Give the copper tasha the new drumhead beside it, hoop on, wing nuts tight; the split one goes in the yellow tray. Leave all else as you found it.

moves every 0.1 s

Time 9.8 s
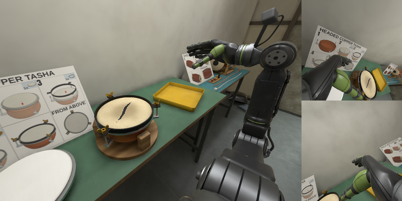C531 R535523362410539518506469595096t515488623i521606624m504606625r487607622l472604602e584589319 L404523294578533553562465430096t515512623i521394624m504394625r487393622l472396602e380561206 E453531

R499499499 L499499499
R499497499 L499498499
R499493499e500495500 L500494499e500495500
R500488499e500489500 L500489499e500489500
R500483499e500484500 L499483499e500483500
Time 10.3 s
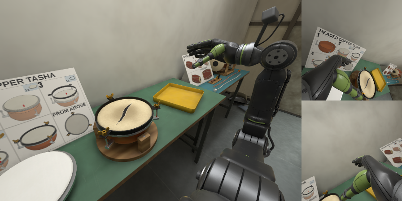C531 R535523362409539518506470595096t515488623i521606624m504606625r487607622l472604602e584589319 L404523294578533553562465430096t515512623i521394624m504394625r487393622l472396602e380562206 E453531

R499478499e500480501 L499479499e500480501
R499473499e501475502 L499474499e500476502
R499476499e501477501 L499476499e500478502
R500481499e500482499 L500481499e500481500
R500480499e499481500 L500480499e500481500
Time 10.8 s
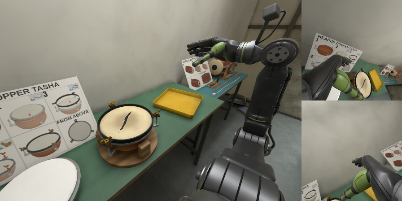C531 R535522362409539518505470595096t515488623i521606624m504606625r487607622l472604602e585588319 L404522294578533553562465430096t515512623i521394624m504394625r487393622l472396602e380561206 E453531

R499479499e499481500 L499480499e500480500
R499479499e500480499 L499480499e500480500
R499477499e500478500 L499478499e500478500
R500477499e500479500 L500477499e500478500
R500478499e500479500 L500478499e500479500
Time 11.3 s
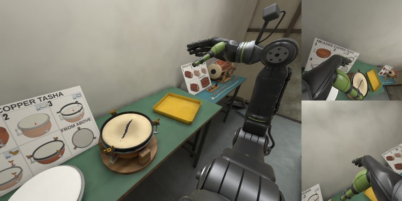C531 R535522362410539518505469595096t515488623i521606624m504606625r487607622l472604602e585588319 L404522294578533553562465430096t515512623i521394624m504394625r487393622l472396602e380561206 E453531

R500478498e500480500 L500479499e500480500
R499479498e500480500 L499480498e500480500
R499480498e500481500 L499480498e500481500
R500481499e500482499 L500481499e500482500
R500479499e500480499 L500479499e500480501
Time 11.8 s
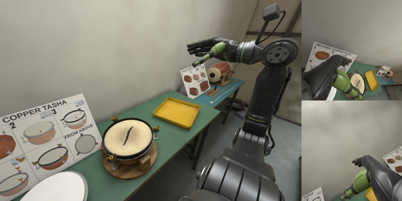C531 R535522362410539518505470595096t515488623i521606624m504606625r487607622l472604602e585588319 L404522294578533553562465430096t515512623i521394624m504394625r487393622l472396602e380561206 E453531

R500477499e500479500 L500478499e500479500
R500477498e500479500 L500478498e500479500
R500478498e500479500 L500478498e500479500
R500480498e500482499 L500480498e500481500
R500484499e499486498 L500485498e500484498
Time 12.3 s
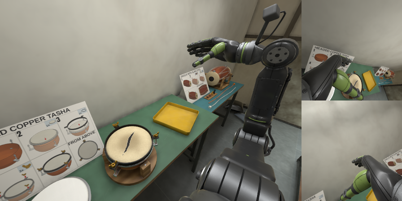C531 R536522361410539518505470595096t515488623i521606624m504606625r487607622l472604602e585588319 L404522294578533553562465430096t515512623i521394624m504394625r487393622l472396602e380561206 E453531

R500490498e499491498 L500490498e500490498
R499495498
hold
L500498498
hold
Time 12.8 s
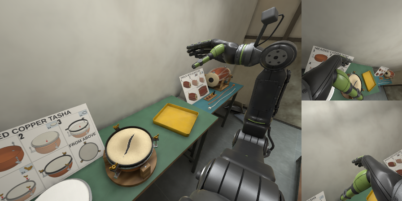C531 R535523362410539518505470595096t515488623i521606624m504606625r487607622l472604602e584588318 L404523294578533553562465430096t515512623i521394624m504394625r487393622l472396602e380561205 E453531

hold
B500499500
B497494498
B493484495
B489472492
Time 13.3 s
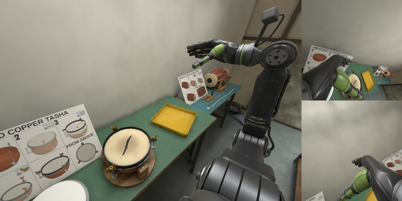C531 R536522361410539518505469595096t515488623i521606624m504606625r487607622l472604602e585588319 L404523294578532553562465430096t515512623i521394624m504394625r487393622l472396602e381561205 E453531

B485462489
B481455486
B479450485
B478447484
B477446484
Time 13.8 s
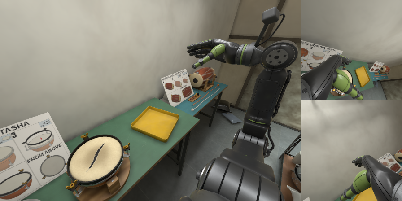C531 R536523361409539518506470595096t515488623i521606624m504606625r487607622l472604602e581588318 L404523293578533553562465430096t515512623i521394624m504394625r487393622l472396602e377561203 E453531

B478448484
B480452486
B483458488
B486467490
R497498497 B490477492
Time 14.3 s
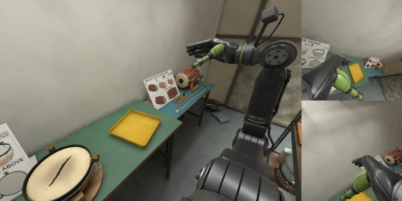C532 R535523361409538518506470595096t515488623i521606624m504606625r487607622l472604602e581588317 L403523293578533553563465430096t515512623i521394624m504394625r487393622l472396602e377561203 E453531

B495487496
hold
hold
hold
L502499501
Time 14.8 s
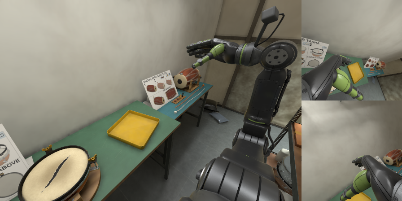C531 R535523361410539518505469595096t515488623i521606624m504606625r487607622l472604602e585588319 L404523293578532553562465430096t515512623i521394624m504394625r487393622l472396602e380561205 E453531

hold
hold
hold
hold
hold
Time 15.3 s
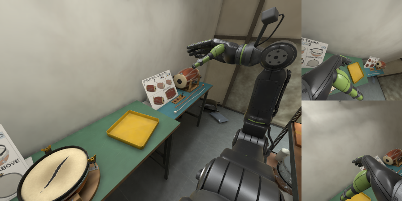C531 R535523361410539518505470595096t515488623i521606624m504606625r487607622l472604602e584588318 L404523294578533553562465430096t515512623i521394624m504394625r487393622l472396602e380561205 E453531

hold
E508504
E531515
E564532
E597548
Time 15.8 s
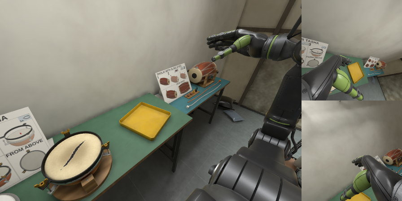C536 R557521354413539532521470593096t515488623i521606624m504606625r487607622l472604602e598586304 L416521308585533540551465421096t515512623i521394624m504394625r487393622l472396602e378559225 E462536

E619559
E627563
E618559
E592546
E557528
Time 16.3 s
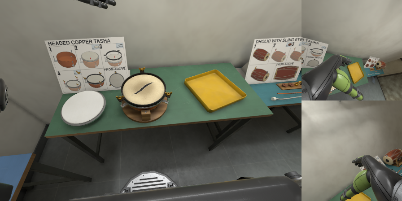C553 R620514302447539575570470565096t515488623i521606624m504606625r487607622l472604602e625579237 L478514344593533484497465406096t515512623i521394624m504394625r487393622l472396602e399552297 E497553

hold
hold
hold
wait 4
R498499499
R497499501500499499500
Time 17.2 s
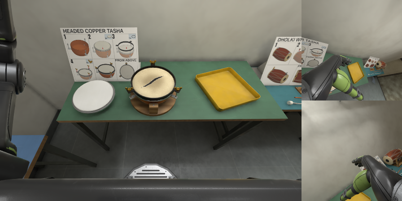C555 R624514295452539578573469561096t515488623i521606624m504606625r487607622l472604602e626579230 L485514345592533479491465407096t515512623i521394624m504394625r487393622l472396602e404551303 E500555

R495500504500498499500
R493500507500498498500
R492501510499497497500e501499507
R490501512499496496500e501499509
R487501514500495496500e500500508
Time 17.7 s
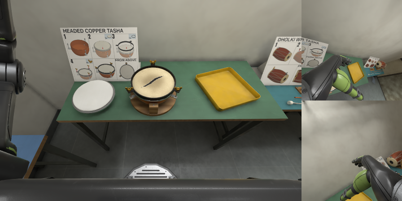C555 R620515300449542575568467565096t515488623i521606624m504606625r487607622l472604602e626578232 L485513345592533479491465407096t515512623i521394624m504394625r487393622l472396602e404551303 E500555

R484502516500494495500e500499508
R482503518499493494500e501498510
R480504519499493494500e501497510
R478504520499492493500e501498510
R475505521500492492500e500498512
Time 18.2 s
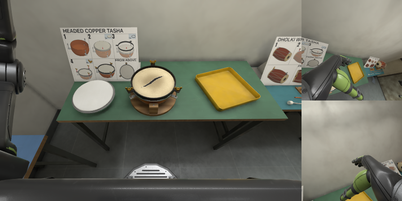C555 R610518311445550567554461574096t515488623i521606624m504606625r487607622l472604602e626577237 L485513345592533479491465407096t515512623i521394624m504394625r487393622l472396602e404551303 E500555

R472506522500491492500e500498513
R470507522500490492500e500497513
R469507522500490491500e500496513
R467508521500490490500e500495514
R465510520500489490500e500495514
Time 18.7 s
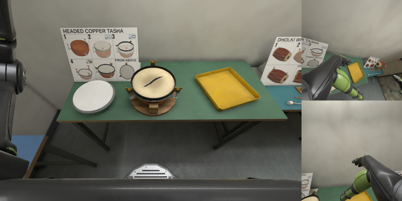C555 R594524323443560555532454583096t515488623i521606624m504606625r487607622l472604602e627575244 L485514345592533479491465407096t515512623i521394624m504394625r487393622l472396602e404551303 E500555

R464512519500489490500e500495513
R463513517501489490500e499494514
R463514515501488490500e499494513
R463515514501488489500e500492512
R463516512501488489500e500492512
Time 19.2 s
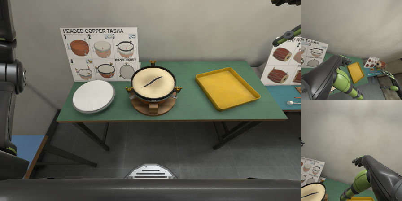C555 R575533332445572543503451587096t515488623i521606624m504606625r487607622l472604602e627571250 L485514345592533479491465407096t515512623i521394624m504394625r487393622l472396602e404551303 E500555

R464518510501489490500
R465520508501489490500
R467521506501489490500e500491509
R469522504501489490500e501490506
R471522502501490491500e501490505
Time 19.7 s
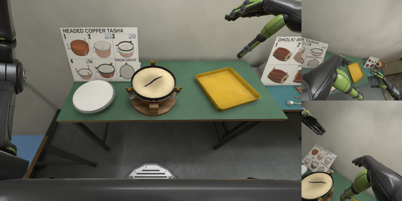C555 R558545336452581533476452584096t515488623i521606624m504606625r487607622l472604602e627566256 L485514345592533479491465407096t515512623i521394624m504394625r487393622l472396602e404551303 E500555

R473523501501490491500e500491507
R476523500500490492500e501492505
R479523498500491492500e500492505
R481523497501492492500e501492503
R483523496500492493500e501493503
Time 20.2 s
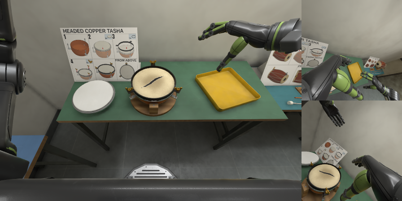C555 R546559335460588525455457578096t515488623i521606624m504606625r487607622l472604602e627561258 L485514345592533479491465407096t515512623i521394624m504394625r487393622l472396602e404551303 E500555

R486522495500493494500e499493504
R488520495500493495500e501493501
R490520495500494495500e500493502
R491518495500494495500e501494501
R493517494500495495500e500496502
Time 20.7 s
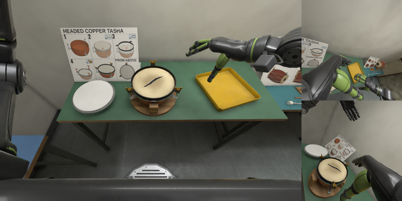C555 R542569333465592520443462573096t515488623i521606624m504606625r487607622l472604602e627557260 L485514345592533479491465407096t515512623i521394624m504394625r487393622l472396602e404551303 E500555

R494515495500496496500e500496502
R495514495500496497500e500496501
R497510495500497498500e499496501
R497509495499497498500e500497501
R498508496499498498500e500498501
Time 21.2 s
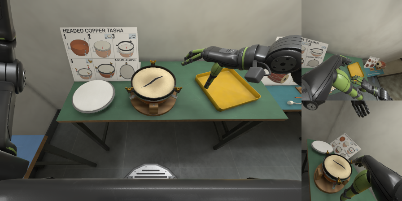C555 R540577331469594517435466568096t515488623i521606624m504606625r487607622l472604602e627555260 L485513345592533479491465407096t515512623i521394624m504394625r487393622l472396602e404551303 E500555

R498505497e500498500
R498503498500499499500e500499501
R499501498
hold
hold
R499499499
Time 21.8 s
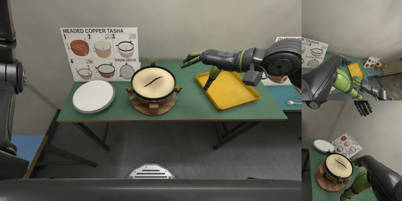C555 R539579330470594517434467568096t515488623i521606624m504606625r487607622l472604602e628555259 L485514345592533479491465407096t515512623i521394624m504394625r487393622l472396602e404551303 E500555

hold
hold
hold
R499498498
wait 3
L499500499501500501500
L499506500505500503500
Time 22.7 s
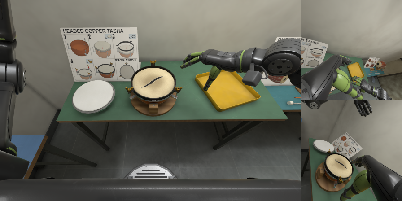C555 R539579330470594517434467568096t515488623i521606624m504606625r487607622l472604602e627555260 L485514345592533479491466407096t515512623i521394624m504394625r487393622l472396602e404551303 E500555

L497515500511501507500e490504494
L495527501518503512500e481505488
L493538500524505517500e475507483
L491549498528507521500e471509478
L489558494529510525500e469509474
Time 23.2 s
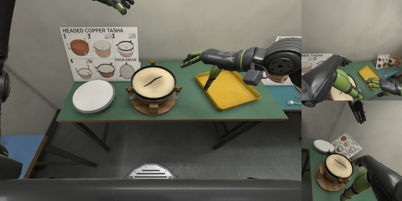C555 R539578330470594517434467568096t515488623i521606624m504606625r487607622l472604602e627554260 L482532346578561490488499401096t515512623i521394624m504394625r487393622l472396602e393554296 E500555

L487563489529514527500e468507470
L486565483528517527500e470506468
R499499499 L486563477525518526500e472505467
L488556474521518523500e477503470
L490547474517517519500e482502474
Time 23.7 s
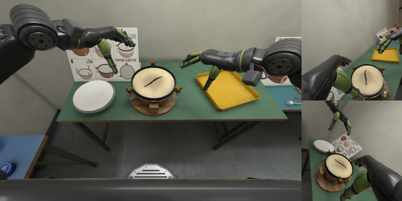C555 R539579330470594517434467568096t515488623i521606624m504606625r487607622l472604602e628555260 L474567337541591510452531418096t515512623i521394624m504394625r487393622l472396602e378557279 E500555

L492536476512514514500e487501479
R500499499 L495523482508510509500e491500485
L498511490504506504500
L499503496
hold
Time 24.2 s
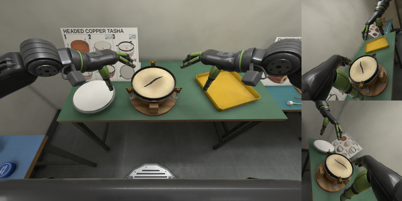C555 R539579330470594517434467568096t515488623i521606624m504606625r487607622l472604602e628555260 L471579330530594517435533432096t515512623i521394624m504394625r487393622l472396602e374558272 E500555

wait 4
L500498498
hold
hold
hold
Lt502499500i500499499
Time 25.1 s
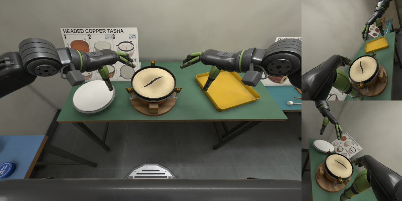C555 R539579330470594517434467568096t515488623i521606624m504606625r487607622l472604602e628555260 L471579330530594517435533432096t515512623i521394624m504394625r487393622l472396602e374558272 E500555

Lt527482502i501494497m500494499r500498500
Lt554452492i503477488m500480496r499489496l498497498
Lt556425473i504470481m500466488r497476488l495493495
Lt523413456i504474480m500467484r496472483l491486489
Lt487430459m501480487l491484486
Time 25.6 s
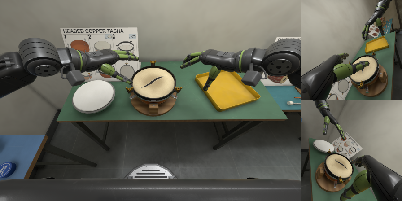C555 R539579330470594517434467568096t515488623i521606624m504606625r487607622l472604602e628555260 L471579330530594517435533432060t580437599i525365606m504360614r485370611l467390598e374558272 E500555

Lt477460476m501490491r498490492l493489489
Lt490487492i500501500m500495494r499495495l497495494
Lt496502503i495518515m499512509r500502501
Lt495517511i491549527m499556520r501532516l501515510
Lt485531512i491576522m501594496r504581507l508554514
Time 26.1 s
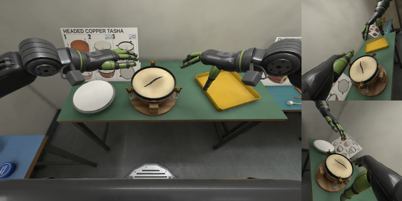C555 R539579330470594517434467568096t515488623i521606624m504606625r487607622l472604602e628555260 L471579330530594517435533432022t559402579i523371610m504359613r483363604l461380589e374558272 E500555

Lt473541504i497573507m502585462r507591467l515577488
Lt469540494i501543498m501545450r506560448l513560460
Lt478525495i501515497r503518460l512524459
Lt489511495i500503499m501502490
Lt497503498i500504499m501500498r500500496l501500494
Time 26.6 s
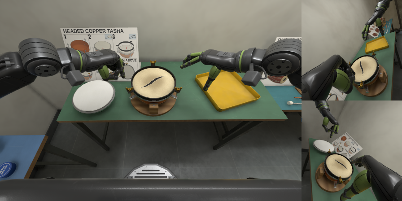C555 R539579330470594517434467568096t515488623i521606624m504606625r487607622l472604602e628555260 L471579330530594517435533432000t523453583i517449625m506456575r490460568l478461561e374558272 E500555

Rt502501500i500501499 Lt498502499i500502500l500500498
Rt527518502i501506497m500506499r500502499 Lt498502499
Rt554548492i503523488m500519496r499511496l498503498 Li500501500
Rt556575473i504530481m500533488r497525488l495507495 Li500501500
Rt523587456i504526480m500533484r496528484l491514489 Lt500500499
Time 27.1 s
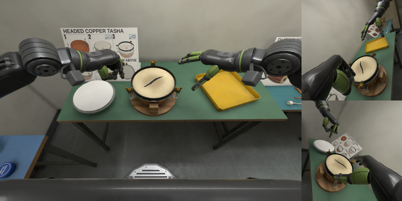C555 R539579330470594517434467568079t570532615i524627613m504627621r486620617l470606601e628555260 L471579330530594517435533432000t521455581i517452625m506456575r490460566l478462559e374558272 E500555

Rt487570459m501522486l491516486
Rt477540476m501510491r498510492l493511489
Rt490513492i500499500m500505495r499506495l497505494
Rt497497503i495482515m499487509r500498501
Rt495483511i491451527m499444520r501462518l501485510
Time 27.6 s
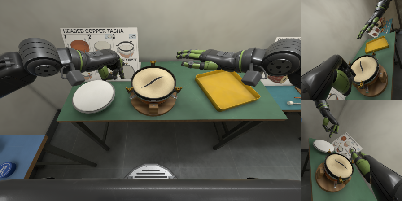C555 R539579330470594517434467568026t560600577i525635605m504647608r483641603l461620589e628555260 L471579330530594517435533432000t521456580i517453624m506456575r490460566l478462559e374558272 E500555

Rt485469512i491424522m501405495r505416506l508446514
Rt473460504i497427507m502416460r506412469l515423488
Rt470461496i501457498m501455454r505444446l513440460
Rt480476493l512476459
Rt490488496i500497499m501498494
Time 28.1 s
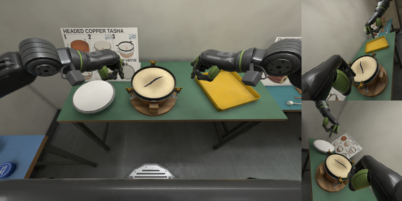C555 R539579330470594517434467568000t527549585i517551626m505544579r490540570l477538566e628555260 L471579330530594517435533432000t521456580i517453624m506456575r490460566l478462559e374558272 E500555

Rt495497497i500496499m501500495l501500494
Rt498498499i500498500l500500498 B502498500
Rt498498499i500498500 B509493500
B516488500
Rt499499498i500499500 B517487500
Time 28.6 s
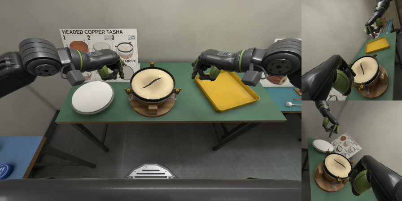C555 R539578331471594517434467568000t522545582i517548625m506544575r490540566l478538560e629555263 L471578330530594517435534432000t521456580i517453624m506456575r490460566l478462559e376558275 E500555

B510492500
hold
L496497493501500500500
L494496493
hold
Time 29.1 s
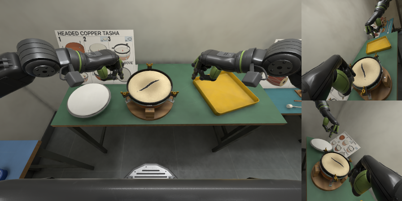C555 R539578330470594517434467568000t521544580i517547624m506544575r490540566l478538560e628555260 L471578329530594518435533432000t521456580i517453624m506456575r490460566l478462559e374558272 E500555

hold
hold
hold
hold
hold
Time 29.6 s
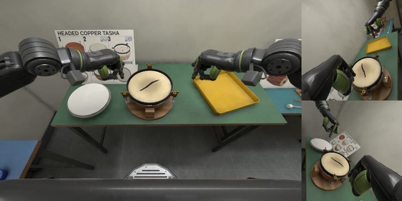C555 R539579330470594516434467568000t521544580i517547624m506544575r490540566l478538560e627555260 L471579330530594517435533432000t521456580i517453624m506456575r490460566l478462559e374558272 E500555

R480500504 L493507507
R464505511 L488517516
R466520511 L489528513
R480534506 L495536504
R492542500501500500500 L500539499
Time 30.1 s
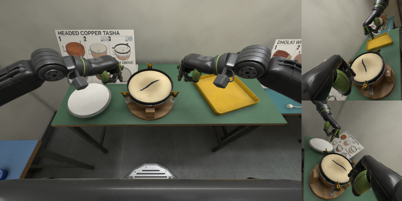C555 R527587334470594516434468568000t521544580i517547624m506544575r490540566l478538560e622561271 L468590334530594517435533432000t521456580i517453624m506456575r490460566l478462559e374561269 E500555

R499541497 L502535497
R501526497 L502521497
R500509499 L500507499
hold
hold
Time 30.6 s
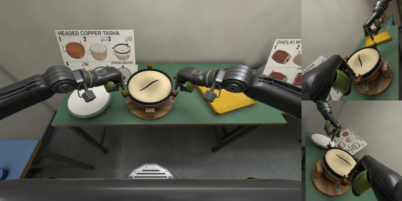C555 R527599334470594517434467568000t521544580i517547624m506544575r490540566l478538560e621566270 L468600334530594517435533432000t521456580i517453624m506456575r490460566l478462559e373565268 E500555

hold
hold
hold
R501498499
hold
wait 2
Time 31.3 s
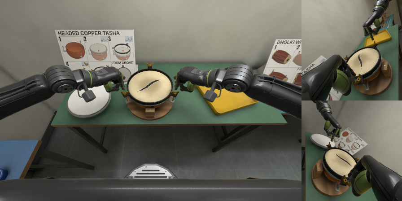C555 R527599334470594517434467568000t521544580i517547624m506544575r490540566l478538560e621566270 L468600334530594517435533432000t521456580i517453624m506456575r490460566l478462559e374565268 E500555

R501507493 L501506492
R501514487 L501514485
R500518489 L501518488
R501517495 L501517495
R505511500 L505511501
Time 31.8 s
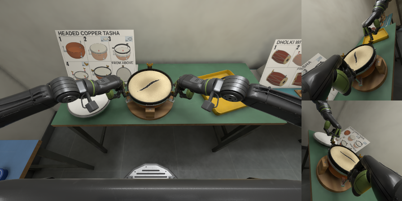C555 R527606331470594517434467568000t521544580i517547624m506544575r490540566l478538560e622568268 L468607331530594517435533432000t521456580i517453624m506456575r490460566l478462559e373568266 E500555

R509504503 L509504504
R509500504 L510499506
R506499504 L508498506
R503499506 L505498506
R501499508 L502498507
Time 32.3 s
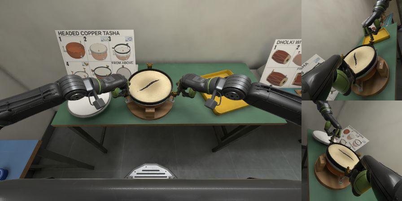C555 R530607333470594517434467568000t521544580i518546624m506544575r490540566l478538560e623567267 L472608334530594517435533432000t521456580i518455623m506456575r490460566l478462559e376571271 E500555

R500499509 L500499507
R499499510 L498499507i499497501
R496499510e496499509 L494499507i499496501
R494499510 L490499506
R492498508 L486499504i499495501
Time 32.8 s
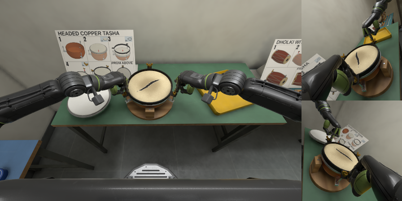C555 R529607339470594517434467568000t521543580i518544623m506544575r490540566l478538560e620567271 L470608337530594517435533432000t521456580i517454624m506456575r490460566l478462559e376570271 E500555

R489498504i499505502 L484499501
R489498499i499505502 L484500497i499495502
R489498494i499506502 L484500494i500497501
R491498490i499507502 L487500491i500499500
R493498487 L490500490i500504499
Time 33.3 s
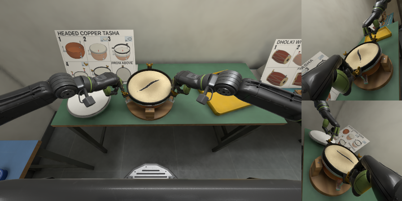C555 R525607337470594517434467568000t521544580i517549625m506544575r490540566l478538560e619569272 L463608335530594517435533432000t521456580i516445627m506456575r490460566l478462559e372567266 E500555

R496499485 L495500489i501506498
R498499483i499503501 L500499489i501508498
R501499483 L505499490
R504499485500499500500 L508499491i501508498
R507499489i500498500 L512499492i501505499e504502507
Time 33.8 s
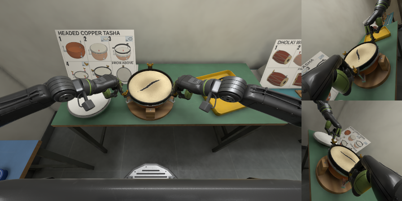C555 R526607331470594517434467567000t521544580i516556627m506544575r490540566l478538560e622569268 L465608332529594518435533431000t521456580i517450625m506456575r490460566l478462559e372567263 E500555

R509500493i501496499 L517500493i501505498
R511500498i501495499 L520500496i500502499
R511500502i501494498 L518499501i500501500
R510500507i501494498 L514499506i499496502
R509500512i500494498 L509500508i499495502
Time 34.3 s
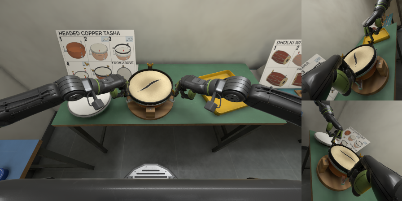C555 R529607332470594517434467567000t521544580i518550625m506544575r490540566l478538560e624567267 L472608334530594517435533432000t521456580i518458622m506456575r490460566l478462559e376570270 E500555

R507501515i500494498 L504500509i499493503
R504501516i500494498 L501499510i499494502
R498500514i500497499 L495499509
R495499512i500499500 L490499506
R492499508i499502501 L486499503i499496501
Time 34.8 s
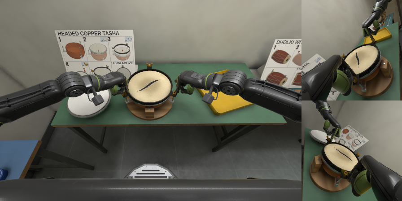C555 R529607339470594517434467567000t521544580i519540621m506544575r490540566l478538560e621567270 L470608337530594517435533432000t521456580i517453624m506456575r490460566l478462559e376569271 E500555

R490499504 L484499501i499496501
R490498500i498507503 L484500498i499496501
R489498496i498507503 L484500495i499496501
R490498492i498507502 L486500492
R492498488i499505502 L489500490i500499500
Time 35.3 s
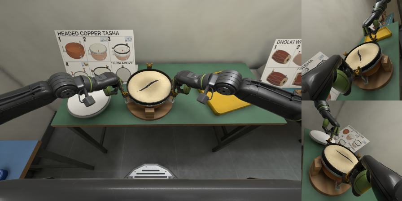C555 R525607338470594517434467567000t521544580i517547624m506544575r490540566l478538560e619569272 L463608335530594517435533432000t521456580i516448626m506456575r490460566l478462559e372566266 E500555

R494498484i499502501 L495500488i500501500
R497499483i499501501 L500500488i500502499
R500499484i499500500 L504500490i500503499
R503499485 L509499492i501504499
R507499488i500498499 L513499494
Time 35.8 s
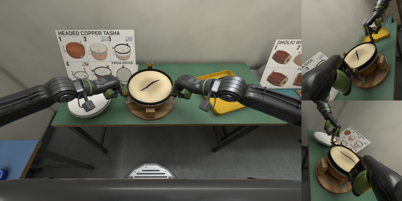C555 R526607332470594517434467567000t521544580i516556627m506544575r490540566l478538560e621569268 L465608332530594517435533432000t521456580i517452625m506456575r490460566l478462559e372566264 E500555

R509500491i500495499 L515499497i500501499
R510500496i501494499 L516499499
R510500501i501494498 L516499502i500498500
R510500506i501493498 L514499505
R508499509i501494498 L511500507i499495503
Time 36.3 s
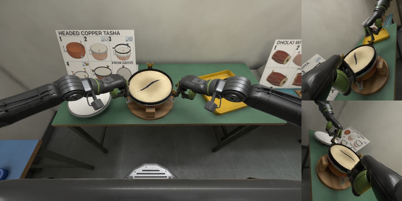C555 R530607332470594517434467567000t521544580i517547624m506544575r490540566l478538560e623567266 L472608333530594517435533432000t521456580i519459621m506456575r490460566l478462559e376570270 E500555

R505499512i500497499 L505500509i499494503
R503499514i500498499 L500500509i499494502
R499499514 L495500509i499494502
R496499512 L490499507i499495502
R493500509i499506502 L487499505i499495502
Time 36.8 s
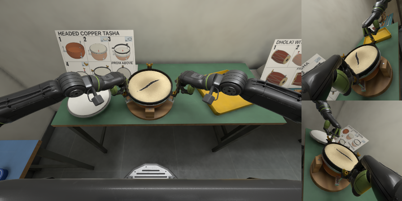C555 R529607338470594517434467567000t521544580i519540621m506544575r490540566l478538560e621568270 L470608337530594517435533432000t521456580i517452625m506456575r490460566l478462559e376570271 E500555

R491499506i498507503e494501510 L485500503i498494502
R490499503i498509504e495500509 L484500499
R489499498i498508503 L484500496i499499500
R490499492i499506502 L487499493
R492498488i499505501 L490500491i500504499
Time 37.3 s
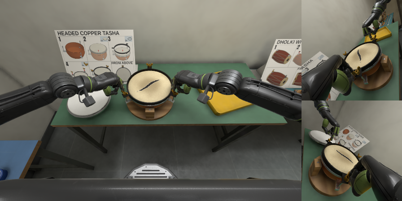C555 R526607338470594517434467567000t521544580i517548625m506544575r490540566l478538560e619568272 L464608335530594517435533432000t521456580i516445627m506456575r490460566l478462559e373567266 E500555

R494498486 L495500489i501507498
R496499484 L499499489i501508498
R499499483i499502500 L504499490i501508498
R503499483 L508499491i501508498e502500504
R506500486i500499500 L512500493i501505498
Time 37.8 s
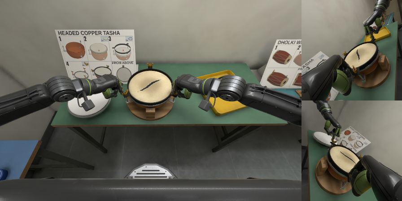C555 R526607332470594517434467567000t521544580i516552626m506544575r490540566l478538560e622568269 L464608332529594518435533432000t521456580i517449626m506456575r490460566l478462559e372566263 E500555

R509500490i500498499 L517500494i501506498
R511500494i500497499 L520500496i501505498
R511500499i500497499 L518499501i500499501
R510500504i500495499 L514500505i499496502
R509500509 L509500508i499494502
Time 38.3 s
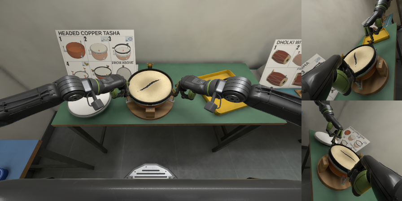C555 R529607331470594517434467567000t521544580i516552626m506544575r490540566l478538560e624566266 L471608333530594517435533432000t521456580i518458623m506456575r490460566l478462559e375569270 E500555

R506500512i500496499 L504499509
R504499513i501495498 L501499510i499497501
R503499509 Li499494502
L499499503
Ri499503501 Li499496501
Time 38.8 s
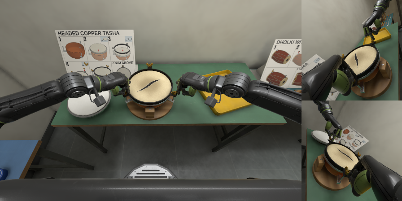C555 R530607335470594517434467567000t521544580i518542622m506544575r490540566l478538560e622566268 L472608336530594517435533432000t521456580i518454624m506456575r490460566l478462559e376570272 E500555

Ri499504502 Li499496501
Ri499505502 Li499495501
R499500504 L496499502
R496499508 L492499504
R493498510i499503501 L488499504i499494502
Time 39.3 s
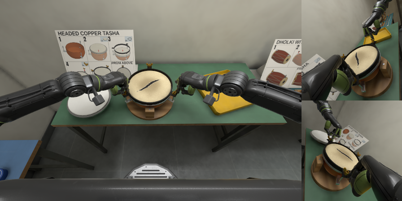C555 R530607337470594517434467567000t521543580i518543623m506544575r490540566l478538560e621567269 L471608337530594517435533432000t521456580i517453624m506456575r490460566l478462559e376569272 E500555

R492499509 L484500503i499494502
R490499505 L484500500
R489498501i499505501 L484500497i499499500
R490498496i499505501 L487500493i499500500
R491499491 L489500491
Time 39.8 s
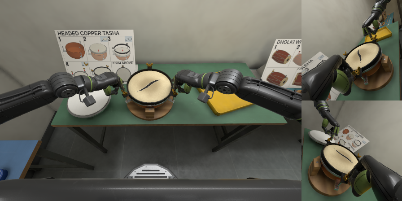C555 R526607339470594517434467568000t521543580i518545623m506544575r490540566l478538560e619568272 L464608336530594517435533432000t521456580i516443627m506456575r490460566l478462559e373566266 E500555

R493499488i499506502 L494500490i500503499
R494499484i499506502 L498500489i500505499
R497499482i499506502 L502500489i501506498
R500499482i499502500 L507500490i501508498
R503499485i499501500 L512500491i501508498
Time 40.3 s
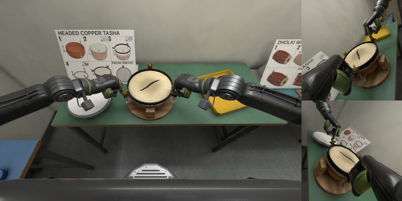C555 R525607332470594517434467568000t521544580i516556627m506544575r490540566l478538560e621569269 L464608332529594518435533432000t521456580i516448626m506456575r490460566l478462559e372566263 E500555

R506500488 L516499493i501507498
R509500491i500495499 L520499494i501507498
R512500494 L523500496i500504499
R512500500i501492498 L517499503
R510500506i501492498 L512500507i500499500
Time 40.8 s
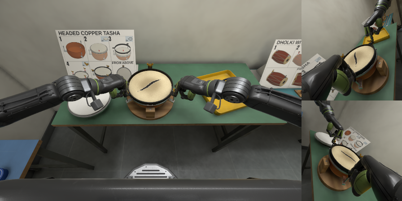C555 R528607330470594517434467567000t521544580i516556627m506544575r490540566l478538560e623567266 L471608333530594517435533432000t521456580i518459622m506456575r490460566l478462559e375569269 E500555

R509500511i501493498 L507500509i499496502
R508501515i500495498 L502500510i499493503
R504501515i501495498 L498500509i498491504
R501500515 L493500509
R497500513 L489501506i499494502
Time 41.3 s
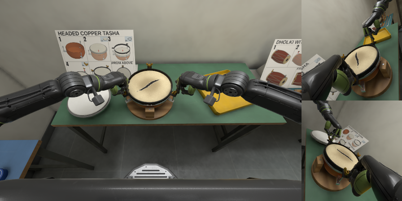C555 R530607337470594517434467567000t521544580i518542622m506544575r490540566l478538560e622567269 L471608336530594517435533432000t521456580i518455623m506456575r490460566l478462559e376570272 E500555

R493500510i499503501 L485501505
R491500507i499505502 L483500502i499496501
R490500503 L483500498
R490500498 L485501494
R489500493i499505502e498500504 L488501491
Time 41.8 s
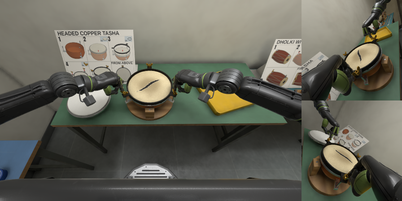C555 R526607339470594517434467567000t521544580i518543622m506544575r490540566l478538560e619569272 L464608336530594517435533432000t521456580i517449625m506456575r490460566l478462559e373567266 E500555

R491500489 L493501490
R493499485 L498500489i500501500
R496500483 L503499489
R499500482i500500499 L506499490i500502499
R502499484i500498499 L507493492e501498503
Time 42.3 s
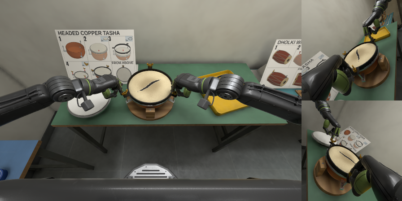C555 R525607333470594517434467567000t521544580i516553625m506544575r490540566l478538560e621568270 L464608332529594518435533432000t521456580i517449625m506456575r490460566l478462559e372566263 E500555

R505499487i501490497 L506484494e500492504
R507499491i502488496 L507479501i500502500e502494508
R509500495i502486495 L510481509i500501500
R508494498 L510487510i500499501
R505484500i501493497 L506494505
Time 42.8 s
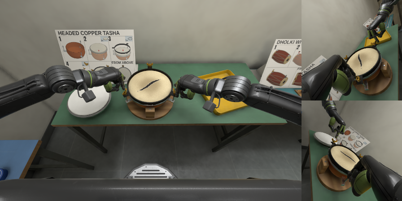C555 R528605331470594517434467567000t521544580i519540621m506544575r490540566l478538560e623566267 L468600335530594517435533432000t521456580i517452625m506456575r490460566l478462559e373564269 E500555

R500480504
R496483511i500499500 L499499499
R495489511i499506503
R497494506i499506503
hold
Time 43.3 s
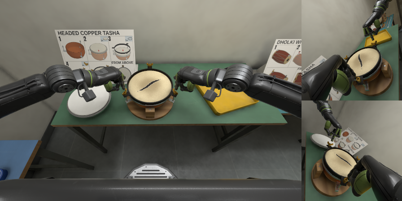C555 R527599335470594517434467567000t521544580i518545624m506544575r490540566l478538560e622565270 L468600335530594517435533432000t521456580i518453624m506456575r490460566l478462559e374564269 E500555

Ri500502501
hold
Ri499502501
hold
R500500499 L500500500
hold
R500500499
hold
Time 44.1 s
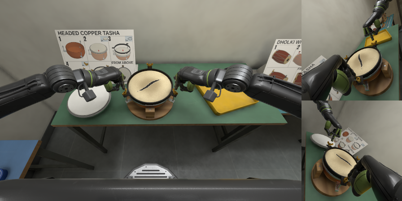C555 R527599335470594517434467567000t521544580i517546624m506544575r490540566l478538560e621565270 L468600335530594517435533432000t521456580i518453624m506456575r490460566l478462559e374564269 E500555

hold
R489498518
R478497537
R473498545
R473499545
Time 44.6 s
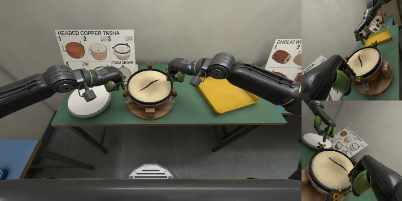C555 R518599350470594516434467567000t521544580i517546624m506544574r490540566l478538560e613568282 L468600335530594517435533432000t521456580i518453624m506456575r490460566l478462559e374564269 E500555

R473498545
R474497544501501500500e463499534
R474498544e462497531
R474498545
R474498545
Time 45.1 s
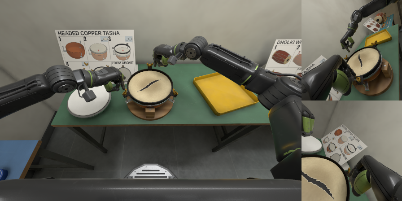C555 R504599375470594516434467568000t521544580i517546624m506544574r490540566l478538560e593568300 L468600335530594517435533432000t521456580i518453624m506456575r490460566l478462559e374564269 E500555

R476498542501501499500
R486498526
R496498508
hold
hold
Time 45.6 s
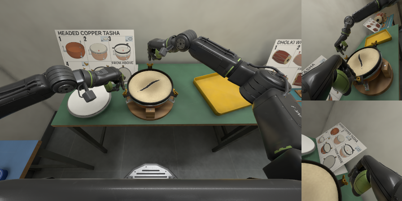C555 R498599384471594517434467568000t521544580i517546624m506544574r490540566l478538560e581567306 L468600334530594517435533432000t521456580i518453624m506456575r490460566l478462559e374564268 E500555

hold
hold
R500507491
R500515483500499501500
R501519487
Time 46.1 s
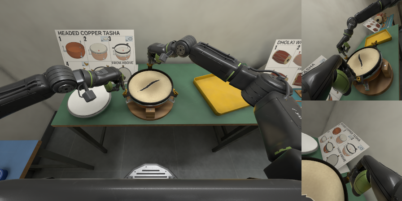C555 R498603380470594517434467568000t521544580i517546624m506544574r490540566l478538560e583569304 L468600334530594517435533432000t521456580i518453624m506456575r490460566l478462559e374564268 E500555

R502517495
R506511500
R509503502
R509499503
R507499504
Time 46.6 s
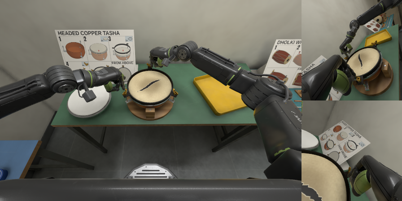C555 R501607381470594517434467567000t521544580i517546624m506544574r490540566l478538560e584572303 L468600334530594517435533432000t521456580i518453624m506456575r490460566l478462559e374564268 E500555

R504499506
R502499507
R501498509
R499499510
R497499510
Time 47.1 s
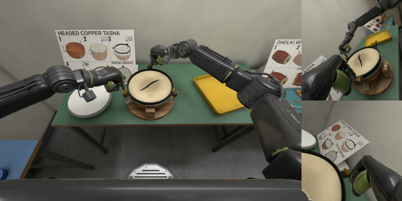C555 R501608386470594516434467567000t521543580i518543623m506544574r490540566l478538560e581572305 L468600335530594517435533432000t521456580i518453624m506456575r490460566l478462559e374564269 E500555

R495498509i499506502
R492498507i499507503e489495505
R490498503i499508503
R490498498
R491498493
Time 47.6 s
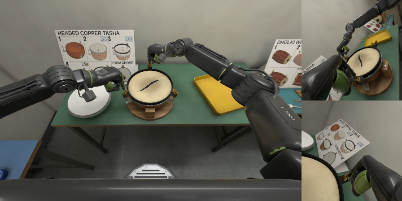C555 R498608388470594517434467567000t521544580i517549625m506544574r490540566l478538560e576571306 L468600334530594517435533432000t521456580i518453624m506456575r490460566l478462559e374564268 E500555

R493498489i499503501
R495498487
R498499485
R499499484
R502499484
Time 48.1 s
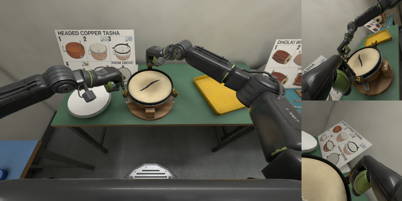C555 R496607382470594517434467568000t521544580i516554626m506544574r490540566l478538560e580571305 L468600334530594517435533432000t521456580i518453624m506456575r490460566l478462559e374564268 E500555

R505499486i501495499 L501499498
R508499489i501494498
R510500493i501493498
R511500498i501493498
R511499502i501493498
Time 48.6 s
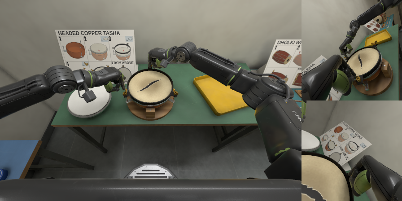C555 R500607379470594517434467567000t521544580i517551626m506544574r490540566l478538560e585571303 L468600334530594517435533432000t521456580i518453624m506456575r490460566l478462559e374564268 E500555

R510499507i501495498
R508499510i501495498
R505499512i500497499
R503499513i500498499
R500499513i499502501
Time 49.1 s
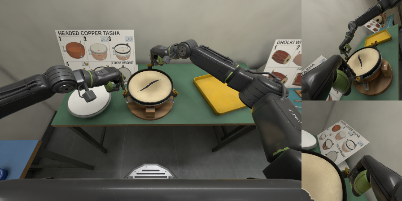C555 R501607385470594516434467567000t521544580i518541622m506544574r490540566l478538560e582571304 L468600335530594517435533432000t521456580i518453624m506456575r490460566l478462559e374564269 E500555

R496499511i499502501
R494499508
R492498505i499504502
R491498500i499505502
R490498496i499506502
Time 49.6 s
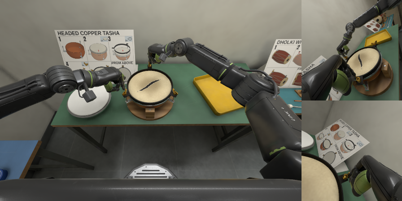C555 R498607388470594516434467567000t521543580i518542622m506544574r490540566l478538560e576571306 L468600334530594517435533432000t521456580i518453624m506456575r490460566l478462559e374564268 E500555

R491498491i498507503
R492498487i499506502e504496500
R495499484500500500500i499506502e508497498
R498499483
R501499484i499502500
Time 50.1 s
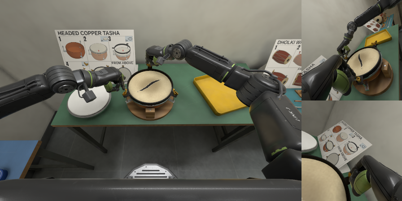C555 R496607383470594517434467568000t521544580i516554626m506544574r490540566l478538560e580570305 L468600334530594517435533432000t521456580i518453624m506456575r490460566l478462559e374564268 E500555

R505499485i500497499
R507500488i501495499
R510501492i500497499
R511500496i500496499
R511500501i501494498
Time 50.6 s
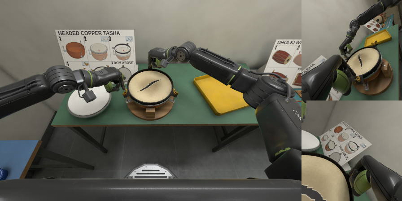C555 R499607379470594517434467567000t521544580i516554626m506544574r490540566l478538560e585570303 L468600334530594517435533432000t521456580i518453624m506456575r490460566l478462559e374564268 E500555

R509500505i501492498
R509499509i501493498
R506499511i501494498
R505499514i500497499
R502499514i500501500
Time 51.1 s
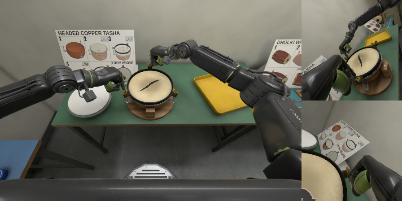C555 R502607385470594517434467567000t521544580i518542622m506544574r490540566l478538560e582571304 L468600335530594517435533432000t521456580i518453624m506456575r490460566l478462559e374564269 E500555

R498499512i499503501
R494498509i499505502
R491498506
R491498501i499506502
R491498496
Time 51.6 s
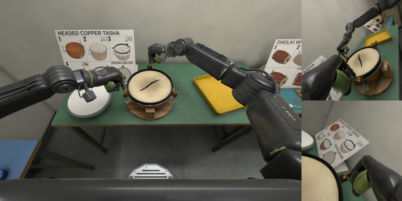C555 R498607388470594517434467568000t521544580i518545624m506544574r490540566l478538560e577570306 L468600334530594517435533432000t521456580i518453624m506456575r490460566l478462559e374564268 E500555

R492499492i499504501
R492499488
R495499485i499504501e506497499
R497499483i499503501
R500499482
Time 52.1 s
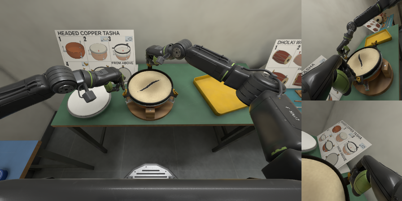C555 R496607383470594517434467568000t521544580i517552626m506544574r490540566l478538560e579569305 L468601334530594517435533432000t521456580i518453624m506456575r490460566l478462559e374564268 E500555

R504500483i499500500
R507500487i500498499
R509500491i500498499
R510500495i501493498
R511500499i501492498
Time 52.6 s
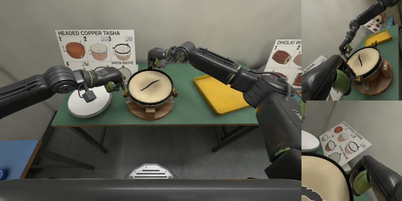C555 R499607379470594517434467567000t521544580i516555626m506544574r490540566l478538560e584570303 L468601334530594517435533432000t521456580i518453624m506456575r490460566l478462559e374564268 E500555

R511500503i501491498
R510500507i501492498
R508500511i501495498
R505500512i500496499
R504499508i500499499
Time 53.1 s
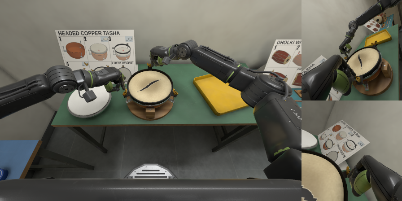C555 R502607384470594517434467567000t521544580i518543623m506544574r490540566l478538560e583570304 L468601335530594517435533432000t521456580i518453624m506456575r490460566l478462559e374564269 E500555

Ri499502501
Ri499502501
Ri499503501
R501499500i499504502
R499499505i499503501
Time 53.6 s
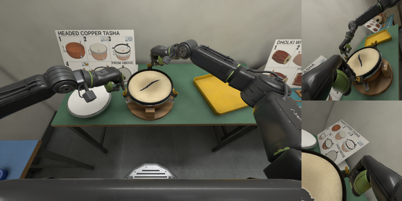C555 R502607384470594517434467567000t521544580i518543623m506544574r490540566l478538560e582570304 L468601334530594517435533432000t521456580i518453624m506456575r490460566l478462559e374564269 E500555

R497499509i499504501
R495499509i499506502
R493499507
R491500503
R490500499i499507503
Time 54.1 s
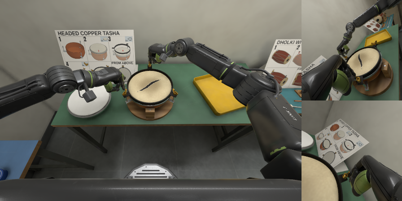C555 R498607388470594517434467568000t521544580i518546624m506544574r490540566l478538560e577570306 L468601334530594517435533432000t521456580i518453624m506456575r490460566l478462559e374564268 E500555

R491499494i499505502
R492499489
R495499486i499504501
R497499484i499503501e508496499
R499499484e510497497
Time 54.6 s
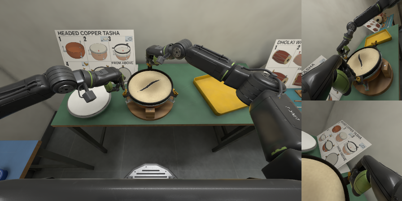C555 R496607383470594517434467568000t521544580i516553626m506544574r490540566l478538560e579569305 L468601334530594517435533432000t521456580i518453624m506456575r490460566l478462559e374564268 E500555

R502499484i500499500
R505500485i500499500
R508500488
R510500493i500496499
R511500498i501494498
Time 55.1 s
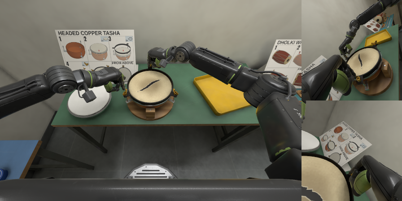C555 R499607379470594517434467567000t521544580i516556627m506544574r490540566l478538560e585569304 L468600334530594517435533432000t521456580i518453624m506456575r490460566l478462559e374564268 E500555

R510500502i501493498
R510500506i501493498
R510501511i501492498
R510501515
R507501516i500496498
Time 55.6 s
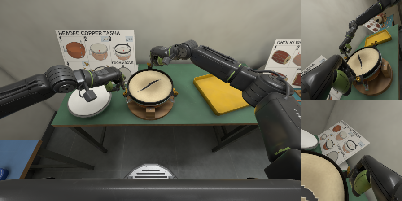C555 R502607383470594517434467567000t521544580i518544623m506544574r490540566l478538560e584569305 L468600335530594517435533432000t521456580i518453624m506456575r490460566l478462559e374564269 E500555

R500499514i500499499
R495498511i500498499
R493498507i500501500
R491498503
R491498500i499502501
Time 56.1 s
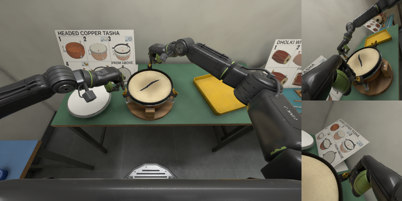C555 R499607388470594517434467568000t521543581i518542622m506544574r490540566l478538560e577569306 L468600334530594517435533432000t521456580i518453624m506456575r490460566l478462559e374564268 E500555

R490498496i499503501
R491499491i499503501
R492499487i499503501
R494499483i499503501e507496499
R496500480i499504501e510497497
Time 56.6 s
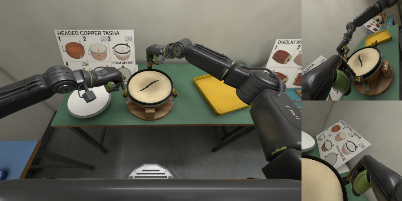C555 R496607384470594517434467568000t521544580i517551625m506544574r490540566l478538560e579568305 L468601334530594517435533432000t521456580i518453624m506456575r490460566l478462559e374564268 E500555

R500500481
R504500485
R507501489i500498499
R508501493
R509499496i500499500
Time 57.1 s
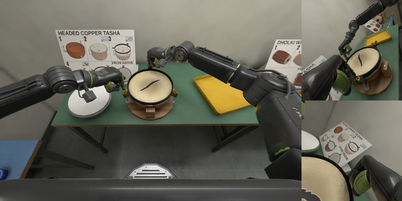C555 R498607380470594517434467567000t521544580i517549625m506544574r490540566l478538560e584568304 L468600334530594517435533432000t521456580i518453624m506456575r490460566l478462559e374564268 E500555

R507491498
R504482500i499500500
R500478508i500499500
R498482515
R498490511
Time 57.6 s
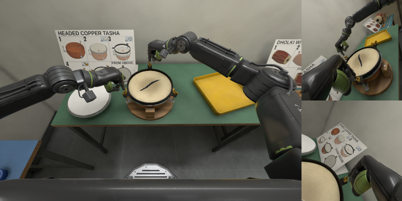C555 R498599384470594517434467568000t521544580i517548625m506544574r490540566l478538560e582565306 L468600334530594517435533432000t521456580i518453624m506456575r490460566l478462559e374564268 E500555

hold
hold
hold
hold
R501499499
Lt500500502i499496501
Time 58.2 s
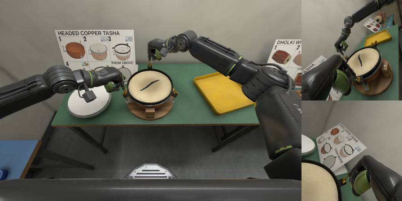C555 R498599384470594517434467568000t521544580i517548625m506544574r490540566l478538560e581565306 L468600334530594517435533432000t521456580i518453624m506456575r490460566l478462559e374564268 E500555

Lt499502518i499487503m499500511
Lt497519538i499463504m498490531
Lt494542540i503451501m499461546
Lt496552523i506455497m501441536l501500500
Lt498535506i506474496m502457517
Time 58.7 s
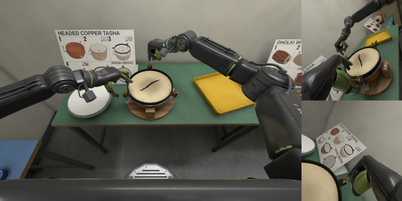C555 R498599384470594517434467568000t521544580i517548625m506544574r490540566l478538560e581565306 L468601334530594517435533432064t516493625i519408628m505421623r490460566l478461559e374564268 E500555

Lt500517499i504487497m502477502
Lt500507499i502494498m500490500
hold
Lm500496500
Rt500500501i500502500
Rt499500513i499515504m499500509
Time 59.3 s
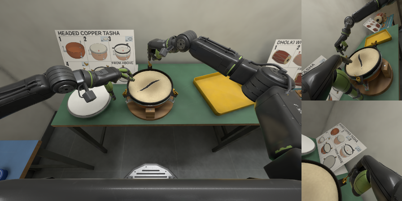C555 R498599384470594517434467568000t521544580i517548624m506544574r490540566l478538560e581565306 L468601334530594517435533432096t516512623i523397625m506394626r490460566l479461560e374564268 E500555

Rt497485536i500536505m498510531
Rt495458541i504543501m499538546
Rt495448527i507540496m500553539l501501500
Rt498464508m502549517
Rt499482499i504515496m502526502
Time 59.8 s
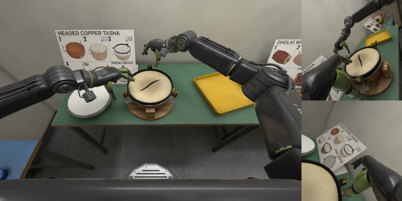C555 R498599384470594517434467568085t516496625i522599626m505594626r490540566l478539559e581565306 L468601334530594517435533432096t516512623i523397625m506394625r490460566l479461560e374564268 E500555

Rt499492498m501513499
hold
R502499497500502500500t500509501i500495500m500491500 L501499499500502501500t499489501i500506500m500507500
R506499490498508499500t500516501i500490500m500488500 L501499499500508503500t499484501i500511500m500512500
R509499482496515499500t500514501m500488500 L502499499500514505500t500486501i500511500m500511500
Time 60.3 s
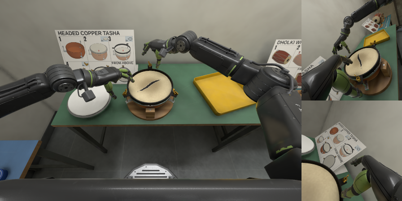C555 R499599383472594517437468571083t515498625i523595627m506597625r490540566l479539560e583564305 L468601334529594515431532435085t515502624i523404626m506401625r490460566l479461560e374564269 E500555

R510499479496518500500t500511500m500488500 L503498499500516506500t500488500i500510500m500512500
R511499479496518500500t500512500i500493499m500488500 L502499499501517506500t500488500i500511500m500512500
R511499479495519499500t500512500i500490500m500488500 L502499499501517505500t500487500i500511500m500512500
R511498480496519499500t500510500i500489500m500488500e506500497 L502499500500517505500t500489500i500511500m500512500
R510498480496519500500t500509500i500489500m500488500e504499498 L502499499500517506500t500491500i500511500m500512500
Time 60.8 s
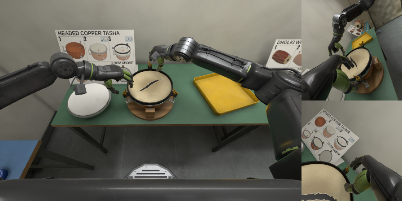C555 R505599372479596519466475591049t515516625i524582626m506579625r490540566l479539560e590564302 L468601334523597508411524461048t515483625i523421626m506419626r490460566l479461560e377563275 E500555

R511499480495518500500t500508500i500489500m500495500 L502499499501517506500t500501500i500501500m500501500
R511499479495518499500t500502500i500494500m500495500 L502499499501517506500t500495499i500503499m500503499r500500499l500499499
R511500479495519499500m500499500 L502500499500517506500t500497500i500504500m500505500r500499500l500499500
R510499480495519499500t500504499i500497499m500495499r500500499 L501500500500517505500m500505500r500500501
R510499480495518499500t500501500i500498500m500499500 L501500500500517505500t500501500i501500500m500501500r500500501
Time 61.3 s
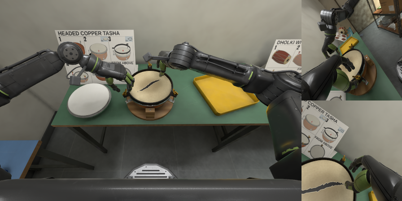C555 R511599362486598517499483598034t515522625i524572625m506570625r490540566l479539559e590565302 L469601334515599502402515491034t515477624i523429626m506428625r490459566l478461559e383563283 E500555

R510499479495518498500t500508498i500495499m500497499r500500499l500500499 L501500499501516506500t501492499i500504499m500503499r500500499l501500499
R510500479495518498500t500500501i500499500m500501500r500500501l501500500e492498505 L502500499501516506500t500499500i500501500m500502500r500500499l501500500
R510500480495518499500t500499500r500500501e492497505 L502500499500517506500
R511500480495518499500l500500501 L501500499500517506500
R511499479495518499500 L501500500500516506500
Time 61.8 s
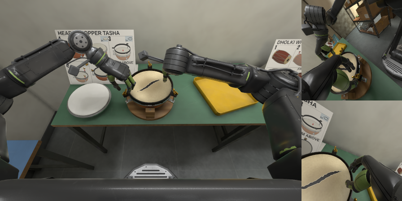C555 R517599351493599513532490594030t515524624i524569625m506570625r490540566l479539560e586565304 L469601334505600500403505523031t515476624i524430626m506430625r490460566l479461559e391563291 E500555

R510500479495519499500e490495506 L501500499500515506500e516495514
R510500480494519499500e491485507 L501499499500509504500
R510499480494518499500e494483506 L501499499500503501500
R511499479494518498500e493477506
R511500480495518498500e496470505
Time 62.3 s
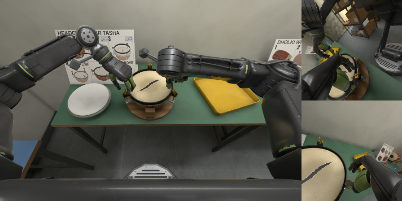C555 R523599340498600506562497578031t515524624i524569625m506570625r490540567l478539560e583558307 L469602334500600499407500537031t515476624i524430626m506430625r490460566l479461559e395561295 E500555

R510503482495519499500e494469504 Le501498501
R509505485495517499500e494476504
R506504491497510499500e495489503
R502500497499504500500e498497501
Re498499500
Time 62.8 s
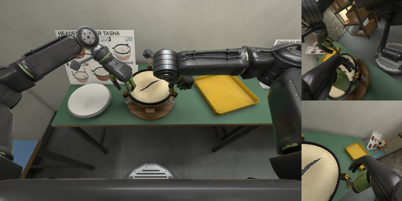C555 R527601334500600501579499562031t515524624i524569625m506570625r490540567l478539560e581548308 L469602334500600499407500537031t515476624i524430626m506430625r490460566l479461559e395561295 E500555

hold
hold
hold
L500500499
R500504499 L501504498501500500500
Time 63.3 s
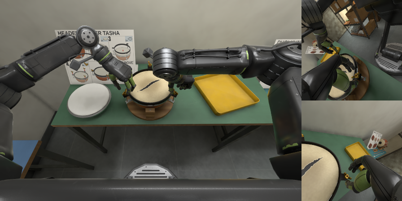C555 R526601334500600500579500561031t515524624i524569625m506570625r490540567l478539560e581548308 L469602334500600500407500537031t515476624i524430626m506430625r490460566l479461559e394561295 E500555

R500510499500499500500e499500501 L501509498
R501513499e500497500 L501512498
R501512500e499498501 L500512499
R501507499e499499500 L500508499
hold
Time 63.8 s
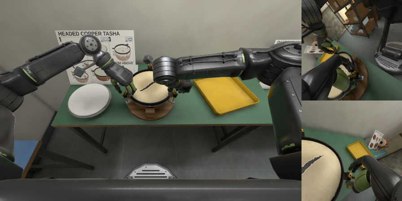C555 R526607334500600500578500562031t515524624i524569625m506570625r490540567l478539560e580548308 L469608334500600500407500537031t515476624i524430626m506430625r490460566l479461559e394564294 E500555

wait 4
L501499499
hold
hold
Rt500505500i500496500m500496500 Lt500495500i500506500m500505500
hold
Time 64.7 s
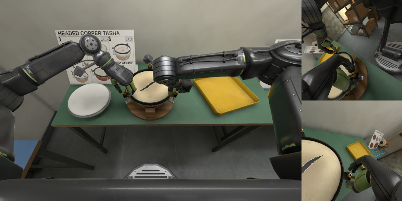C555 R526607334500600500578500562029t515525624i524569625m506569625r490540567l478539560e580547308 L469608334500600500407500537029t515475624i524432626m506431625r490460566l479461559e394564294 E500555

Ri500496500m500496500 Lt500495500i500506500m500505500
Rt500504500i500496500m500496500 Lt500495500i500506500m500505500
Ri500496500m500496500 Lt500496500i500506500m500505500
Rt500503500i500495500m500496500 Lt500495500i500506500m500505500
Rt500504500i500495500m500496500 Lt500495500i500506500m500505500
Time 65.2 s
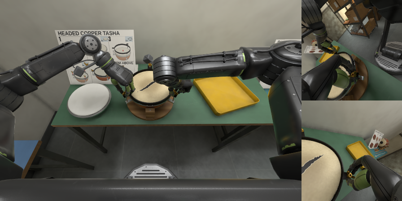C555 R526607334500600500578500562015t515531624i524561625m506561625r490540567l478539560e580547308 L469608334500600500407500537011t515467625i524442626m506441625r490460566l479461559e394564294 E500555

Ri500495500m500496500 Lt500495500i500506500m500505500
Rt500504500i500495500m500496500 L501499499t500500499i500501499m500505500
Rt500502500i500499500m500496500 L501499499t500495498i499505498m500502499
Rt500499500m500496500 Lt501488496i498507497m500504497r500500498l500500499
Rt500501500i500498499m500501500 Lt501484496i498508498m500504497r500500497l500500497
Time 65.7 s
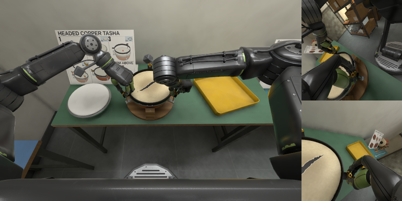C555 R526606334500600500578500562009t515533625i524558626m506557626r490540567l478539560e580547308 L469608334500600500407500537007t515466624i524444626m506444625r490460565l479460559e394564294 E500555

Rt501508498i499494499m500498499r500500499l501500499 Lt501485496r500500497
Rt501513496i499492498m500496498r500500497l501500497 Li498508497r500500497l501500498
R500499499500497500500t501513496m499494498 L501499499500496500500m499505498r500500497l501499498
R501499499500479500500i498493497m499494497r500500497l501500497e513484494 L501499499500479500500l501499498
R501499499500461500500i498492497r500500497l501500498 L501498499501462500500r500500497l500500498
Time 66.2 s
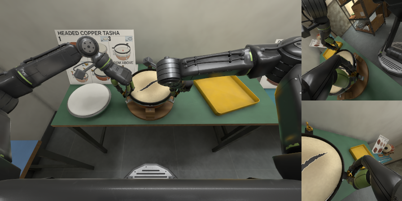C555 R526606334500600500564500577006t515535624i524557626m506555625r490540563l479539556e583544307 L469607334500600500401500516007t514465625i524444626m506444625r490460560l479460555e392563292 E500555

R501499499500454500500m500496498r500500497l501500498 L501498499501455500500l500500498
R501499499499454500500t501513496r500500497l500500498 L501498500500455499500t503487496r500499497l500500498
R501498499500455500500t501515495i498491497m500495498r500500497l500500498 L501498500500456499500
R501499499500456500500t501516494i498490496m500494497l500500498 L501498499500457499500i499507498m500506497l500499498
R501499499500456500500t502517494m500493497r500501497l500501498e533498474 L501498499501457499500t504486496r499499499
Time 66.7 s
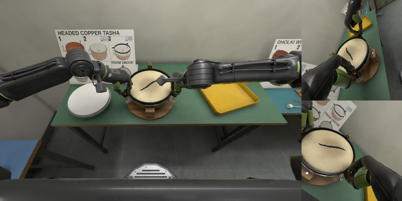C555 R526606334501600499484501599005t515536624i524557626m506556625r490540559l479540553e602542296 L469607334499600500421499439006t514465625i524445626m506443625r490459557l479459552e383561284 E500555

R501498499500455500500l500501498 L501498499501456499500t504484494i498508497m500507496
R501497499500462501500i497489496 L501498499500455499500t505482494i498509497m499509496r500499499
R501493499500480501500 L501498500500452499500r500499499
R500489499500494501500r500501499l500501499 L501498500500451500500
R500484499t502514495i498490497m499494497 L501498500500450500500
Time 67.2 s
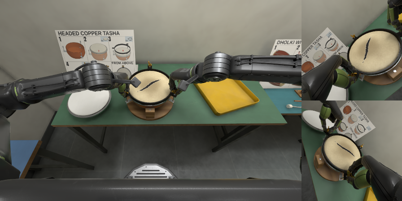C555 R526603334500600500444500583005t515536624i524557626m506556625r490541557l478541551e610540288 L469608334500600500495500400005t514465624i525446626m505443625r490458556l478459551e391566291 E500555

R501483500t501511497i498492498m500495498r499502499 L501498500500450500500e542508531
R501489500i498492497e499492499 L501498499500451500500e542492531
L501496499500458501500e535479527
Rt502512496 L500492499500477501500e521478516
L500488499499493501500e507482507
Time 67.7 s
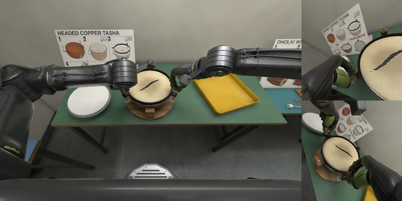C555 R526599334500600500444500583006t515535624i524556626m507556625r490542556l478542551e610537287 L469605334501600501557501418004t516464624i525446626m505444625r490458556l478459551e407561303 E500555

R499499498 L499484498e503480504
L499483498e501479503
L499490499e499489501
L499497499e499498500
Le499499500
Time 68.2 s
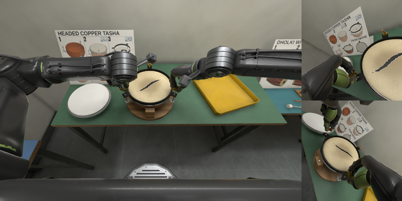C555 R526600334500600500444500583006t515535624i524556626m507556625r490542556l478542551e610537287 L469601334500600500558500418004t516464624i525446626m505444625r490458556l478459551e408555305 E500555

hold
hold
Lt502483494i497509496r500499500
hold
R499498499 L499499499
L498499499
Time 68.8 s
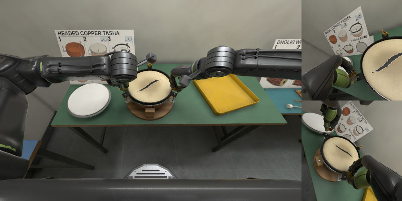C555 R526600334500600500444500583006t515535624i524556626m507556625r490542556l478542551e610537287 L469601334500600500558500418004t516464624i525446626m505444625r490457556l478459551e408554305 E500555

hold
hold
hold
R516499487500498500500 L492499492501507500500e486493493
R533500475500496500500 L484499486500515500500e470487484
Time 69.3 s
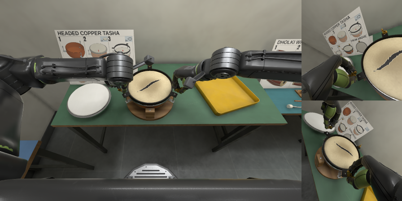C555 R531600331500600500442500582006t515535624i524556626m507556625r490542556l478542551e613537284 L466601332500600500552500414004t516464624i525446626m505444625r490457556l478459551e405553303 E500555

R537507470501495500500 L480498482500519500500e465487478
R532517473500495500500 L480499482500519500500
R520531483499495500500t502513496 L480501484500518500500
R508542494500495500500 L480502486500518500500
R502549499500494499500e498514507 L482509487500519500500
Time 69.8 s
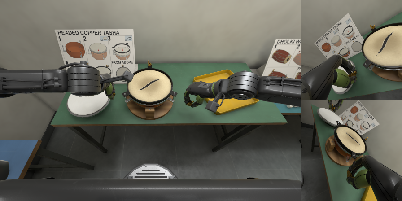C555 R543614323500600500435500576006t515535624i524556626m507556625r490542556l478542551e624545270 L456601324500600501519501402004t516464624i525446626m505444625r490457556l478459551e386549290 E500555

R500549500500494499500t502514495i498492497 L485514489500519500500e472509466
R499548499500495500500t502515495i498491497m499494497 L490518491500518500500
R499546498500495500500t503517494i498490496m499493496 L494521493500518500500
R500534498 L497523497500518500500
R500520499 L499524499500518500500
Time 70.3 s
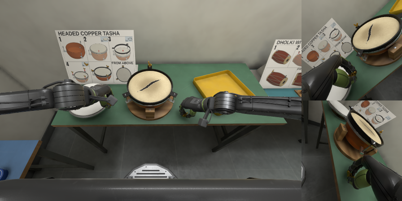C555 R543638322501600500429501570005t515536624i525556626m506555624r490542556l478542551e620555275 L452613321500600500484500401004t516464624i525446626m505444625r490457556l478459551e375555275 E500555

R500511499t502514495i498491497m500495498 L500523499500518500500
R500506499t502512496i498493497m500496498 L500523499500518500500
R500502500 L499524500501519500500
R500500499i497492497 L499524500501519500500
L500524499500518500500t501483494
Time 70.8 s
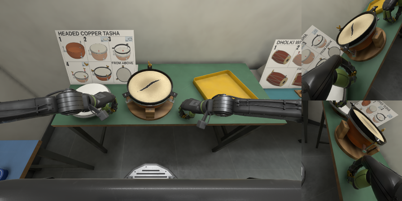C555 R543641322501600500429500571006t515536624i524557626m506556625r490542556l478542551e620557276 L452627321500600501451500413004t516464624i525446626m505444625r490457556l478459551e373558269 E500555

L500523499500518500500
L500523499500518500500
L500523500500517500500e503499507
L500520500500511500500
L500515499
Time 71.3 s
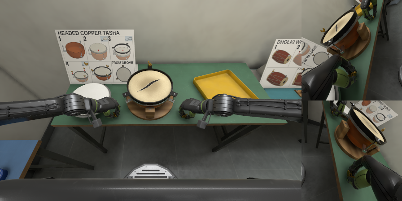C555 R543640322501600500429500571006t516536624i524557626m506556625r490542556l478542551e620557275 L452638321500600500430500429004t515464624i525446626m505444625r490457556l478459551e374559271 E500555

L501511498
L500507499
L500503500
Rt501511496i499491497
hold
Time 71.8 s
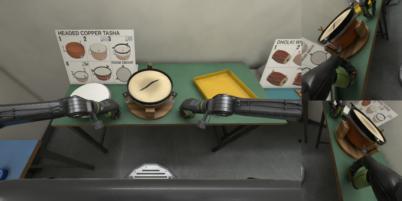C555 R543640322501600500429500571006t515535624i524557626m506556624r490542556l478542551e620557275 L452641321500600500430500429004t515464624i525446626m505444625r490457556l478459551e374561272 E500555

hold
hold
Rt501509498i498494498m500497499 Lt501487496i497507497m500506497
Rt500503499i499498499m500499499 Lt500496499i499502499m500502499
Rt500499500i500501500m500501500 Lt500501500i500499500m500499500
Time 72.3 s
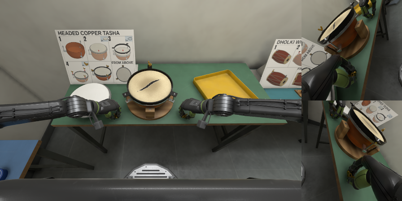C555 R543640322501600500429500571007t515534624i524557626m506556625r490542556l478542551e620557275 L452641321500600500430500429006t515465625i524445626m505443625r490457556l478459551e374561272 E500555

Rt500497500i500503500m500503500 Lt500503500i501497500m500497500
Rt500495500i500505500m500505500 Lt500505500i500496500m500495500
Rt500491500i501512500m500512500r500500503l500499504 Lt500512500i500487500m500488500r500502503l500500503
Rt500494500i500509500m500509501r500499504l500499503 Lt500513500i500485500m501489500r500501503l500501503
Rr500498507l501498506 Lt500512500i500487499m501495500r500502506l501502506
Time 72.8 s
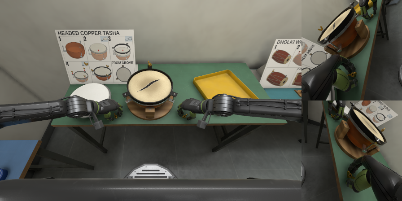C555 R543640322501600500429500571027t515526624i525568626m506567625r490542559l478541554e620557275 L452642321500600500430500429030t515476624i525431626m506431625r490458559l478459554e374561272 E500555

Rr500500504l500499503 Li498492499m501500500r500500504l500501503
Ri499500500r500501503l500500503 Li499500500r500500504l500500503
Ri499499500r500500502l500500502 Li500504501r500500502l500500502
Rr500500502 Lt500498500i500503500r500501503l501501503
Lt500499500i500500499m500501500
Rr500499501l501500501 Lt501491499i499503499m500504499r500501500l501500500
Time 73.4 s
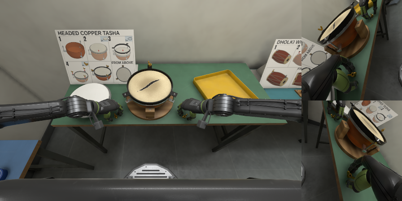C555 R543640322501600500429500571027t515525624i523568626m506568626r490541565l478539558e620557275 L452642321500600500430500429033t515479624i524430625m506432625r490459565l479461559e374561271 E500555

Rr500499501 Lt501485497i499506499m500507497r500500497l500500497
Lt502483496i499507499m500507497l501500497
Lt501487497i500506499r500500497l501500497
Lt499508503i501497502m500494503r500500502l500500502
R500498499 L500498499t498513504i501496502m500492503r500500502
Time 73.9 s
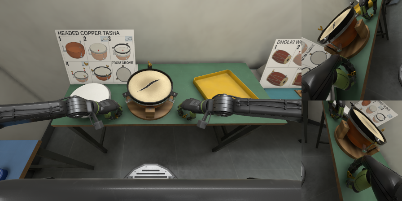C555 R543640322501600500429500571027t515525624i523568626m506568626r490540566l479539559e620557275 L452642321500600500430500429013t516464622i523436624m506437623r490460562l479461556e374561271 E500555

R500494499 L500493499t499513503
R500486499 L500486499t500504500i500498500m500498500r500500502l500500502
R500472500e505482496 L500472499l500500501
R500461500 L500461499t500499500m500501500
R501456499 L500456498
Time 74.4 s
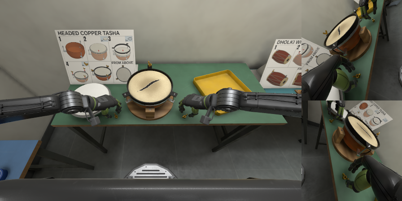C555 R543632322500600500429500571027t515525624i523568626m506568626r490540566l479539559e622551273 L452633321500600500430500429028t515475624i523432625m506431625r490460566l479461560e372556269 E500555

R500455499 L500456498
R500455499 L500456499
R500456500 L501456499
R500456500 L500456499
R500459499e502484494 L500459499500500500500e499485495
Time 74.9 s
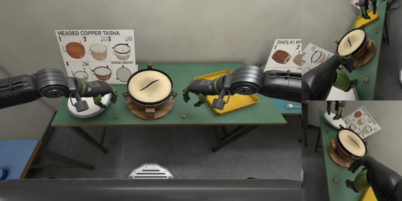C555 R543606322500600500429500570027t515525624i523568626m506568626r490540566l479539559e624542268 L452607321500600500430500429028t515475625i523432625m506432625r490460566l479461560e370548265 E500555

R500474499 L500474499
R500490499
hold
hold
hold
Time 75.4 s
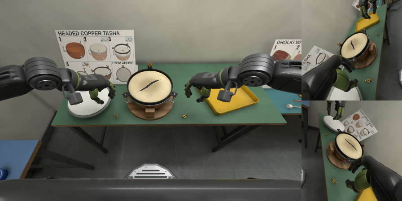C555 R543600322500600500429500570027t515525624i523568626m506568626r490540566l479539559e624540267 L452601321500600500430500429028t515475625i523432625m506432625r490460566l479461560e370546265 E500555

hold
R492499509500508501500t500498500i500502500m500502500
R485499519500516501500
R482499523500518500500
R482499524501518500500
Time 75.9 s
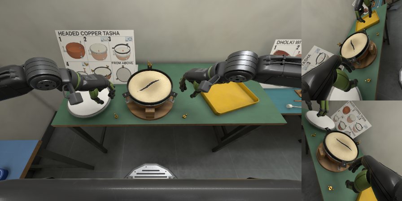C555 R538600329500600499443500582031t515524624i523569626m506570626r490540566l479539559e619538276 L452601321500600500430500429028t515475625i523432625m506432625r490460566l479461560e370546265 E500555

R482499523501518500500
R482498522501518500500e474493530
R482498522501518500500
R483499522500518500500
R483499522500518500500
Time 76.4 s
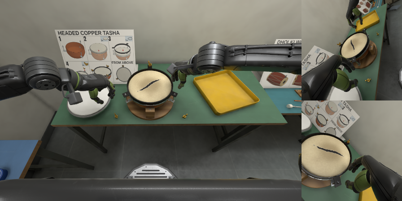C555 R527599343500600499477500597031t515524624i523569626m506570626r490540566l479539559e606535292 L452601321500600500430500429028t515475625i523432625m506432625r490460566l479461560e370546264 E500555

R483499522501517500500
R483499523501517500500
R483498523501518500500e464497522
R483498522501518500500e463497520
R483498522501518500500e465499517
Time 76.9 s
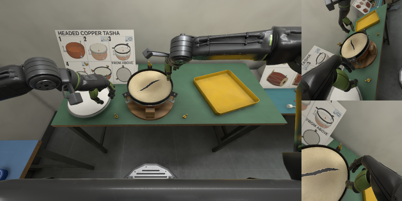C555 R518599356500600500510500599031t515524624i523569626m506570626r490540566l479539559e588534304 L452601321500600500430500429028t515475625i523432625m506432625r490460566l479461560e370546264 E500555

R483499522500518500500e463502516
R484499522500518500500e462503514
R484498523501518500500e462505512
R483499523501517500500e460506510
R483498523501517501500e458504508
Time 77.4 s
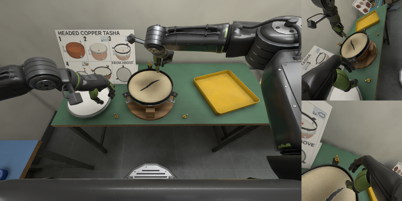C555 R509599368500600500540500592031t515524624i523569626m506570626r490540566l479539559e567536311 L452601321500600500430500429028t515475625i523432625m506432625r490460566l479461560e370546264 E500555

R484498522501518500500e456508506
R484497523501518500500e452510504
R483498522501517500500e450515501
R485499521502517500500e449518497
R487501519501516500500e445521492
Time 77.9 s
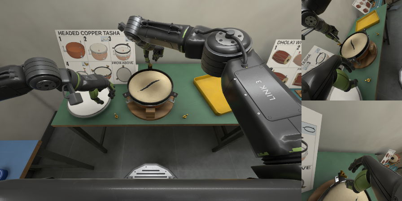C555 R499600382500600500570500572031t515524624i523569626m506570626r490540566l479539559e542542312 L452601321500600500430500429028t515475625i523432625m506432625r490460566l479461560e370546264 E500555

R492501511501511500500e458516492
R499500503
hold
hold
hold
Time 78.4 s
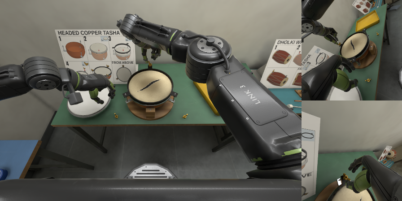C555 R498600384500600500574500567031t515524624i523569626m506570626r490540566l479539559e532546310 L453601321500600500430500429028t515475625i523432625m506432625r490460566l479461560e370545264 E500555

hold
hold
hold
R502499498
hold
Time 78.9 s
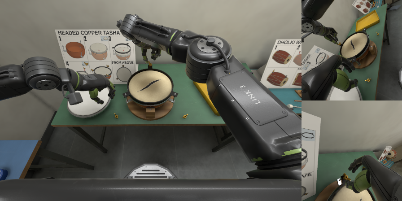C555 R498600384500600500574500567031t515524624i523569626m506570626r490540566l479539559e532546310 L452601321500600500430500429028t515475625i523432625m506432625r490460566l479461560e371545264 E500555

hold
hold
R501506498
R500514497e497514499 Le500499500
R500516498
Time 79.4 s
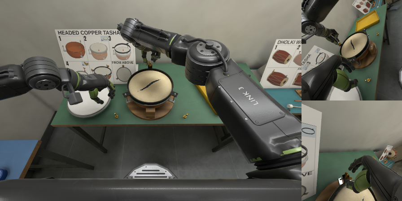C555 R498604383500600500574500567031t515524624i523569626m506570626r490540566l479539559e532548310 L452601321500600500430500429028t515475625i523432625m506432625r490460566l479461560e371545264 E500555

R501513498
R501507498
hold
hold
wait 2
Rt500505500i500494500m500494500
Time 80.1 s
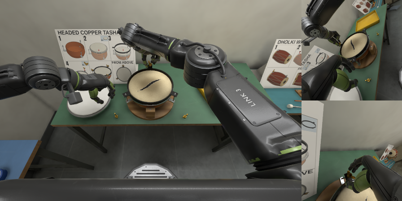C555 R498607383500600500574500567031t515524624i523569626m506570626r490540566l479539559e532551310 L452601321500600500430500429028t515475625i523432625m506432625r490460566l479461560e371545264 E500555

hold
Rt500505500i500494500m500494500
Rt500504500i500494500m500494500
Rt500504500i500494500m500494500
Rt500504500i500493499m500494499
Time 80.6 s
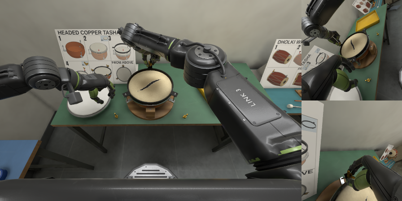C555 R498607383500600500574500567013t515531624i524559626m506559626r490540566l479539559e532551310 L452601321500600500430500429028t515475625i523432625m506432625r490460566l479461560e371545264 E500555

Rt500504500i500493499m500494499
Rt500504500i500499500m500495500
Rt500501500i500499500m499500500
Rt501506498i499496498m500498498
Rt501511496i499493497m500495497r500500497l500500497
Rt501511496i498492497
R501498499500497501500m499494498r500500497l501500497
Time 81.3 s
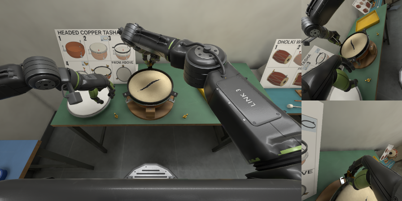C555 R498607383500600500574500567006t515535624i524557625m507556625r490540563l478540557e532551310 L452601321500600500430500429028t515475625i523432625m506432625r490460566l479461560e371545264 E500555

R501499499499484500500r500500497l501501498e523503504
R501499499499469500500l501501498
R501499498500460500500m500496498r500500497l500500498
R501499498500455500500l500500498
R501499498500453500500t500512497m500496498r500501497l500500498
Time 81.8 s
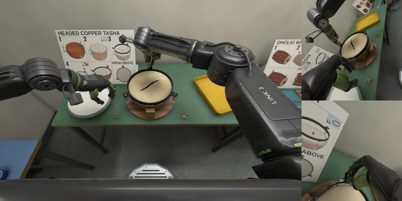C555 R498607384500600500527500596006t516535624i523557625m506555625r490540559l479540554e553552313 L452601321500600500430500429028t515475625i523432625m506432625r490460566l479461560e370545264 E500555

R500499498500453500500t500513496i499491497m500495497l500501498
R501499498499454500500t500515495i498490496m500494497r500501498
R501500498499456500500t501515495r500501498l500501499e518505498
R501498498500465500500l500501499
R501494499501482500500m499493497r500501499
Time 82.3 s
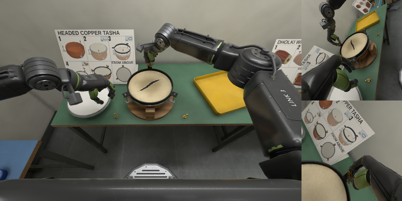C555 R498606383500600500449500586006t514535624i523556625m507556625r490542556l478542551e567554311 L452601321500600500430500429028t515475625i523432625m506432625r490460566l479461560e370545264 E500555

R501489499500495501500
R502483499t502513496i499491497r500501500
R502483499t502510497i499493498m500495498
R501490499
R501496499
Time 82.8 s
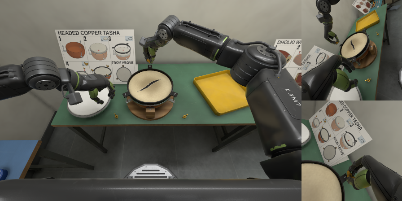C555 R498600383499600500445500583006t515535624i524556626m506555625r490543556l478542551e567552312 L452601321500600500430500429028t515475625i523432625m506432625r490460566l479461560e370545264 E500555

Rt501510497
hold
R510499499
R530497500500501500500
R548496500500502500500
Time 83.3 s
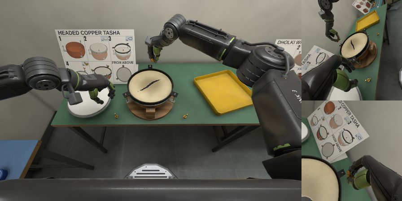C555 R503600384500600500446500584006t515535624i524556626m506555625r490543556l478542551e572552311 L452601321500600500430500429028t515475625i523432625m506432625r490460566l479461560e371545264 E500555

R556498500500502500500e537498489
R556501501500502500500
R555503501500502500500
R547513500499502500500
R530531500499502500500
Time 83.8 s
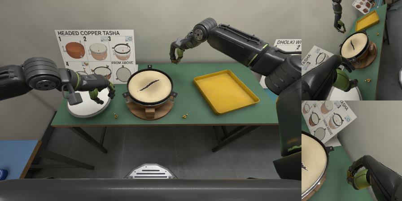C555 R531602384500600500449500586006t515535624i524556626m506555625r490543556l478542551e590554304 L452601321500600500430500429028t515475625i523432625m506432625r490460566l479461560e370545264 E500555

R515546500500502500500
R506553499500502500500e497523498
R501553499500502500500e492522500
R499554499501502500500t501511496e490524499
R500548499t502513496i498492497m500494497
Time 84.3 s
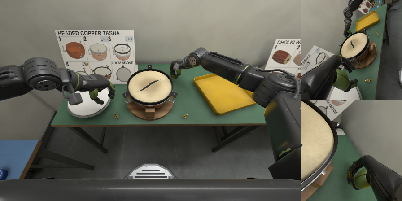C555 R535631385500600500452500588006t515535624i524556626m506555625r490543556l478542551e589567302 L452601321500600500430500429028t515475625i523432625m506432625r490460566l479461560e370545264 E500555

R501532498t502515495i498491496
R501517499t502514496i498491497
R500509499t502512496i499492497m499495497
R500505499t501510497i499493498
Rm499496498
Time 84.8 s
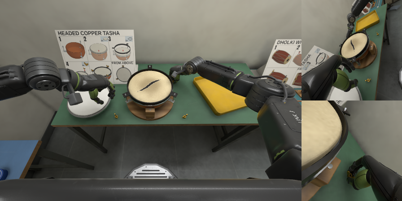C555 R535641385499600500453499588006t515534624i524556625m506555624r490543556l478542551e586572302 L452601321500600500430500429028t515475625i523432625m506432625r490460566l479461560e370545264 E500555

R501501499t502512496
Rt502511497 L501499499
Rt502513496i498493497m500495498
Rt501508498i499496499m500497499
Rt500501500i500499500m500499500
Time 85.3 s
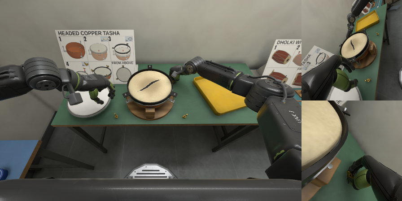C555 R535641385499600500453499588006t514534624i524556626m506555625r490543556l478542551e586572302 L452601321500600500430500429028t515475625i523432625m506432625r490460566l479461560e370545264 E500555

Rt500498500i500502500m500502500
Rt500496500i500504500m500504500
Rt500492500i500511500m500509500r500499501l500499501
Rt501489500i501513500m500511500r500498504l500500503
Rt501489500i500513499l500499504
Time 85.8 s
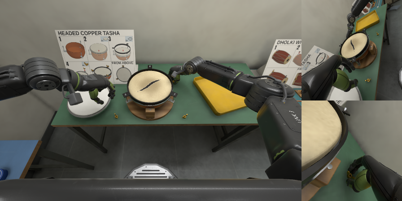C555 R535641385499600500453499588025t515526624i524567625m506566625r490541559l478541553e586572302 L452601321500600500430500429028t515475625i523432625m506432625r490460566l479461560e370545264 E500555

Rt501491500i499509499r500499507l501497504
R501498498t500493501i499503500l501498505
R501493498t500495501i500497501r500500504
R501482499t500498501r500500502
R501467499t500506500i500496500l500500502
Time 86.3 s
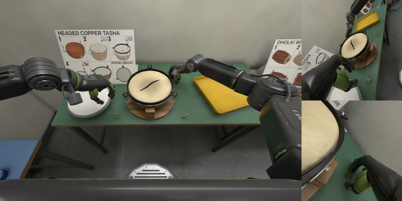C555 R535636385500600500453500588035t515519625i524569626m506568625r490540565l479539559e587571302 L452601321500600500430500429028t515475625i523432625m506432625r490460566l479461560e370545264 E500555

R501457499t500507500r500500501
R501454498e508478502
R500454499e505476503
R500454499
R500454499499501500500
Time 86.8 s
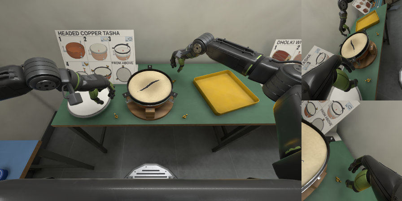C555 R535612385500600501453499588027t515525624i524568625m506568625r490541566l478539560e591559302 L452601321500600500430500429028t515475625i523432625m506432625r490460566l479461560e370545264 E500555

R501454499
R501461499
R501478499
hold
R500499499
hold
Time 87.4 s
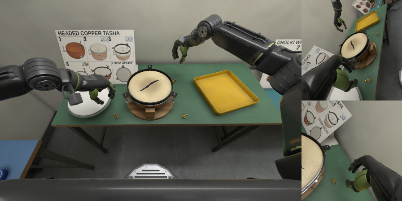C555 R535600385500600500453500588027t515525624i524568625m506568625r490541566l478539560e592553303 L452601321500600500430500429028t515475625i523432625m506432625r490460566l479461560e370545264 E500555

Li500499500
Lt500506501i500491502m499507495
Lt500519502i497482502m499518481
Lt500529500i494471500m499522465
Lt500529498i494475498m500514462
Li495483496m501505472
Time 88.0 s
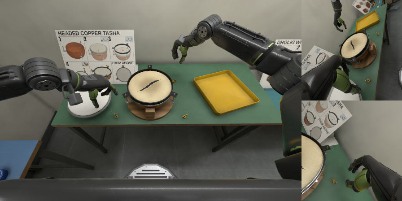C555 R535600385500600500453500588027t515525624i524568625m506568625r490541566l478539560e592553303 L452601321500600500430500429059t515502625i518402626m505455590r490460566l479461560e370545264 E500555

Lt500510497i497492497m501502488
Lt500504499m501501494
Lm500500496
hold
Rt500497500i500505501m500497499 Lm500500499
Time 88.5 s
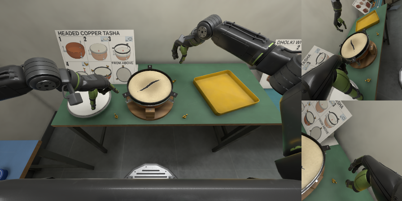C555 R535600385500600500453500588027t515525624i524568625m506568625r490541566l478539560e592553303 L452601321500600500430500429071t515512623i515397625m506456575r490460566l479461560e370545264 E500555

Rt500486502i498517503m499485488
Rt500473501i497525501m499479472
Rt500471499i495530497m500482460
Rt500476497i494521496m501491469
Ri495511497m501497480
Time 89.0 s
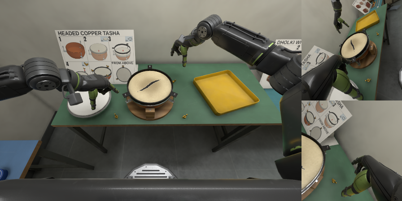C555 R535600385500600500453500588065t515493625i518603625m505544584r490541566l478539560e592553303 L452601321500600500430500429070t515512623i515397625m506456574r490460566l479461560e370545264 E500555

Ri497503499
Rm500500495
Rt500503501i499497501 Lt500499500i499501500
R500499492500502501500t500515502i500489502 L503498505499496498500t500489502i499512501
R499499481499507504500t500516501i500489501 L506497514498489496500t500486501i500512500
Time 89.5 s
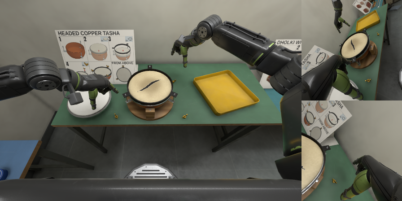C555 R535600384500600500453500589069t515490624i515604624m506544575r490541566l478539560e593553302 L452601321500600500430500428068t515511623i515400625m506456574r490460566l479461560e370545265 E500555

R499500474499510506500t500512500i500487500e519500488 L508497520498484494500t500486501
R499500472499510507500t500509500i500489500e519500487 L508498522498482493500t500490500i500509500
R499499472498510507500t500512500i500488500e518499487 L509499522498483493500t500489500i500513500
R498499472498511507500t500506500i500489500 L509499522498483494500t500489500i500511500
R498500472498511507500t500503500i500496500 L508500521498483494500t500497500i500501500
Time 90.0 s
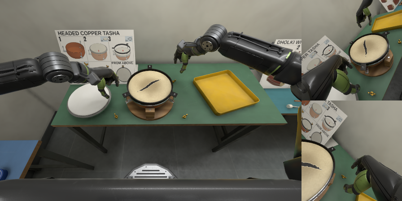C555 R533600369487599499473498596034t515513625i515581625m506544575r490541566l478539560e603553295 L457601333513599497457503410035t515488625i515421625m506456574r490460566l479461560e375545273 E500555

R498498473498510507500t500502500i500497500 L508498522498483494500t501491499i501507499m500500498r500500498l500499498
R498500472498510506500i500498500 L508499522498483494500t500498500i500501500m500500501r499500500l501500500
R497500472498510506500t500503500 L508499521498483494500t500497500i500501500m500500501r500500501
R497501473498510507500i500497500 L508498521498483493500m500500501l500500501
R498502474498511507500t501508499i501491499m500500498r500500498l501500498 L508498522498482493500
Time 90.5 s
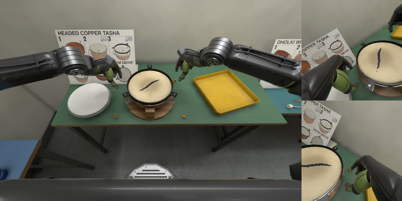C555 R532600355475597500492498600030t515515625i515577625m506544574r490541566l478539560e610555288 L462600346526597499489502401029t515484625i515423625m506457575r490460566l479461560e380547282 E500555

R499502481498508505500t500501500i499500500m501500500r499500500l501500500 L506499515498487495500
Rr500500501 L503499506
R500500498i499505500m500500501l500500501
hold
hold
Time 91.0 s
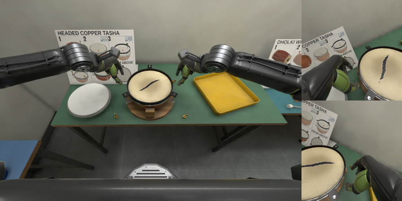C555 R531601350471596500500500600028t515517625i515577625m506544574r490541566l479539560e612556287 L464600350530595500500500400029t515483625i515423625m506456574r490460566l479461560e383548286 E500555

hold
R499518501e497505502 L500521499e502508503
R497535502500500499500 L501540499e503516503
R496535501 L502539499e503517503
R495523500 L504525500e505514504
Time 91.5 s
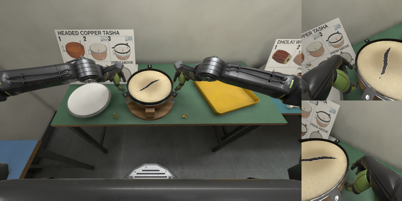C555 R530613351472596500499500600029t515516625i515577625m506544574r490541566l479539560e610560287 L464614350530596500500500400029t515483625i515423625m506456574r490460566l479461560e384553286 E500555

R493511499 L508511499e506507506
R489502498 L512502498e508503508
R487500497 L513499498e509501509
R487498499 L512498499
R488497498t503500500 L511497499500500499500
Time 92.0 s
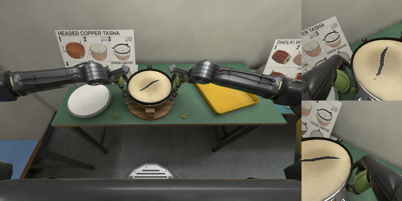C555 R526615352473596500501500600030t511516624i513578625m506544574r490541566l479539560e607563290 L468616351528596500502500400029t511484624i513422625m506457574r490460566l479461560e387555290 E500555

R490495498t505501500i502499501 L509495499t505500500
R491491497t506501500 L509491498i502501500
R491485497t507500500i503497501 L509485497t507500500i503501500
R491479497t508500500 L509478497t508500500
R491472497t509500500i504496500 L509473497t509500500i503502500
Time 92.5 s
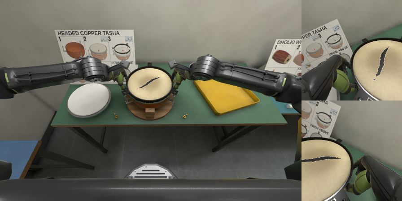C555 R526609352473596500502500600030t511516624i513579626m506543574r490541566l479539560e607561290 L468611351529596500503500400029t511483624i513422625m506457574r490460566l479461560e387553290 E500555

R491462497t510500501 L509462497t510501501i504502501
R491456497i504496500e498491504 L509456497e501479502
R491468496t511501501e498485504 L509467497t511500501i504502501
R490486496t512501500i505496500 Lt512500500i504503500
R490495497t512502500
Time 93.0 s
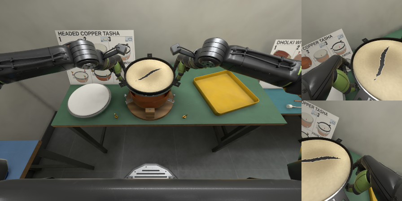C555 R526597352473596500502500600030t512515624i514578625m506543574r490541566l479539560e607554291 L468598351528596500502500400029t511484624i514422626m506457574r490460566l479461560e386546289 E500555

Lt513500500
Rt512502500i504496500 L510496497i504502500
Rt513503500 Lt514499501
L510496496501502498500i504502501
Rt514503500 Lt515499501i505502501 B501499498
Lt515499500 B501497495
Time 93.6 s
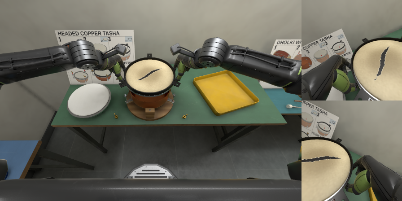C555 R527597352474596500501500600030t513515624i515578625m506544574r490541566l479539560e607554291 L468598351529596501502500400030t513484625i515423626m506457574r490460566l479461560e386546289 E500555

Rt514503499i504495500 B501496492
Rt515504499 Lt515498500 B502495490
Lt515498500 B502494488
Rt515504500 Lt515498499 B503492487
Rt516504500 Li503503499 B503492485
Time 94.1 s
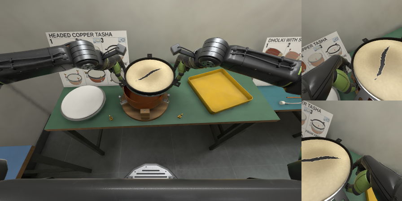C555 R527597352474596500501500600030t513515624i515577625m506544574r490541566l479539560e608554291 L467598351528596501502500400029t514484625i516423626m506457574r490460566l479461560e386546289 E500555

Ri504495500 L512496497t516499499 B503491484
B503491483
Rt516505499 Lt516498500i503502500 B503491483
Rt517505499 Lt511498500i502501500 B503491483
Lt504494500i501505500m500500499r500500499l500500499 B503491484
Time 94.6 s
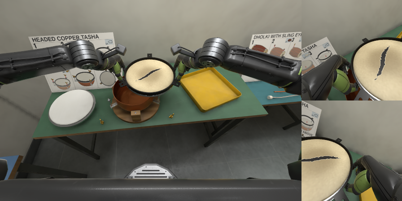C555 R527597352474596500501500600030t514516624i515577625m506544574r490541566l479539560e607554291 L467598351528596500502500400030t514484624i515423625m506457574r490460566l479461560e386546289 E500555

Rt517505499 Lt503490499i501509499m500500497r500500497l500500497 B503492485
Rt517506499 Lt504489499i502511499l501500497 B503493486
Lt505493499i502510499m500500497r500500497 B502494488
Rt515507499 Lt506496500i502508500m500500497r500500497l501499498 B502495490
Lt506498501i502506500m500500497l500500498 B502495492
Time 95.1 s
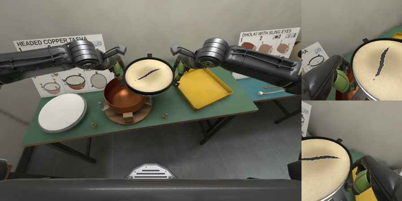C555 R526597351473596500501500600030t516515624i516576625m506544574r490541566l479539560e607554291 L467598351529596501503500400027t509480623i513421625m506456570r491460562l479460556e386546289 E500555

Lt506499501i502506500m500500497r499499498l500500498 B501497494
Rt514508499 Lt506500501i502506500m500500499 B500498497
Lt507501501i502505500m500500501r500499501l500500501
Lm500500502r500500502l500500502 B500499499
Rt514509499i502497499 Li502504500m500500503r500500502l500500502 B501499497
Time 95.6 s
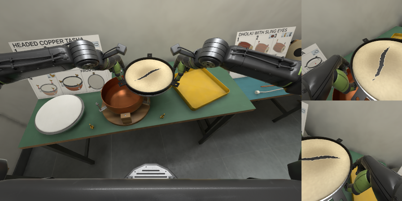C555 R527597351473596500501500600030t516515624i516577625m506544574r490541566l479539560e607554291 L468598351529596501503500400028t508481624i513420625m506456569r490459562l479460556e386546289 E500555

Lt507501500r500500502l500500502 B501498496
Rt513509499i502497500 Lm500500502 B501497495
B501496493
Lt507499501i503507500 B502496492
Lt507496500i503511499m500500499r500500499l501500499 B502495491
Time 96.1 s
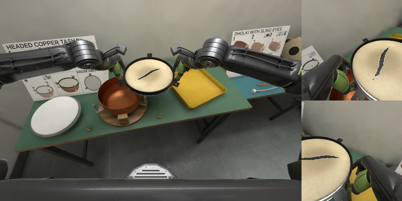C555 R526597351473596500501500600029t516516624i515578625m506544574r490541566l479539560e607554291 L468598351529596501503500400028t508481623i513419625m506457572r490459564l478460557e386546289 E500555

Lt507495500m500500497r500500497l501499498 B502495489
Lt507497500i503510499 B502494488
Lt506499501i502508500m500500497r500500497l500500498 B503493487
Rt513508499 Lt506500501i502506500 B503492487
Lt506500501m500499500r499500500 B503492486
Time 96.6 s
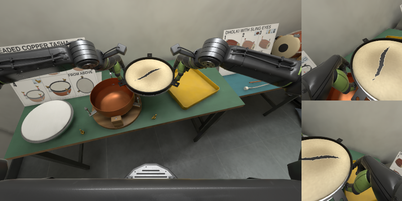C555 R527597351473596500501500600029t516516624i515578625m506544574r490541566l479539560e607554291 L468598351529596501503500400027t508480624i513420625m506456568r490459560l479460555e386546289 E500555

Ri502495500 Lt507501501i502505500m500500502r500500502l500500501 B502492485
Ll500500502 B503492484
Lt507501500m500500502r500500502 B503491483
Rt512509499 Li502505500m500500502r500500502l501500502 B503491483
Lt507502500m500500502 B503491482
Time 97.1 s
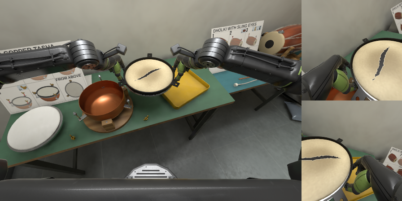C555 R526597351473596500501500600029t515516624i515577625m506544574r490541566l479539560e607554291 L468598351529596501503500400028t508481623i513420625m506456571r490459563l478460557e386546289 E500555

Lt506500501i502506500 B504491482
Lt507497500i503509499m500500499r500500499l500500499 B504490482
Lt507495500i503511499m500500497r500500497l500500498 B503490482
Lt507496500i503510499 B503490482
Lt506498501i502508500m500500497r500500497l500500498 B503491483
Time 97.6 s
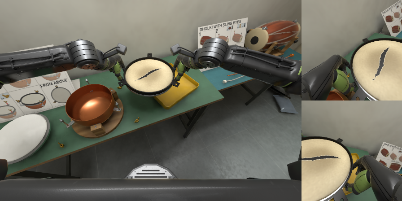C555 R526597351473596500501500600029t515516624i515577625m506544574r490541566l479539560e608554290 L468598351529596501503500400027t509480623i513420625m506456569r490459562l479460556e387546290 E500555

Lt506499501i502506500r500499499 B503491483
Lt506500501m500499500 B503491483
Lt506501501i502505500m500500502r500500501l500500501 B503491484
Rt512509499 Lt507501500r500501502 B503492485
Lt507501500m500501502r500501503l501500502 B503492486
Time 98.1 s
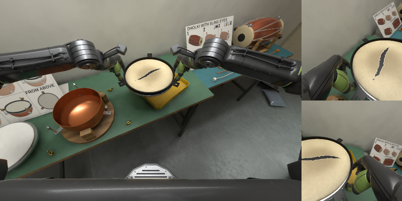C555 R526597351473596500501500600029t515516624i515577625m506544574r490541566l479539560e608554290 L468598351529596501503500400028t508481624i513420625m506456569r490459561l478460555e387546290 E500555

Li502505500m500500502 B503493486
Lt506500501i502506500m500500502l501500502 B502493487
Lt507497500i503509499m500499500l500501500 B502494488
Ri503494501 Lt507496500i503510499m500500498r500499498l500500498 B502494490
Rt511508499 Lt507497500i503509499m500500497r500500497 B502495491
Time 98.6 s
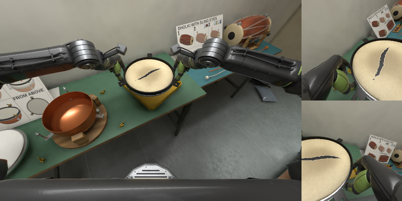C555 R526597351473596500501500600029t515517624i515578626m506544574r490541566l479539560e607554291 L468598351529596501503500400027t509480623i513420625m506456570r490459563l479461556e386546289 E500555

Ri503494500 Lt506499501i502507500r500499498 B502496492
Li502506500 B501496493
Lt506500501 B501497494
Li502505500m500500501r499500501l500500501 B501498496
Ri503494499 Lt506501500m500500502 B501499497
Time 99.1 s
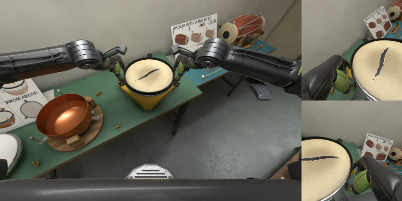C555 R526597351473596500501500600029t514517624i515578626m506544574r490541566l479539560e607554291 L468598351529596501503500400028t509481624i513420625m506456568r490459561l479460555e386546289 E500555

Lr500501502l500500502
Li502505500m500500502
Lt506499501i502507500
Ri504494500 Lt507496500i503510499m500500499r500500499l501500499
Lt507495500i503511499m500500497r500500497l500499498
Lt507497500i503509499
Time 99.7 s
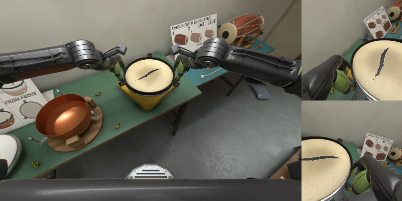C555 R526597351473596500501500600029t515517624i515578625m506544574r490541566l479539560e607554291 L468598351529596501503500400027t509480623i513421625m506456569r490460562l479460556e386546289 E500555

Lt506499501i502507500m500500497r500499498l500499498
Ri503493499 Lt506500501i502506500m500500499
Li502505500m500500501r500499501l501501500
Lt506501500i502505500m500500502r500500502l501501502
R490496498 L510497497m500500503
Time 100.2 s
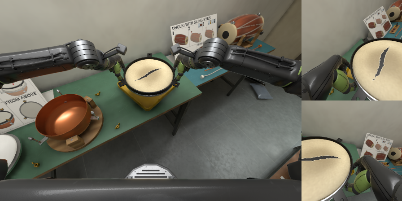C555 R526597351473596500501500600029t515516624i515577625m506544574r490541566l479539560e607554291 L468598351529596501503500400028t509481624i513420625m506456569r490459561l479460556e386546289 E500555

R489496513t511508499 L508497510i502504500r500501502l500500502
R487495534501497502500i503493500 L506497529t506499501i502506500m500500502
R485497546 L505499541500502499500t506496501i502509500m500500499r499500500
R485501548500497502500t510509498 L505502544t506495500m500500498r499499498l500500498
R486513539 L506512535500502498500t506497500i503508500m500500497
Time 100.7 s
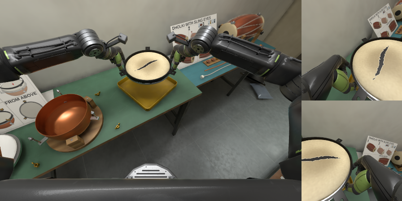C555 R524599372473596499499501600029t515516624i515577625m506544574r490541566l479539560e599555298 L465600369528596500504499400027t510480624i513420626m506456569r490459561l478460556e392548294 E500555

R487527525501497502500i503494500e479512512 L508526522501501498500t505499500i502506499r500499498e516512513
R488538511 L509538508t505501500e514517510
R490542503t510508499 L510542500i502505500m500500501r500500501l501500501
R490546499501497502500 L511545496501501499500m500500502r500501502
R490547498t510508500 L511546496m500500503
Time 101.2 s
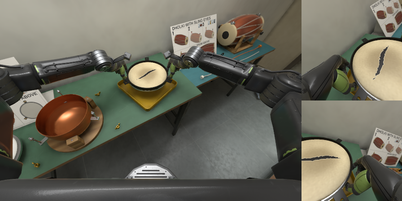C555 R524620378473596498496501600029t515517624i516577626m506544574r490541566l479539560e592565300 L465621374528596501507499400028t510481624i513420625m506456569r490459561l479460556e397558297 E500555

R490532498 L511532497t505498501i502506500m500500501
R489511498 L510512497
Ri502493499 Lt505499501i502505500
Lt505500500i502504500
Lm500500501l500500501
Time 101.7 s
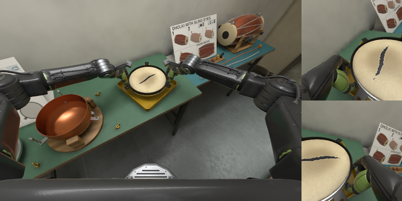C555 R524629378473596498496501600029t515516625i515577625m506544574r490541566l479539560e591570300 L465631373527596501507499400028t510481624i513421625m506456570r490459562l479460556e398563297 E500555

Lt505501500r500500501
R490497497 Lm500500502
R490502497500500503500i502494500 L511501500i502503500r500500501l500501501
R489510497500501504500 L510507502500505499500r500500501
R489517497 L509515501m500500501r500500501e510505506
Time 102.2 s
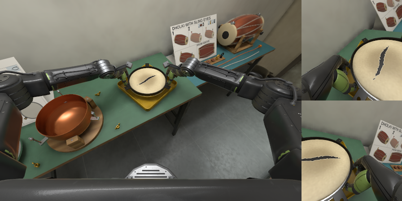C555 R524632378472596498497501600029t515516625i515577626m506544574r490541566l479539560e590572299 L464633374527596500505499400029t510482624i513421625m506457572r490459563l478461558e400564298 E500555

R489521497t509508499e490511502 L510520499501504499500i502504500r500500501l501500501
R490516498501499502500 L511516497t505498501i502506500l501500500
R490507498 L511508497t505498500m500500499r500500499
R489503497i502494499 L511504497m500500498l500499499
R489503497 L511503498t505500500i502505500
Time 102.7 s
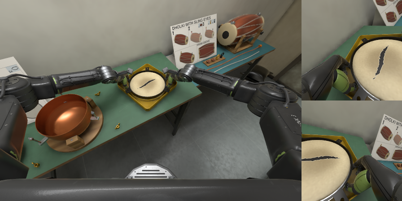C555 R523640378471596499498500600029t515516624i515577625m506544574r490540566l479539560e589575299 L464641375526597500504499400028t510481624i513421625m506457571r490459563l479460557e402567299 E500555

L511501498i502504500
R490502498 Lt505500501m500500501
L511500498500502498500
Rr499500500 Lt505501501r500500501l500501501
Rt508507499i501497500 Li502503500m500500501
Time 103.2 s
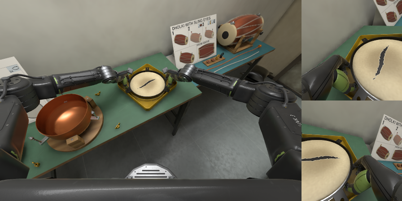C555 R523641379471596499498500600029t515516624i515577625m506544574r490540566l479539560e588575300 L464642375526596500504499400028t510482624i513421625m506457571r490459564l478461558e402567299 E500555

R495502497 L505500497m500500501r500500501
R502502498t508506499i501498500 L498500497t505503500i502501500m500500502r500500501l501500501
R505501498i502498500 L495499497t504504500i502500500m500500502r500500502l501500502
R507500498t506504500 L495497498t502504500
R508489498t503501500i499503500 L495487498t501503500l500500501
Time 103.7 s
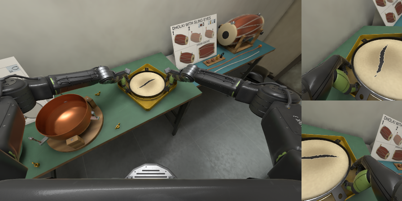C555 R525640378470595499497500600024t521521624i517575625m506544574r489540566l479539560e590575298 L463641374528596500503499400031t515485624i515420625m506457574r490460566l479461560e400567298 E500555

R509476498t501499500i499504500r501500500 L493473499t500501500
R506459499t495495501i499503500 L494460499
R502450498500501500500t494494501e509475503 L498452498e492474499
R500445499t494495500e506472504 L500448498500501500500e492472500
R501445499e505474503 L500447498e494474499
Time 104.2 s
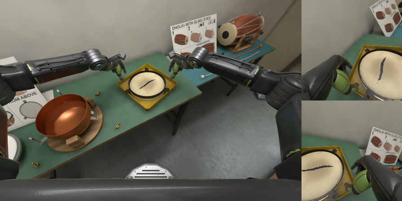C555 R527616378470595500498500600031t516515624i515579625m506544574r490540566l479539560e596565298 L460618374528596500502500400032t515486624i515420625m506457574r490460566l479461560e395556296 E500555

R501447493500501500500t499499500e507477500 L501448495500501500500e494477497
R502451484e511480496 L502451489e492478496
R504467469e518485489 L503465474500501499500e487484489
R506484455 L506481458
R508495447499501499500 L507493450
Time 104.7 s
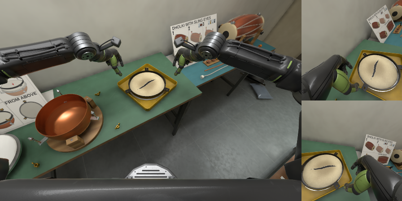C555 R529599363470595501499499600032t515514624i515579625m506544574r490540566l479539560e605556293 L462599361529596500501500400032t515486624i515420625m506457574r490460566l479461560e388546290 E500555

R508499446 L507497448500501500500
R507500446 L507500448
R507501448 L506501450e487500485
R505501464e514498483 L504501466499501499500e493498490
R502501484499500500500e505497494 L502500486
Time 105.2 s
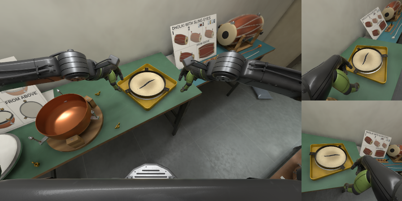C555 R533599340471596501500499600032t515514624i515579625m506544574r490540566l479539560e616556282 L465599340529596501500501400032t515486624i515420625m506457574r490460566l479461560e380546283 E500555

L501500498
hold
hold
hold
R500498498
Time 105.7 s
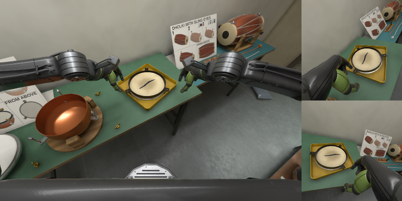C555 R533599339471596500500500600032t515514624i515579625m506544574r490540566l479539560e616555281 L465599339529596499499500400032t515486624i515420625m506457574r490460566l479461560e380546282 E500555

R499498498 L501499498
hold
hold
hold
hold
B500501502
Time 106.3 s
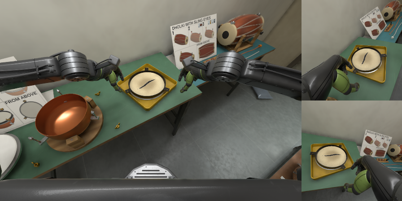C555 R532599339471596500500500600032t515514624i515579625m506544574r490540566l479539560e616555281 L465599339529596499499500400032t515486624i515420625m506457574r490460566l479461560e381546283 E500555

B498504510
B496509522
B494515535
B491520547
B489525557
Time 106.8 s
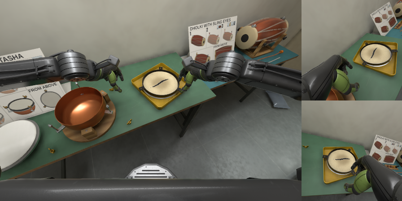C555 R532599339471596500500500600032t515514624i515579625m506544574r490540566l479539560e618555279 L465599339529596499499500400032t515486624i515420625m506457574r490460566l479461560e382546285 E500555

B487528565
B486530571
B485531575
B485532576
B485531575
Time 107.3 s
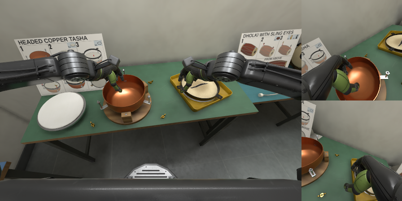C555 R532599339471596500500500600032t515514624i515579625m506544574r490540566l479539560e616555281 L465599339529596499499500400032t515486624i515420625m506457574r490460566l479461560e380546282 E500555

B485530571
R501499499 B487528565
B489524557
B491520547
B493515536
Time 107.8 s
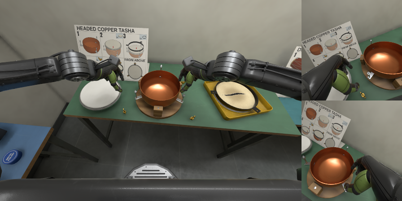C555 R533599339471596500500500600032t515514624i515579625m506544574r490540566l479539560e619555280 L466599339530595499499500400032t515486624i515420625m506457574r490460566l479461560e383546285 E500555

B496510523
B498504510
hold
hold
hold
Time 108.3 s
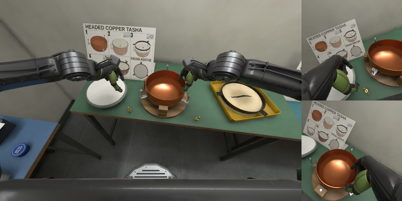C555 R533599339471596500500500600032t515514624i515579625m506544574r490540566l479539560e616555281 L465599339529596499499500400032t515486624i515420625m506457574r490460566l479461560e381546283 E500555

hold
hold
R480499507500499500500t500503500i500498500 L479499504500499500500t500497500i500503500
R461499516500498500500t500509499i500492499m500500498r500500498l500500498 L460499509500498500500t501491499i501508499m500500499r500500498l500500498
R451499519500497500500t500504500i500496500m500500499r500500499l500500499 L450500511500497500500t500496500i500504500m500499500r500501500l500500499
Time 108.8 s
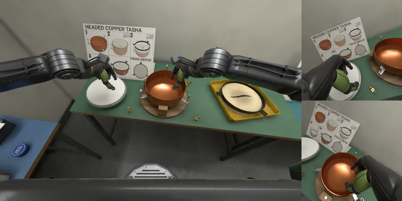C555 R524599343471596499499500600027t515518624i515576625m506544574r490540566l479539559e609556289 L457599341529596500501499400027t515482624i515424625m506457574r490460566l479461559e376547277 E500555

R450499519501497500500t500499500i500501500m500500501r500500501e460501535 L450500511500497500500t500501500i500499500m500500501r500500501
R453499518501497499500r500500501l500500501 L452499510500497500500m500500501r500500501l500500501
R454498518t500497500m500500501 L453498509501497500500
R455499518500498500500 L454498510501497500500
R454499518501497501500 L454498510500497500500e494498482
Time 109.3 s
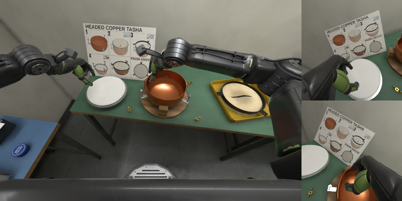C555 R496599355472596497493501600028t515516624i515577625m506544575r490540566l478539560e587557305 L429599348530595502507500400029t515483624i515423625m506457574r490460566l478461560e369548262 E500555

R454499518501497501500 L453499510500497500500
R455500518501497500500 L453500511500497500500
R456503518501497500500e452499512 L455504510500497501500
R458507517 L459509509500497501500
R470521512501498500500 L472525505500497500500
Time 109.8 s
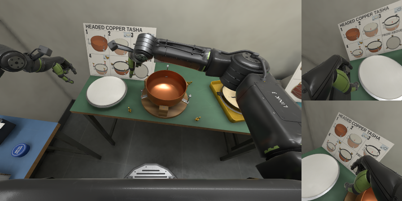C555 R472602364472596496488501599029t515516624i515577625m506544575r490540566l478539560e563557312 L404603354529596503512499401029t515483624i515423625m506457574r490460566l478461560e368549256 E500555

R483536507501497501500 L486538503501497500500
R495547504501497501500 L497546501e502506508
R501546501501497500500 L501543499500498501500
R502529499 L502526499
R501509498 L502509498500499500500
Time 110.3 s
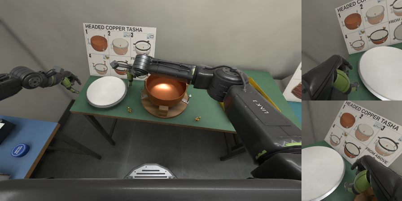C555 R469622366472596495483500599029t515516624i515577625m506544575r490540566l478539560e556568310 L402623354529596504515499401029t515483624i515423625m506457574r490460566l478461560e369552259 E500555

hold
hold
R502499499
hold
R502500500 L501499500
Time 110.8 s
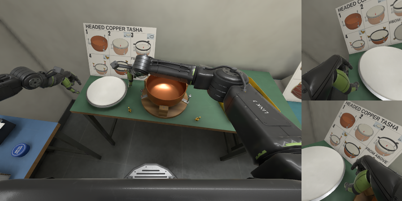C555 R469622366472596495483500599029t515516624i515577625m506544575r490540566l478539560e556568310 L402623354529596504516499401029t515483624i515423625m506457574r490460566l478461560e369552259 E500555

R503499500 L502499500
L502498500
hold
R501499499
hold
R500504499e497499500 L501504499
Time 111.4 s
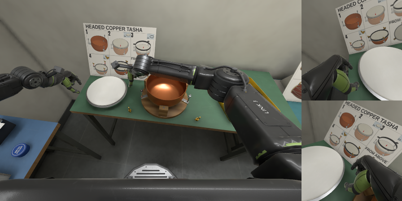C555 R470622366472596495483500599029t515516624i515577625m506544575r490540566l478539560e557569310 L403623354529596504516499401029t515483624i515423625m506457574r490460566l478461560e369552259 E500555

R497518498e492507498 L502519498501499500500
R495529498e488514496 L503531497
R495529497 L504530498500500499500
R496520498500500500500 L505520500
R493509497 L510508501
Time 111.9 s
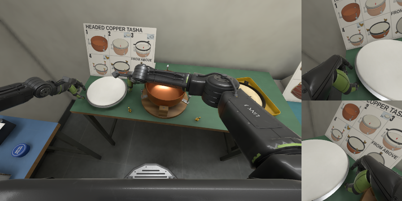C555 R467635365472596495483500599029t515516624i515577625m506544575r490540566l478539560e553574309 L404636354530595504516499401029t515483624i515423625m506457574r490460566l478461560e371556263 E500555

R490501497 L513500501
R488498496 L514498501
R488498496 L514498501
R490497495 L513496501t503500501
R491494495t505501501 L511494501t505500501
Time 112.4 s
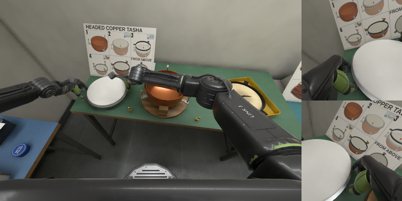C555 R464635366473596496485500599029t511516624i513578625m506543574r490540566l478539560e548575309 L407636355529596505518499402029t511483624i513422625m506457574r490460566l478461560e371557265 E500555

R492489495 L511489501t506501501
R492484494t507500501i502499501 L511484500t507501501
R492478494t508500500i503499501 L511478500t508501501i503501501
R491473494t509500500 L510473500t509501501
R491466494t510500500e498482505 L510466500t510501501
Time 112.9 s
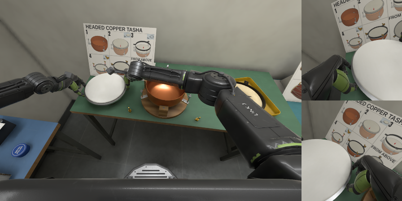C555 R464628366473596496485500599029t511517624i513578625m506543574r490540566l478539560e550571310 L407628355529596505518500402029t511483624i513422626m506457574r490460566l478461560e370554262 E500555

R492461494i504498500e499478506 L511462500i504502500
R492459494t511500500 L511459500t511501500
R492460494t512500500i504497500 L511459500t511501500
R491459494 L511459500t512501499
R491464493t512501501 L511464500i504502500
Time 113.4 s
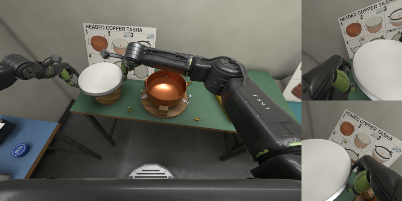C555 R465608366473596496485500599030t512516624i515577625m506543574r490540566l478539560e552561312 L407609355529596505518499402029t513484624i514423625m506457574r490460566l478461560e368550258 E500555

R491477493t513501501 L511478500
L512491500t512500500
Rt513502500 L512496500
Rt514502500i503498501 Lt512499501i503501501
hold
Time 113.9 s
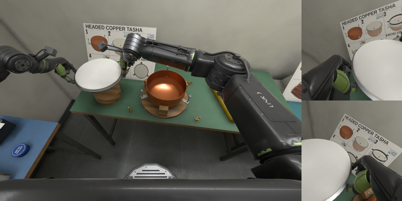C555 R465603366474596495485500599030t513516624i515577625m506543574r490540566l478539560e552558312 L407604355529596505518500402030t514484624i515423625m506457574r490460566l478461560e368549257 E500555

R506497491500500502500t515502499 L527497500501503499500t513499501e503497511
R526497487500502502500t515503499i503498500 L547497501501505499500i503501500e506497520
R539497486499504503500 L560496502501507499500e510498526
R543498486499504502500t515503500 L563497501500507498500t514499500e513500529
R541497486499503502500t516503500e540499492 L562497501500507498500e514499530
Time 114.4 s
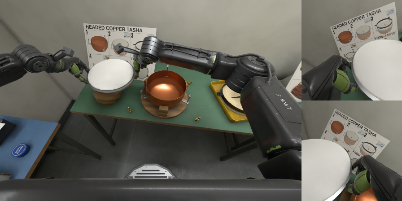C555 R483603363473596498491500600029t513516624i515577626m506543574r490540566l478539560e569559311 L424604355529596503512499401029t514484625i515423625m506457574r490460566l478461560e371548265 E500555

R540497485499503502500e538500490 L561497500501507498500e515499533
R539496486499504502500e538499487 L561497499501507498500
R540497486499504502500t516503500e536499485 L562497499500507498500t515499500
R540498487499503502500i503498500e537499482 L563498499500507498500
R541497487500503502500t517503499 L563497499501507499500
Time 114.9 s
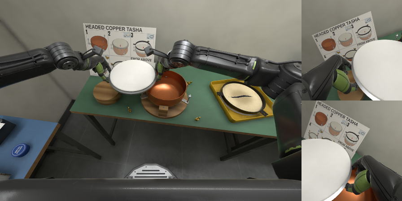C555 R507603358473596499500501600029t514516624i515577626m506543574r490540566l478539560e593558302 L447604356529596500503499400029t513484625i515423625m506457574r490460566l478461560e380547281 E500555

R540497487500504502500i502497499 L563497498500507499500
R540497487500504502500t517503499 L563497498500506498500t516499499
R540498488499504502500 L563498498500506498500e535500533
R539497489499504502500t515504500i502498500 L562498498500507498500t517499499e536500531
R537499489500504502500t505505500i501496500m500500499 L561499498501507498500i503502500e538502529
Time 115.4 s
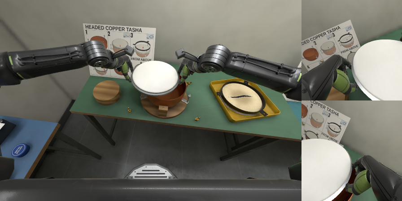C555 R536603353473596502510501599029t514516624i515577625m506543574r490540566l478539560e611557287 L477604358528596497492499400029t514484624i515422625m506457574r490460566l478461560e394548296 E500555

R535502489500504502500t503509500i501492500m500500497r500500497l500500498 L559502497500506498500e539504526
R522504491t503511499i502489499l501500497 L544505496500505498500t517498500e530504518
R503506495t505508499i502489499m500500497r500500497 L524506496e516505509
R490504497t506504500i503491500m500500497r500500497l501501497 L511504496
Rt506502500i502493500m500500497 Li502500500
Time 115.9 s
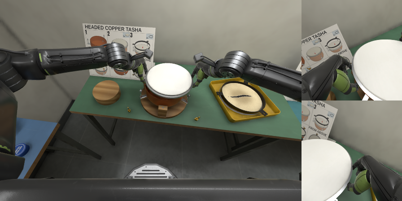C555 R549606351473596503516501599027t509520624i513579625m506544571r490540563l479539557e618557277 L490607358528596495487499401030t516485624i516424625m506457574r490460566l478461560e404549303 E500555

Rt506501501i502494500m500500497r500501497
Rt506500501i502494500r499501499l500500499 Lt515496499i501499500
Rt506500501i502495500m500500501r499501500l500500501 Lt515495500
R485501496501498501500t506500500m500500502r500500502 L506501494i501499501
R480504495501498500500t506499500i502496500m500500503r500500503l500499502 L500507493501501497500
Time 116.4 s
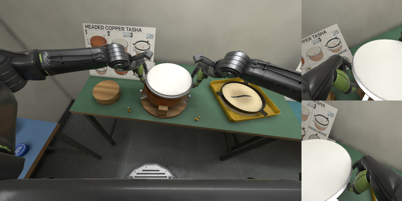C555 R549606351474596504517501599028t508519624i513580625m506543569r490541561l479540555e618557278 L490607358529596495487499401030t516485625i515423625m506457574r490460566l478461560e403550303 E500555

R479507495501497500500m500500503l500499502 L500509494t515495499
R484508496t506500501i502494500 L504509496i501499500
R488509496t507504500i503491499m500500499 L508508496t514495499
R489509497t507506500i503488499m500500497r500500497l501501498 L510508496
R489510497t507504500i503490499m500500497 L510509496
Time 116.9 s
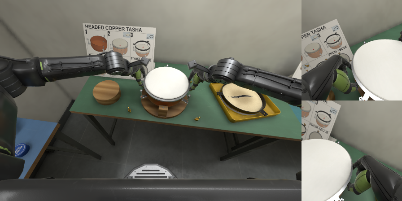C555 R547612350475597504517500599027t509520624i513580625m506543570r490541563l479539557e617560279 L488613357530595496487500401029t515484625i515423625m506457574r490460566l478461560e402554301 E500555

R489510497t506502500i502491499m500500497l501501498e496504504 L509510496
R489506497t506501501i502493500r500501498l500501498e497501504 L509507496
R489501497t506500500i502494500r500501499l500500499 L509502497
Rm500500501r500500501l500500501 Lt514495499
Rm500500502 Li502501500
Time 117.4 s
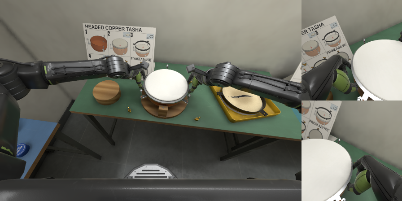C555 R546615350475597504517500599028t509519624i513581625m506544567r490542560l479541554e617561279 L488617357530595496487500401030t515484624i515422625m506457574r490460566l478461560e402556301 E500555

Rt506502501i502492500 Lt514497499i502499500
R494498497t506501501i502493500m500500502r500500501l500499501 L504497497
R501498496t506498501i502496500m500500503r500500502l500500502 L497497498i502498500
R504497496t505496501i502499500m500500505l500500502 L494497499
R505496496t504496500r500500502l500500502 L494496499t510498500i500499500
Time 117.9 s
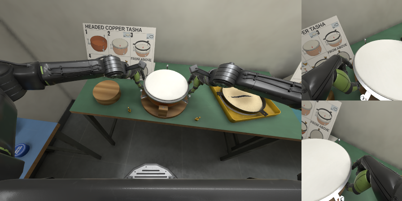C555 R548615349474596504514500599029t514517624i515579625m506543573r490541563l478540557e618560277 L486617357531595496486500401030t524483624i517420625m506457574r490460566l478461560e400556300 E500555

R506487497t502496500r500500502 L495487499t506499500i499500500
R507475498r500500502l500500501 L494474500i498500500e495483498
R506462499t500499500 L495462500t497501500
R502453499r500499501l501500501 L497453499t489502500
R500464499r500499501 L499464498t489503500
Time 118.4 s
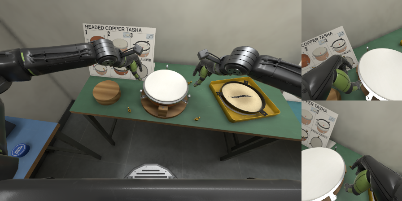C555 R550600349473596504514500599032t515514624i515579625m506543574r490541565l478540559e620555275 L484602357531595496486501401031t523484624i515420625m506457574r490460566l478461560e397548299 E500555

R499483499l500499501 L499484498t492502500
hold
L499499500
hold
Rl501500500
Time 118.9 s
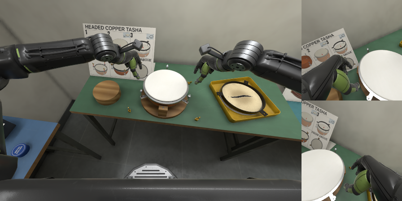C555 R550596349474596504514500599032t515514624i515579625m506543574r490540566l478539560e620554275 L484598357531595496486500401032t515486624i515420625m506457574r490460566l478461560e397546299 E500555

R499499498
R498499498 L498499498
hold
R498499499 L498499499
hold
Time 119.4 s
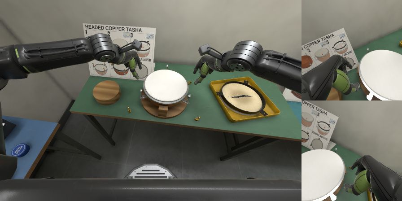C555 R550596348474596504514500599032t515514624i515579625m506543574r490540566l479539560e620554275 L484598357531595496486500401032t515486624i515420625m506457574r490460566l478461560e397546298 E500555

hold
hold
B501498495
B503493484
B505487471
B506481459
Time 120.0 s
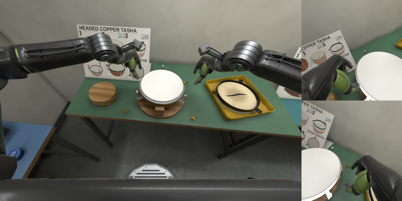C555 R550596349474597504514500599032t515514624i515579625m506543574r490540566l479539560e621554276 L484598357532595496486500401032t515486624i515420625m506457574r490460566l478461560e398546299 E500555

B508476448
B509471439
B510468432
R500498498 B511466427
B511466424
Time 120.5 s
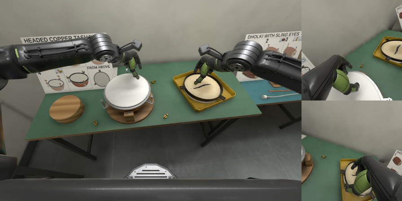C555 R550596348474596504514500599032t515514624i515579625m506543574r490540566l479539560e620554275 L484598357531595496486500401032t515486624i515420625m506457574r490460566l478461560e397546298 E500555

B511466424
B510466427
B510468431
B509472438
B508476447
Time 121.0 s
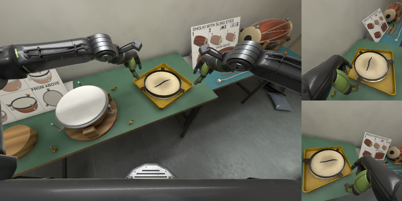C555 R549596348473596504514500599032t515514624i515579625m506543574r490540566l479539560e622554273 L484598357531595496486500401032t515486624i515420625m506457574r490460566l478461560e399546301 E500555

B507480458
B505486470
B503492482
hold
hold
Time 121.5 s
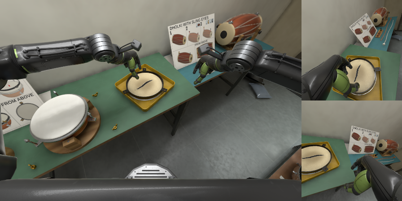C555 R549596348473596504514500599032t515514624i515579625m506543574r490540566l479539560e619554276 L483598357531595496486500401032t515486624i515420625m506457574r490460566l478461560e396546298 E500555

hold
hold
hold
hold
hold
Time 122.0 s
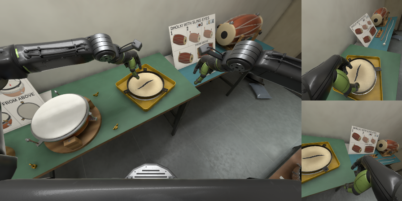C555 R549596348473596504514500599032t515514624i515579625m506543574r490540566l479539560e620554276 L484598357531595496486500401032t515486624i515420625m506457574r490460566l478461560e397546298 E500555

hold
hold
R485499515500498500500t500502500i500498500 L484499509500498500500t500498500i500502500
R472499531499497500500t501508499i501492499m500500499r500500499l500500499 L469499519499497500500t500492500i501507500m500500499r500500499l501500499
R465499538499496500500t500504500i500496500m500501500r499500500 L461499523498496500500t500497500i501503500m500500499r499500500l501500500
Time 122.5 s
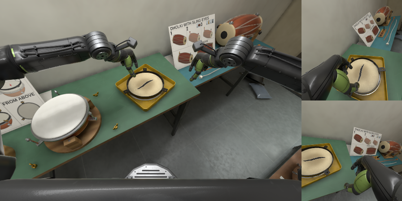C555 R544596355473596502512501599028t515517624i515576625m506543574r490540566l479539559e614555283 L477598362531595496488500401029t515483624i515423625m506457574r490460566l479461559e394546297 E500555

R466498537499496500500t500500501i500501500m500500501l500500501 L461500523499496500500t500491499i501509499m500500498r500500498l500500499
R467498535499496500500t499497501m500500501r500500501l500500501 L463500521499496500500t500503500i500498500m500500501r500500501l500500501
R468500534500496500500e464499530 L466503520499496501500i499497500r500500501e495500496
R472511531500496501500e466503525 L473515516499496501500r500500501e498504500
R478523525500496501500 L480528512499495501500
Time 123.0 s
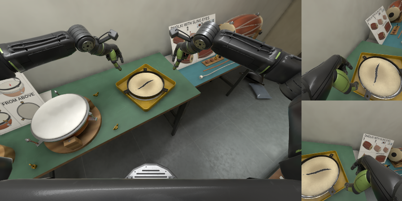C555 R527598374472596497503504600029t515516625i515577625m506544574r490540566l479539560e597555300 L459601373531595496496497400028t515483624i515424625m506457574r490460566l479461560e391547294 E500555

R488537515500496500500 L490537506499495500500
R496545505500496500500 L498540501499496500500
R501549500499496501500 L501542499499496501500
R501545499499497501500 L502538499500496501500e509515506
R501528498500498500500 L501523499e507509505
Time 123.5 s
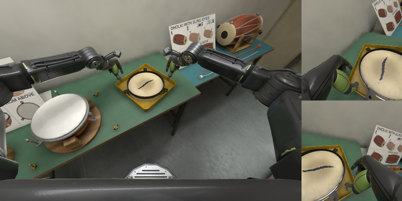C555 R523621379472596493496506600029t515516625i515577625m506544574r490540566l479539560e590566301 L457623375530595496504495400029t515484624i515423625m506457575r490460566l479461560e394556295 E500555

R501509498 L500507499500499500500
L500499498
hold
hold
hold
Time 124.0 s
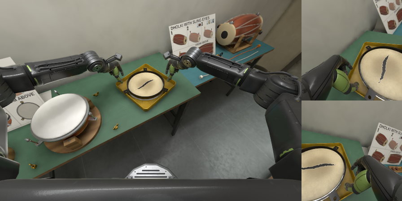C555 R523624378472596493495506600029t515516625i515577625m506544574r490540566l479539560e590567301 L456625374530595496505494400029t515484624i515423625m506457575r490460566l479461560e394557295 E500555

R501499500
R502499500 L501499499
R501499499
L501499499
hold
hold
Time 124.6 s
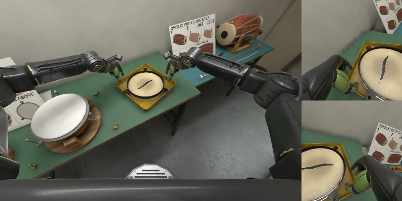C555 R524624379472596493495506600029t515516625i515577625m506544574r490540566l479539560e590568301 L457625375530595496505494400029t515484624i515423625m506457575r490460566l479461560e394557295 E500555

R500515498 L503515499
R499530497500500501500e494512499 L504531499
R498531497 L505532498
R496521498 L505522498
R492511497 L508511498
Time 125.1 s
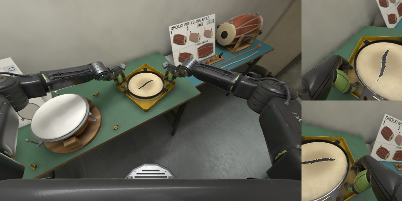C555 R522637378471596493495506600029t515516625i515577625m506544574r490540566l479539560e587573300 L459639374530595496505494400029t515484624i515423625m506457575r490460566l479461560e398564296 E500555

R489502497 L510502499
R487498498 L513498500
R487498498 L514498499
R488497498t503500500 L512497499
R489495498 L511495499t505499501
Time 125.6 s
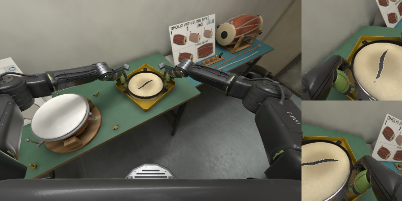C555 R520637378473596493497506600030t511516624i513578625m506544574r490540566l479539560e585574302 L462639375529596496506494400030t511484624i513423625m506457575r490460566l479461560e400565298 E500555

R490490497t505501500i502499501 L510490499t506499501i502500501
R490485497t506501500 L510485498t507499501
R490478497t507501500i503498501 L511478497t508500501i503501501
R490472496i504497501 L510472497t509500500e500486503
R490462496501499502500t508500500i504496500 L510461498i504502500
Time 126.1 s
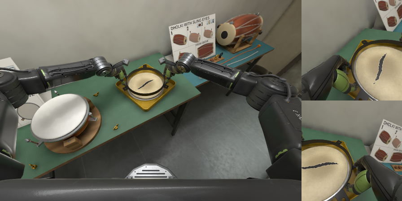C555 R520628378473596494497506600030t512517624i513580626m506544574r490540566l479539560e586571302 L462630374529596496506494400029t511483624i513421626m506457574r490460566l479461560e398561298 E500555

R490453496502499502500t509500500e504479504 L511452499502503499500t510500500
R490448495502499502500t509500500i504495500e504476504 L511447498t511500500i504502500
R491448492t510501500i504496500e504477503 L512448495502503498500i504503500
R494454482501499502500i504496500 L515453486502503498500t511500500
R497464470501499502500t510502500 L518463474502503498500t512500500
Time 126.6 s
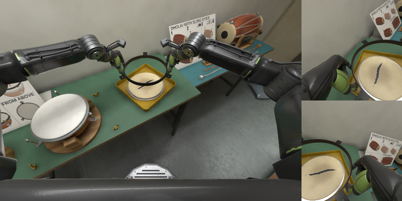C555 R521605374473596497500503600030t512515624i514578625m506544574r490540566l479539560e592559301 L463606372528596499505497400030t512484624i515423625m506457575r490460566l479461560e394550296 E500555

R500477459502499503500t511502500i504496500 L522476462502503499500t512499500
R503489452 L525488455502504499500t513499500e493494494
R504496449501499503500t512502501i504495500 L526494452e494498495
R503497452t512503501 L525496455501503498500e495501496
R497497468500498502500t513503500 L519498471t514498500e500501500
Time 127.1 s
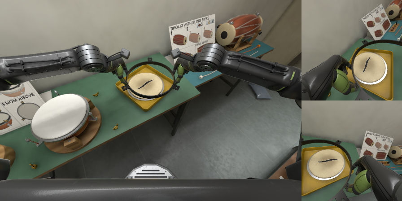C555 R527602353472596501502500600031t512515624i514578625m506544574r490540566l479539560e607558291 L469603352527596501503500400030t512485624i515423625m506457575r490460566l479461560e388548291 E500555

Rt513504500 L513497488
Rt514504500 Lt515497500i504502500
Ri505495500
R489497496 Lt516497500
Rt515505499
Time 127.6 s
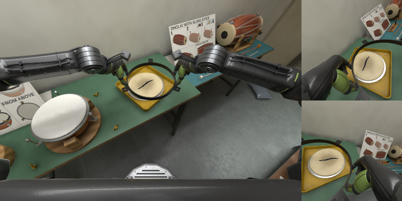C555 R528602351472596500502500600030t513515625i515578626m506544574r490540566l479539560e608558289 L469603350527596500502500400030t513484624i515422625m506457575r490460566l479461560e388548290 E500555

Ri504494499 Lt517497501
Lt517497500
Li503503501 B500501502
Rt509504500i502496500 B499502503
Rt504507500i501493500m500500499r500500498l500500499 Lt517497499 B499503504
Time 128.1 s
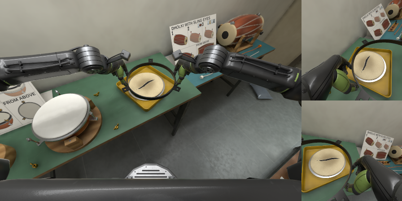C555 R528602351472596500502500600030t513516624i514579625m506544574r490540566l479539560e608558289 L469603350527596500502499400030t514484625i515423626m506457575r490460566l479461560e388548290 E500555

Rt503512499i501489499m500500497r500500497l501500497 L511496496t518496499 B499503505
Rt504513498i502486498r500500497 Li503503500 B498504507
Rt505511499i503486499m500500497r500500497l501501497 B498504508
Rt506507499i503488499m500500497r500500497l501500497 B498505509
Rt506505500i502490500m500500497r500500497l500500498 Lt516494499 B498506510
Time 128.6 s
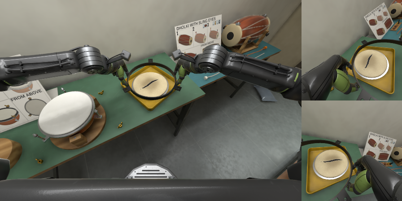C555 R528602351472596500502500600027t509520624i513580625m506544570r490540562l479540556e608558289 L470603350527596500502500400030t515485625i515424626m506457575r490460566l479461560e388548291 E500555

Rt506503500i502491499m500500497r500500497l500500498 B498506511
Ri502492500m500500497r500501498 Li503502499 B497507512
Rt507504500i503489499l500501499 Lt516493499 B497507512
Rt507506500i503487499m500501498r500501499l500501499 Li502501500 B497508513
Rt507508500i503486499m500501498r499501498l500501498 B497508514
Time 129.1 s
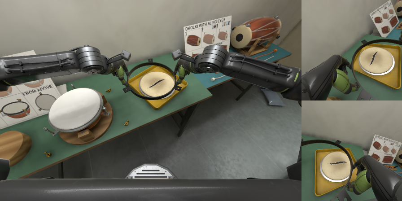C555 R528602351472596500503500600028t509520623i513581625m506544566r490541559l479541553e609558289 L470603350527596500502499400030t515485625i515423625m506457575r490460566l479461560e389548291 E500555

Rm500501498 Lt515493499 B496509515
Rt507506500i503487499m500500498r500501498l500501498 Lt515493499 B496509515
Rt507505500i503488499r500501499 B497509516
Rt507503500i503490500l501500500 Lt515493499 B497509517
Rt507502500i503491500m500500501r500500501l501499501 Lt515492499 B496510517
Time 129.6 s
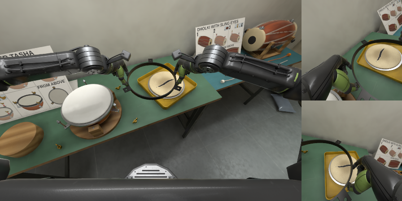C555 R528602351472596500503500600028t509520624i513581625m506545563r490542557l478542551e608558290 L470603350527596500502500400030t515484625i515423625m506457575r490460566l479461560e388548291 E500555

Rm500500503r500500502l500499502 B496510517
Rt507504500i503489499 B496510517
Rt507507500i503486499m500500501 B496510518
Rt507508499i503485498m500500498r500501499l500501499 B495510518
Ri503486499r500501498 B496510518
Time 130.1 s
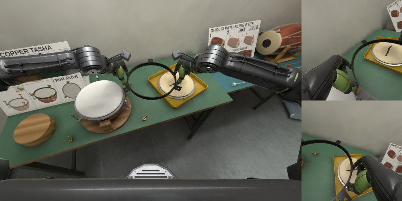C555 R528602351472596500503500600027t509520624i513581625m506545565r490542558l478541552e609558289 L470603350527596500502499400030t515484625i515423625m506457575r490460566l479461560e389548291 E500555

Rt507506500i503487499m500500498l500501498 Lt514492498 B496510517
Rt507504500i503489499 Li502502500 B496510517
Rl501500500 B496510517
Rt507503500i503490499m500500501r500500501 B496510517
Ri503490500l501499501 Lt514493499i502503500 B496509517
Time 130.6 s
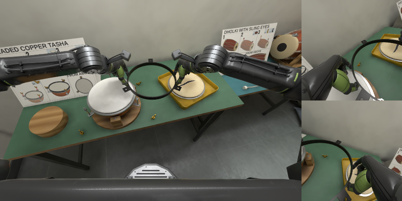C555 R528602351472596500503501600028t509520623i513581625m506545564r490543557l479542552e609558289 L470603350527596500502500400029t515483624i515422625m506457575r490460566l479461560e389548291 E500555

B496509516
Rt507505500i503488500 B497509515
Rt507508500i503485499m500500499r500500499 B497509514
Rt507509499i503484498l500501499 B497508514
Rt507508499 Lt513493499i502504500 B497507514
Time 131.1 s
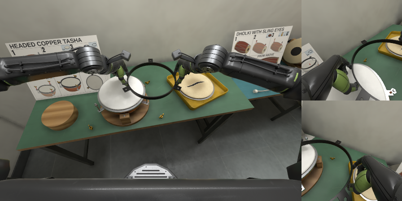C555 R528602351472596500503500600027t509520624i513581625m506545564r490543557l479541552e608558289 L470603350528596500502500400029t515483624i515422625m506457575r490460566l479461560e388548291 E500555

Rt507506500i503487499m500500499r499501499 Lt513493500 B497507513
Rt507504500i503489499 B497507511
Rt506502500i502491499m500500501r500500501l500500501 B497506510
Rt506501500i502492500m500500503r500499502l500499502 Li503504500 B498505510
Ri502493500m500499504r500499503l501499503 B498505509
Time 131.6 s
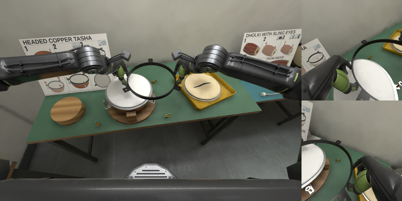C555 R528602351472596500503500600029t509519623i513581625m506544565r490542558l478541553e609558289 L470603350528596500502500400029t514484625i515423625m506457575r490460566l479461560e389548291 E500555

Rt507504500i503490500r500499502 B498505507
Rt507508500i503485499m500500499r500500499l501500500 B499504506
Rt507511499i503483498l500500498 B499503505
Rm500501497r500501497 Lt513492499 B499502504
Rt507507500i503486499l500501498 B499501503
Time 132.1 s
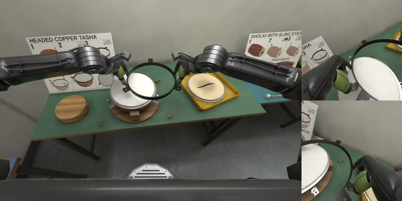C555 R528602351472596500503500600027t509520624i513580625m506545564r490543557l478541552e609558289 L470603350528596500502499400029t514484625i515423625m506457575r490460566l479461560e388548291 E500555

Rt507504500i503489499 L510496497i503504501
Rt506502500i502492500r500500501l500500501 B499502504
Rt506501500i502493500m500499502r500499502 B497509515
Rt506501501m500499504r500499503l501499503 B493518531
Rt507504500i503490499 Lt513492498 B490523540
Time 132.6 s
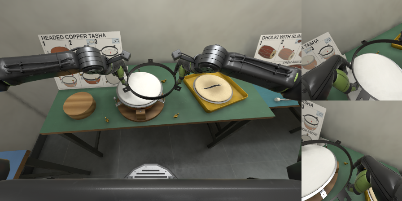C555 R527602351472596500503501600028t509519624i513581625m506544567r490542559l479541554e609558287 L469603349527596500502499400029t514483625i515422626m506457575r490460566l479461560e388548292 E500555

Rt507508499i503485498m500500501r499500500l501500500 Li504505499 B491520535
Ri503486499m500501498r500501498l500501498 B496512519
Rt506506500i503487499m500500497
Rt506505500i503489499m500500497r500501498
Rt506504500m500500498
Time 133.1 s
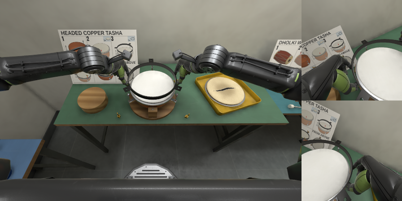C555 R528602351472596500503501600028t509519624i513581625m506544564r490543557l478542552e608558289 L470603350527596500502499400029t515483624i515422625m506457575r490460566l479461560e388548291 E500555

Rt506504500i502490500m500501500
Rt506503500m500500501r500499501 Li503505500
Ri502491500m500500502l500499501 Lt512493500
hold
Rr500500501
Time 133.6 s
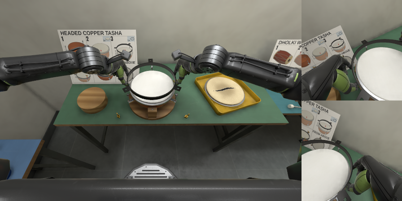C555 R528602351472596500503500600028t509519624i513581625m506544566r490542558l478541553e609558290 L470603350528596500502500400029t514484624i515423625m506457575r490460566l479461560e388548291 E500555

Rm500500501l501500501
R490498496 L511497498
R490503495500498501500 L511503501501503498500
R492510495500499501500 L511511505501505497500t512492499
R492513495 L511514504
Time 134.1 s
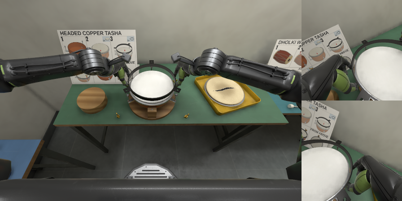C555 R529605351473596501505500600028t509519624i513581625m506544566r490542559l479541554e608560289 L470607352528596499499500400029t514484625i515423625m506457575r490460566l479461560e388549291 E500555

R491512496i503490499 L511512500i502505500
R490507496t506504500 L510506498
hold
R489498495501497501500
Rm500500499r500500499l500500499
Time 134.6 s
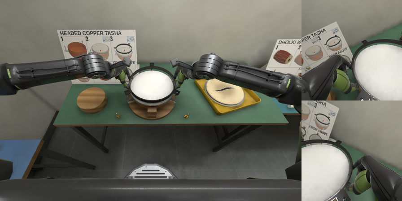C555 R529609351474596501505500600028t510519624i513580625m506544566r490542559l479541554e608562289 L470610352528596500499500400029t514484624i515423626m506457575r490460566l479461560e389552291 E500555

Ri503490500
Rt505505500
R489497496500496502500 L509496496
R488497496 L508496495500500498500
R488497497500496503500
Rt506503500i503491499
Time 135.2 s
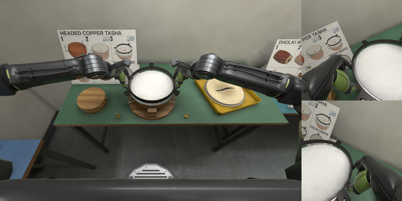C555 R528609351473596501504500600028t510519624i513581625m506544565r490542558l478541553e608562289 L470610351528596500500500400029t514484624i515423626m506457575r490460566l479461560e388552291 E500555

R490497496500496502500t506502500m500500501r500500501l500500501
hold
Rt506503500i503490500
Rt506506500i503488500
R490498495t506507499i503488499m500500499r500500499l501500499 L510497497
R490499495m500500498r500501498l500501498 L510498497i502506499
R490501496t505504500i502490499 L510500497t512492498
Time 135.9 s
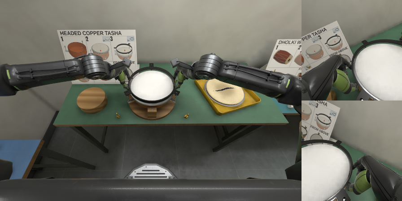C555 R528609351473596500504501600028t510520623i513580625m506544565r490542558l478541553e608562289 L470611351528596499500499400029t514484624i515423625m506457575r490460566l479461560e388552291 E500555

R489503496t505503500 L510502497
R489505496m500500501r500500501l501499501 L509504498
R490505496r500499501 L509505498t513491499i503505500
R490502496
R490499496
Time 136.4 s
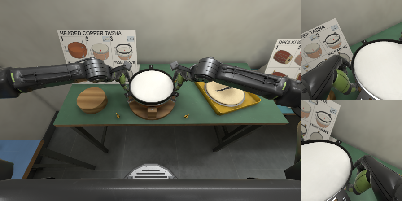C555 R528612351473596500504501600028t510519624i513580625m506544565r490542558l479541553e608564289 L470614351529596500500500400029t514484624i515423625m506457575r490460566l479461560e389554291 E500555

Rt506505500i503490499 L510497497
Ri503489499 Li503505500
R490499496t505506500m500500499r500501499l500501500 L509497498t513493500i503503500
R495499496t505504500i502491500m500500501r500500501l500500501 L504497498i503502500
R502499496t505500500i502495500m500499505r500498503l500500503 L498497498t513494500
R505498496t504496501i502499501m500500506r500497504l500499504 L495496498500501499500i502502500
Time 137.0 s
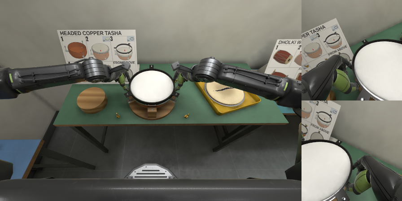C555 R529612351472596500503501600028t511519624i513580625m506544566r490542559l478541553e609564288 L469614351529596499499500400029t516483624i517422625m506457575r490460566l479461560e388554290 E500555

R506496497t503495500i502500500m500500506r500497504 L494495498t509496499i501501500
R506486498500499500500m500500505r500500502 L494485499t505497499i498497500
R507474499t501498500r500500502l500500502 L494473499t502500500e495484496
R505469499r500500502 L496468499t497502500i498497500
R503470499r500500502 L498470498t491505501i499499500
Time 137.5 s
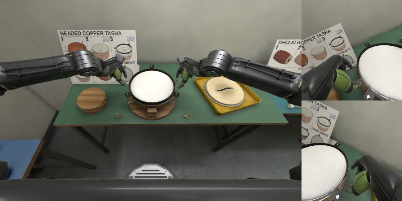C555 R532604350472596500501500600032t515514624i515579625m506544574r490539564l478540558e611560286 L466605351530595499499500400027t525480624i516421625m506457575r490460566l479461560e385549288 E500555

R501480499r500501502l501499502e500488502 L500480499t491505500
R500491499 L500492499t493504500
hold
L500499499
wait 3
R499499498 L499499499
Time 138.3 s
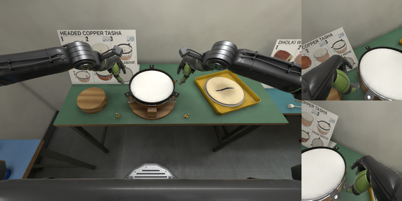C555 R532598350472596500501501600032t515514624i515579625m506544575r490540566l479539560e612556286 L466600351530595499499500400032t515485624i515421625m506457575r490460566l479461560e385547287 E500555

hold
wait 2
Li500499500
Lt500505501i501493501m499500508
Lt500514501i504484501m499493527
Lt500521500i505481500m499467545
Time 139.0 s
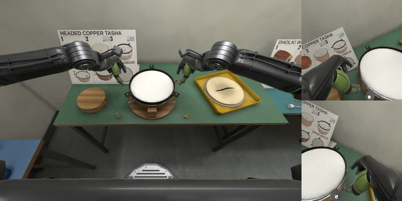C555 R532598350472596500501501600032t515514624i515579625m506544575r490540566l479539560e612556286 L466600351530595499499500400049t515495626i518409626m505454594r490460566l479461560e385547287 E500555

Lt500520498i505485499m501443540
Lt500513498m502446521
Li503494499m500472503
Lm500489499
hold
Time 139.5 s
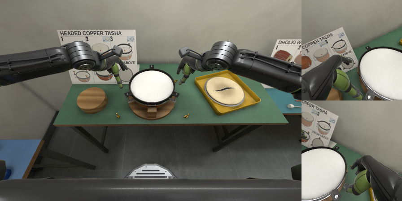C555 R532598350472596500501501600032t515514624i515579625m506544575r490540566l479539560e612556286 L466600351530595499499500400096t515512623i523396625m506396625r490460566l479461560e385547287 E500555

Lm500497500
Rt500498501i500503501m500500503 Lt501501500
Rt500490501i503511501m499502519
Rt500481500i505520500m498522540
Rt500478499i506520499m499547545 Lt499500500
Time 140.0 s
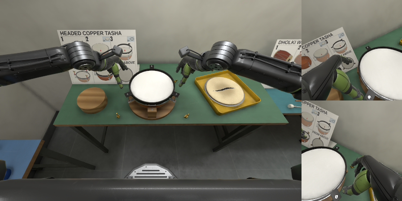C555 R532598350472596500501501600060t515500625i519596626m505554607r490540566l479539560e612556286 L466600351530595499499500400096t516513623i523396625m506394625r490460566l479461560e385547287 E500555

Rt500484498i506512499m501551529
Rt500492498i504506498m502534509
Rm501521500
hold
hold
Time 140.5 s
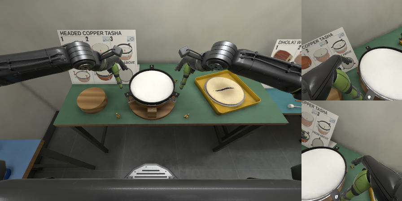C555 R532598350472596500501501600096t515488623i523601626m506604626r490540566l479539560e612556286 L466600351530595499499500400096t515512623i523396625m506394625r490460566l479461560e385547287 E500555

R509499482501495497500t500517502i500491500m500489500 L495499485501507502500t500488501i500511500m500512500
R518499465501490495500m500489500 L490499472502513504500
R521498456502488494500t500514500i500492499m500489499 L488498466503516505500t500487501i500511500m500512500
R521499457502488494500t500510500i500492499m500489500 L488498466503517505500t500488500i500511500m500512500
R520506460501488494500t500512500i500490500m500488500 L488499467502516504500t500488500i500512500m500512500
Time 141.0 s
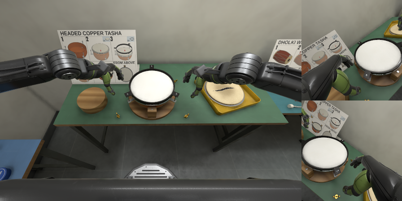C555 R542599332481598499482498598065t515508625i523588625m506589625r490540566l479539560e621555274 L460600337522597497473503404066t515494624i523414626m506412625r490460566l479461560e377547278 E500555

R517515466501487494500t500513500i500488500m500488500 L488502468502516504500t500489500i500511500m500512500e485498474
R511529478501487494500t500511500i500488500m500488500 L489507471502516505500t500489500i500511500m500512500e486499476
R505540489502488494500t500509500i500488500m500488500 L490513474502516505500t500490500i500511500m500512500e490502480
R501546495502488494500t500500499i500499500m500499500l500500499 L494523482502516505500t500491500i500505500m500505500
R499546498502488494500t500507498i500496499m500496499r500500498l500500498 L497530490502517505500t500498500i500504500m500504500
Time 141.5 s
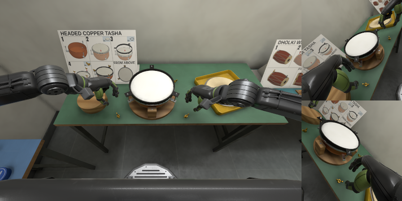C555 R546618323493600498460499591038t515521624i523574626m506575625r490540566l479539560e626558265 L455607324512599496446503416036t515479625i523428626m506428625r490460566l479461560e371548267 E500555

R499546499502488494500t500501500i500498500m500498500r499500500l500500499 L499533496502516504500t500497500
R499543499502489494500t500507499i500494499m500494499r500500499l500500499e494512509 L500534498503516504500i500503499m500503499l500500499
R499526498501493496500t500499501i500498500m500498500r500500501l500500501 L501534499503516505500t501491499i500505499m500505499r500500498l500499498
R500507499t500504500i500498500m500498500 L501533499503516505500t500499500i500499500m500501500r500500499l501500500
Rt500497501i500502501m500501501 L501533499503516505500m500499501r500500501l500500501
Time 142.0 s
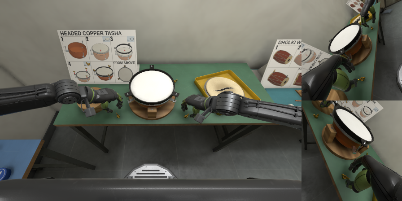C555 R546633323500600500448500585028t515526624i523569625m506570625r490540566l479539559e623563268 L455626323503600498423501437028t515474624i523432625m506432625r490460565l479461559e373553271 E500555

Rt500498500i500500501m500500501 L500531498503515504500t500503500r500500501l500500501e509506514
L500519499502509502500
Ri500499500 L500505500501503501500
hold
hold
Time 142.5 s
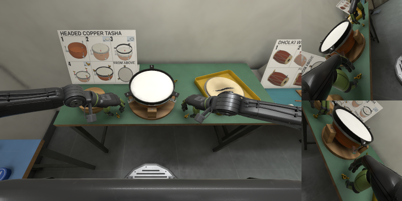C555 R546633323500600500448500586031t515524624i523569626m506570626r490540566l479539560e623563268 L455633323500600500416500446031t515476624i523430625m506431626r490460566l478461560e375554275 E500555

R499510497 L500510498500499500500
R498521496500501500500 L500521498
R498521498 L500522498500499500500
R499515499 L500516499
R500508499 L500508499
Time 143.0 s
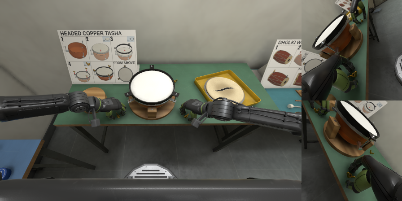C555 R545641322500600500449500586031t515523624i523569626m506570626r490540566l479539560e622568268 L455642323500600500417500445032t515477624i523430625m506431625r490460566l478461560e376559276 E500555

R500502499
Lm500499500
Rm500500499
Rt500504500i500494499m500494499 Lt500495500i501505500m500505499
Ri500494500m500495500 Lt500496500m500505500
Rt500504500m500496500 Lt500495500i500505500m500505500
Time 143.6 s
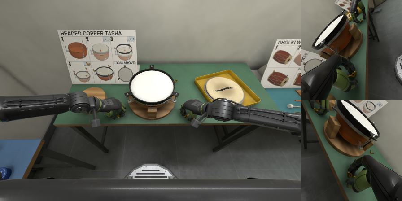C555 R545641323500600500449500586024t515526624i523564625m506565625r490540566l479539560e622568269 L455642323500600500417500445026t514476624i524434625m506435625r490460566l478461560e377559276 E500555

Rt500504500i500496500m500496500 Lt500495500i500505500m500505500
Rt500504500i500494500m500495500 Lt501495500i500505500m500505500
Rt500504500 Lt501494500i500505500m500505500
Rt500504500i500494500m500495500 Lt500493500i500505500m500505500
Rt500504500i500494499m500495500 Lt500493500i500505500m500505500
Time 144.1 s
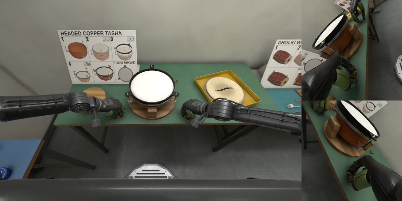C555 R545641323500600500449500586011t515532624i524558626m506559625r490540566l479539560e622568269 L455642323499600500417500445016t515473625i524442626m506442625r490460566l478461560e377559276 E500555

Rt500504500i500494499m500495500 Lt500492499i500506500m500505500
Rt500499500i500494500m500497500 Lt500490499i500506500m500505500
Rt500504499i499498500m500498499 Lt501491499i500506500m500505500
Rt501511497i499496498m500496497r500501498l500500498 Lt501493498i499502499m500502499
Rt502518494i498494496m500493496r500500497l501500497 Lt502486495i498504497m500504497r500500498l501500498
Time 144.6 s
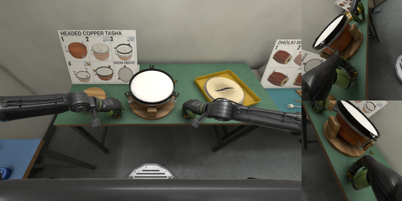C555 R545641323500600500449500586007t516534624i524554626m506557625r490540565l479539558e622568269 L455642323499600500417500445008t514469625i524446626m506447626r490460566l478461560e377559276 E500555

Rr500500497 Lt502480493i497507496m499506495r500500497
R500496499501499500500t501514496r500500497l501501497 L500497499500499499500t502480493i498508496m499507496r500500497l501500497
R500477500501492500500t501514495m499492496r500500497 L500478499500493499500t502482494i498509496r500500497
R501455500500486500500t500509497i499496499m499494497r500500497l500500498 L500456499500486500500i498510496r500500497l501500498
R501444499500483500500t500510496r500500497l500500498 L500446498500484500500t501485495i497509496m500506497r500500497l500500498
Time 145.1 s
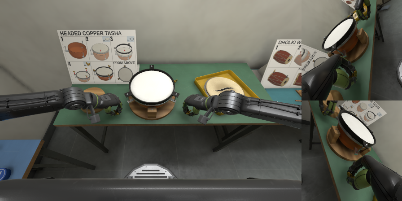C555 R546629322500600500437500578006t516534624i523554625m506557625r491540560l479540554e624562267 L455630322500600500425500434005t515466624i524445625m506447625r490460561l479461556e374557272 E500555

R500443499500482500500l500500498 L500445498500483500500t502483495i497510497m500507497r500500497l500500498e494482492
R499444500500482500500t500512496i499494498m500493497r500501497l500501498 L500445500500483500500l500500498e498481497
R496446503500482500500t500514495i499493497l500501498 L503447502500483500500i498510496r500499497l500499498e500483502
R484457512500482500500t500515495m500492496 L514457510500484500500t501484494i498511495l500499498
R471470521500482500500m500491496r499501499l500501499 L526469519500484500500
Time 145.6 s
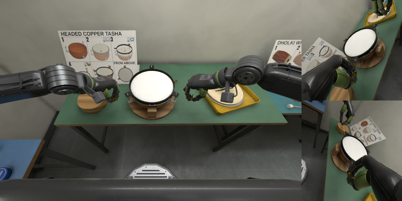C555 R542605325500600501417499555005t515535623i524553625m506557625r491541557l479541552e624552270 L457606325500600500446500416005t515466624i524446626m506447625r490459558l479460553e374549274 E500555

R463487527499482500500t501513496i499495498m500492496 L535485527500484500500t501486495i498509496m500505497r500499499l500499499
R462498528500483500500t501511497i499496499m500493497r499501499 L537497528500484500500t501488497i498507498m500504498l500499499e539496548
R475502517500489500500t501513496m499492496r500502499e479500528 L524501517500490500500t502487496r499499499
Rt501515495i498495498e492498509 L508499504t502486496i497508497m499506497r499499499l500499499e509500509
Ri498494497m499491496 Lt502488496e499500500
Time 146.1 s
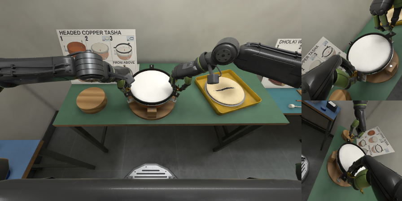C555 R528601334500600499406500534005t515535624i524554625m506557625r490543556l478542551e612550285 L471602334500600500465499406006t514466624i525446626m506446625r490458556l478458551e388546290 E500555

R500498496t501512496i498495498m500492496 Li498507497m500505498r500499499
Rt501510497i499496498m500493497
Ri499496499
Rt500510497
R500499500 L500500500
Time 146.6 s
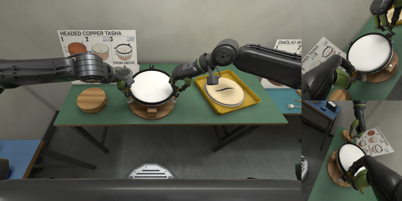C555 R528602335500600500406500534006t516534624i524554625m506557625r490543556l478542551e613551285 L471603335500600500465500406006t515467624i525445626m507446625r490457556l478458551e388546290 E500555

R500499500
hold
hold
R500506496 L501506498
R500512494 L501512497
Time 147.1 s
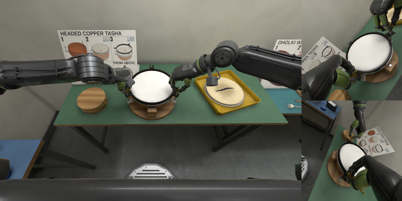C555 R528604334500600500406500534006t515534624i524554625m506557625r490543556l478542551e613551286 L471605335500600500465500406006t515467624i525445626m507446625r490457556l478458551e388547291 E500555

R500511496 L500511498t501489497i497508497m499505497
R500506500 L499506500
R499503502 L499503501
R499503502 L499503501
R499503502 L498503501t501487496
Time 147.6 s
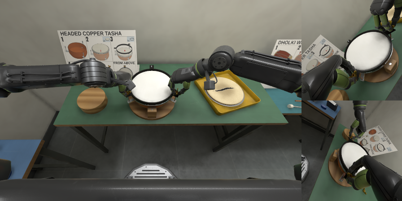C555 R528607335499600500406500534005t516534624i524553625m506556625r490543556l478542551e612553286 L471608335500600500465500406006t515467624i523445626m506447624r490457556l478458551e388550291 E500555

R499503502t499512496 L498503502t501485496i498509496m500505498
Rt500514496i499495498m500492497 L498503501t501484495i498510496
R500503501500503499500t500516495m500492496 L498502500500502500500t501483495i498510496m500505498
R500502501500516499500 L499502500500515500500t501483494
R500502500500529500500e504504495 L499502499499530501500e489490490
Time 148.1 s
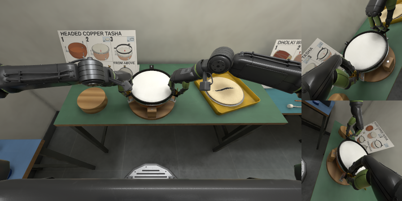C555 R528607335500600500413500549005t516534624i524553625m506556625r490543556l478542551e613553286 L471608336500600500451500413005t515467624i523446625m506448624r490457556l478458551e387550290 E500555

R500501499500536500500e503517495 L499502499499537501500
R500501499500537500500e497528499 L499502499500537501500
R499501500500536501500e490530504 L499502499500536500500
R499501500500537501500 L499502499500536500500
R499501500500537500500 L499502500500536500500e505514506
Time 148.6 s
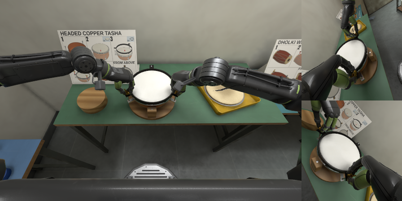C555 R528607336499600500462500593005t513535624i524552625m506557625r490543556l478542551e610564287 L471608336500600500407500463005t515466624i524445626m506448625r490457556l478458551e385545289 E500555

R499501500500537499500 L499502500500537500500e509525509
R500498500500528499500t504515495m499490496 L499499499500528500500
R500495499500513500500 L499496499500513500500
R500494499 L499495499
L499495499t499485495i498512495
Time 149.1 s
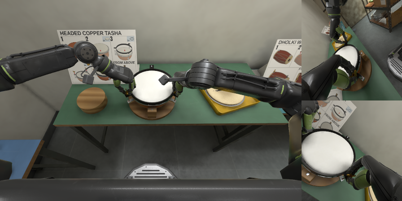C555 R528607335500600499493501600005t514535624i524552625m506557626r490543556l478542551e604566292 L471607335500600499400500493005t515466624i524444626m506447625r490457556l478458551e388552290 E500555

hold
R500495499t505516495i498495498m499488494
hold
R500497499t502507498i499497499m500494498 L499497499t500493498i498505498m500503498
R500499499t499500500i501500500m501501500 L499499499t500501500i500499500m500499500
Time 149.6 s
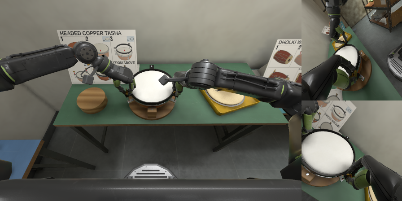C555 R528606335500600500493500600006t515534624i523553625m506557626r490543556l478542551e604566291 L471608335500600500400500493006t514466624i525444626m506446625r490457556l478458551e388552290 E500555

R500500499t499498500i501502500m501503500 L499500499t500503500i500498500m500498500
Rt499496500i500504500m500505500 Lt500504500i500496500m500496500
R500496499t500489499i501513500m500512499r500498502l500499502 L500495499t501511500i500488500m500486500r500501502l500501502
R500489499t500490500i500514500m500510500r500499504l500499503 L500488499t501507500i500486499m500484499r500501503l500501503
R500483498t501496500m500506500r500497504l501497504 L501483499i499491499m500489500r500502507l500501503
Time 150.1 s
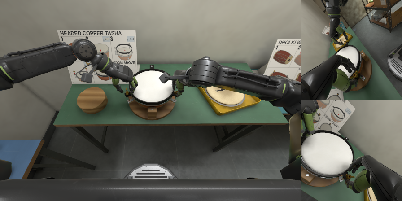C555 R528604335500600500493500600029t514524624i524567625m506569626r490542559l478541553e604565292 L471605335500600500400500493030t515475624i525431625m506431625r490459558l478459553e388551290 E500555

R500481498i499504500m500501500r500499505l501499505 L500481499i499498500m500497500r500501506l501502505
R499486498r500500504l500500503 L500485499m500501500l501501503
R500493499r500500504l500500503 Lm500502500r500500502l500500503
L501498499r500500502l500500502
Rr500500502l500500502 Lr500500502
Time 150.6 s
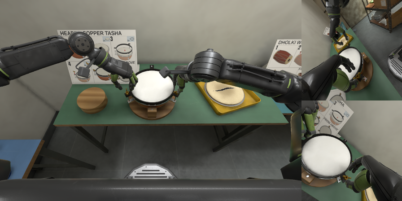C555 R528599335500600500493500600029t515525624i524569625m506569625r490540565l478539558e604563293 L471600335500600500400500493030t515476624i524431626m506431625r490460565l478460558e388549290 E500555

Rr500500502 Lr500500502
Ll501500501
R500499498
R500499497 L500498498
Ll500501501
L500498498
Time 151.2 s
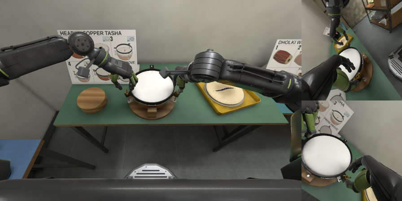C555 R528599335500600500493500600029t515525624i524569625m506569625r490540566l478540559e604563293 L471600335500600500400500493030t515476624i524431626m506431625r490460566l479461560e388549290 E500555

R500499499
hold
R501499504t500499500i500501500m500501500
R505499523500499500500
R508498542501498500500
R510498551501497500500
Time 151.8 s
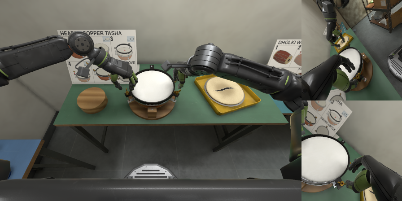C555 R530599345500600500492500600030t515524624i524570625m506570625r490540566l478540559e603562294 L471600335500600500400500493030t515476624i524431626m506431625r490460566l479461560e387549290 E500555

R510499552500496499500
R511499552501497500500
R511498551501497500500e485496512
R511499551501497500500e483495513
R510504548501497500500e481497513
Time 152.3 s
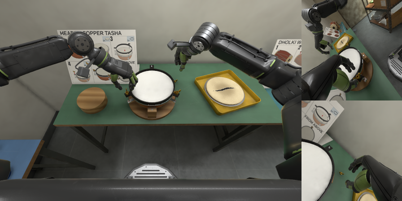C555 R535599373500600499485501599031t515524624i524570625m506570626r490540566l478540559e596561299 L471600335500600500400500493030t515476624i524431626m506431625r490460566l479461560e387549290 E500555

R508520537501497500500
R505536525502497500500
R503547511502497500500
R501551502501496500500
R500553499501496500500
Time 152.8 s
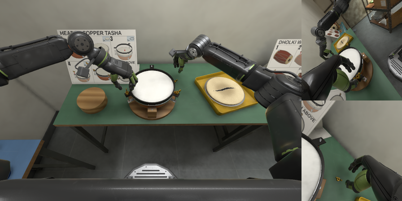C555 R538618385500600500479500598031t515524624i524570625m506570626r490540566l478540559e590569301 L471600334500600500400500493030t515476624i524431626m506431625r490460566l479461560e387549290 E500555

R500548499501497500500
R500528498
R500508498
hold
hold
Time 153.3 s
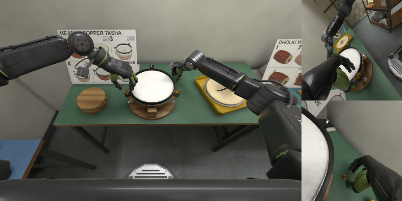C555 R538632385500600500477500597031t515524624i524570625m506570626r490540566l478540559e588575299 L471600334500600500400500493030t515476624i524431626m506431625r490460566l479461560e387549290 E500555

R500512500
R499523501e490507503
R499524500500499499500
R500514500
R500508498500500500500
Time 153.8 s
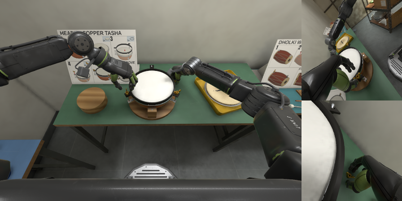C555 R538641385501600500476500597031t515524624i524570625m506570626r490540566l478540559e585578299 L471600335500600500400500493030t515476624i524431626m506431625r490460566l479461560e387549290 E500555

hold
hold
hold
Rt501504500i500496500m500495499
Rm500495500
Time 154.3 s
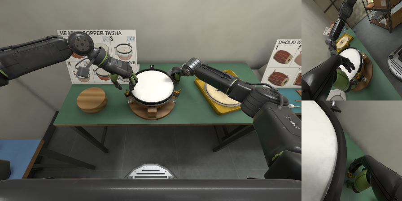C555 R538642385500600500476500597027t514525624i524568625m506567625r490540566l478540559e585578300 L471600335500600500400500493030t515476624i524431626m506431625r490460566l479461560e387549290 E500555

Ri500496500m500495500
Rt500504500i500496500m500496500
Rt500504500i500496500m500495500
Rt500504500i500496500m500495500
Rt501505500i500495500m500495500
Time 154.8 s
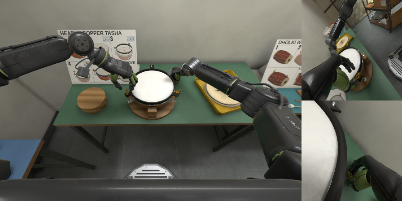C555 R538642385500600500476500597017t514529624i524561625m506560625r490540566l478540559e585578300 L471600335500600500400500493030t515476624i524431626m506431625r490460566l479461560e388549290 E500555

Rt501505500i500495500m500495500
Rt500506500i500495500m500495500
Rt500506500i500495500m500495500
Rt500507500i500495500m500495500
Rt500502499i500494500m500500499
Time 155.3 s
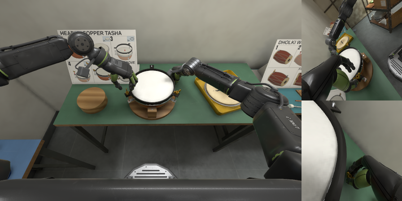C555 R537641385500600500476500597008t515531626i524555626m506555626r490540566l478540559e585578300 L471600335500600500400500493030t515476624i524431626m506431625r490460566l479461560e388549290 E500555

Rt501508497i499498499m500497498
Rt501515495i498496497m500494496r500500497l501500498
Rt502521493i498494496m499491496
R501500499i498492496r500500497l501500497
R501497499500499500500i498491497r500500497
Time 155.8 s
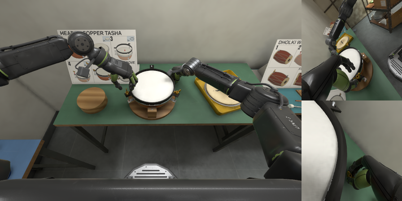C555 R537642385500600500476500597005t515534624i524555625m505554625r490540563l479540557e585578300 L471600335500600500400500493030t515476624i524431626m506431625r490460566l479461560e387549290 E500555

R501479499500493500500r500500497l501500498
R501458500501487500500r500500497l500500498
R501448500501484500500
R500449498500483500500i498490496r500500497l500500498
R500448499499482500500
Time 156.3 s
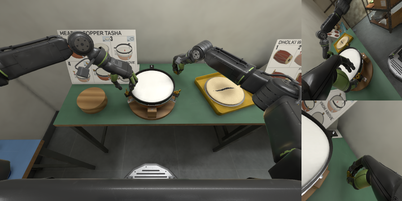C555 R537620385500600501452500588005t515534624i524555626m505554625r491540559l479540554e590570300 L471600334500600500400500493030t515476624i524431626m506431625r490460566l479461560e387549290 E500555

R498449499499483500500r500501498l500501498
R490454499499483500500
R479460498500483500500e485481512
R465475498500483500500r499501499l500501499e475485515
R455490498500483499500
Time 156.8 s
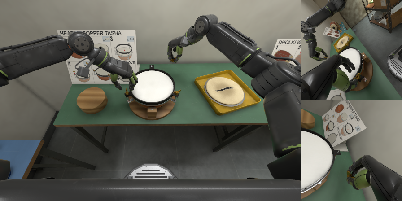C555 R526601385500600500426500567005t515534624i524555625m505553625r490541557l478541552e585560305 L471600335500600500400500493030t515476624i524431626m506431625r490460566l479461560e387549290 E500555

R450498497500483499500
R450499497500484500500r500501499
R451500498500483500500
R456502497500484500500
R474501497500491500500
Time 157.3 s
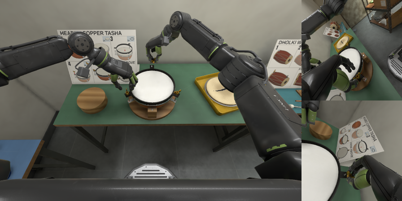C555 R503601384500600500410501544005t515534624i524555625m505553625r490542556l478542551e562559311 L471600334500600500400500493030t515476624i524431626m506431625r490460566l479461560e388549290 E500555

R492500498501497500500
hold
hold
hold
hold
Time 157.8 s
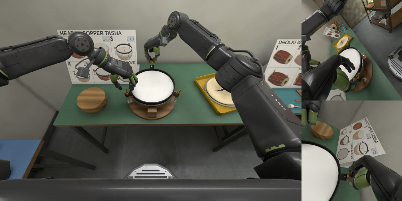C555 R500602384500600500409500541005t515534624i524555625m505553625r490542556l478542551e560559312 L471600334500600500400500494030t515476624i524431626m506431625r490460566l479461560e387549290 E500555

R501507497
R501513495
R502511497i497489496
R501505500
R500503501
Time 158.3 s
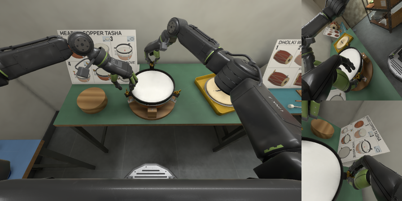C555 R500607384500600500409500541005t515534624i524555626m505553625r490542556l478542551e560562311 L471600334500600500400500493030t515476624i524431626m506431625r490460566l479461560e387549290 E500555

R500503501
R500503501t501516494
R501503501
R502503501t502518494m501494497
R503503500500503500500
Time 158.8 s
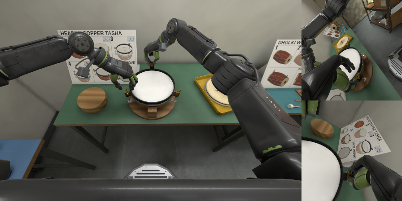C555 R500607385500600500409500541004t514534624i524554626m506552625r490542556l478542551e558562312 L471600335500600500400500493030t515476624i524431626m506431625r490460566l479461560e388549291 E500555

R503502500500517500500
R503502498500531500500
R503501498500538501500
R503501498500540501500
R503501498500540501500 L501499499
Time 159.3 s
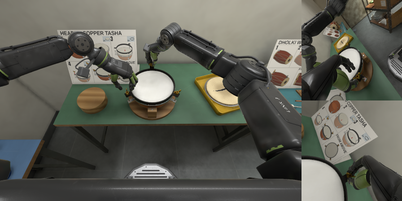C555 R500607385500600500448500586005t512535624i524555626m507554625r490542556l478542551e567562311 L471600335500600500400500493030t515476624i524431626m506431625r490460566l479461560e388549290 E500555

R502501498500543500500t506517495i497490495
R502501497500546500500
R502498497501535500500e482495503
R502494498500516500500
R502493498
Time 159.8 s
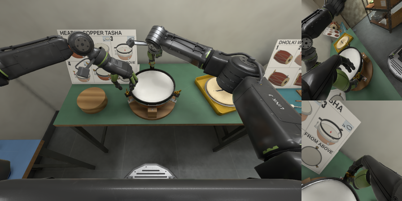C555 R501607384500600499501501600005t513535624i523556625m507555626r490542556l478542551e561560311 L471600334500600500400500493030t515476624i524431626m506431625r490460566l479461560e388549290 E500555

Rt506516495i498488495m498491496
R502494498501500500500
hold
Rt505515495m500492496
R502497499t502507498i498495498m500497498
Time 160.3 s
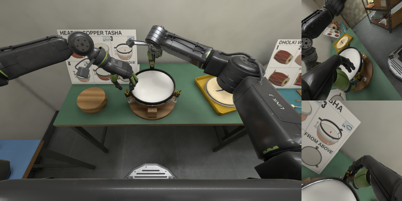C555 R501607384500600500501500600005t515535624i525556625m506554626r490542556l478542551e561560311 L471600334500600500400500493030t515476624i524431626m506431625r490460566l479461560e388549289 E500555

R502499499t499499500i500501500m500501500
R501499498t499497500i500502500m500504500
Rt499496500i500504500m500505500
R501494499t500489500i501512500m500514500r500498502l500499502
R501487499t501492500i499512499r500498506l500499503
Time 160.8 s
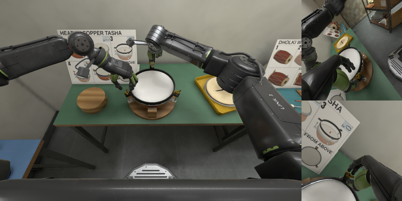C555 R501605384500600500501500600023t514527625i525566626m506564626r490541557l478541552e561560312 L471600334500600500400500493030t515476624i524431626m506431625r490460566l479461560e388549290 E500555

R501482499i499507500l501497504
R501481499t501499500i499501500m501502500l501499505
R501486499r500500502
Rr500500502l500500503
R501498499r500500502
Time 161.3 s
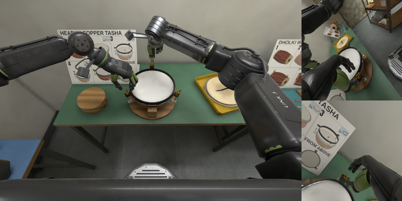C555 R501599384500600500501500600030t515524625i524569626m507569626r490540564l479539558e561557312 L471600334500600500400500493030t515476624i524431626m506431625r490460566l479461560e388549290 E500555

Rr500500502
Rr500500502l500500501
R501499498
Lt501499500i500499500
Lt520490500i500489501m500492503r500500502
Lt543471490i502458495m500466504r499497524l501502507
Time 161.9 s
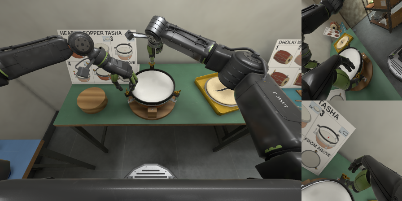C555 R501599384500600500501500600030t515524625i524569626m507569626r490540566l478539560e561557312 L471600334500600500400500493030t520473625i524428626m506429626r490460567l479461560e388549290 E500555

Lt549453474i502440482m500444497r495464552l495486535
Lt529442459i501449477m498436481r493411538l485448542
Lt495446458i500469478m498453476r494406507l480423519
Lt489468474i500485487m499478485r497436479l484435492
Lt494489490i500497498m500491491r500485491l493472487
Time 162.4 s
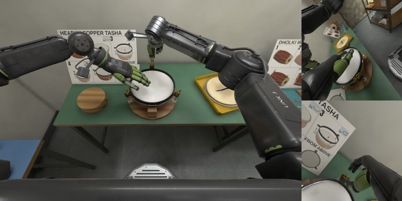C555 R501599384500600500501500600030t515524625i524569626m507569626r490540566l478539560e561557312 L471600334500600500400500493029t560399575i526358599m505352607r483361603l459385593e388549290 E500555

Lt498501501i496513512m499509506l497492493
Lt496516511i491545527m499555519r502531516l500510506
Lt486530513i492574524m500595496r505577504l509545512
Lt475541506i496574510m502587462r506587470l518573489
Lt469541494i499544500m503546452r505559448l517561462
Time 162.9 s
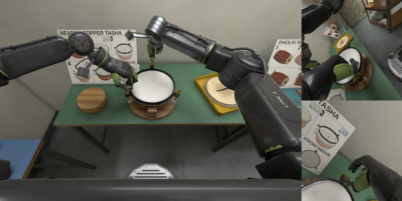C555 R501599384500600500501500600030t515524625i524569626m507569626r490540566l478539560e561557312 L471600334500600500400500493000t544426588i517431629m504445604r488440608l463434601e388549290 E500555

Lt479528493l515528462
Lt488513497i500504499l504504481
Lt495505499m500500496r500500495l500501494
Rt501501500i500501500 Lt497503498i501506498l500500496
Rt521505500i501511501m500508502r500500502
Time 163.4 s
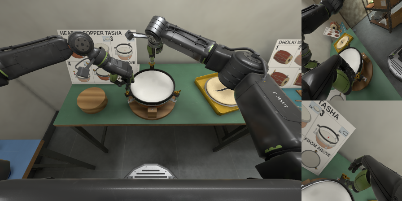C555 R501599384500600500501500600030t515524625i524569626m507569626r490540566l478539560e561557312 L471600334500600500400500493000t522455581i517449625m506456574r490460567l478462561e388549290 E500555

Rt543528490i502542495m500530504r499503524l501498508 Lt499501499i500503499
Rt549548474i502560482m499560494r495536552l495514535 Li500502500
Rt529560459i501551477m498570476r493589539l485553542 Li500501500
Rt496556458i501531478m498549474r494594508l480579517 Li500501500
Rt486534473i500514487r497565479l485566490 Li500499500
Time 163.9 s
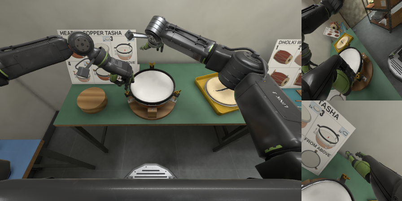C555 R501599384500600500501500600032t566596579i527638602m505649607r483630611l461603600e561557312 L471600334500600500400500493000t521456580i517453624m506456574r490460566l478462560e388549290 E500555

Rt493510492i499503498m499502499r500514491l495525489
Rt499496504i496487512m499484512r500499501l500506495
Rt497483512i491455527m499445521r501471515l502489507 Li500498501
Rt485470513i491426524m500408495r504424504l508453511 Li500498501
Rt473460505i496425510m502417462r507410466l516427487
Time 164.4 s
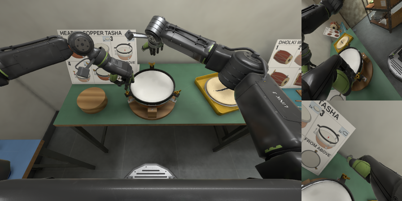C555 R501599384500600500501500600000t549579589i516582629m503569617r485578618l464583604e561557312 L471600334500600500400500493000t521456580i518453624m506456574r490460566l478462560e388549290 E500555

Rt469460494i500453499m503454451r506440448l515440462 Li499499500
Rt479474492m502488469
Ri500495499l504496480
Rt495498496r500500495l500500493
R501499499501498501500t497498499r500500498
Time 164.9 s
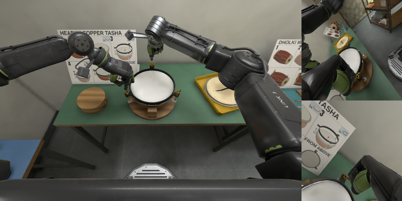C555 R501599384500600500500500600000t523547581i517550625m506544575r490540567l478539561e561557312 L471600334500600500400500493000t521456580i518454624m506456574r490460566l478462560e388549290 E500555

R502499498503491503500t498498499i500498500
R503499498505485504500t499498500 Li500498501
R503499498506483505500
R502499498506483505500e522507494
R502500498506483505500
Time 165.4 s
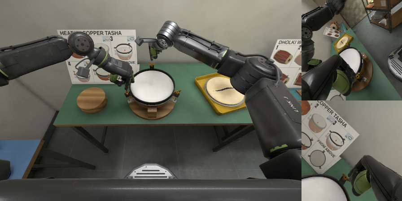C555 R501599384491599509474489596000t521544580i517547624m506544575r490540566l477539560e571560310 L471600334500600500400500493000t521456580i518453624m506456574r490460566l478462560e388549290 E500555

R502500498506483505500
R502499498506483505500
R503500498506483505500
R503500498507483505500
R502500498506483505500
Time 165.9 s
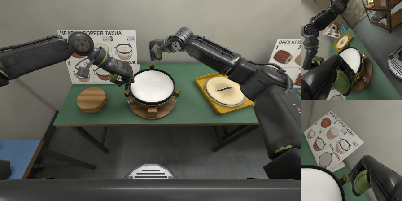C555 R501600384479596516446475580000t521544580i517547624m506544575r490540566l477539560e580565306 L471600334500600500400500493000t521456580i518453624m506456574r490460566l478462560e388549290 E500555

R502500499506483505500
R502500500506485505500
hold
R500498499501497501500
hold
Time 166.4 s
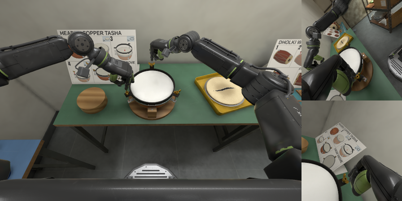C555 R501599384470594517435467568000t521544580i517547624m506544575r490540566l477539560e582568305 L471600334500600500400500493000t521456580i518453624m506456574r490460566l478462560e387549290 E500555

R500499498500500500500
hold
hold
R499506490
R497513483e507504496
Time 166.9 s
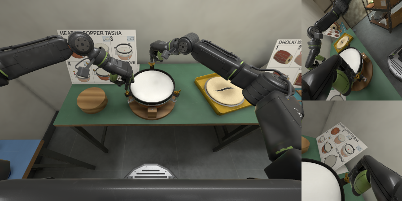C555 R501602382471594517435467568000t521544580i517547624m506544575r490540566l477539560e583568304 L471600334500600500400500493000t521456580i518453624m506456574r490460566l478462560e388549290 E500555

R498517487
R499516496
R495511501
R491503504
R491499507
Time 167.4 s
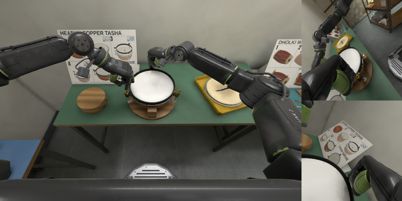C555 R498608382471594517435467568000t521544580i517547624m506544575r490540566l477539560e582571304 L471600335500600500400500493000t521456580i518453624m506456574r490460566l478462560e388549290 E500555

R493498509
R498498509
R503498508
R508498507
R511499505
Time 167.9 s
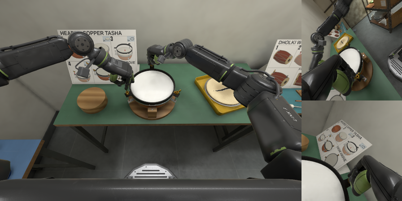C555 R498607386470594517435467568000t522544580i518546624m506544575r490540566l477539560e578571306 L471600335500600500400500493000t521456580i518453624m506456574r490460566l478462560e388549290 E500555

R515499503i499503501
R519500502t499500500
R520500499i500501500
R518500495
R514500491
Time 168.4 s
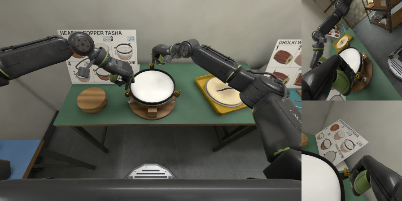C555 R505607386470594518435466568000t521544580i517552626m506544575r490540566l477539560e583571303 L471600334500600500400500494000t521456580i518453624m506456574r490460566l478462560e388549290 E500555

R509501488i501494498
R503501487
R498500488
R493499491i500499500
R490499494i500501500
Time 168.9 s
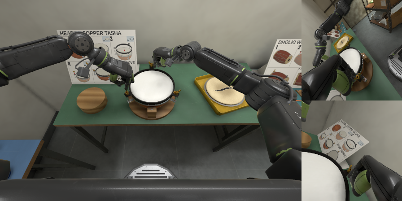C555 R504608381471594518435467569000t521544580i518543623m506544575r490540566l477539560e586572302 L471600335500600500400500493000t521456580i518453624m506456574r490460566l478462560e387549290 E500555

R486499496i500502500
R486499499i499504501e490497506
R487498502i500501501
R489498503
R492498505
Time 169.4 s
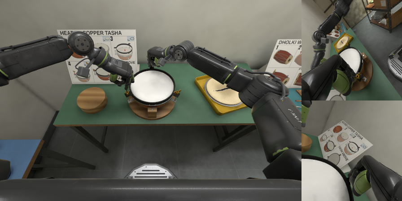C555 R498608382471594517435467569000t521544580i518546624m506544575r490540566l477539560e582571304 L471600335500600500400500493000t521456580i518453624m506456574r490460566l478462560e388549290 E500555

R495498507i499501500
R499498507
R503499507
R507499506i500502501
R510499504i500502501
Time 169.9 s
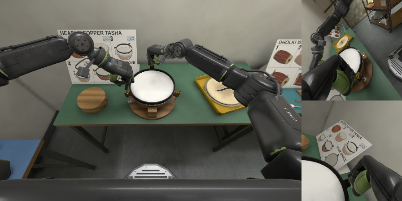C555 R498607386470594517435467568000t521544580i518545624m506544575r490540566l477539560e578571306 L471600335500600500400500493000t521456580i518453624m506456574r490460566l478462560e388549290 E500555

R514499503
R518500502i499502501
R519500499
R518500495
R515500491
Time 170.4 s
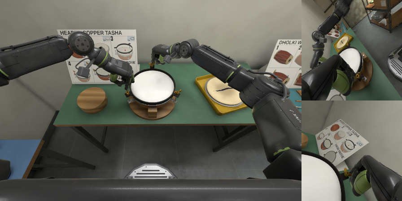C555 R504607385470594518435467568000t521544580i516553626m506544575r490540566l477539560e583571303 L471600334500600500400500493000t521456580i518453624m506456574r490460566l478462560e388549290 E500555

R511500489
R505500488i501494498
R498500488i501495498
R494500490
R490499493i500499500
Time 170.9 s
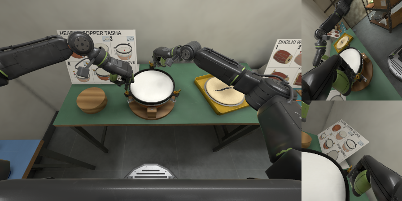C555 R504608381471594518435467568000t521544580i518544623m506544575r490540566l477539560e586572302 L471600335500600500400500493000t521456580i518453624m506456574r490460566l478462560e387549290 E500555

R487499496i500499500
R485499498e490496506
R485499502i499503501e488496506
R486499505i499505502
R490499509i499506502
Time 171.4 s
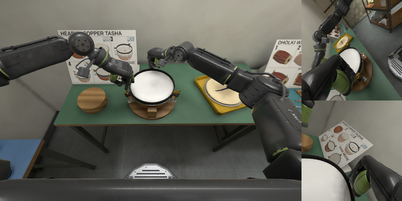C555 R497608382471594517435467568000t521543581i518542623m506544575r490540566l477539560e582571304 L471600335500600500400500493000t521456580i518453624m506456574r490460566l478462560e388549291 E500555

R495498511i499505502
R499498509i499505502
R502498507i499505502
R506498506i499507502
R510498506i498508502
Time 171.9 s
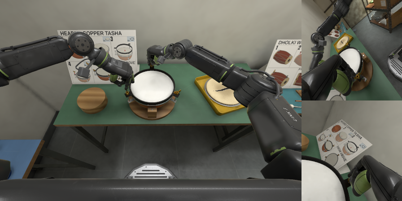C555 R498608386470594517435467568000t521544580i517547624m506544575r490540566l477539560e578571306 L471600335500600500400500493000t521456580i518453624m506456574r490460566l478462560e388549290 E500555

R513499504
R516499501i498507502
R518499498i499506502
R518499496i499502500
R514499493i500497499
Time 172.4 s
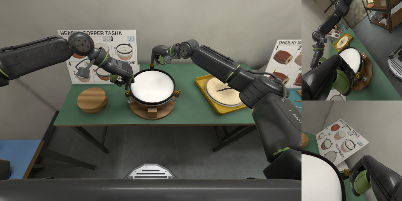C555 R504608385470594518435467568000t521544580i516558627m506544575r490540566l477539560e582571304 L471600334500600500400500493000t521456580i518453624m506456574r490460566l478462560e388549290 E500555

R510500491i501493498
R505500489
R501500488i502488497
R496499489i501491498
R491499490i501490497
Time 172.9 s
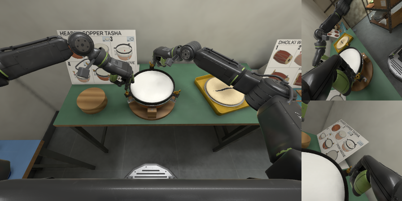C555 R505608382471594518435467569000t521544580i517551626m506544575r490540566l477539560e586572302 L471600334500600500400500493000t521456580i518453624m506456574r490460566l478462560e387549290 E500555

R488500493i501495499
R485500496i501496499
R485500499
R484499501
R488499504
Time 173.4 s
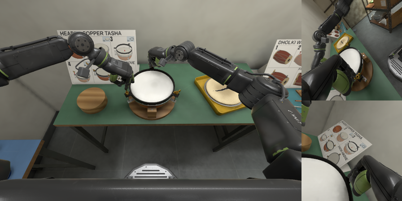C555 R498608382471594517435467569000t521544580i518543623m506544575r490540566l477539560e582572304 L471600335500600500400500493000t521456580i518453624m506456574r490460566l478462560e387549290 E500555

R491499506i499504501
R496499507
R500499507i498507503
R505499507i498507503
R508499506i498506502e499496502
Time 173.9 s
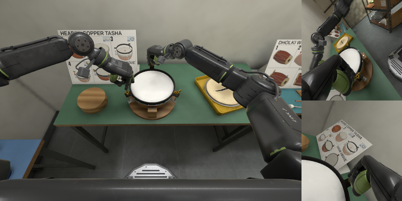C555 R498608386470594517435467568000t521544580i517547624m506544575r490540566l477539560e578572305 L471600335500600500400500493000t521456580i518453624m506456574r490460566l478462560e388549290 E500555

R507499503
hold
R503499500i499504501
hold
hold
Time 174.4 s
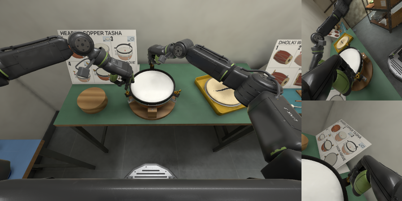C555 R498608386470594517435467568000t521544580i517548624m506544575r490540566l477539560e578571306 L471600335500600500400500493000t521456580i518453624m506456574r490460566l478462560e388549290 E500555

R506499500i499505501
R512499500
R516499499
R518499497i499503501
R516500494i499500500
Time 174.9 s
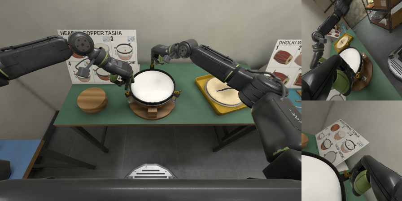C555 R504608386470594518435467568000t521544580i516555627m506544575r490540566l477539560e582571304 L471600334500600500400500493000t521456580i518453624m506456574r490460566l478462560e388549290 E500555

R513500491
R508499489i501493498
R504500488i501491498
R498500489i501491497
R494500490i501492497
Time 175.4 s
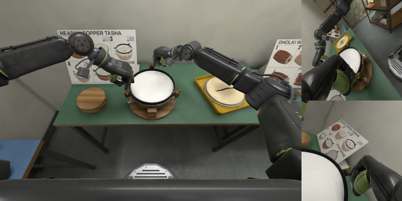C555 R505608382471594518435467568000t521544580i517547624m506544575r490540566l477539560e586571302 L471600334500600500400500493000t521456580i518453624m506456574r490460566l478462560e387549290 E500555

R490500492
R487499494i500499500
R485499498
R485499501i499500500
R487499503i499503501
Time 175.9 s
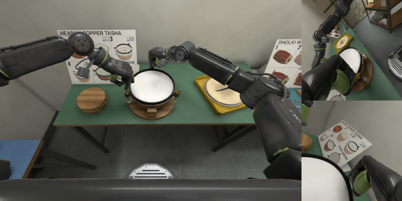C555 R499608382471594517435467569000t521544580i518543623m506544575r490540566l477539560e582572304 L471600335500600500400500493000t521456580i518453624m506456574r490460566l478462560e387549290 E500555

R490499506
R494498507
R498498508
R503498508i499504501
R507498507i499504501
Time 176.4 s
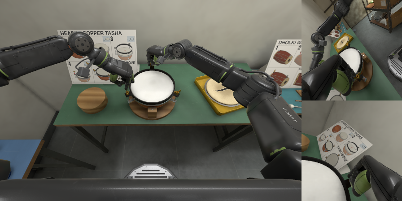C555 R497608385470594517435467568000t521544580i518544623m506544575r490540566l477539560e578571305 L471600335500600500400500493000t521456580i518453624m506456574r490460566l478462560e388549290 E500555

R511498505
R515499503i499504501
R518499500i499505501
R520499498i499503501
R519500495
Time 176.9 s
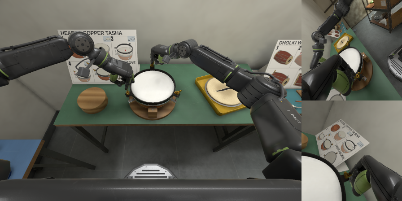C555 R503608386470594518435466568000t521544580i516554626m506544575r490540566l477539560e582572304 L471600334500600500400500493000t521456580i518453624m506456574r490460566l478462560e388549290 E500555

R515500491i500498499e513496496
R510500490i501494498e510497497
R504500491i501493498
R499500492i500497499
R497499493
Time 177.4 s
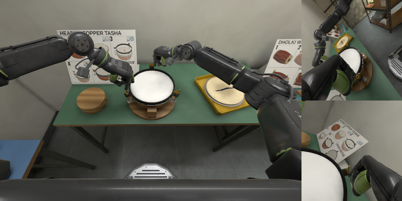C555 R505608383470594518435467568000t521544580i517548624m506544575r490540566l477539560e586571302 L471600334500600500400500493000t521456580i518453624m506456574r490460566l478462560e387549290 E500555

R496499493
R495499493
R496493494
R498484496
R496478502
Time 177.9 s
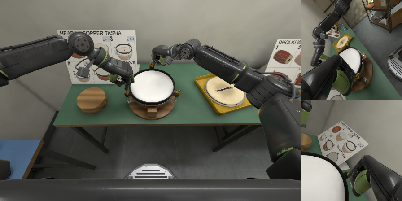C555 R504604381471594518435467568000t521544580i517546624m506544575r490540566l477539560e586570302 L471600334500600500400500493000t521456580i518453624m506456574r490460566l478462560e387549290 E500555

R492480509
R493488509
R497494504
R500498500500500500500i500502501
R501499499
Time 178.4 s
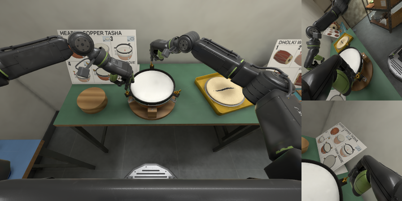C555 R501600384471594517435467568000t521544580i517547624m506544575r490540566l477539560e583567305 L471600334500600500400500493000t521456580i518453624m506456574r490460566l478462560e388549290 E500555

hold
hold
R495503498
R487509496
R486515495
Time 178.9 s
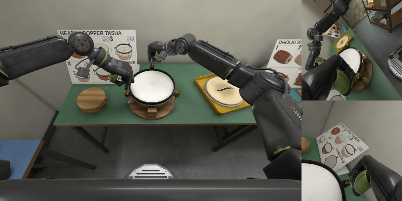C555 R498603383470594517435467568000t521544580i517548625m506544575r490540566l477539560e581568305 L471600335500600500400500493000t521456580i518453624m506456574r490460566l478462560e388549290 E500555

R493518497
R499514501
R501506506
R504500508
R508498506
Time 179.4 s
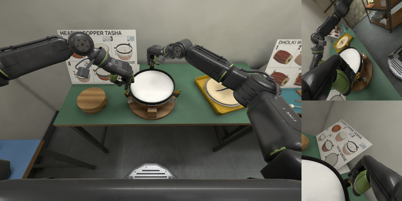C555 R498608386471594517435467568000t521544580i517548625m506544575r490540566l477539560e578571305 L471600334500600500400500493000t521456580i518453624m506456574r490460566l478462560e388549290 E500555

R511498503
R513498501
R515499499i500498499
R517499497e511499496
R516499494i500497499e513496496
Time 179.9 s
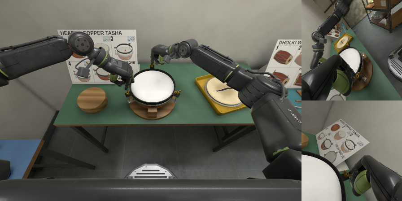C555 R504608386470594517435467568000t521544580i516554626m506544575r490540566l477539560e582571304 L471600334500600500400500493000t521456580i518453624m506456574r490460566l478462560e388549290 E500555

R512499491i500495499e511499496
R508499491i501493498
R504499491i501492498
R499499492i501491497
R497499493i501493498
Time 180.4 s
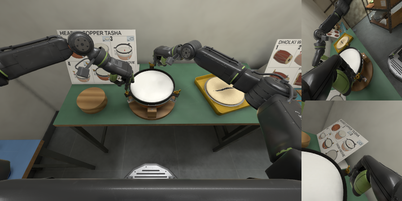C555 R505607383471594517435467568000t521544580i517548624m506544575r490540566l477539560e586571302 L471600334500600500400500493000t521456580i518453624m506456574r490460566l478462560e387549290 E500555

R496499493
R495499493
R496493494i500497499
R497484497i500499500
R496478503i500501500
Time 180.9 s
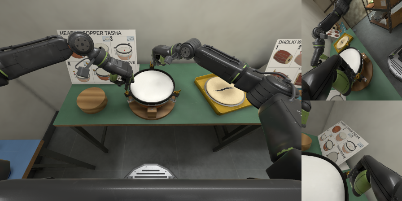C555 R504605381471594517435467568000t521544580i518543623m506544575r490540566l477539560e586570302 L471600334500600500400500493000t521456580i518453624m506456574r490460566l478462560e387549290 E500555

R492480509i500499500
R493488509i500501500
R496494504
Ri499503501
Ri499504502
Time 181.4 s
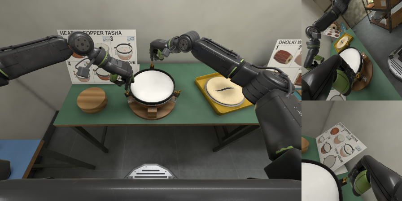C555 R501599384471594517435467568000t521544580i518546624m506544575r490540566l477539560e583567305 L471600334500600500400500493000t521456580i518453624m506456574r490460566l478462560e388549290 E500555

hold
hold
R511499480 L499499499501494497500
R522499461 L498499499501487493500
R528498452e545499474 L499498498501485492500
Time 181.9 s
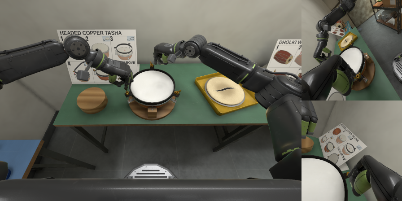C555 R507599374471594518435467568000t521544580i517547624m506544575r490540566l477539560e591568300 L471600334506600501402506481000t521456580i518453624m506456574r490460566l478462560e385550287 E500555

R527498452e541497473 L499498498501484492500
R526500452 L498500499501484492500
R526501453 L498501500502484492500
R526499453499499501500 L498500500502485492500
R526500452 L498500499501485492500
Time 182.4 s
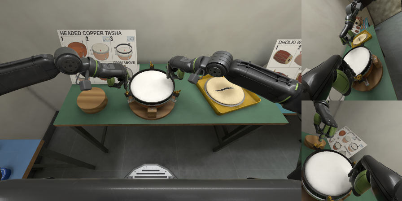C555 R520599352471594518435466568000t521544580i517547624m506544575r490540566l477539560e612567284 L470600335518598507412519457000t521456580i518453624m506456574r490460566l478462560e378551279 E500555

R526499452 L499500498501484492500
R524499456499500500500 L500500498502484492500e493501489
R515500472 L499500498502485492500
R505500490 L499501498501486493500
R500499499 L499501500500491495500
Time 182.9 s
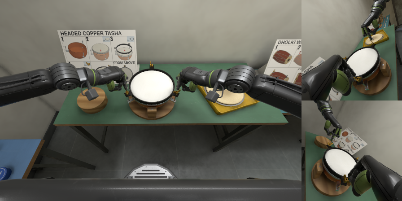C555 R529599335470594518435467568000t521544580i517547624m506544575r490540566l477539560e622564269 L470601335529594516433532433000t521456580i518453624m506456574r490460566l478462560e374554274 E500555

hold
hold
hold
hold
hold
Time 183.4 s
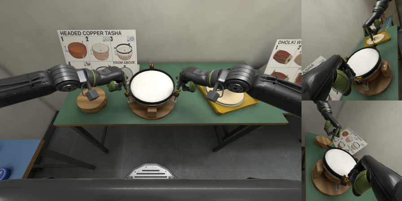C555 R529599335470594517435467568000t521544580i517547624m506544575r490540566l477539560e622564269 L470601335530594516434533433000t521456580i518453624m506456574r490460566l478462560e374554273 E500555

R503506493 L493506497
R506514488 L487513495
R504518490 L490517495
R500518495 L497517498
R495512499 L500512505
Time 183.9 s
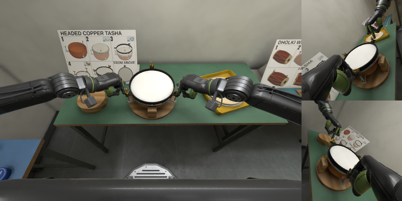C555 R531606332471594517435467568000t521544580i517547624m506544575r490540566l477539560e624566266 L466607334530594516434533433000t521456580i518453624m506456574r490460566l478462560e373557270 E500555

R490504501 L502504510
R488499505 L505499511501500501500
R489498507 L508498509
R493498508 L510498506i499497501
R497498509i500503501 L511499503
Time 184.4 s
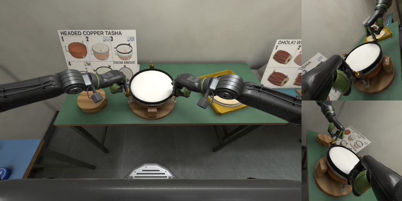C555 R525608335471594517435467568000t521544580i518545624m506544575r490540566l477539560e620569271 L470609340529594517434533433000t521456580i518455624m506456574r490460566l478462560e376558275 E500555

R502499509 L510499498i499495502
R505499508i499503501 L509499493
R509499505i499503501 L507499489i499495501
R514499504i499504501e505492495 L506499486
R518500503i499505501e507491492 L505500483
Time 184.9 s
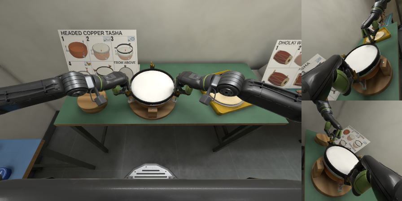C555 R528607337470594517435467568000t521544580i517547624m506544575r490540566l477539560e621568271 L473608337530594517434533433000t521456580i517449625m506456574r490460566l478462560e377560275 E500555

R520500501i499504501e508491490 L502500483i500499500
R518501495 L499500483i500502500
R515500491i500499500 L495500484e494496490
R509500489 L492500489i500504499
R504500489i500498499 L490500494i501510497
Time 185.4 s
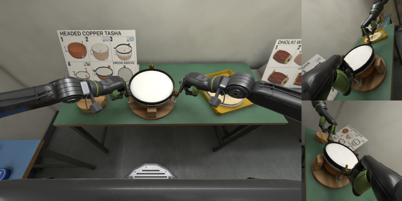C555 R534607336470594518435467568000t521544580i517552626m506544575r490540566l477539560e624564265 L471608330529594517433533433000t521456580i516444627m506456574r490460566l478462560e373559271 E500555

R498501490 L489500500i502511497
R495500491i500498499 L489500505i502510497
R491500493 L491500509500499500500i501506498
R487499495i500497499 L494500511i500505498
R485499497i500497499 L496500513i500504499
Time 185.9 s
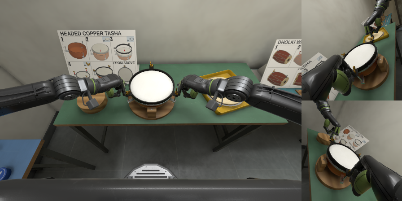C555 R531608333471594517435467569000t521544580i517548624m506544575r490540566l477539560e623565266 L467609334530594517434533433000t521456580i518457623m506456574r490460566l478462560e373558270 E500555

R484499500i500497499 L498499514i499500500
R484499502i500499500 L502499513i499497501
R486500505i500500501 L505499511i499496501
R491500508 L508499508i499495502
R496500509i499503501 L510499504i499494502
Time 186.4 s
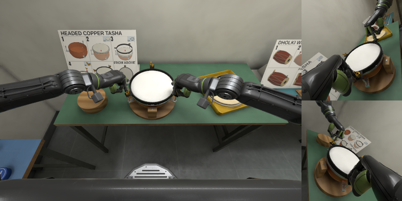C555 R525608335471594517435467568000t521544580i518544623m506544575r490540566l477539560e621568271 L470609340529594517434533433000t521457581i518457623m506456574r490460566l478462560e376558275 E500555

R501499508 L510499498
R505499507 L509499493i499497501
R509499506i499503501 L508498490i499495502
R513499504 L506498487i499497501
R518499504i499503501 L505499483i499497501
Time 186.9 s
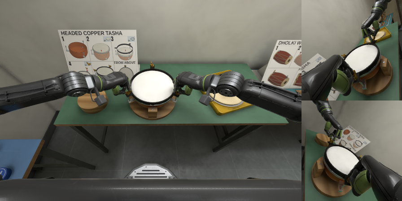C555 R527608337470594517435467568000t521544580i518546624m506544575r490540566l477539560e621568271 L473609337530594517434533433000t521456580i517449625m506456574r490460566l478462560e377560275 E500555

R520500502i499504501 L503499483
R519500497 L501500484i500502499
R515500492 L496500485
R510500489 L492500488i500505499
R504500488 L490500493i501506498
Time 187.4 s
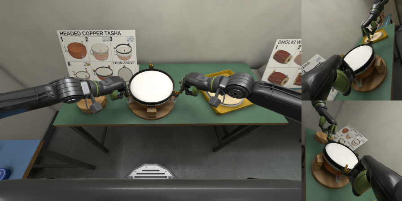C555 R534608335470594517435467568000t521544580i517548625m506544575r490540566l477539560e623564265 L470608330529594517434533433000t521456580i516447626m506456574r490460566l478462560e373560271 E500555

R498499490 L490500499i501507498
R495498491 L490500504i501510497
R491499493 L490500508i501509497
R487499495 L491499512
R485499497 L495499513i500502499
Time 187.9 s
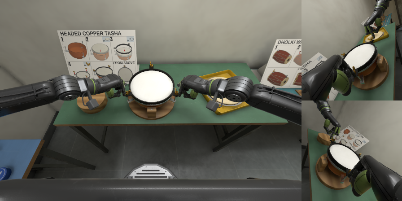C555 R531608332471594517435467568000t521544580i518545623m506544575r490540566l477539560e624565265 L467609334530594517434533433000t521456580i518457623m506456574r490460566l478462560e373558270 E500555

R485499501i499504501 L498499514i500499501e504495509
R485499504 L501500513i499496502
R487499505 L505500512
R491499507i499507502 L507499508i499493502
R495498509i498508503 L509499504i499495502
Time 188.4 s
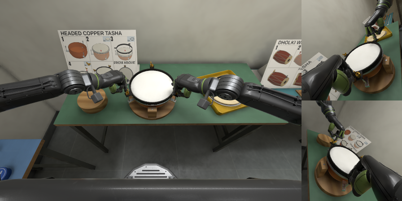C555 R525608335470594517435467568000t521544580i518545624m506544575r490540566l477539560e621569271 L469609340529594517434533433000t521456580i518457622m506456574r490460566l478462560e376557275 E500555

R500498509i499505502 L510499499i498492503
R505499508i499505502 L510499495
R509499506 L508499490i499494502
R512499505 L506499487
R514499502 L504499485i499497501
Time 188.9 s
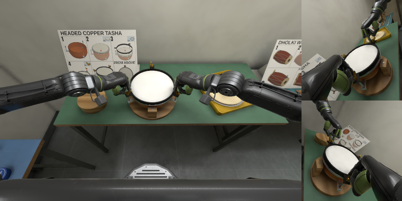C555 R528608338470594517435467568000t521544580i517550625m506544575r490540566l477539560e621568271 L473609336529594517434533433000t521456580i517449626m506456574r490460566l478462560e377559275 E500555

R515499499 L502499484
R515499496i500498499 L499499484i500501500
R514499494 L496499485i500502499
R511500491i501494498 L493500489i500504499
R506500489i501495499 L491500492i501506499
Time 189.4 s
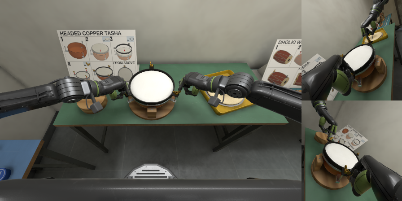C555 R534608336470594517435467568000t521544580i516554626m506544575r490540566l477539560e623565265 L471609331530594517434533433000t521456580i516445627m506456574r490460566l478462560e374559271 E500555

R501500489i501494499 L490500497i501506498
R496499490i501494498 L490499503i501506498
R492499492i501494498 L491499508i501508498
R488499494i501494498e498502505 L490500512i500508498
R485499496i501494498e496501509 L492500515i500506498
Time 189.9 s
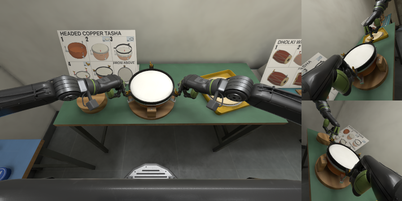C555 R531608333471594518435467569000t521544580i517547624m506544575r490540566l477539560e623565265 L467609334530594517434533433000t521456580i518456623m506456574r490460566l478462560e372558270 E500555

R484499498i501497499e494505510 L497499515i500502499
R484499501i500498499e493507511 L501498513i500501499
R487500504i500501500 L505498511
R490500506i499502501 L507498509i500499501
R494500508i499505502 L509499505i499497501
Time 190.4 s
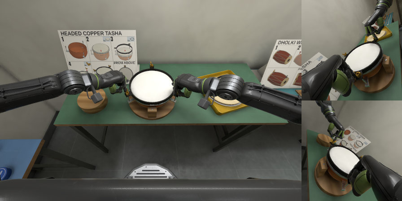C555 R526608335470594517435467568000t521544580i518541622m506544575r490540566l477539560e621568271 L469609340529594517434533433000t521457581i519460622m506456574r490460566l478462560e376558275 E500555

R498500508i499506503 L510499500
R502499508i499507503 L509499496i499495502
R503499505 L507499496i498493503
Ri499507502 Li499494502
Ri498507502 L503499497i499494502
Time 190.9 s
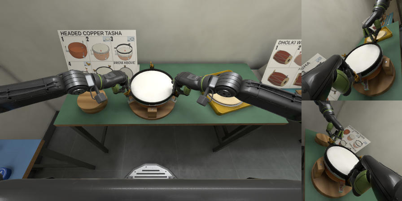C555 R526608337470594517435467568000t521544580i518546624m506544575r490540566l477539560e620568272 L472609339529594517434533433000t521456580i518454624m506456574r490460566l478462560e377559276 E500555

R501499500i498507501 Li498494502
hold
R504499501i499507502 L503499495i499494502
R508499503i498507502 L505499490i499496501
R512499503 L504499487i499498500
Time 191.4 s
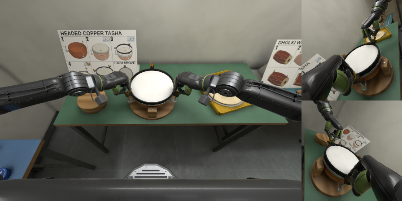C555 R527608337470594517435467568000t521544580i517549625m506544575r490540566l477539560e621567271 L472609337529594517434533433000t521456580i517448626m506456574r490460566l478462560e377560276 E500555

R515499502 L502499485
R516499499i499502500 L499499484i500501500
R514499496i500498499 L497500485
R512499493 L494500487i500503499
R509500490i500499499 L492499490i501507498
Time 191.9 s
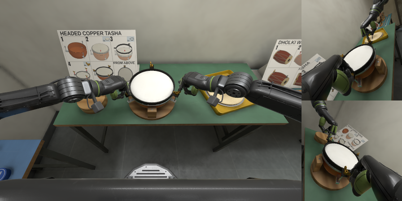C555 R533608337470594517435467568000t521544580i516552626m506544575r490540566l477539560e623564266 L471609331530594517434533433000t521456580i516445627m506456574r490460566l478462560e374560271 E500555

R504500489i500498499 L490499495i501508498
R499499489 L490499500i501506498
R494499491 L491500505i500504499
R490499493i500501500 L492500509i500504499
R487499495 L494499512i500504499e500493504
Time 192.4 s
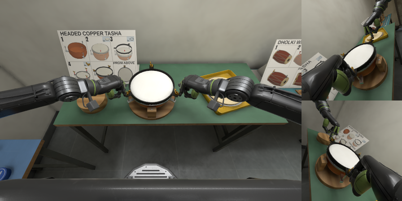C555 R532608332470594517435467568000t521544580i517547624m506544575r490540566l477539560e624565265 L468609333530594517434533433000t521456580i518454624m506456574r490460566l478462560e372559270 E500555

R486499498 L495499514
R485499501 L498499514
R485499503 L502499513i500499500
R488499506i499504501 L506499510i500499500
R492499508i499504501 L508498508i499497501
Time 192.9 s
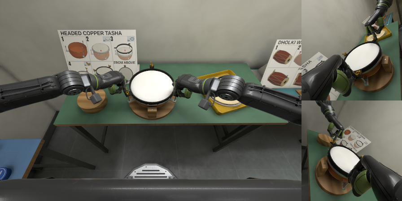C555 R526608334471594517435467568000t521544580i518544623m506544575r490540566l477539560e621568270 L469609339529594517434533433000t521457581i518459622m506456574r490460566l478462560e375557274 E500555

R496499509i499505502 L510498504i499496502
R501499509 L510498499i499495502
R506499507 L509499493
R509498505i499506502 L508499489i498493502
R512498504 L506498486i498493502
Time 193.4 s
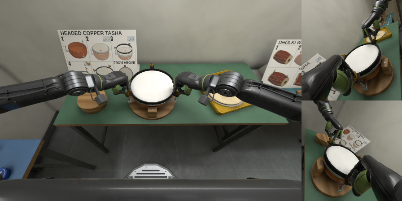C555 R527608337470594517435467568000t521544580i517549625m506544575r490540566l477539560e620568271 L472609337529594517434533433000t521456580i517452625m506456574r490460566l478462560e377559276 E500555

R515499502 L504499484i499495502
R516499499 L501499484i499496501
R516499496 L498499484i499500500
R513499493i500499500 L497499487i500501500
R509499492i500495499 L496499491i500504499
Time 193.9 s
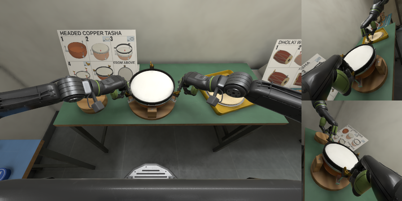C555 R533608336470594517435467568000t521544580i516555627m506544575r490540566l477539560e623565266 L471609331530594517434533433000t521456580i515441627m506456574r490460566l478462560e374560272 E500555

R505500492i501494498 L495499494i501507498
R501500492i501493498 L494500497i501509498
R499499492i501492498 L493500499i501508498
R497499492i501491497 L492499501i501507498
R497493493i501495498 L493493501i501507498
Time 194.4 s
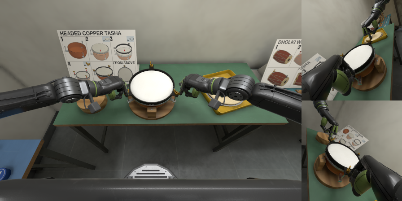C555 R534608334470594517435467568000t521544580i517548624m506544575r490540566l477539560e624564264 L469609330530594517434533433000t521456580i517448626m506456574r490460566l478462560e373559270 E500555

R497484496i500498499 L494484501i501508497
R493478501i500499500e498493507 L498479505i501506498
R485480505e494497515 L503481513
R486487505i500501500e493499515 L505487513i500499501
Ri499503501 Li499497501
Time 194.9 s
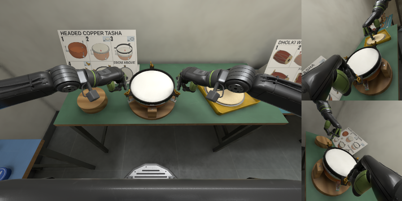C555 R529600335470594517435467568000t521544580i518544623m506544575r490540566l477539560e623563269 L470601335529594517434533433000t521456580i518455623m506456574r490460566l478462560e374555273 E500555

R500498499i499504501
hold
Li500498501
hold
hold
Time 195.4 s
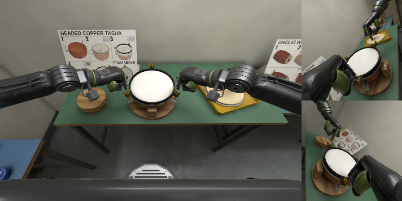C555 R529599335470594517435467568000t521544580i517548624m506544575r490540566l477539560e623562269 L470600335529594517434533433000t521456580i517452625m506456574r490460566l478462560e374555273 E500555

R499500501 L499500500
L499500500
hold
hold
R499500498 L502500498
R495506495 L507506494
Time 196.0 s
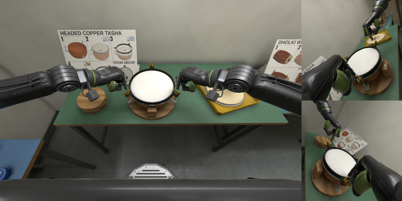C555 R529600335470594517435467568000t521544580i517548624m506544575r490540566l477539560e623563269 L470601335529594517434533433000t521456580i518452625m506456574r490460566l478462560e374555273 E500555

R490513492 L512512490
R492517493 L510517492
R497517497 L503518496
R498511503 L496511496
R497503507 L492503494
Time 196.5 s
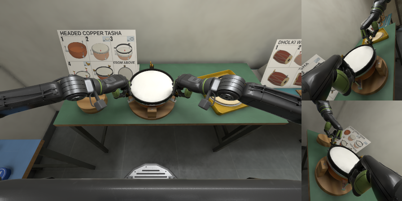C555 R526608334470594517435467568000t521544580i517548624m506544575r490540566l477539560e621567270 L473609332529594517434533433000t521456580i518452625m506456574r490460566l478462560e375560273 E500555

R498499508 L490499494
R500499506 L490499495e494491492
R502499505 L492499498e496492495
R504499504 L494499500
R506499503i499503501 L494499503
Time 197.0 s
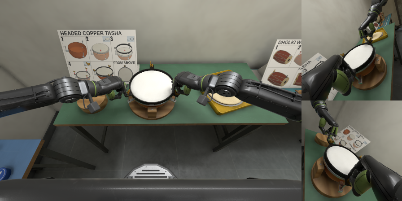C555 R526608337470594517435467568000t521544580i517548624m506544575r490540566l477539560e620567272 L469609331530594517434533433000t521456580i517451625m506456574r490460566l478462560e373558270 E500555

R508499503 L494499506
R508499502 L496499507500500500500i500502499
R509499501i500502501 L497499509
R510499500 L498499510i499501500
R510499500 L499499509i499500500
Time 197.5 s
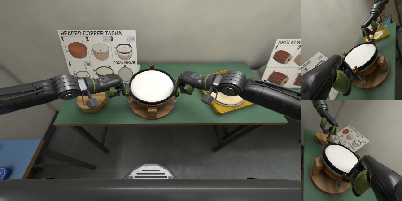C555 R530608338470594517435467568000t521544580i517554626m506544575r490540566l477539560e622566270 L467609335530594517434533433000t521456580i518456623m506456574r490460566l478462560e373557271 E500555

R509499499i500495499 L500499508
R509500498i500494498 L502499507500500500500i499497501
R508500497i501493498 L502499506
R506500496i501493498 L503499505i498494502
R505499494i501492497 L505499504i498493503
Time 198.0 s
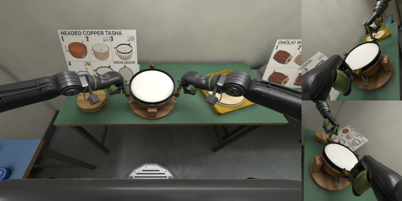C555 R533608338470594517435467568000t521544580i516554626m506544575r490540566l477539560e623564268 L467609338530594517434533433000t521456580i518459622m506456574r490460566l478462560e375556273 E500555

R505498493i501490497 L506497503i498492503
R504490495 L504489502i498491503
R501481496i502489496 L504480500i498490503
R493478495i502488496 L507477493
R485481493i502488496 L509480486i498491502
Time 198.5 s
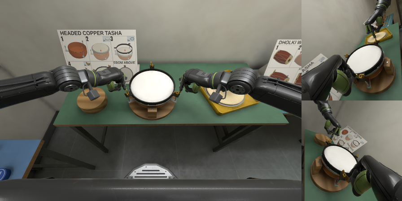C555 R533603336471594517435467568000t521544580i517547624m506544575r490540566l477539560e624562266 L468604338530594517434533433000t521457580i518456623m506456574r490460566l478462560e375554273 E500555

R488489495i500500501 L505489489i499495502
Ri499503501 Li499497501
R499499500i499504501 Li500501500
hold
Ri500502501
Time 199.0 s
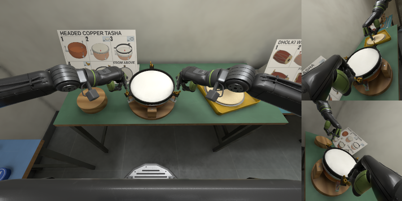C555 R529599335470594517435467568000t521544580i517546624m506544575r490540566l477539560e623563269 L470601335530594517434533433000t521456580i517452625m506456574r490460566l478462560e374554273 E500555

hold
R500499498 L500498498
L500498498
R500499498
hold
hold
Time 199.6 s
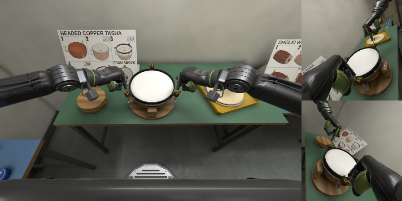C555 R529599335470594517435467568000t521544580i518548624m506544575r490540566l477539560e623563269 L470600335530594517434533433000t521456580i517452624m506456574r490460566l478462560e374554273 E500555

hold
R489499519
R478499538e476506538
R472498546
R473498546
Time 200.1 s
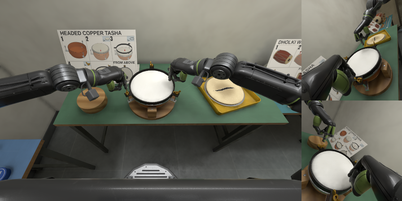C555 R520599350470594517435467568000t521544580i518547624m506544575r490540566l477539560e614564281 L470600335530594517434533433000t521456580i517452624m506456574r490460566l478462560e374554273 E500555

R474498545
R475498544
R474498544
R474499545
R474498546502501499500
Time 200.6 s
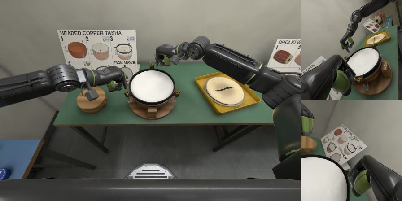C555 R506599375470594516435467568000t521544580i518547624m506544575r490540566l477539560e594566299 L470600335530594517434533433000t521456580i517452624m506456574r490460566l478462560e374554272 E500555

R477498542e457496524
R486498525e472497514
R496498508e490497505
Re498500501
hold
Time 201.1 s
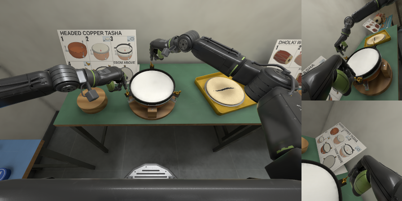C555 R501599384471594517435467568000t521544580i518547624m506544575r490540566l477539560e583565305 L470600335530594517434533433000t521456580i517452624m506456574r490460566l478462560e374554272 E500555

hold
hold
hold
R501499500
hold
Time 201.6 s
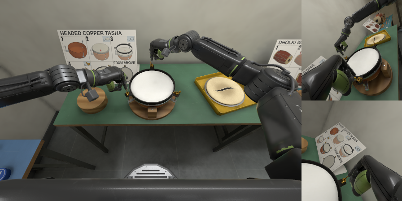C555 R501599385471594518435467568000t521544580i518547624m506544575r490540566l477539560e583565305 L470600335530594517434533433000t521456580i517452624m506456574r490460566l478462560e374554272 E500555

hold
hold
R492507496
R485515493500499501500
R488519494
R497517499500500500500 L501499499
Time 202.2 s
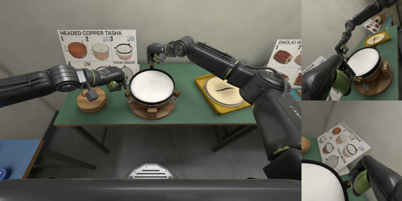C555 R497605383470594517435467568000t521544580i518547624m506544575r490540566l477539560e581568305 L470600335530594517434533433000t521456580i517452624m506456574r490460566l478462560e374554272 E500555

R500511504
R501503507
R503498507
R505498506
R507498503
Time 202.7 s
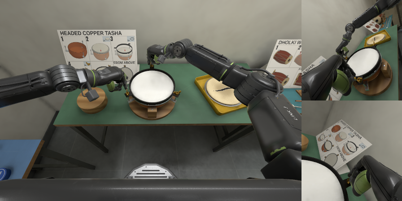C555 R497608386470594517435467568000t521544580i518547624m506544575r490540566l477539560e578570306 L470600335530594517434533433000t521456580i517452624m506456574r490460566l478462560e374554272 E500555

R508499501
R510499500
R512499500
R513499499i500499499
R513499497i500498499
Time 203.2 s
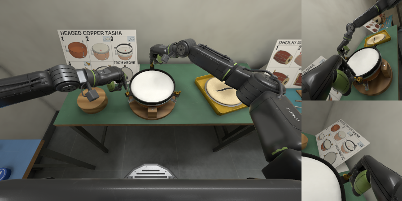C555 R502608387470594517435467568000t521544580i517551625m506544575r490540566l477539560e580570305 L470600335530594517434533433000t521456580i517452624m506456574r490460566l478462560e375554272 E500555

R512499496i500497499
R510500495i500496499
R508500494i500496499
R505500494i500495498
R504500493e505497499
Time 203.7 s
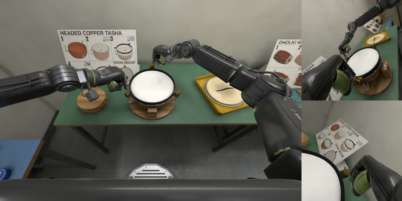C555 R505608386470594517435466568000t521544580i517552626m506544575r490540566l477539560e583570303 L470600335530594517434533433000t521456580i517452624m506456574r490460566l478462560e374554272 E500555

R503498492i501493498
R503490493
R501481495i501494498
R493476497i501493497
R486480498
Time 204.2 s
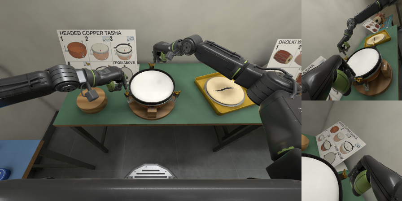C555 R504601384470594517435467568000t521544580i518545623m506544575r490540566l477539560e585566304 L470600335530594517434533433000t521456580i517452624m506456574r490460566l478462560e374554272 E500555

R489489500i500501500
Ri499505502
hold
Ri500502501
Ri500501500
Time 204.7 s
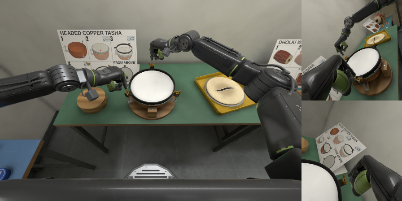C555 R501599385470594517435467568000t521544580i517548625m506544575r490540566l477539560e583565305 L470600335530594517434533433000t521456580i517452624m506456574r490460566l478462560e374554272 E500555

hold
hold
R501499498i500499500
Ri500498500
Ri500499500
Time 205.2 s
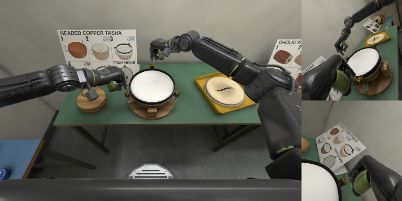C555 R501599384470594517435467568000t521544580i517548624m506544575r490540566l477539560e583565305 L470600335530594517434533433000t521456580i517452624m506456574r490460566l478462560e374554272 E500555

Ri500501500
hold
R500487499500501500500 L501487499500498501500
R500466499500503499500i500502501 L501466498500494502500
R504452496500505498500i500502501 L499452497500491503500
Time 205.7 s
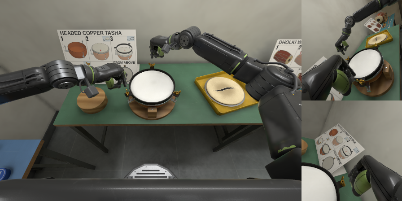C555 R501593384471594518436467569000t521544580i518546624m506544575r490540566l477539560e583562305 L470594335528594518436532430000t521456580i517452624m506456574r490460566l478462560e374552272 E500555

R509451490500505498500e510471500 L494449495500490503500e498478500
R518461483500505499500 L482459492500490503500
R529478474500505499500 L467476488500491503500
R536492468499505499500 L456490485499491503500
R538497465499504498500 L452497484499490503500
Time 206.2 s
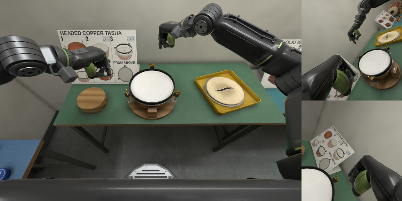C555 R513577374476595520442469576000t521544580i518548625m506544575r490540566l477539560e597553300 L456577331519596522448529419000t521456580i517452624m506456574r490460566l478462560e369545261 E500555

R538499465499504498500 L452499484499490504500
R539500465499504499500 L452500485499491504500
R539500466499504499500 L464499488500493503500
R539500466499505498500e533494463 L483499494
R539500466499505498500
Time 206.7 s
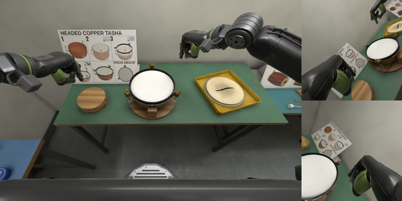C555 R534576356481596522448471581000t521544580i518548625m506544575r490540566l477539560e616552283 L435577325511596524459526413000t521456580i517452624m506456574r490460566l478462560e364547241 E500555

R539500466499504499500
R539500466499504499500
R539500465500504498500
R538499465500504498500
R538499465499505499500
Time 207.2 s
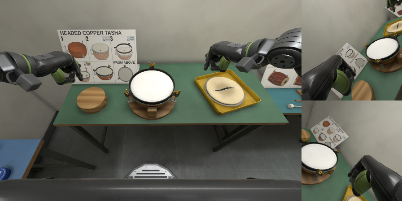C555 R554576338485596524455472585000t521544580i518548625m506544575r490540566l477539560e629550257 L435577325511597523458526413000t521456580i517452624m506456574r490460566l478462560e364547241 E500555

R538499466499505499500
R539500466499504498500
R530500474499503498500
R514499487
hold
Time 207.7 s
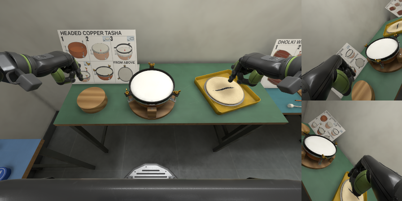C555 R570577324489597524460474588000t521544580i518548625m506544575r490540566l477539560e632547233 L435576325511597524458526413000t521456580i517452624m506456574r490460566l478462560e364547242 E500555

R499499502500500500500
hold
hold
hold
hold
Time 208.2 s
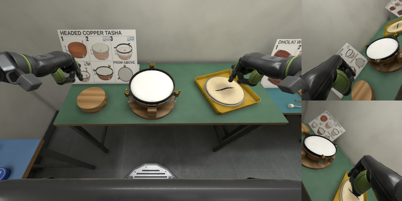C555 R570576324489597524460474588000t521544580i518548625m506544575r490540566l477539560e632547233 L435576325511597523458526413000t521456580i517452624m506456574r490460566l478462560e364547242 E500555

R500500500 L500500500
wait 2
R500499500
hold
Li500499500
Lt500500508i499491502m500500504r500501501
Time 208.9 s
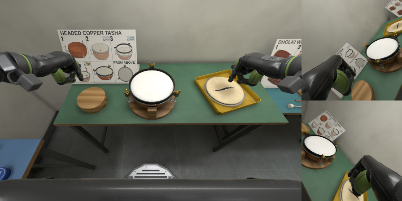C555 R570577324489597524460474588000t521544580i518548625m506544575r490540566l477539560e632547233 L435577325511597523458526413000t521456580i517452624m506456574r490460566l478462560e364547242 E500555

Lt498508529i499474504m499497520r500502513l500501505
Lt496532542i500461503m498476542r499492537l500499526
Lt495551533i502460500m498445544r497455552l497475546
Lt497544514i504470497m499449528r498439540l493439537
Lt498527500i504481496m500467508r499450515l494439514
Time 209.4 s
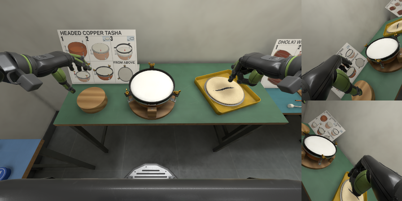C555 R570577324489597524460474588000t521544580i518548625m506544575r490540566l477539560e632547233 L435577325511597523458526413088t516505625i519400626m504405626r488412624l473420611e364547242 E500555

Lt499511498m500484500r500475501l499466496
Lm500491499r500488498l501489495
Ll500493496
Rt500500503i499504501m500500501 Ll499494497
Rt499498518i498519504m499501513r500499505l500499501 Ll499495497
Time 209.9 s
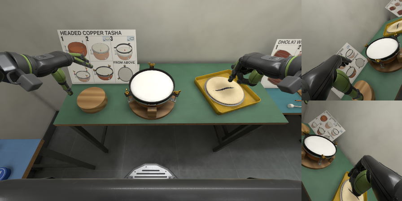C555 R570577324489597524460474588000t521544582i517549625m506544576r490540567l477539560e632547233 L435577325511597523458526413096t515512623i521394624m504394625r488394622l472398604e364547242 E500555

Rt497480539i500537504m498511534r499503528l501497516
Rt495452539i502547500m498541546r498531551l499513540
Rt496448523i504540496m499555534r498559547l495548545
Rt498466504i504523495m500544514r499556524l494562525
Rt499485498m500523501r499536503l496550500
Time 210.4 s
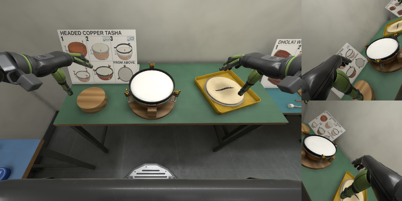C555 R570577324489597524460474588090t516493624i520601626m504595626r488591624l473581610e632547233 L435577325511597523458526413096t515512623i521394624m504394625r488394622l473398604e364547242 E500555

Rm500511500r500516498
Rl500508496
Rl500504498
Rm500501500
hold
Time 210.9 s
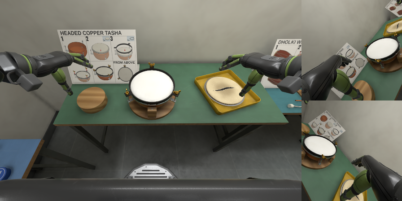C555 R570577324489597524460474588096t515488623i521601626m504606626r488607622l472604602e632547233 L435577325511597523458526413096t515512623i521394624m504394625r488394622l473398604e364547242 E500555

hold
hold
hold
hold
hold
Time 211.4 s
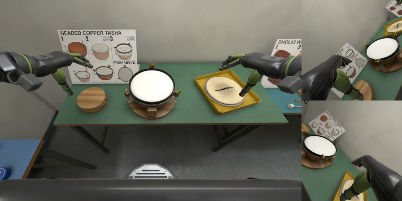C555 R570577324489597524460474588096t515488623i521601626m504606626r488607622l472604602e632547233 L435577325511597523458526413096t515512623i521394624m504394625r488394622l473398604e364547242 E500555

done
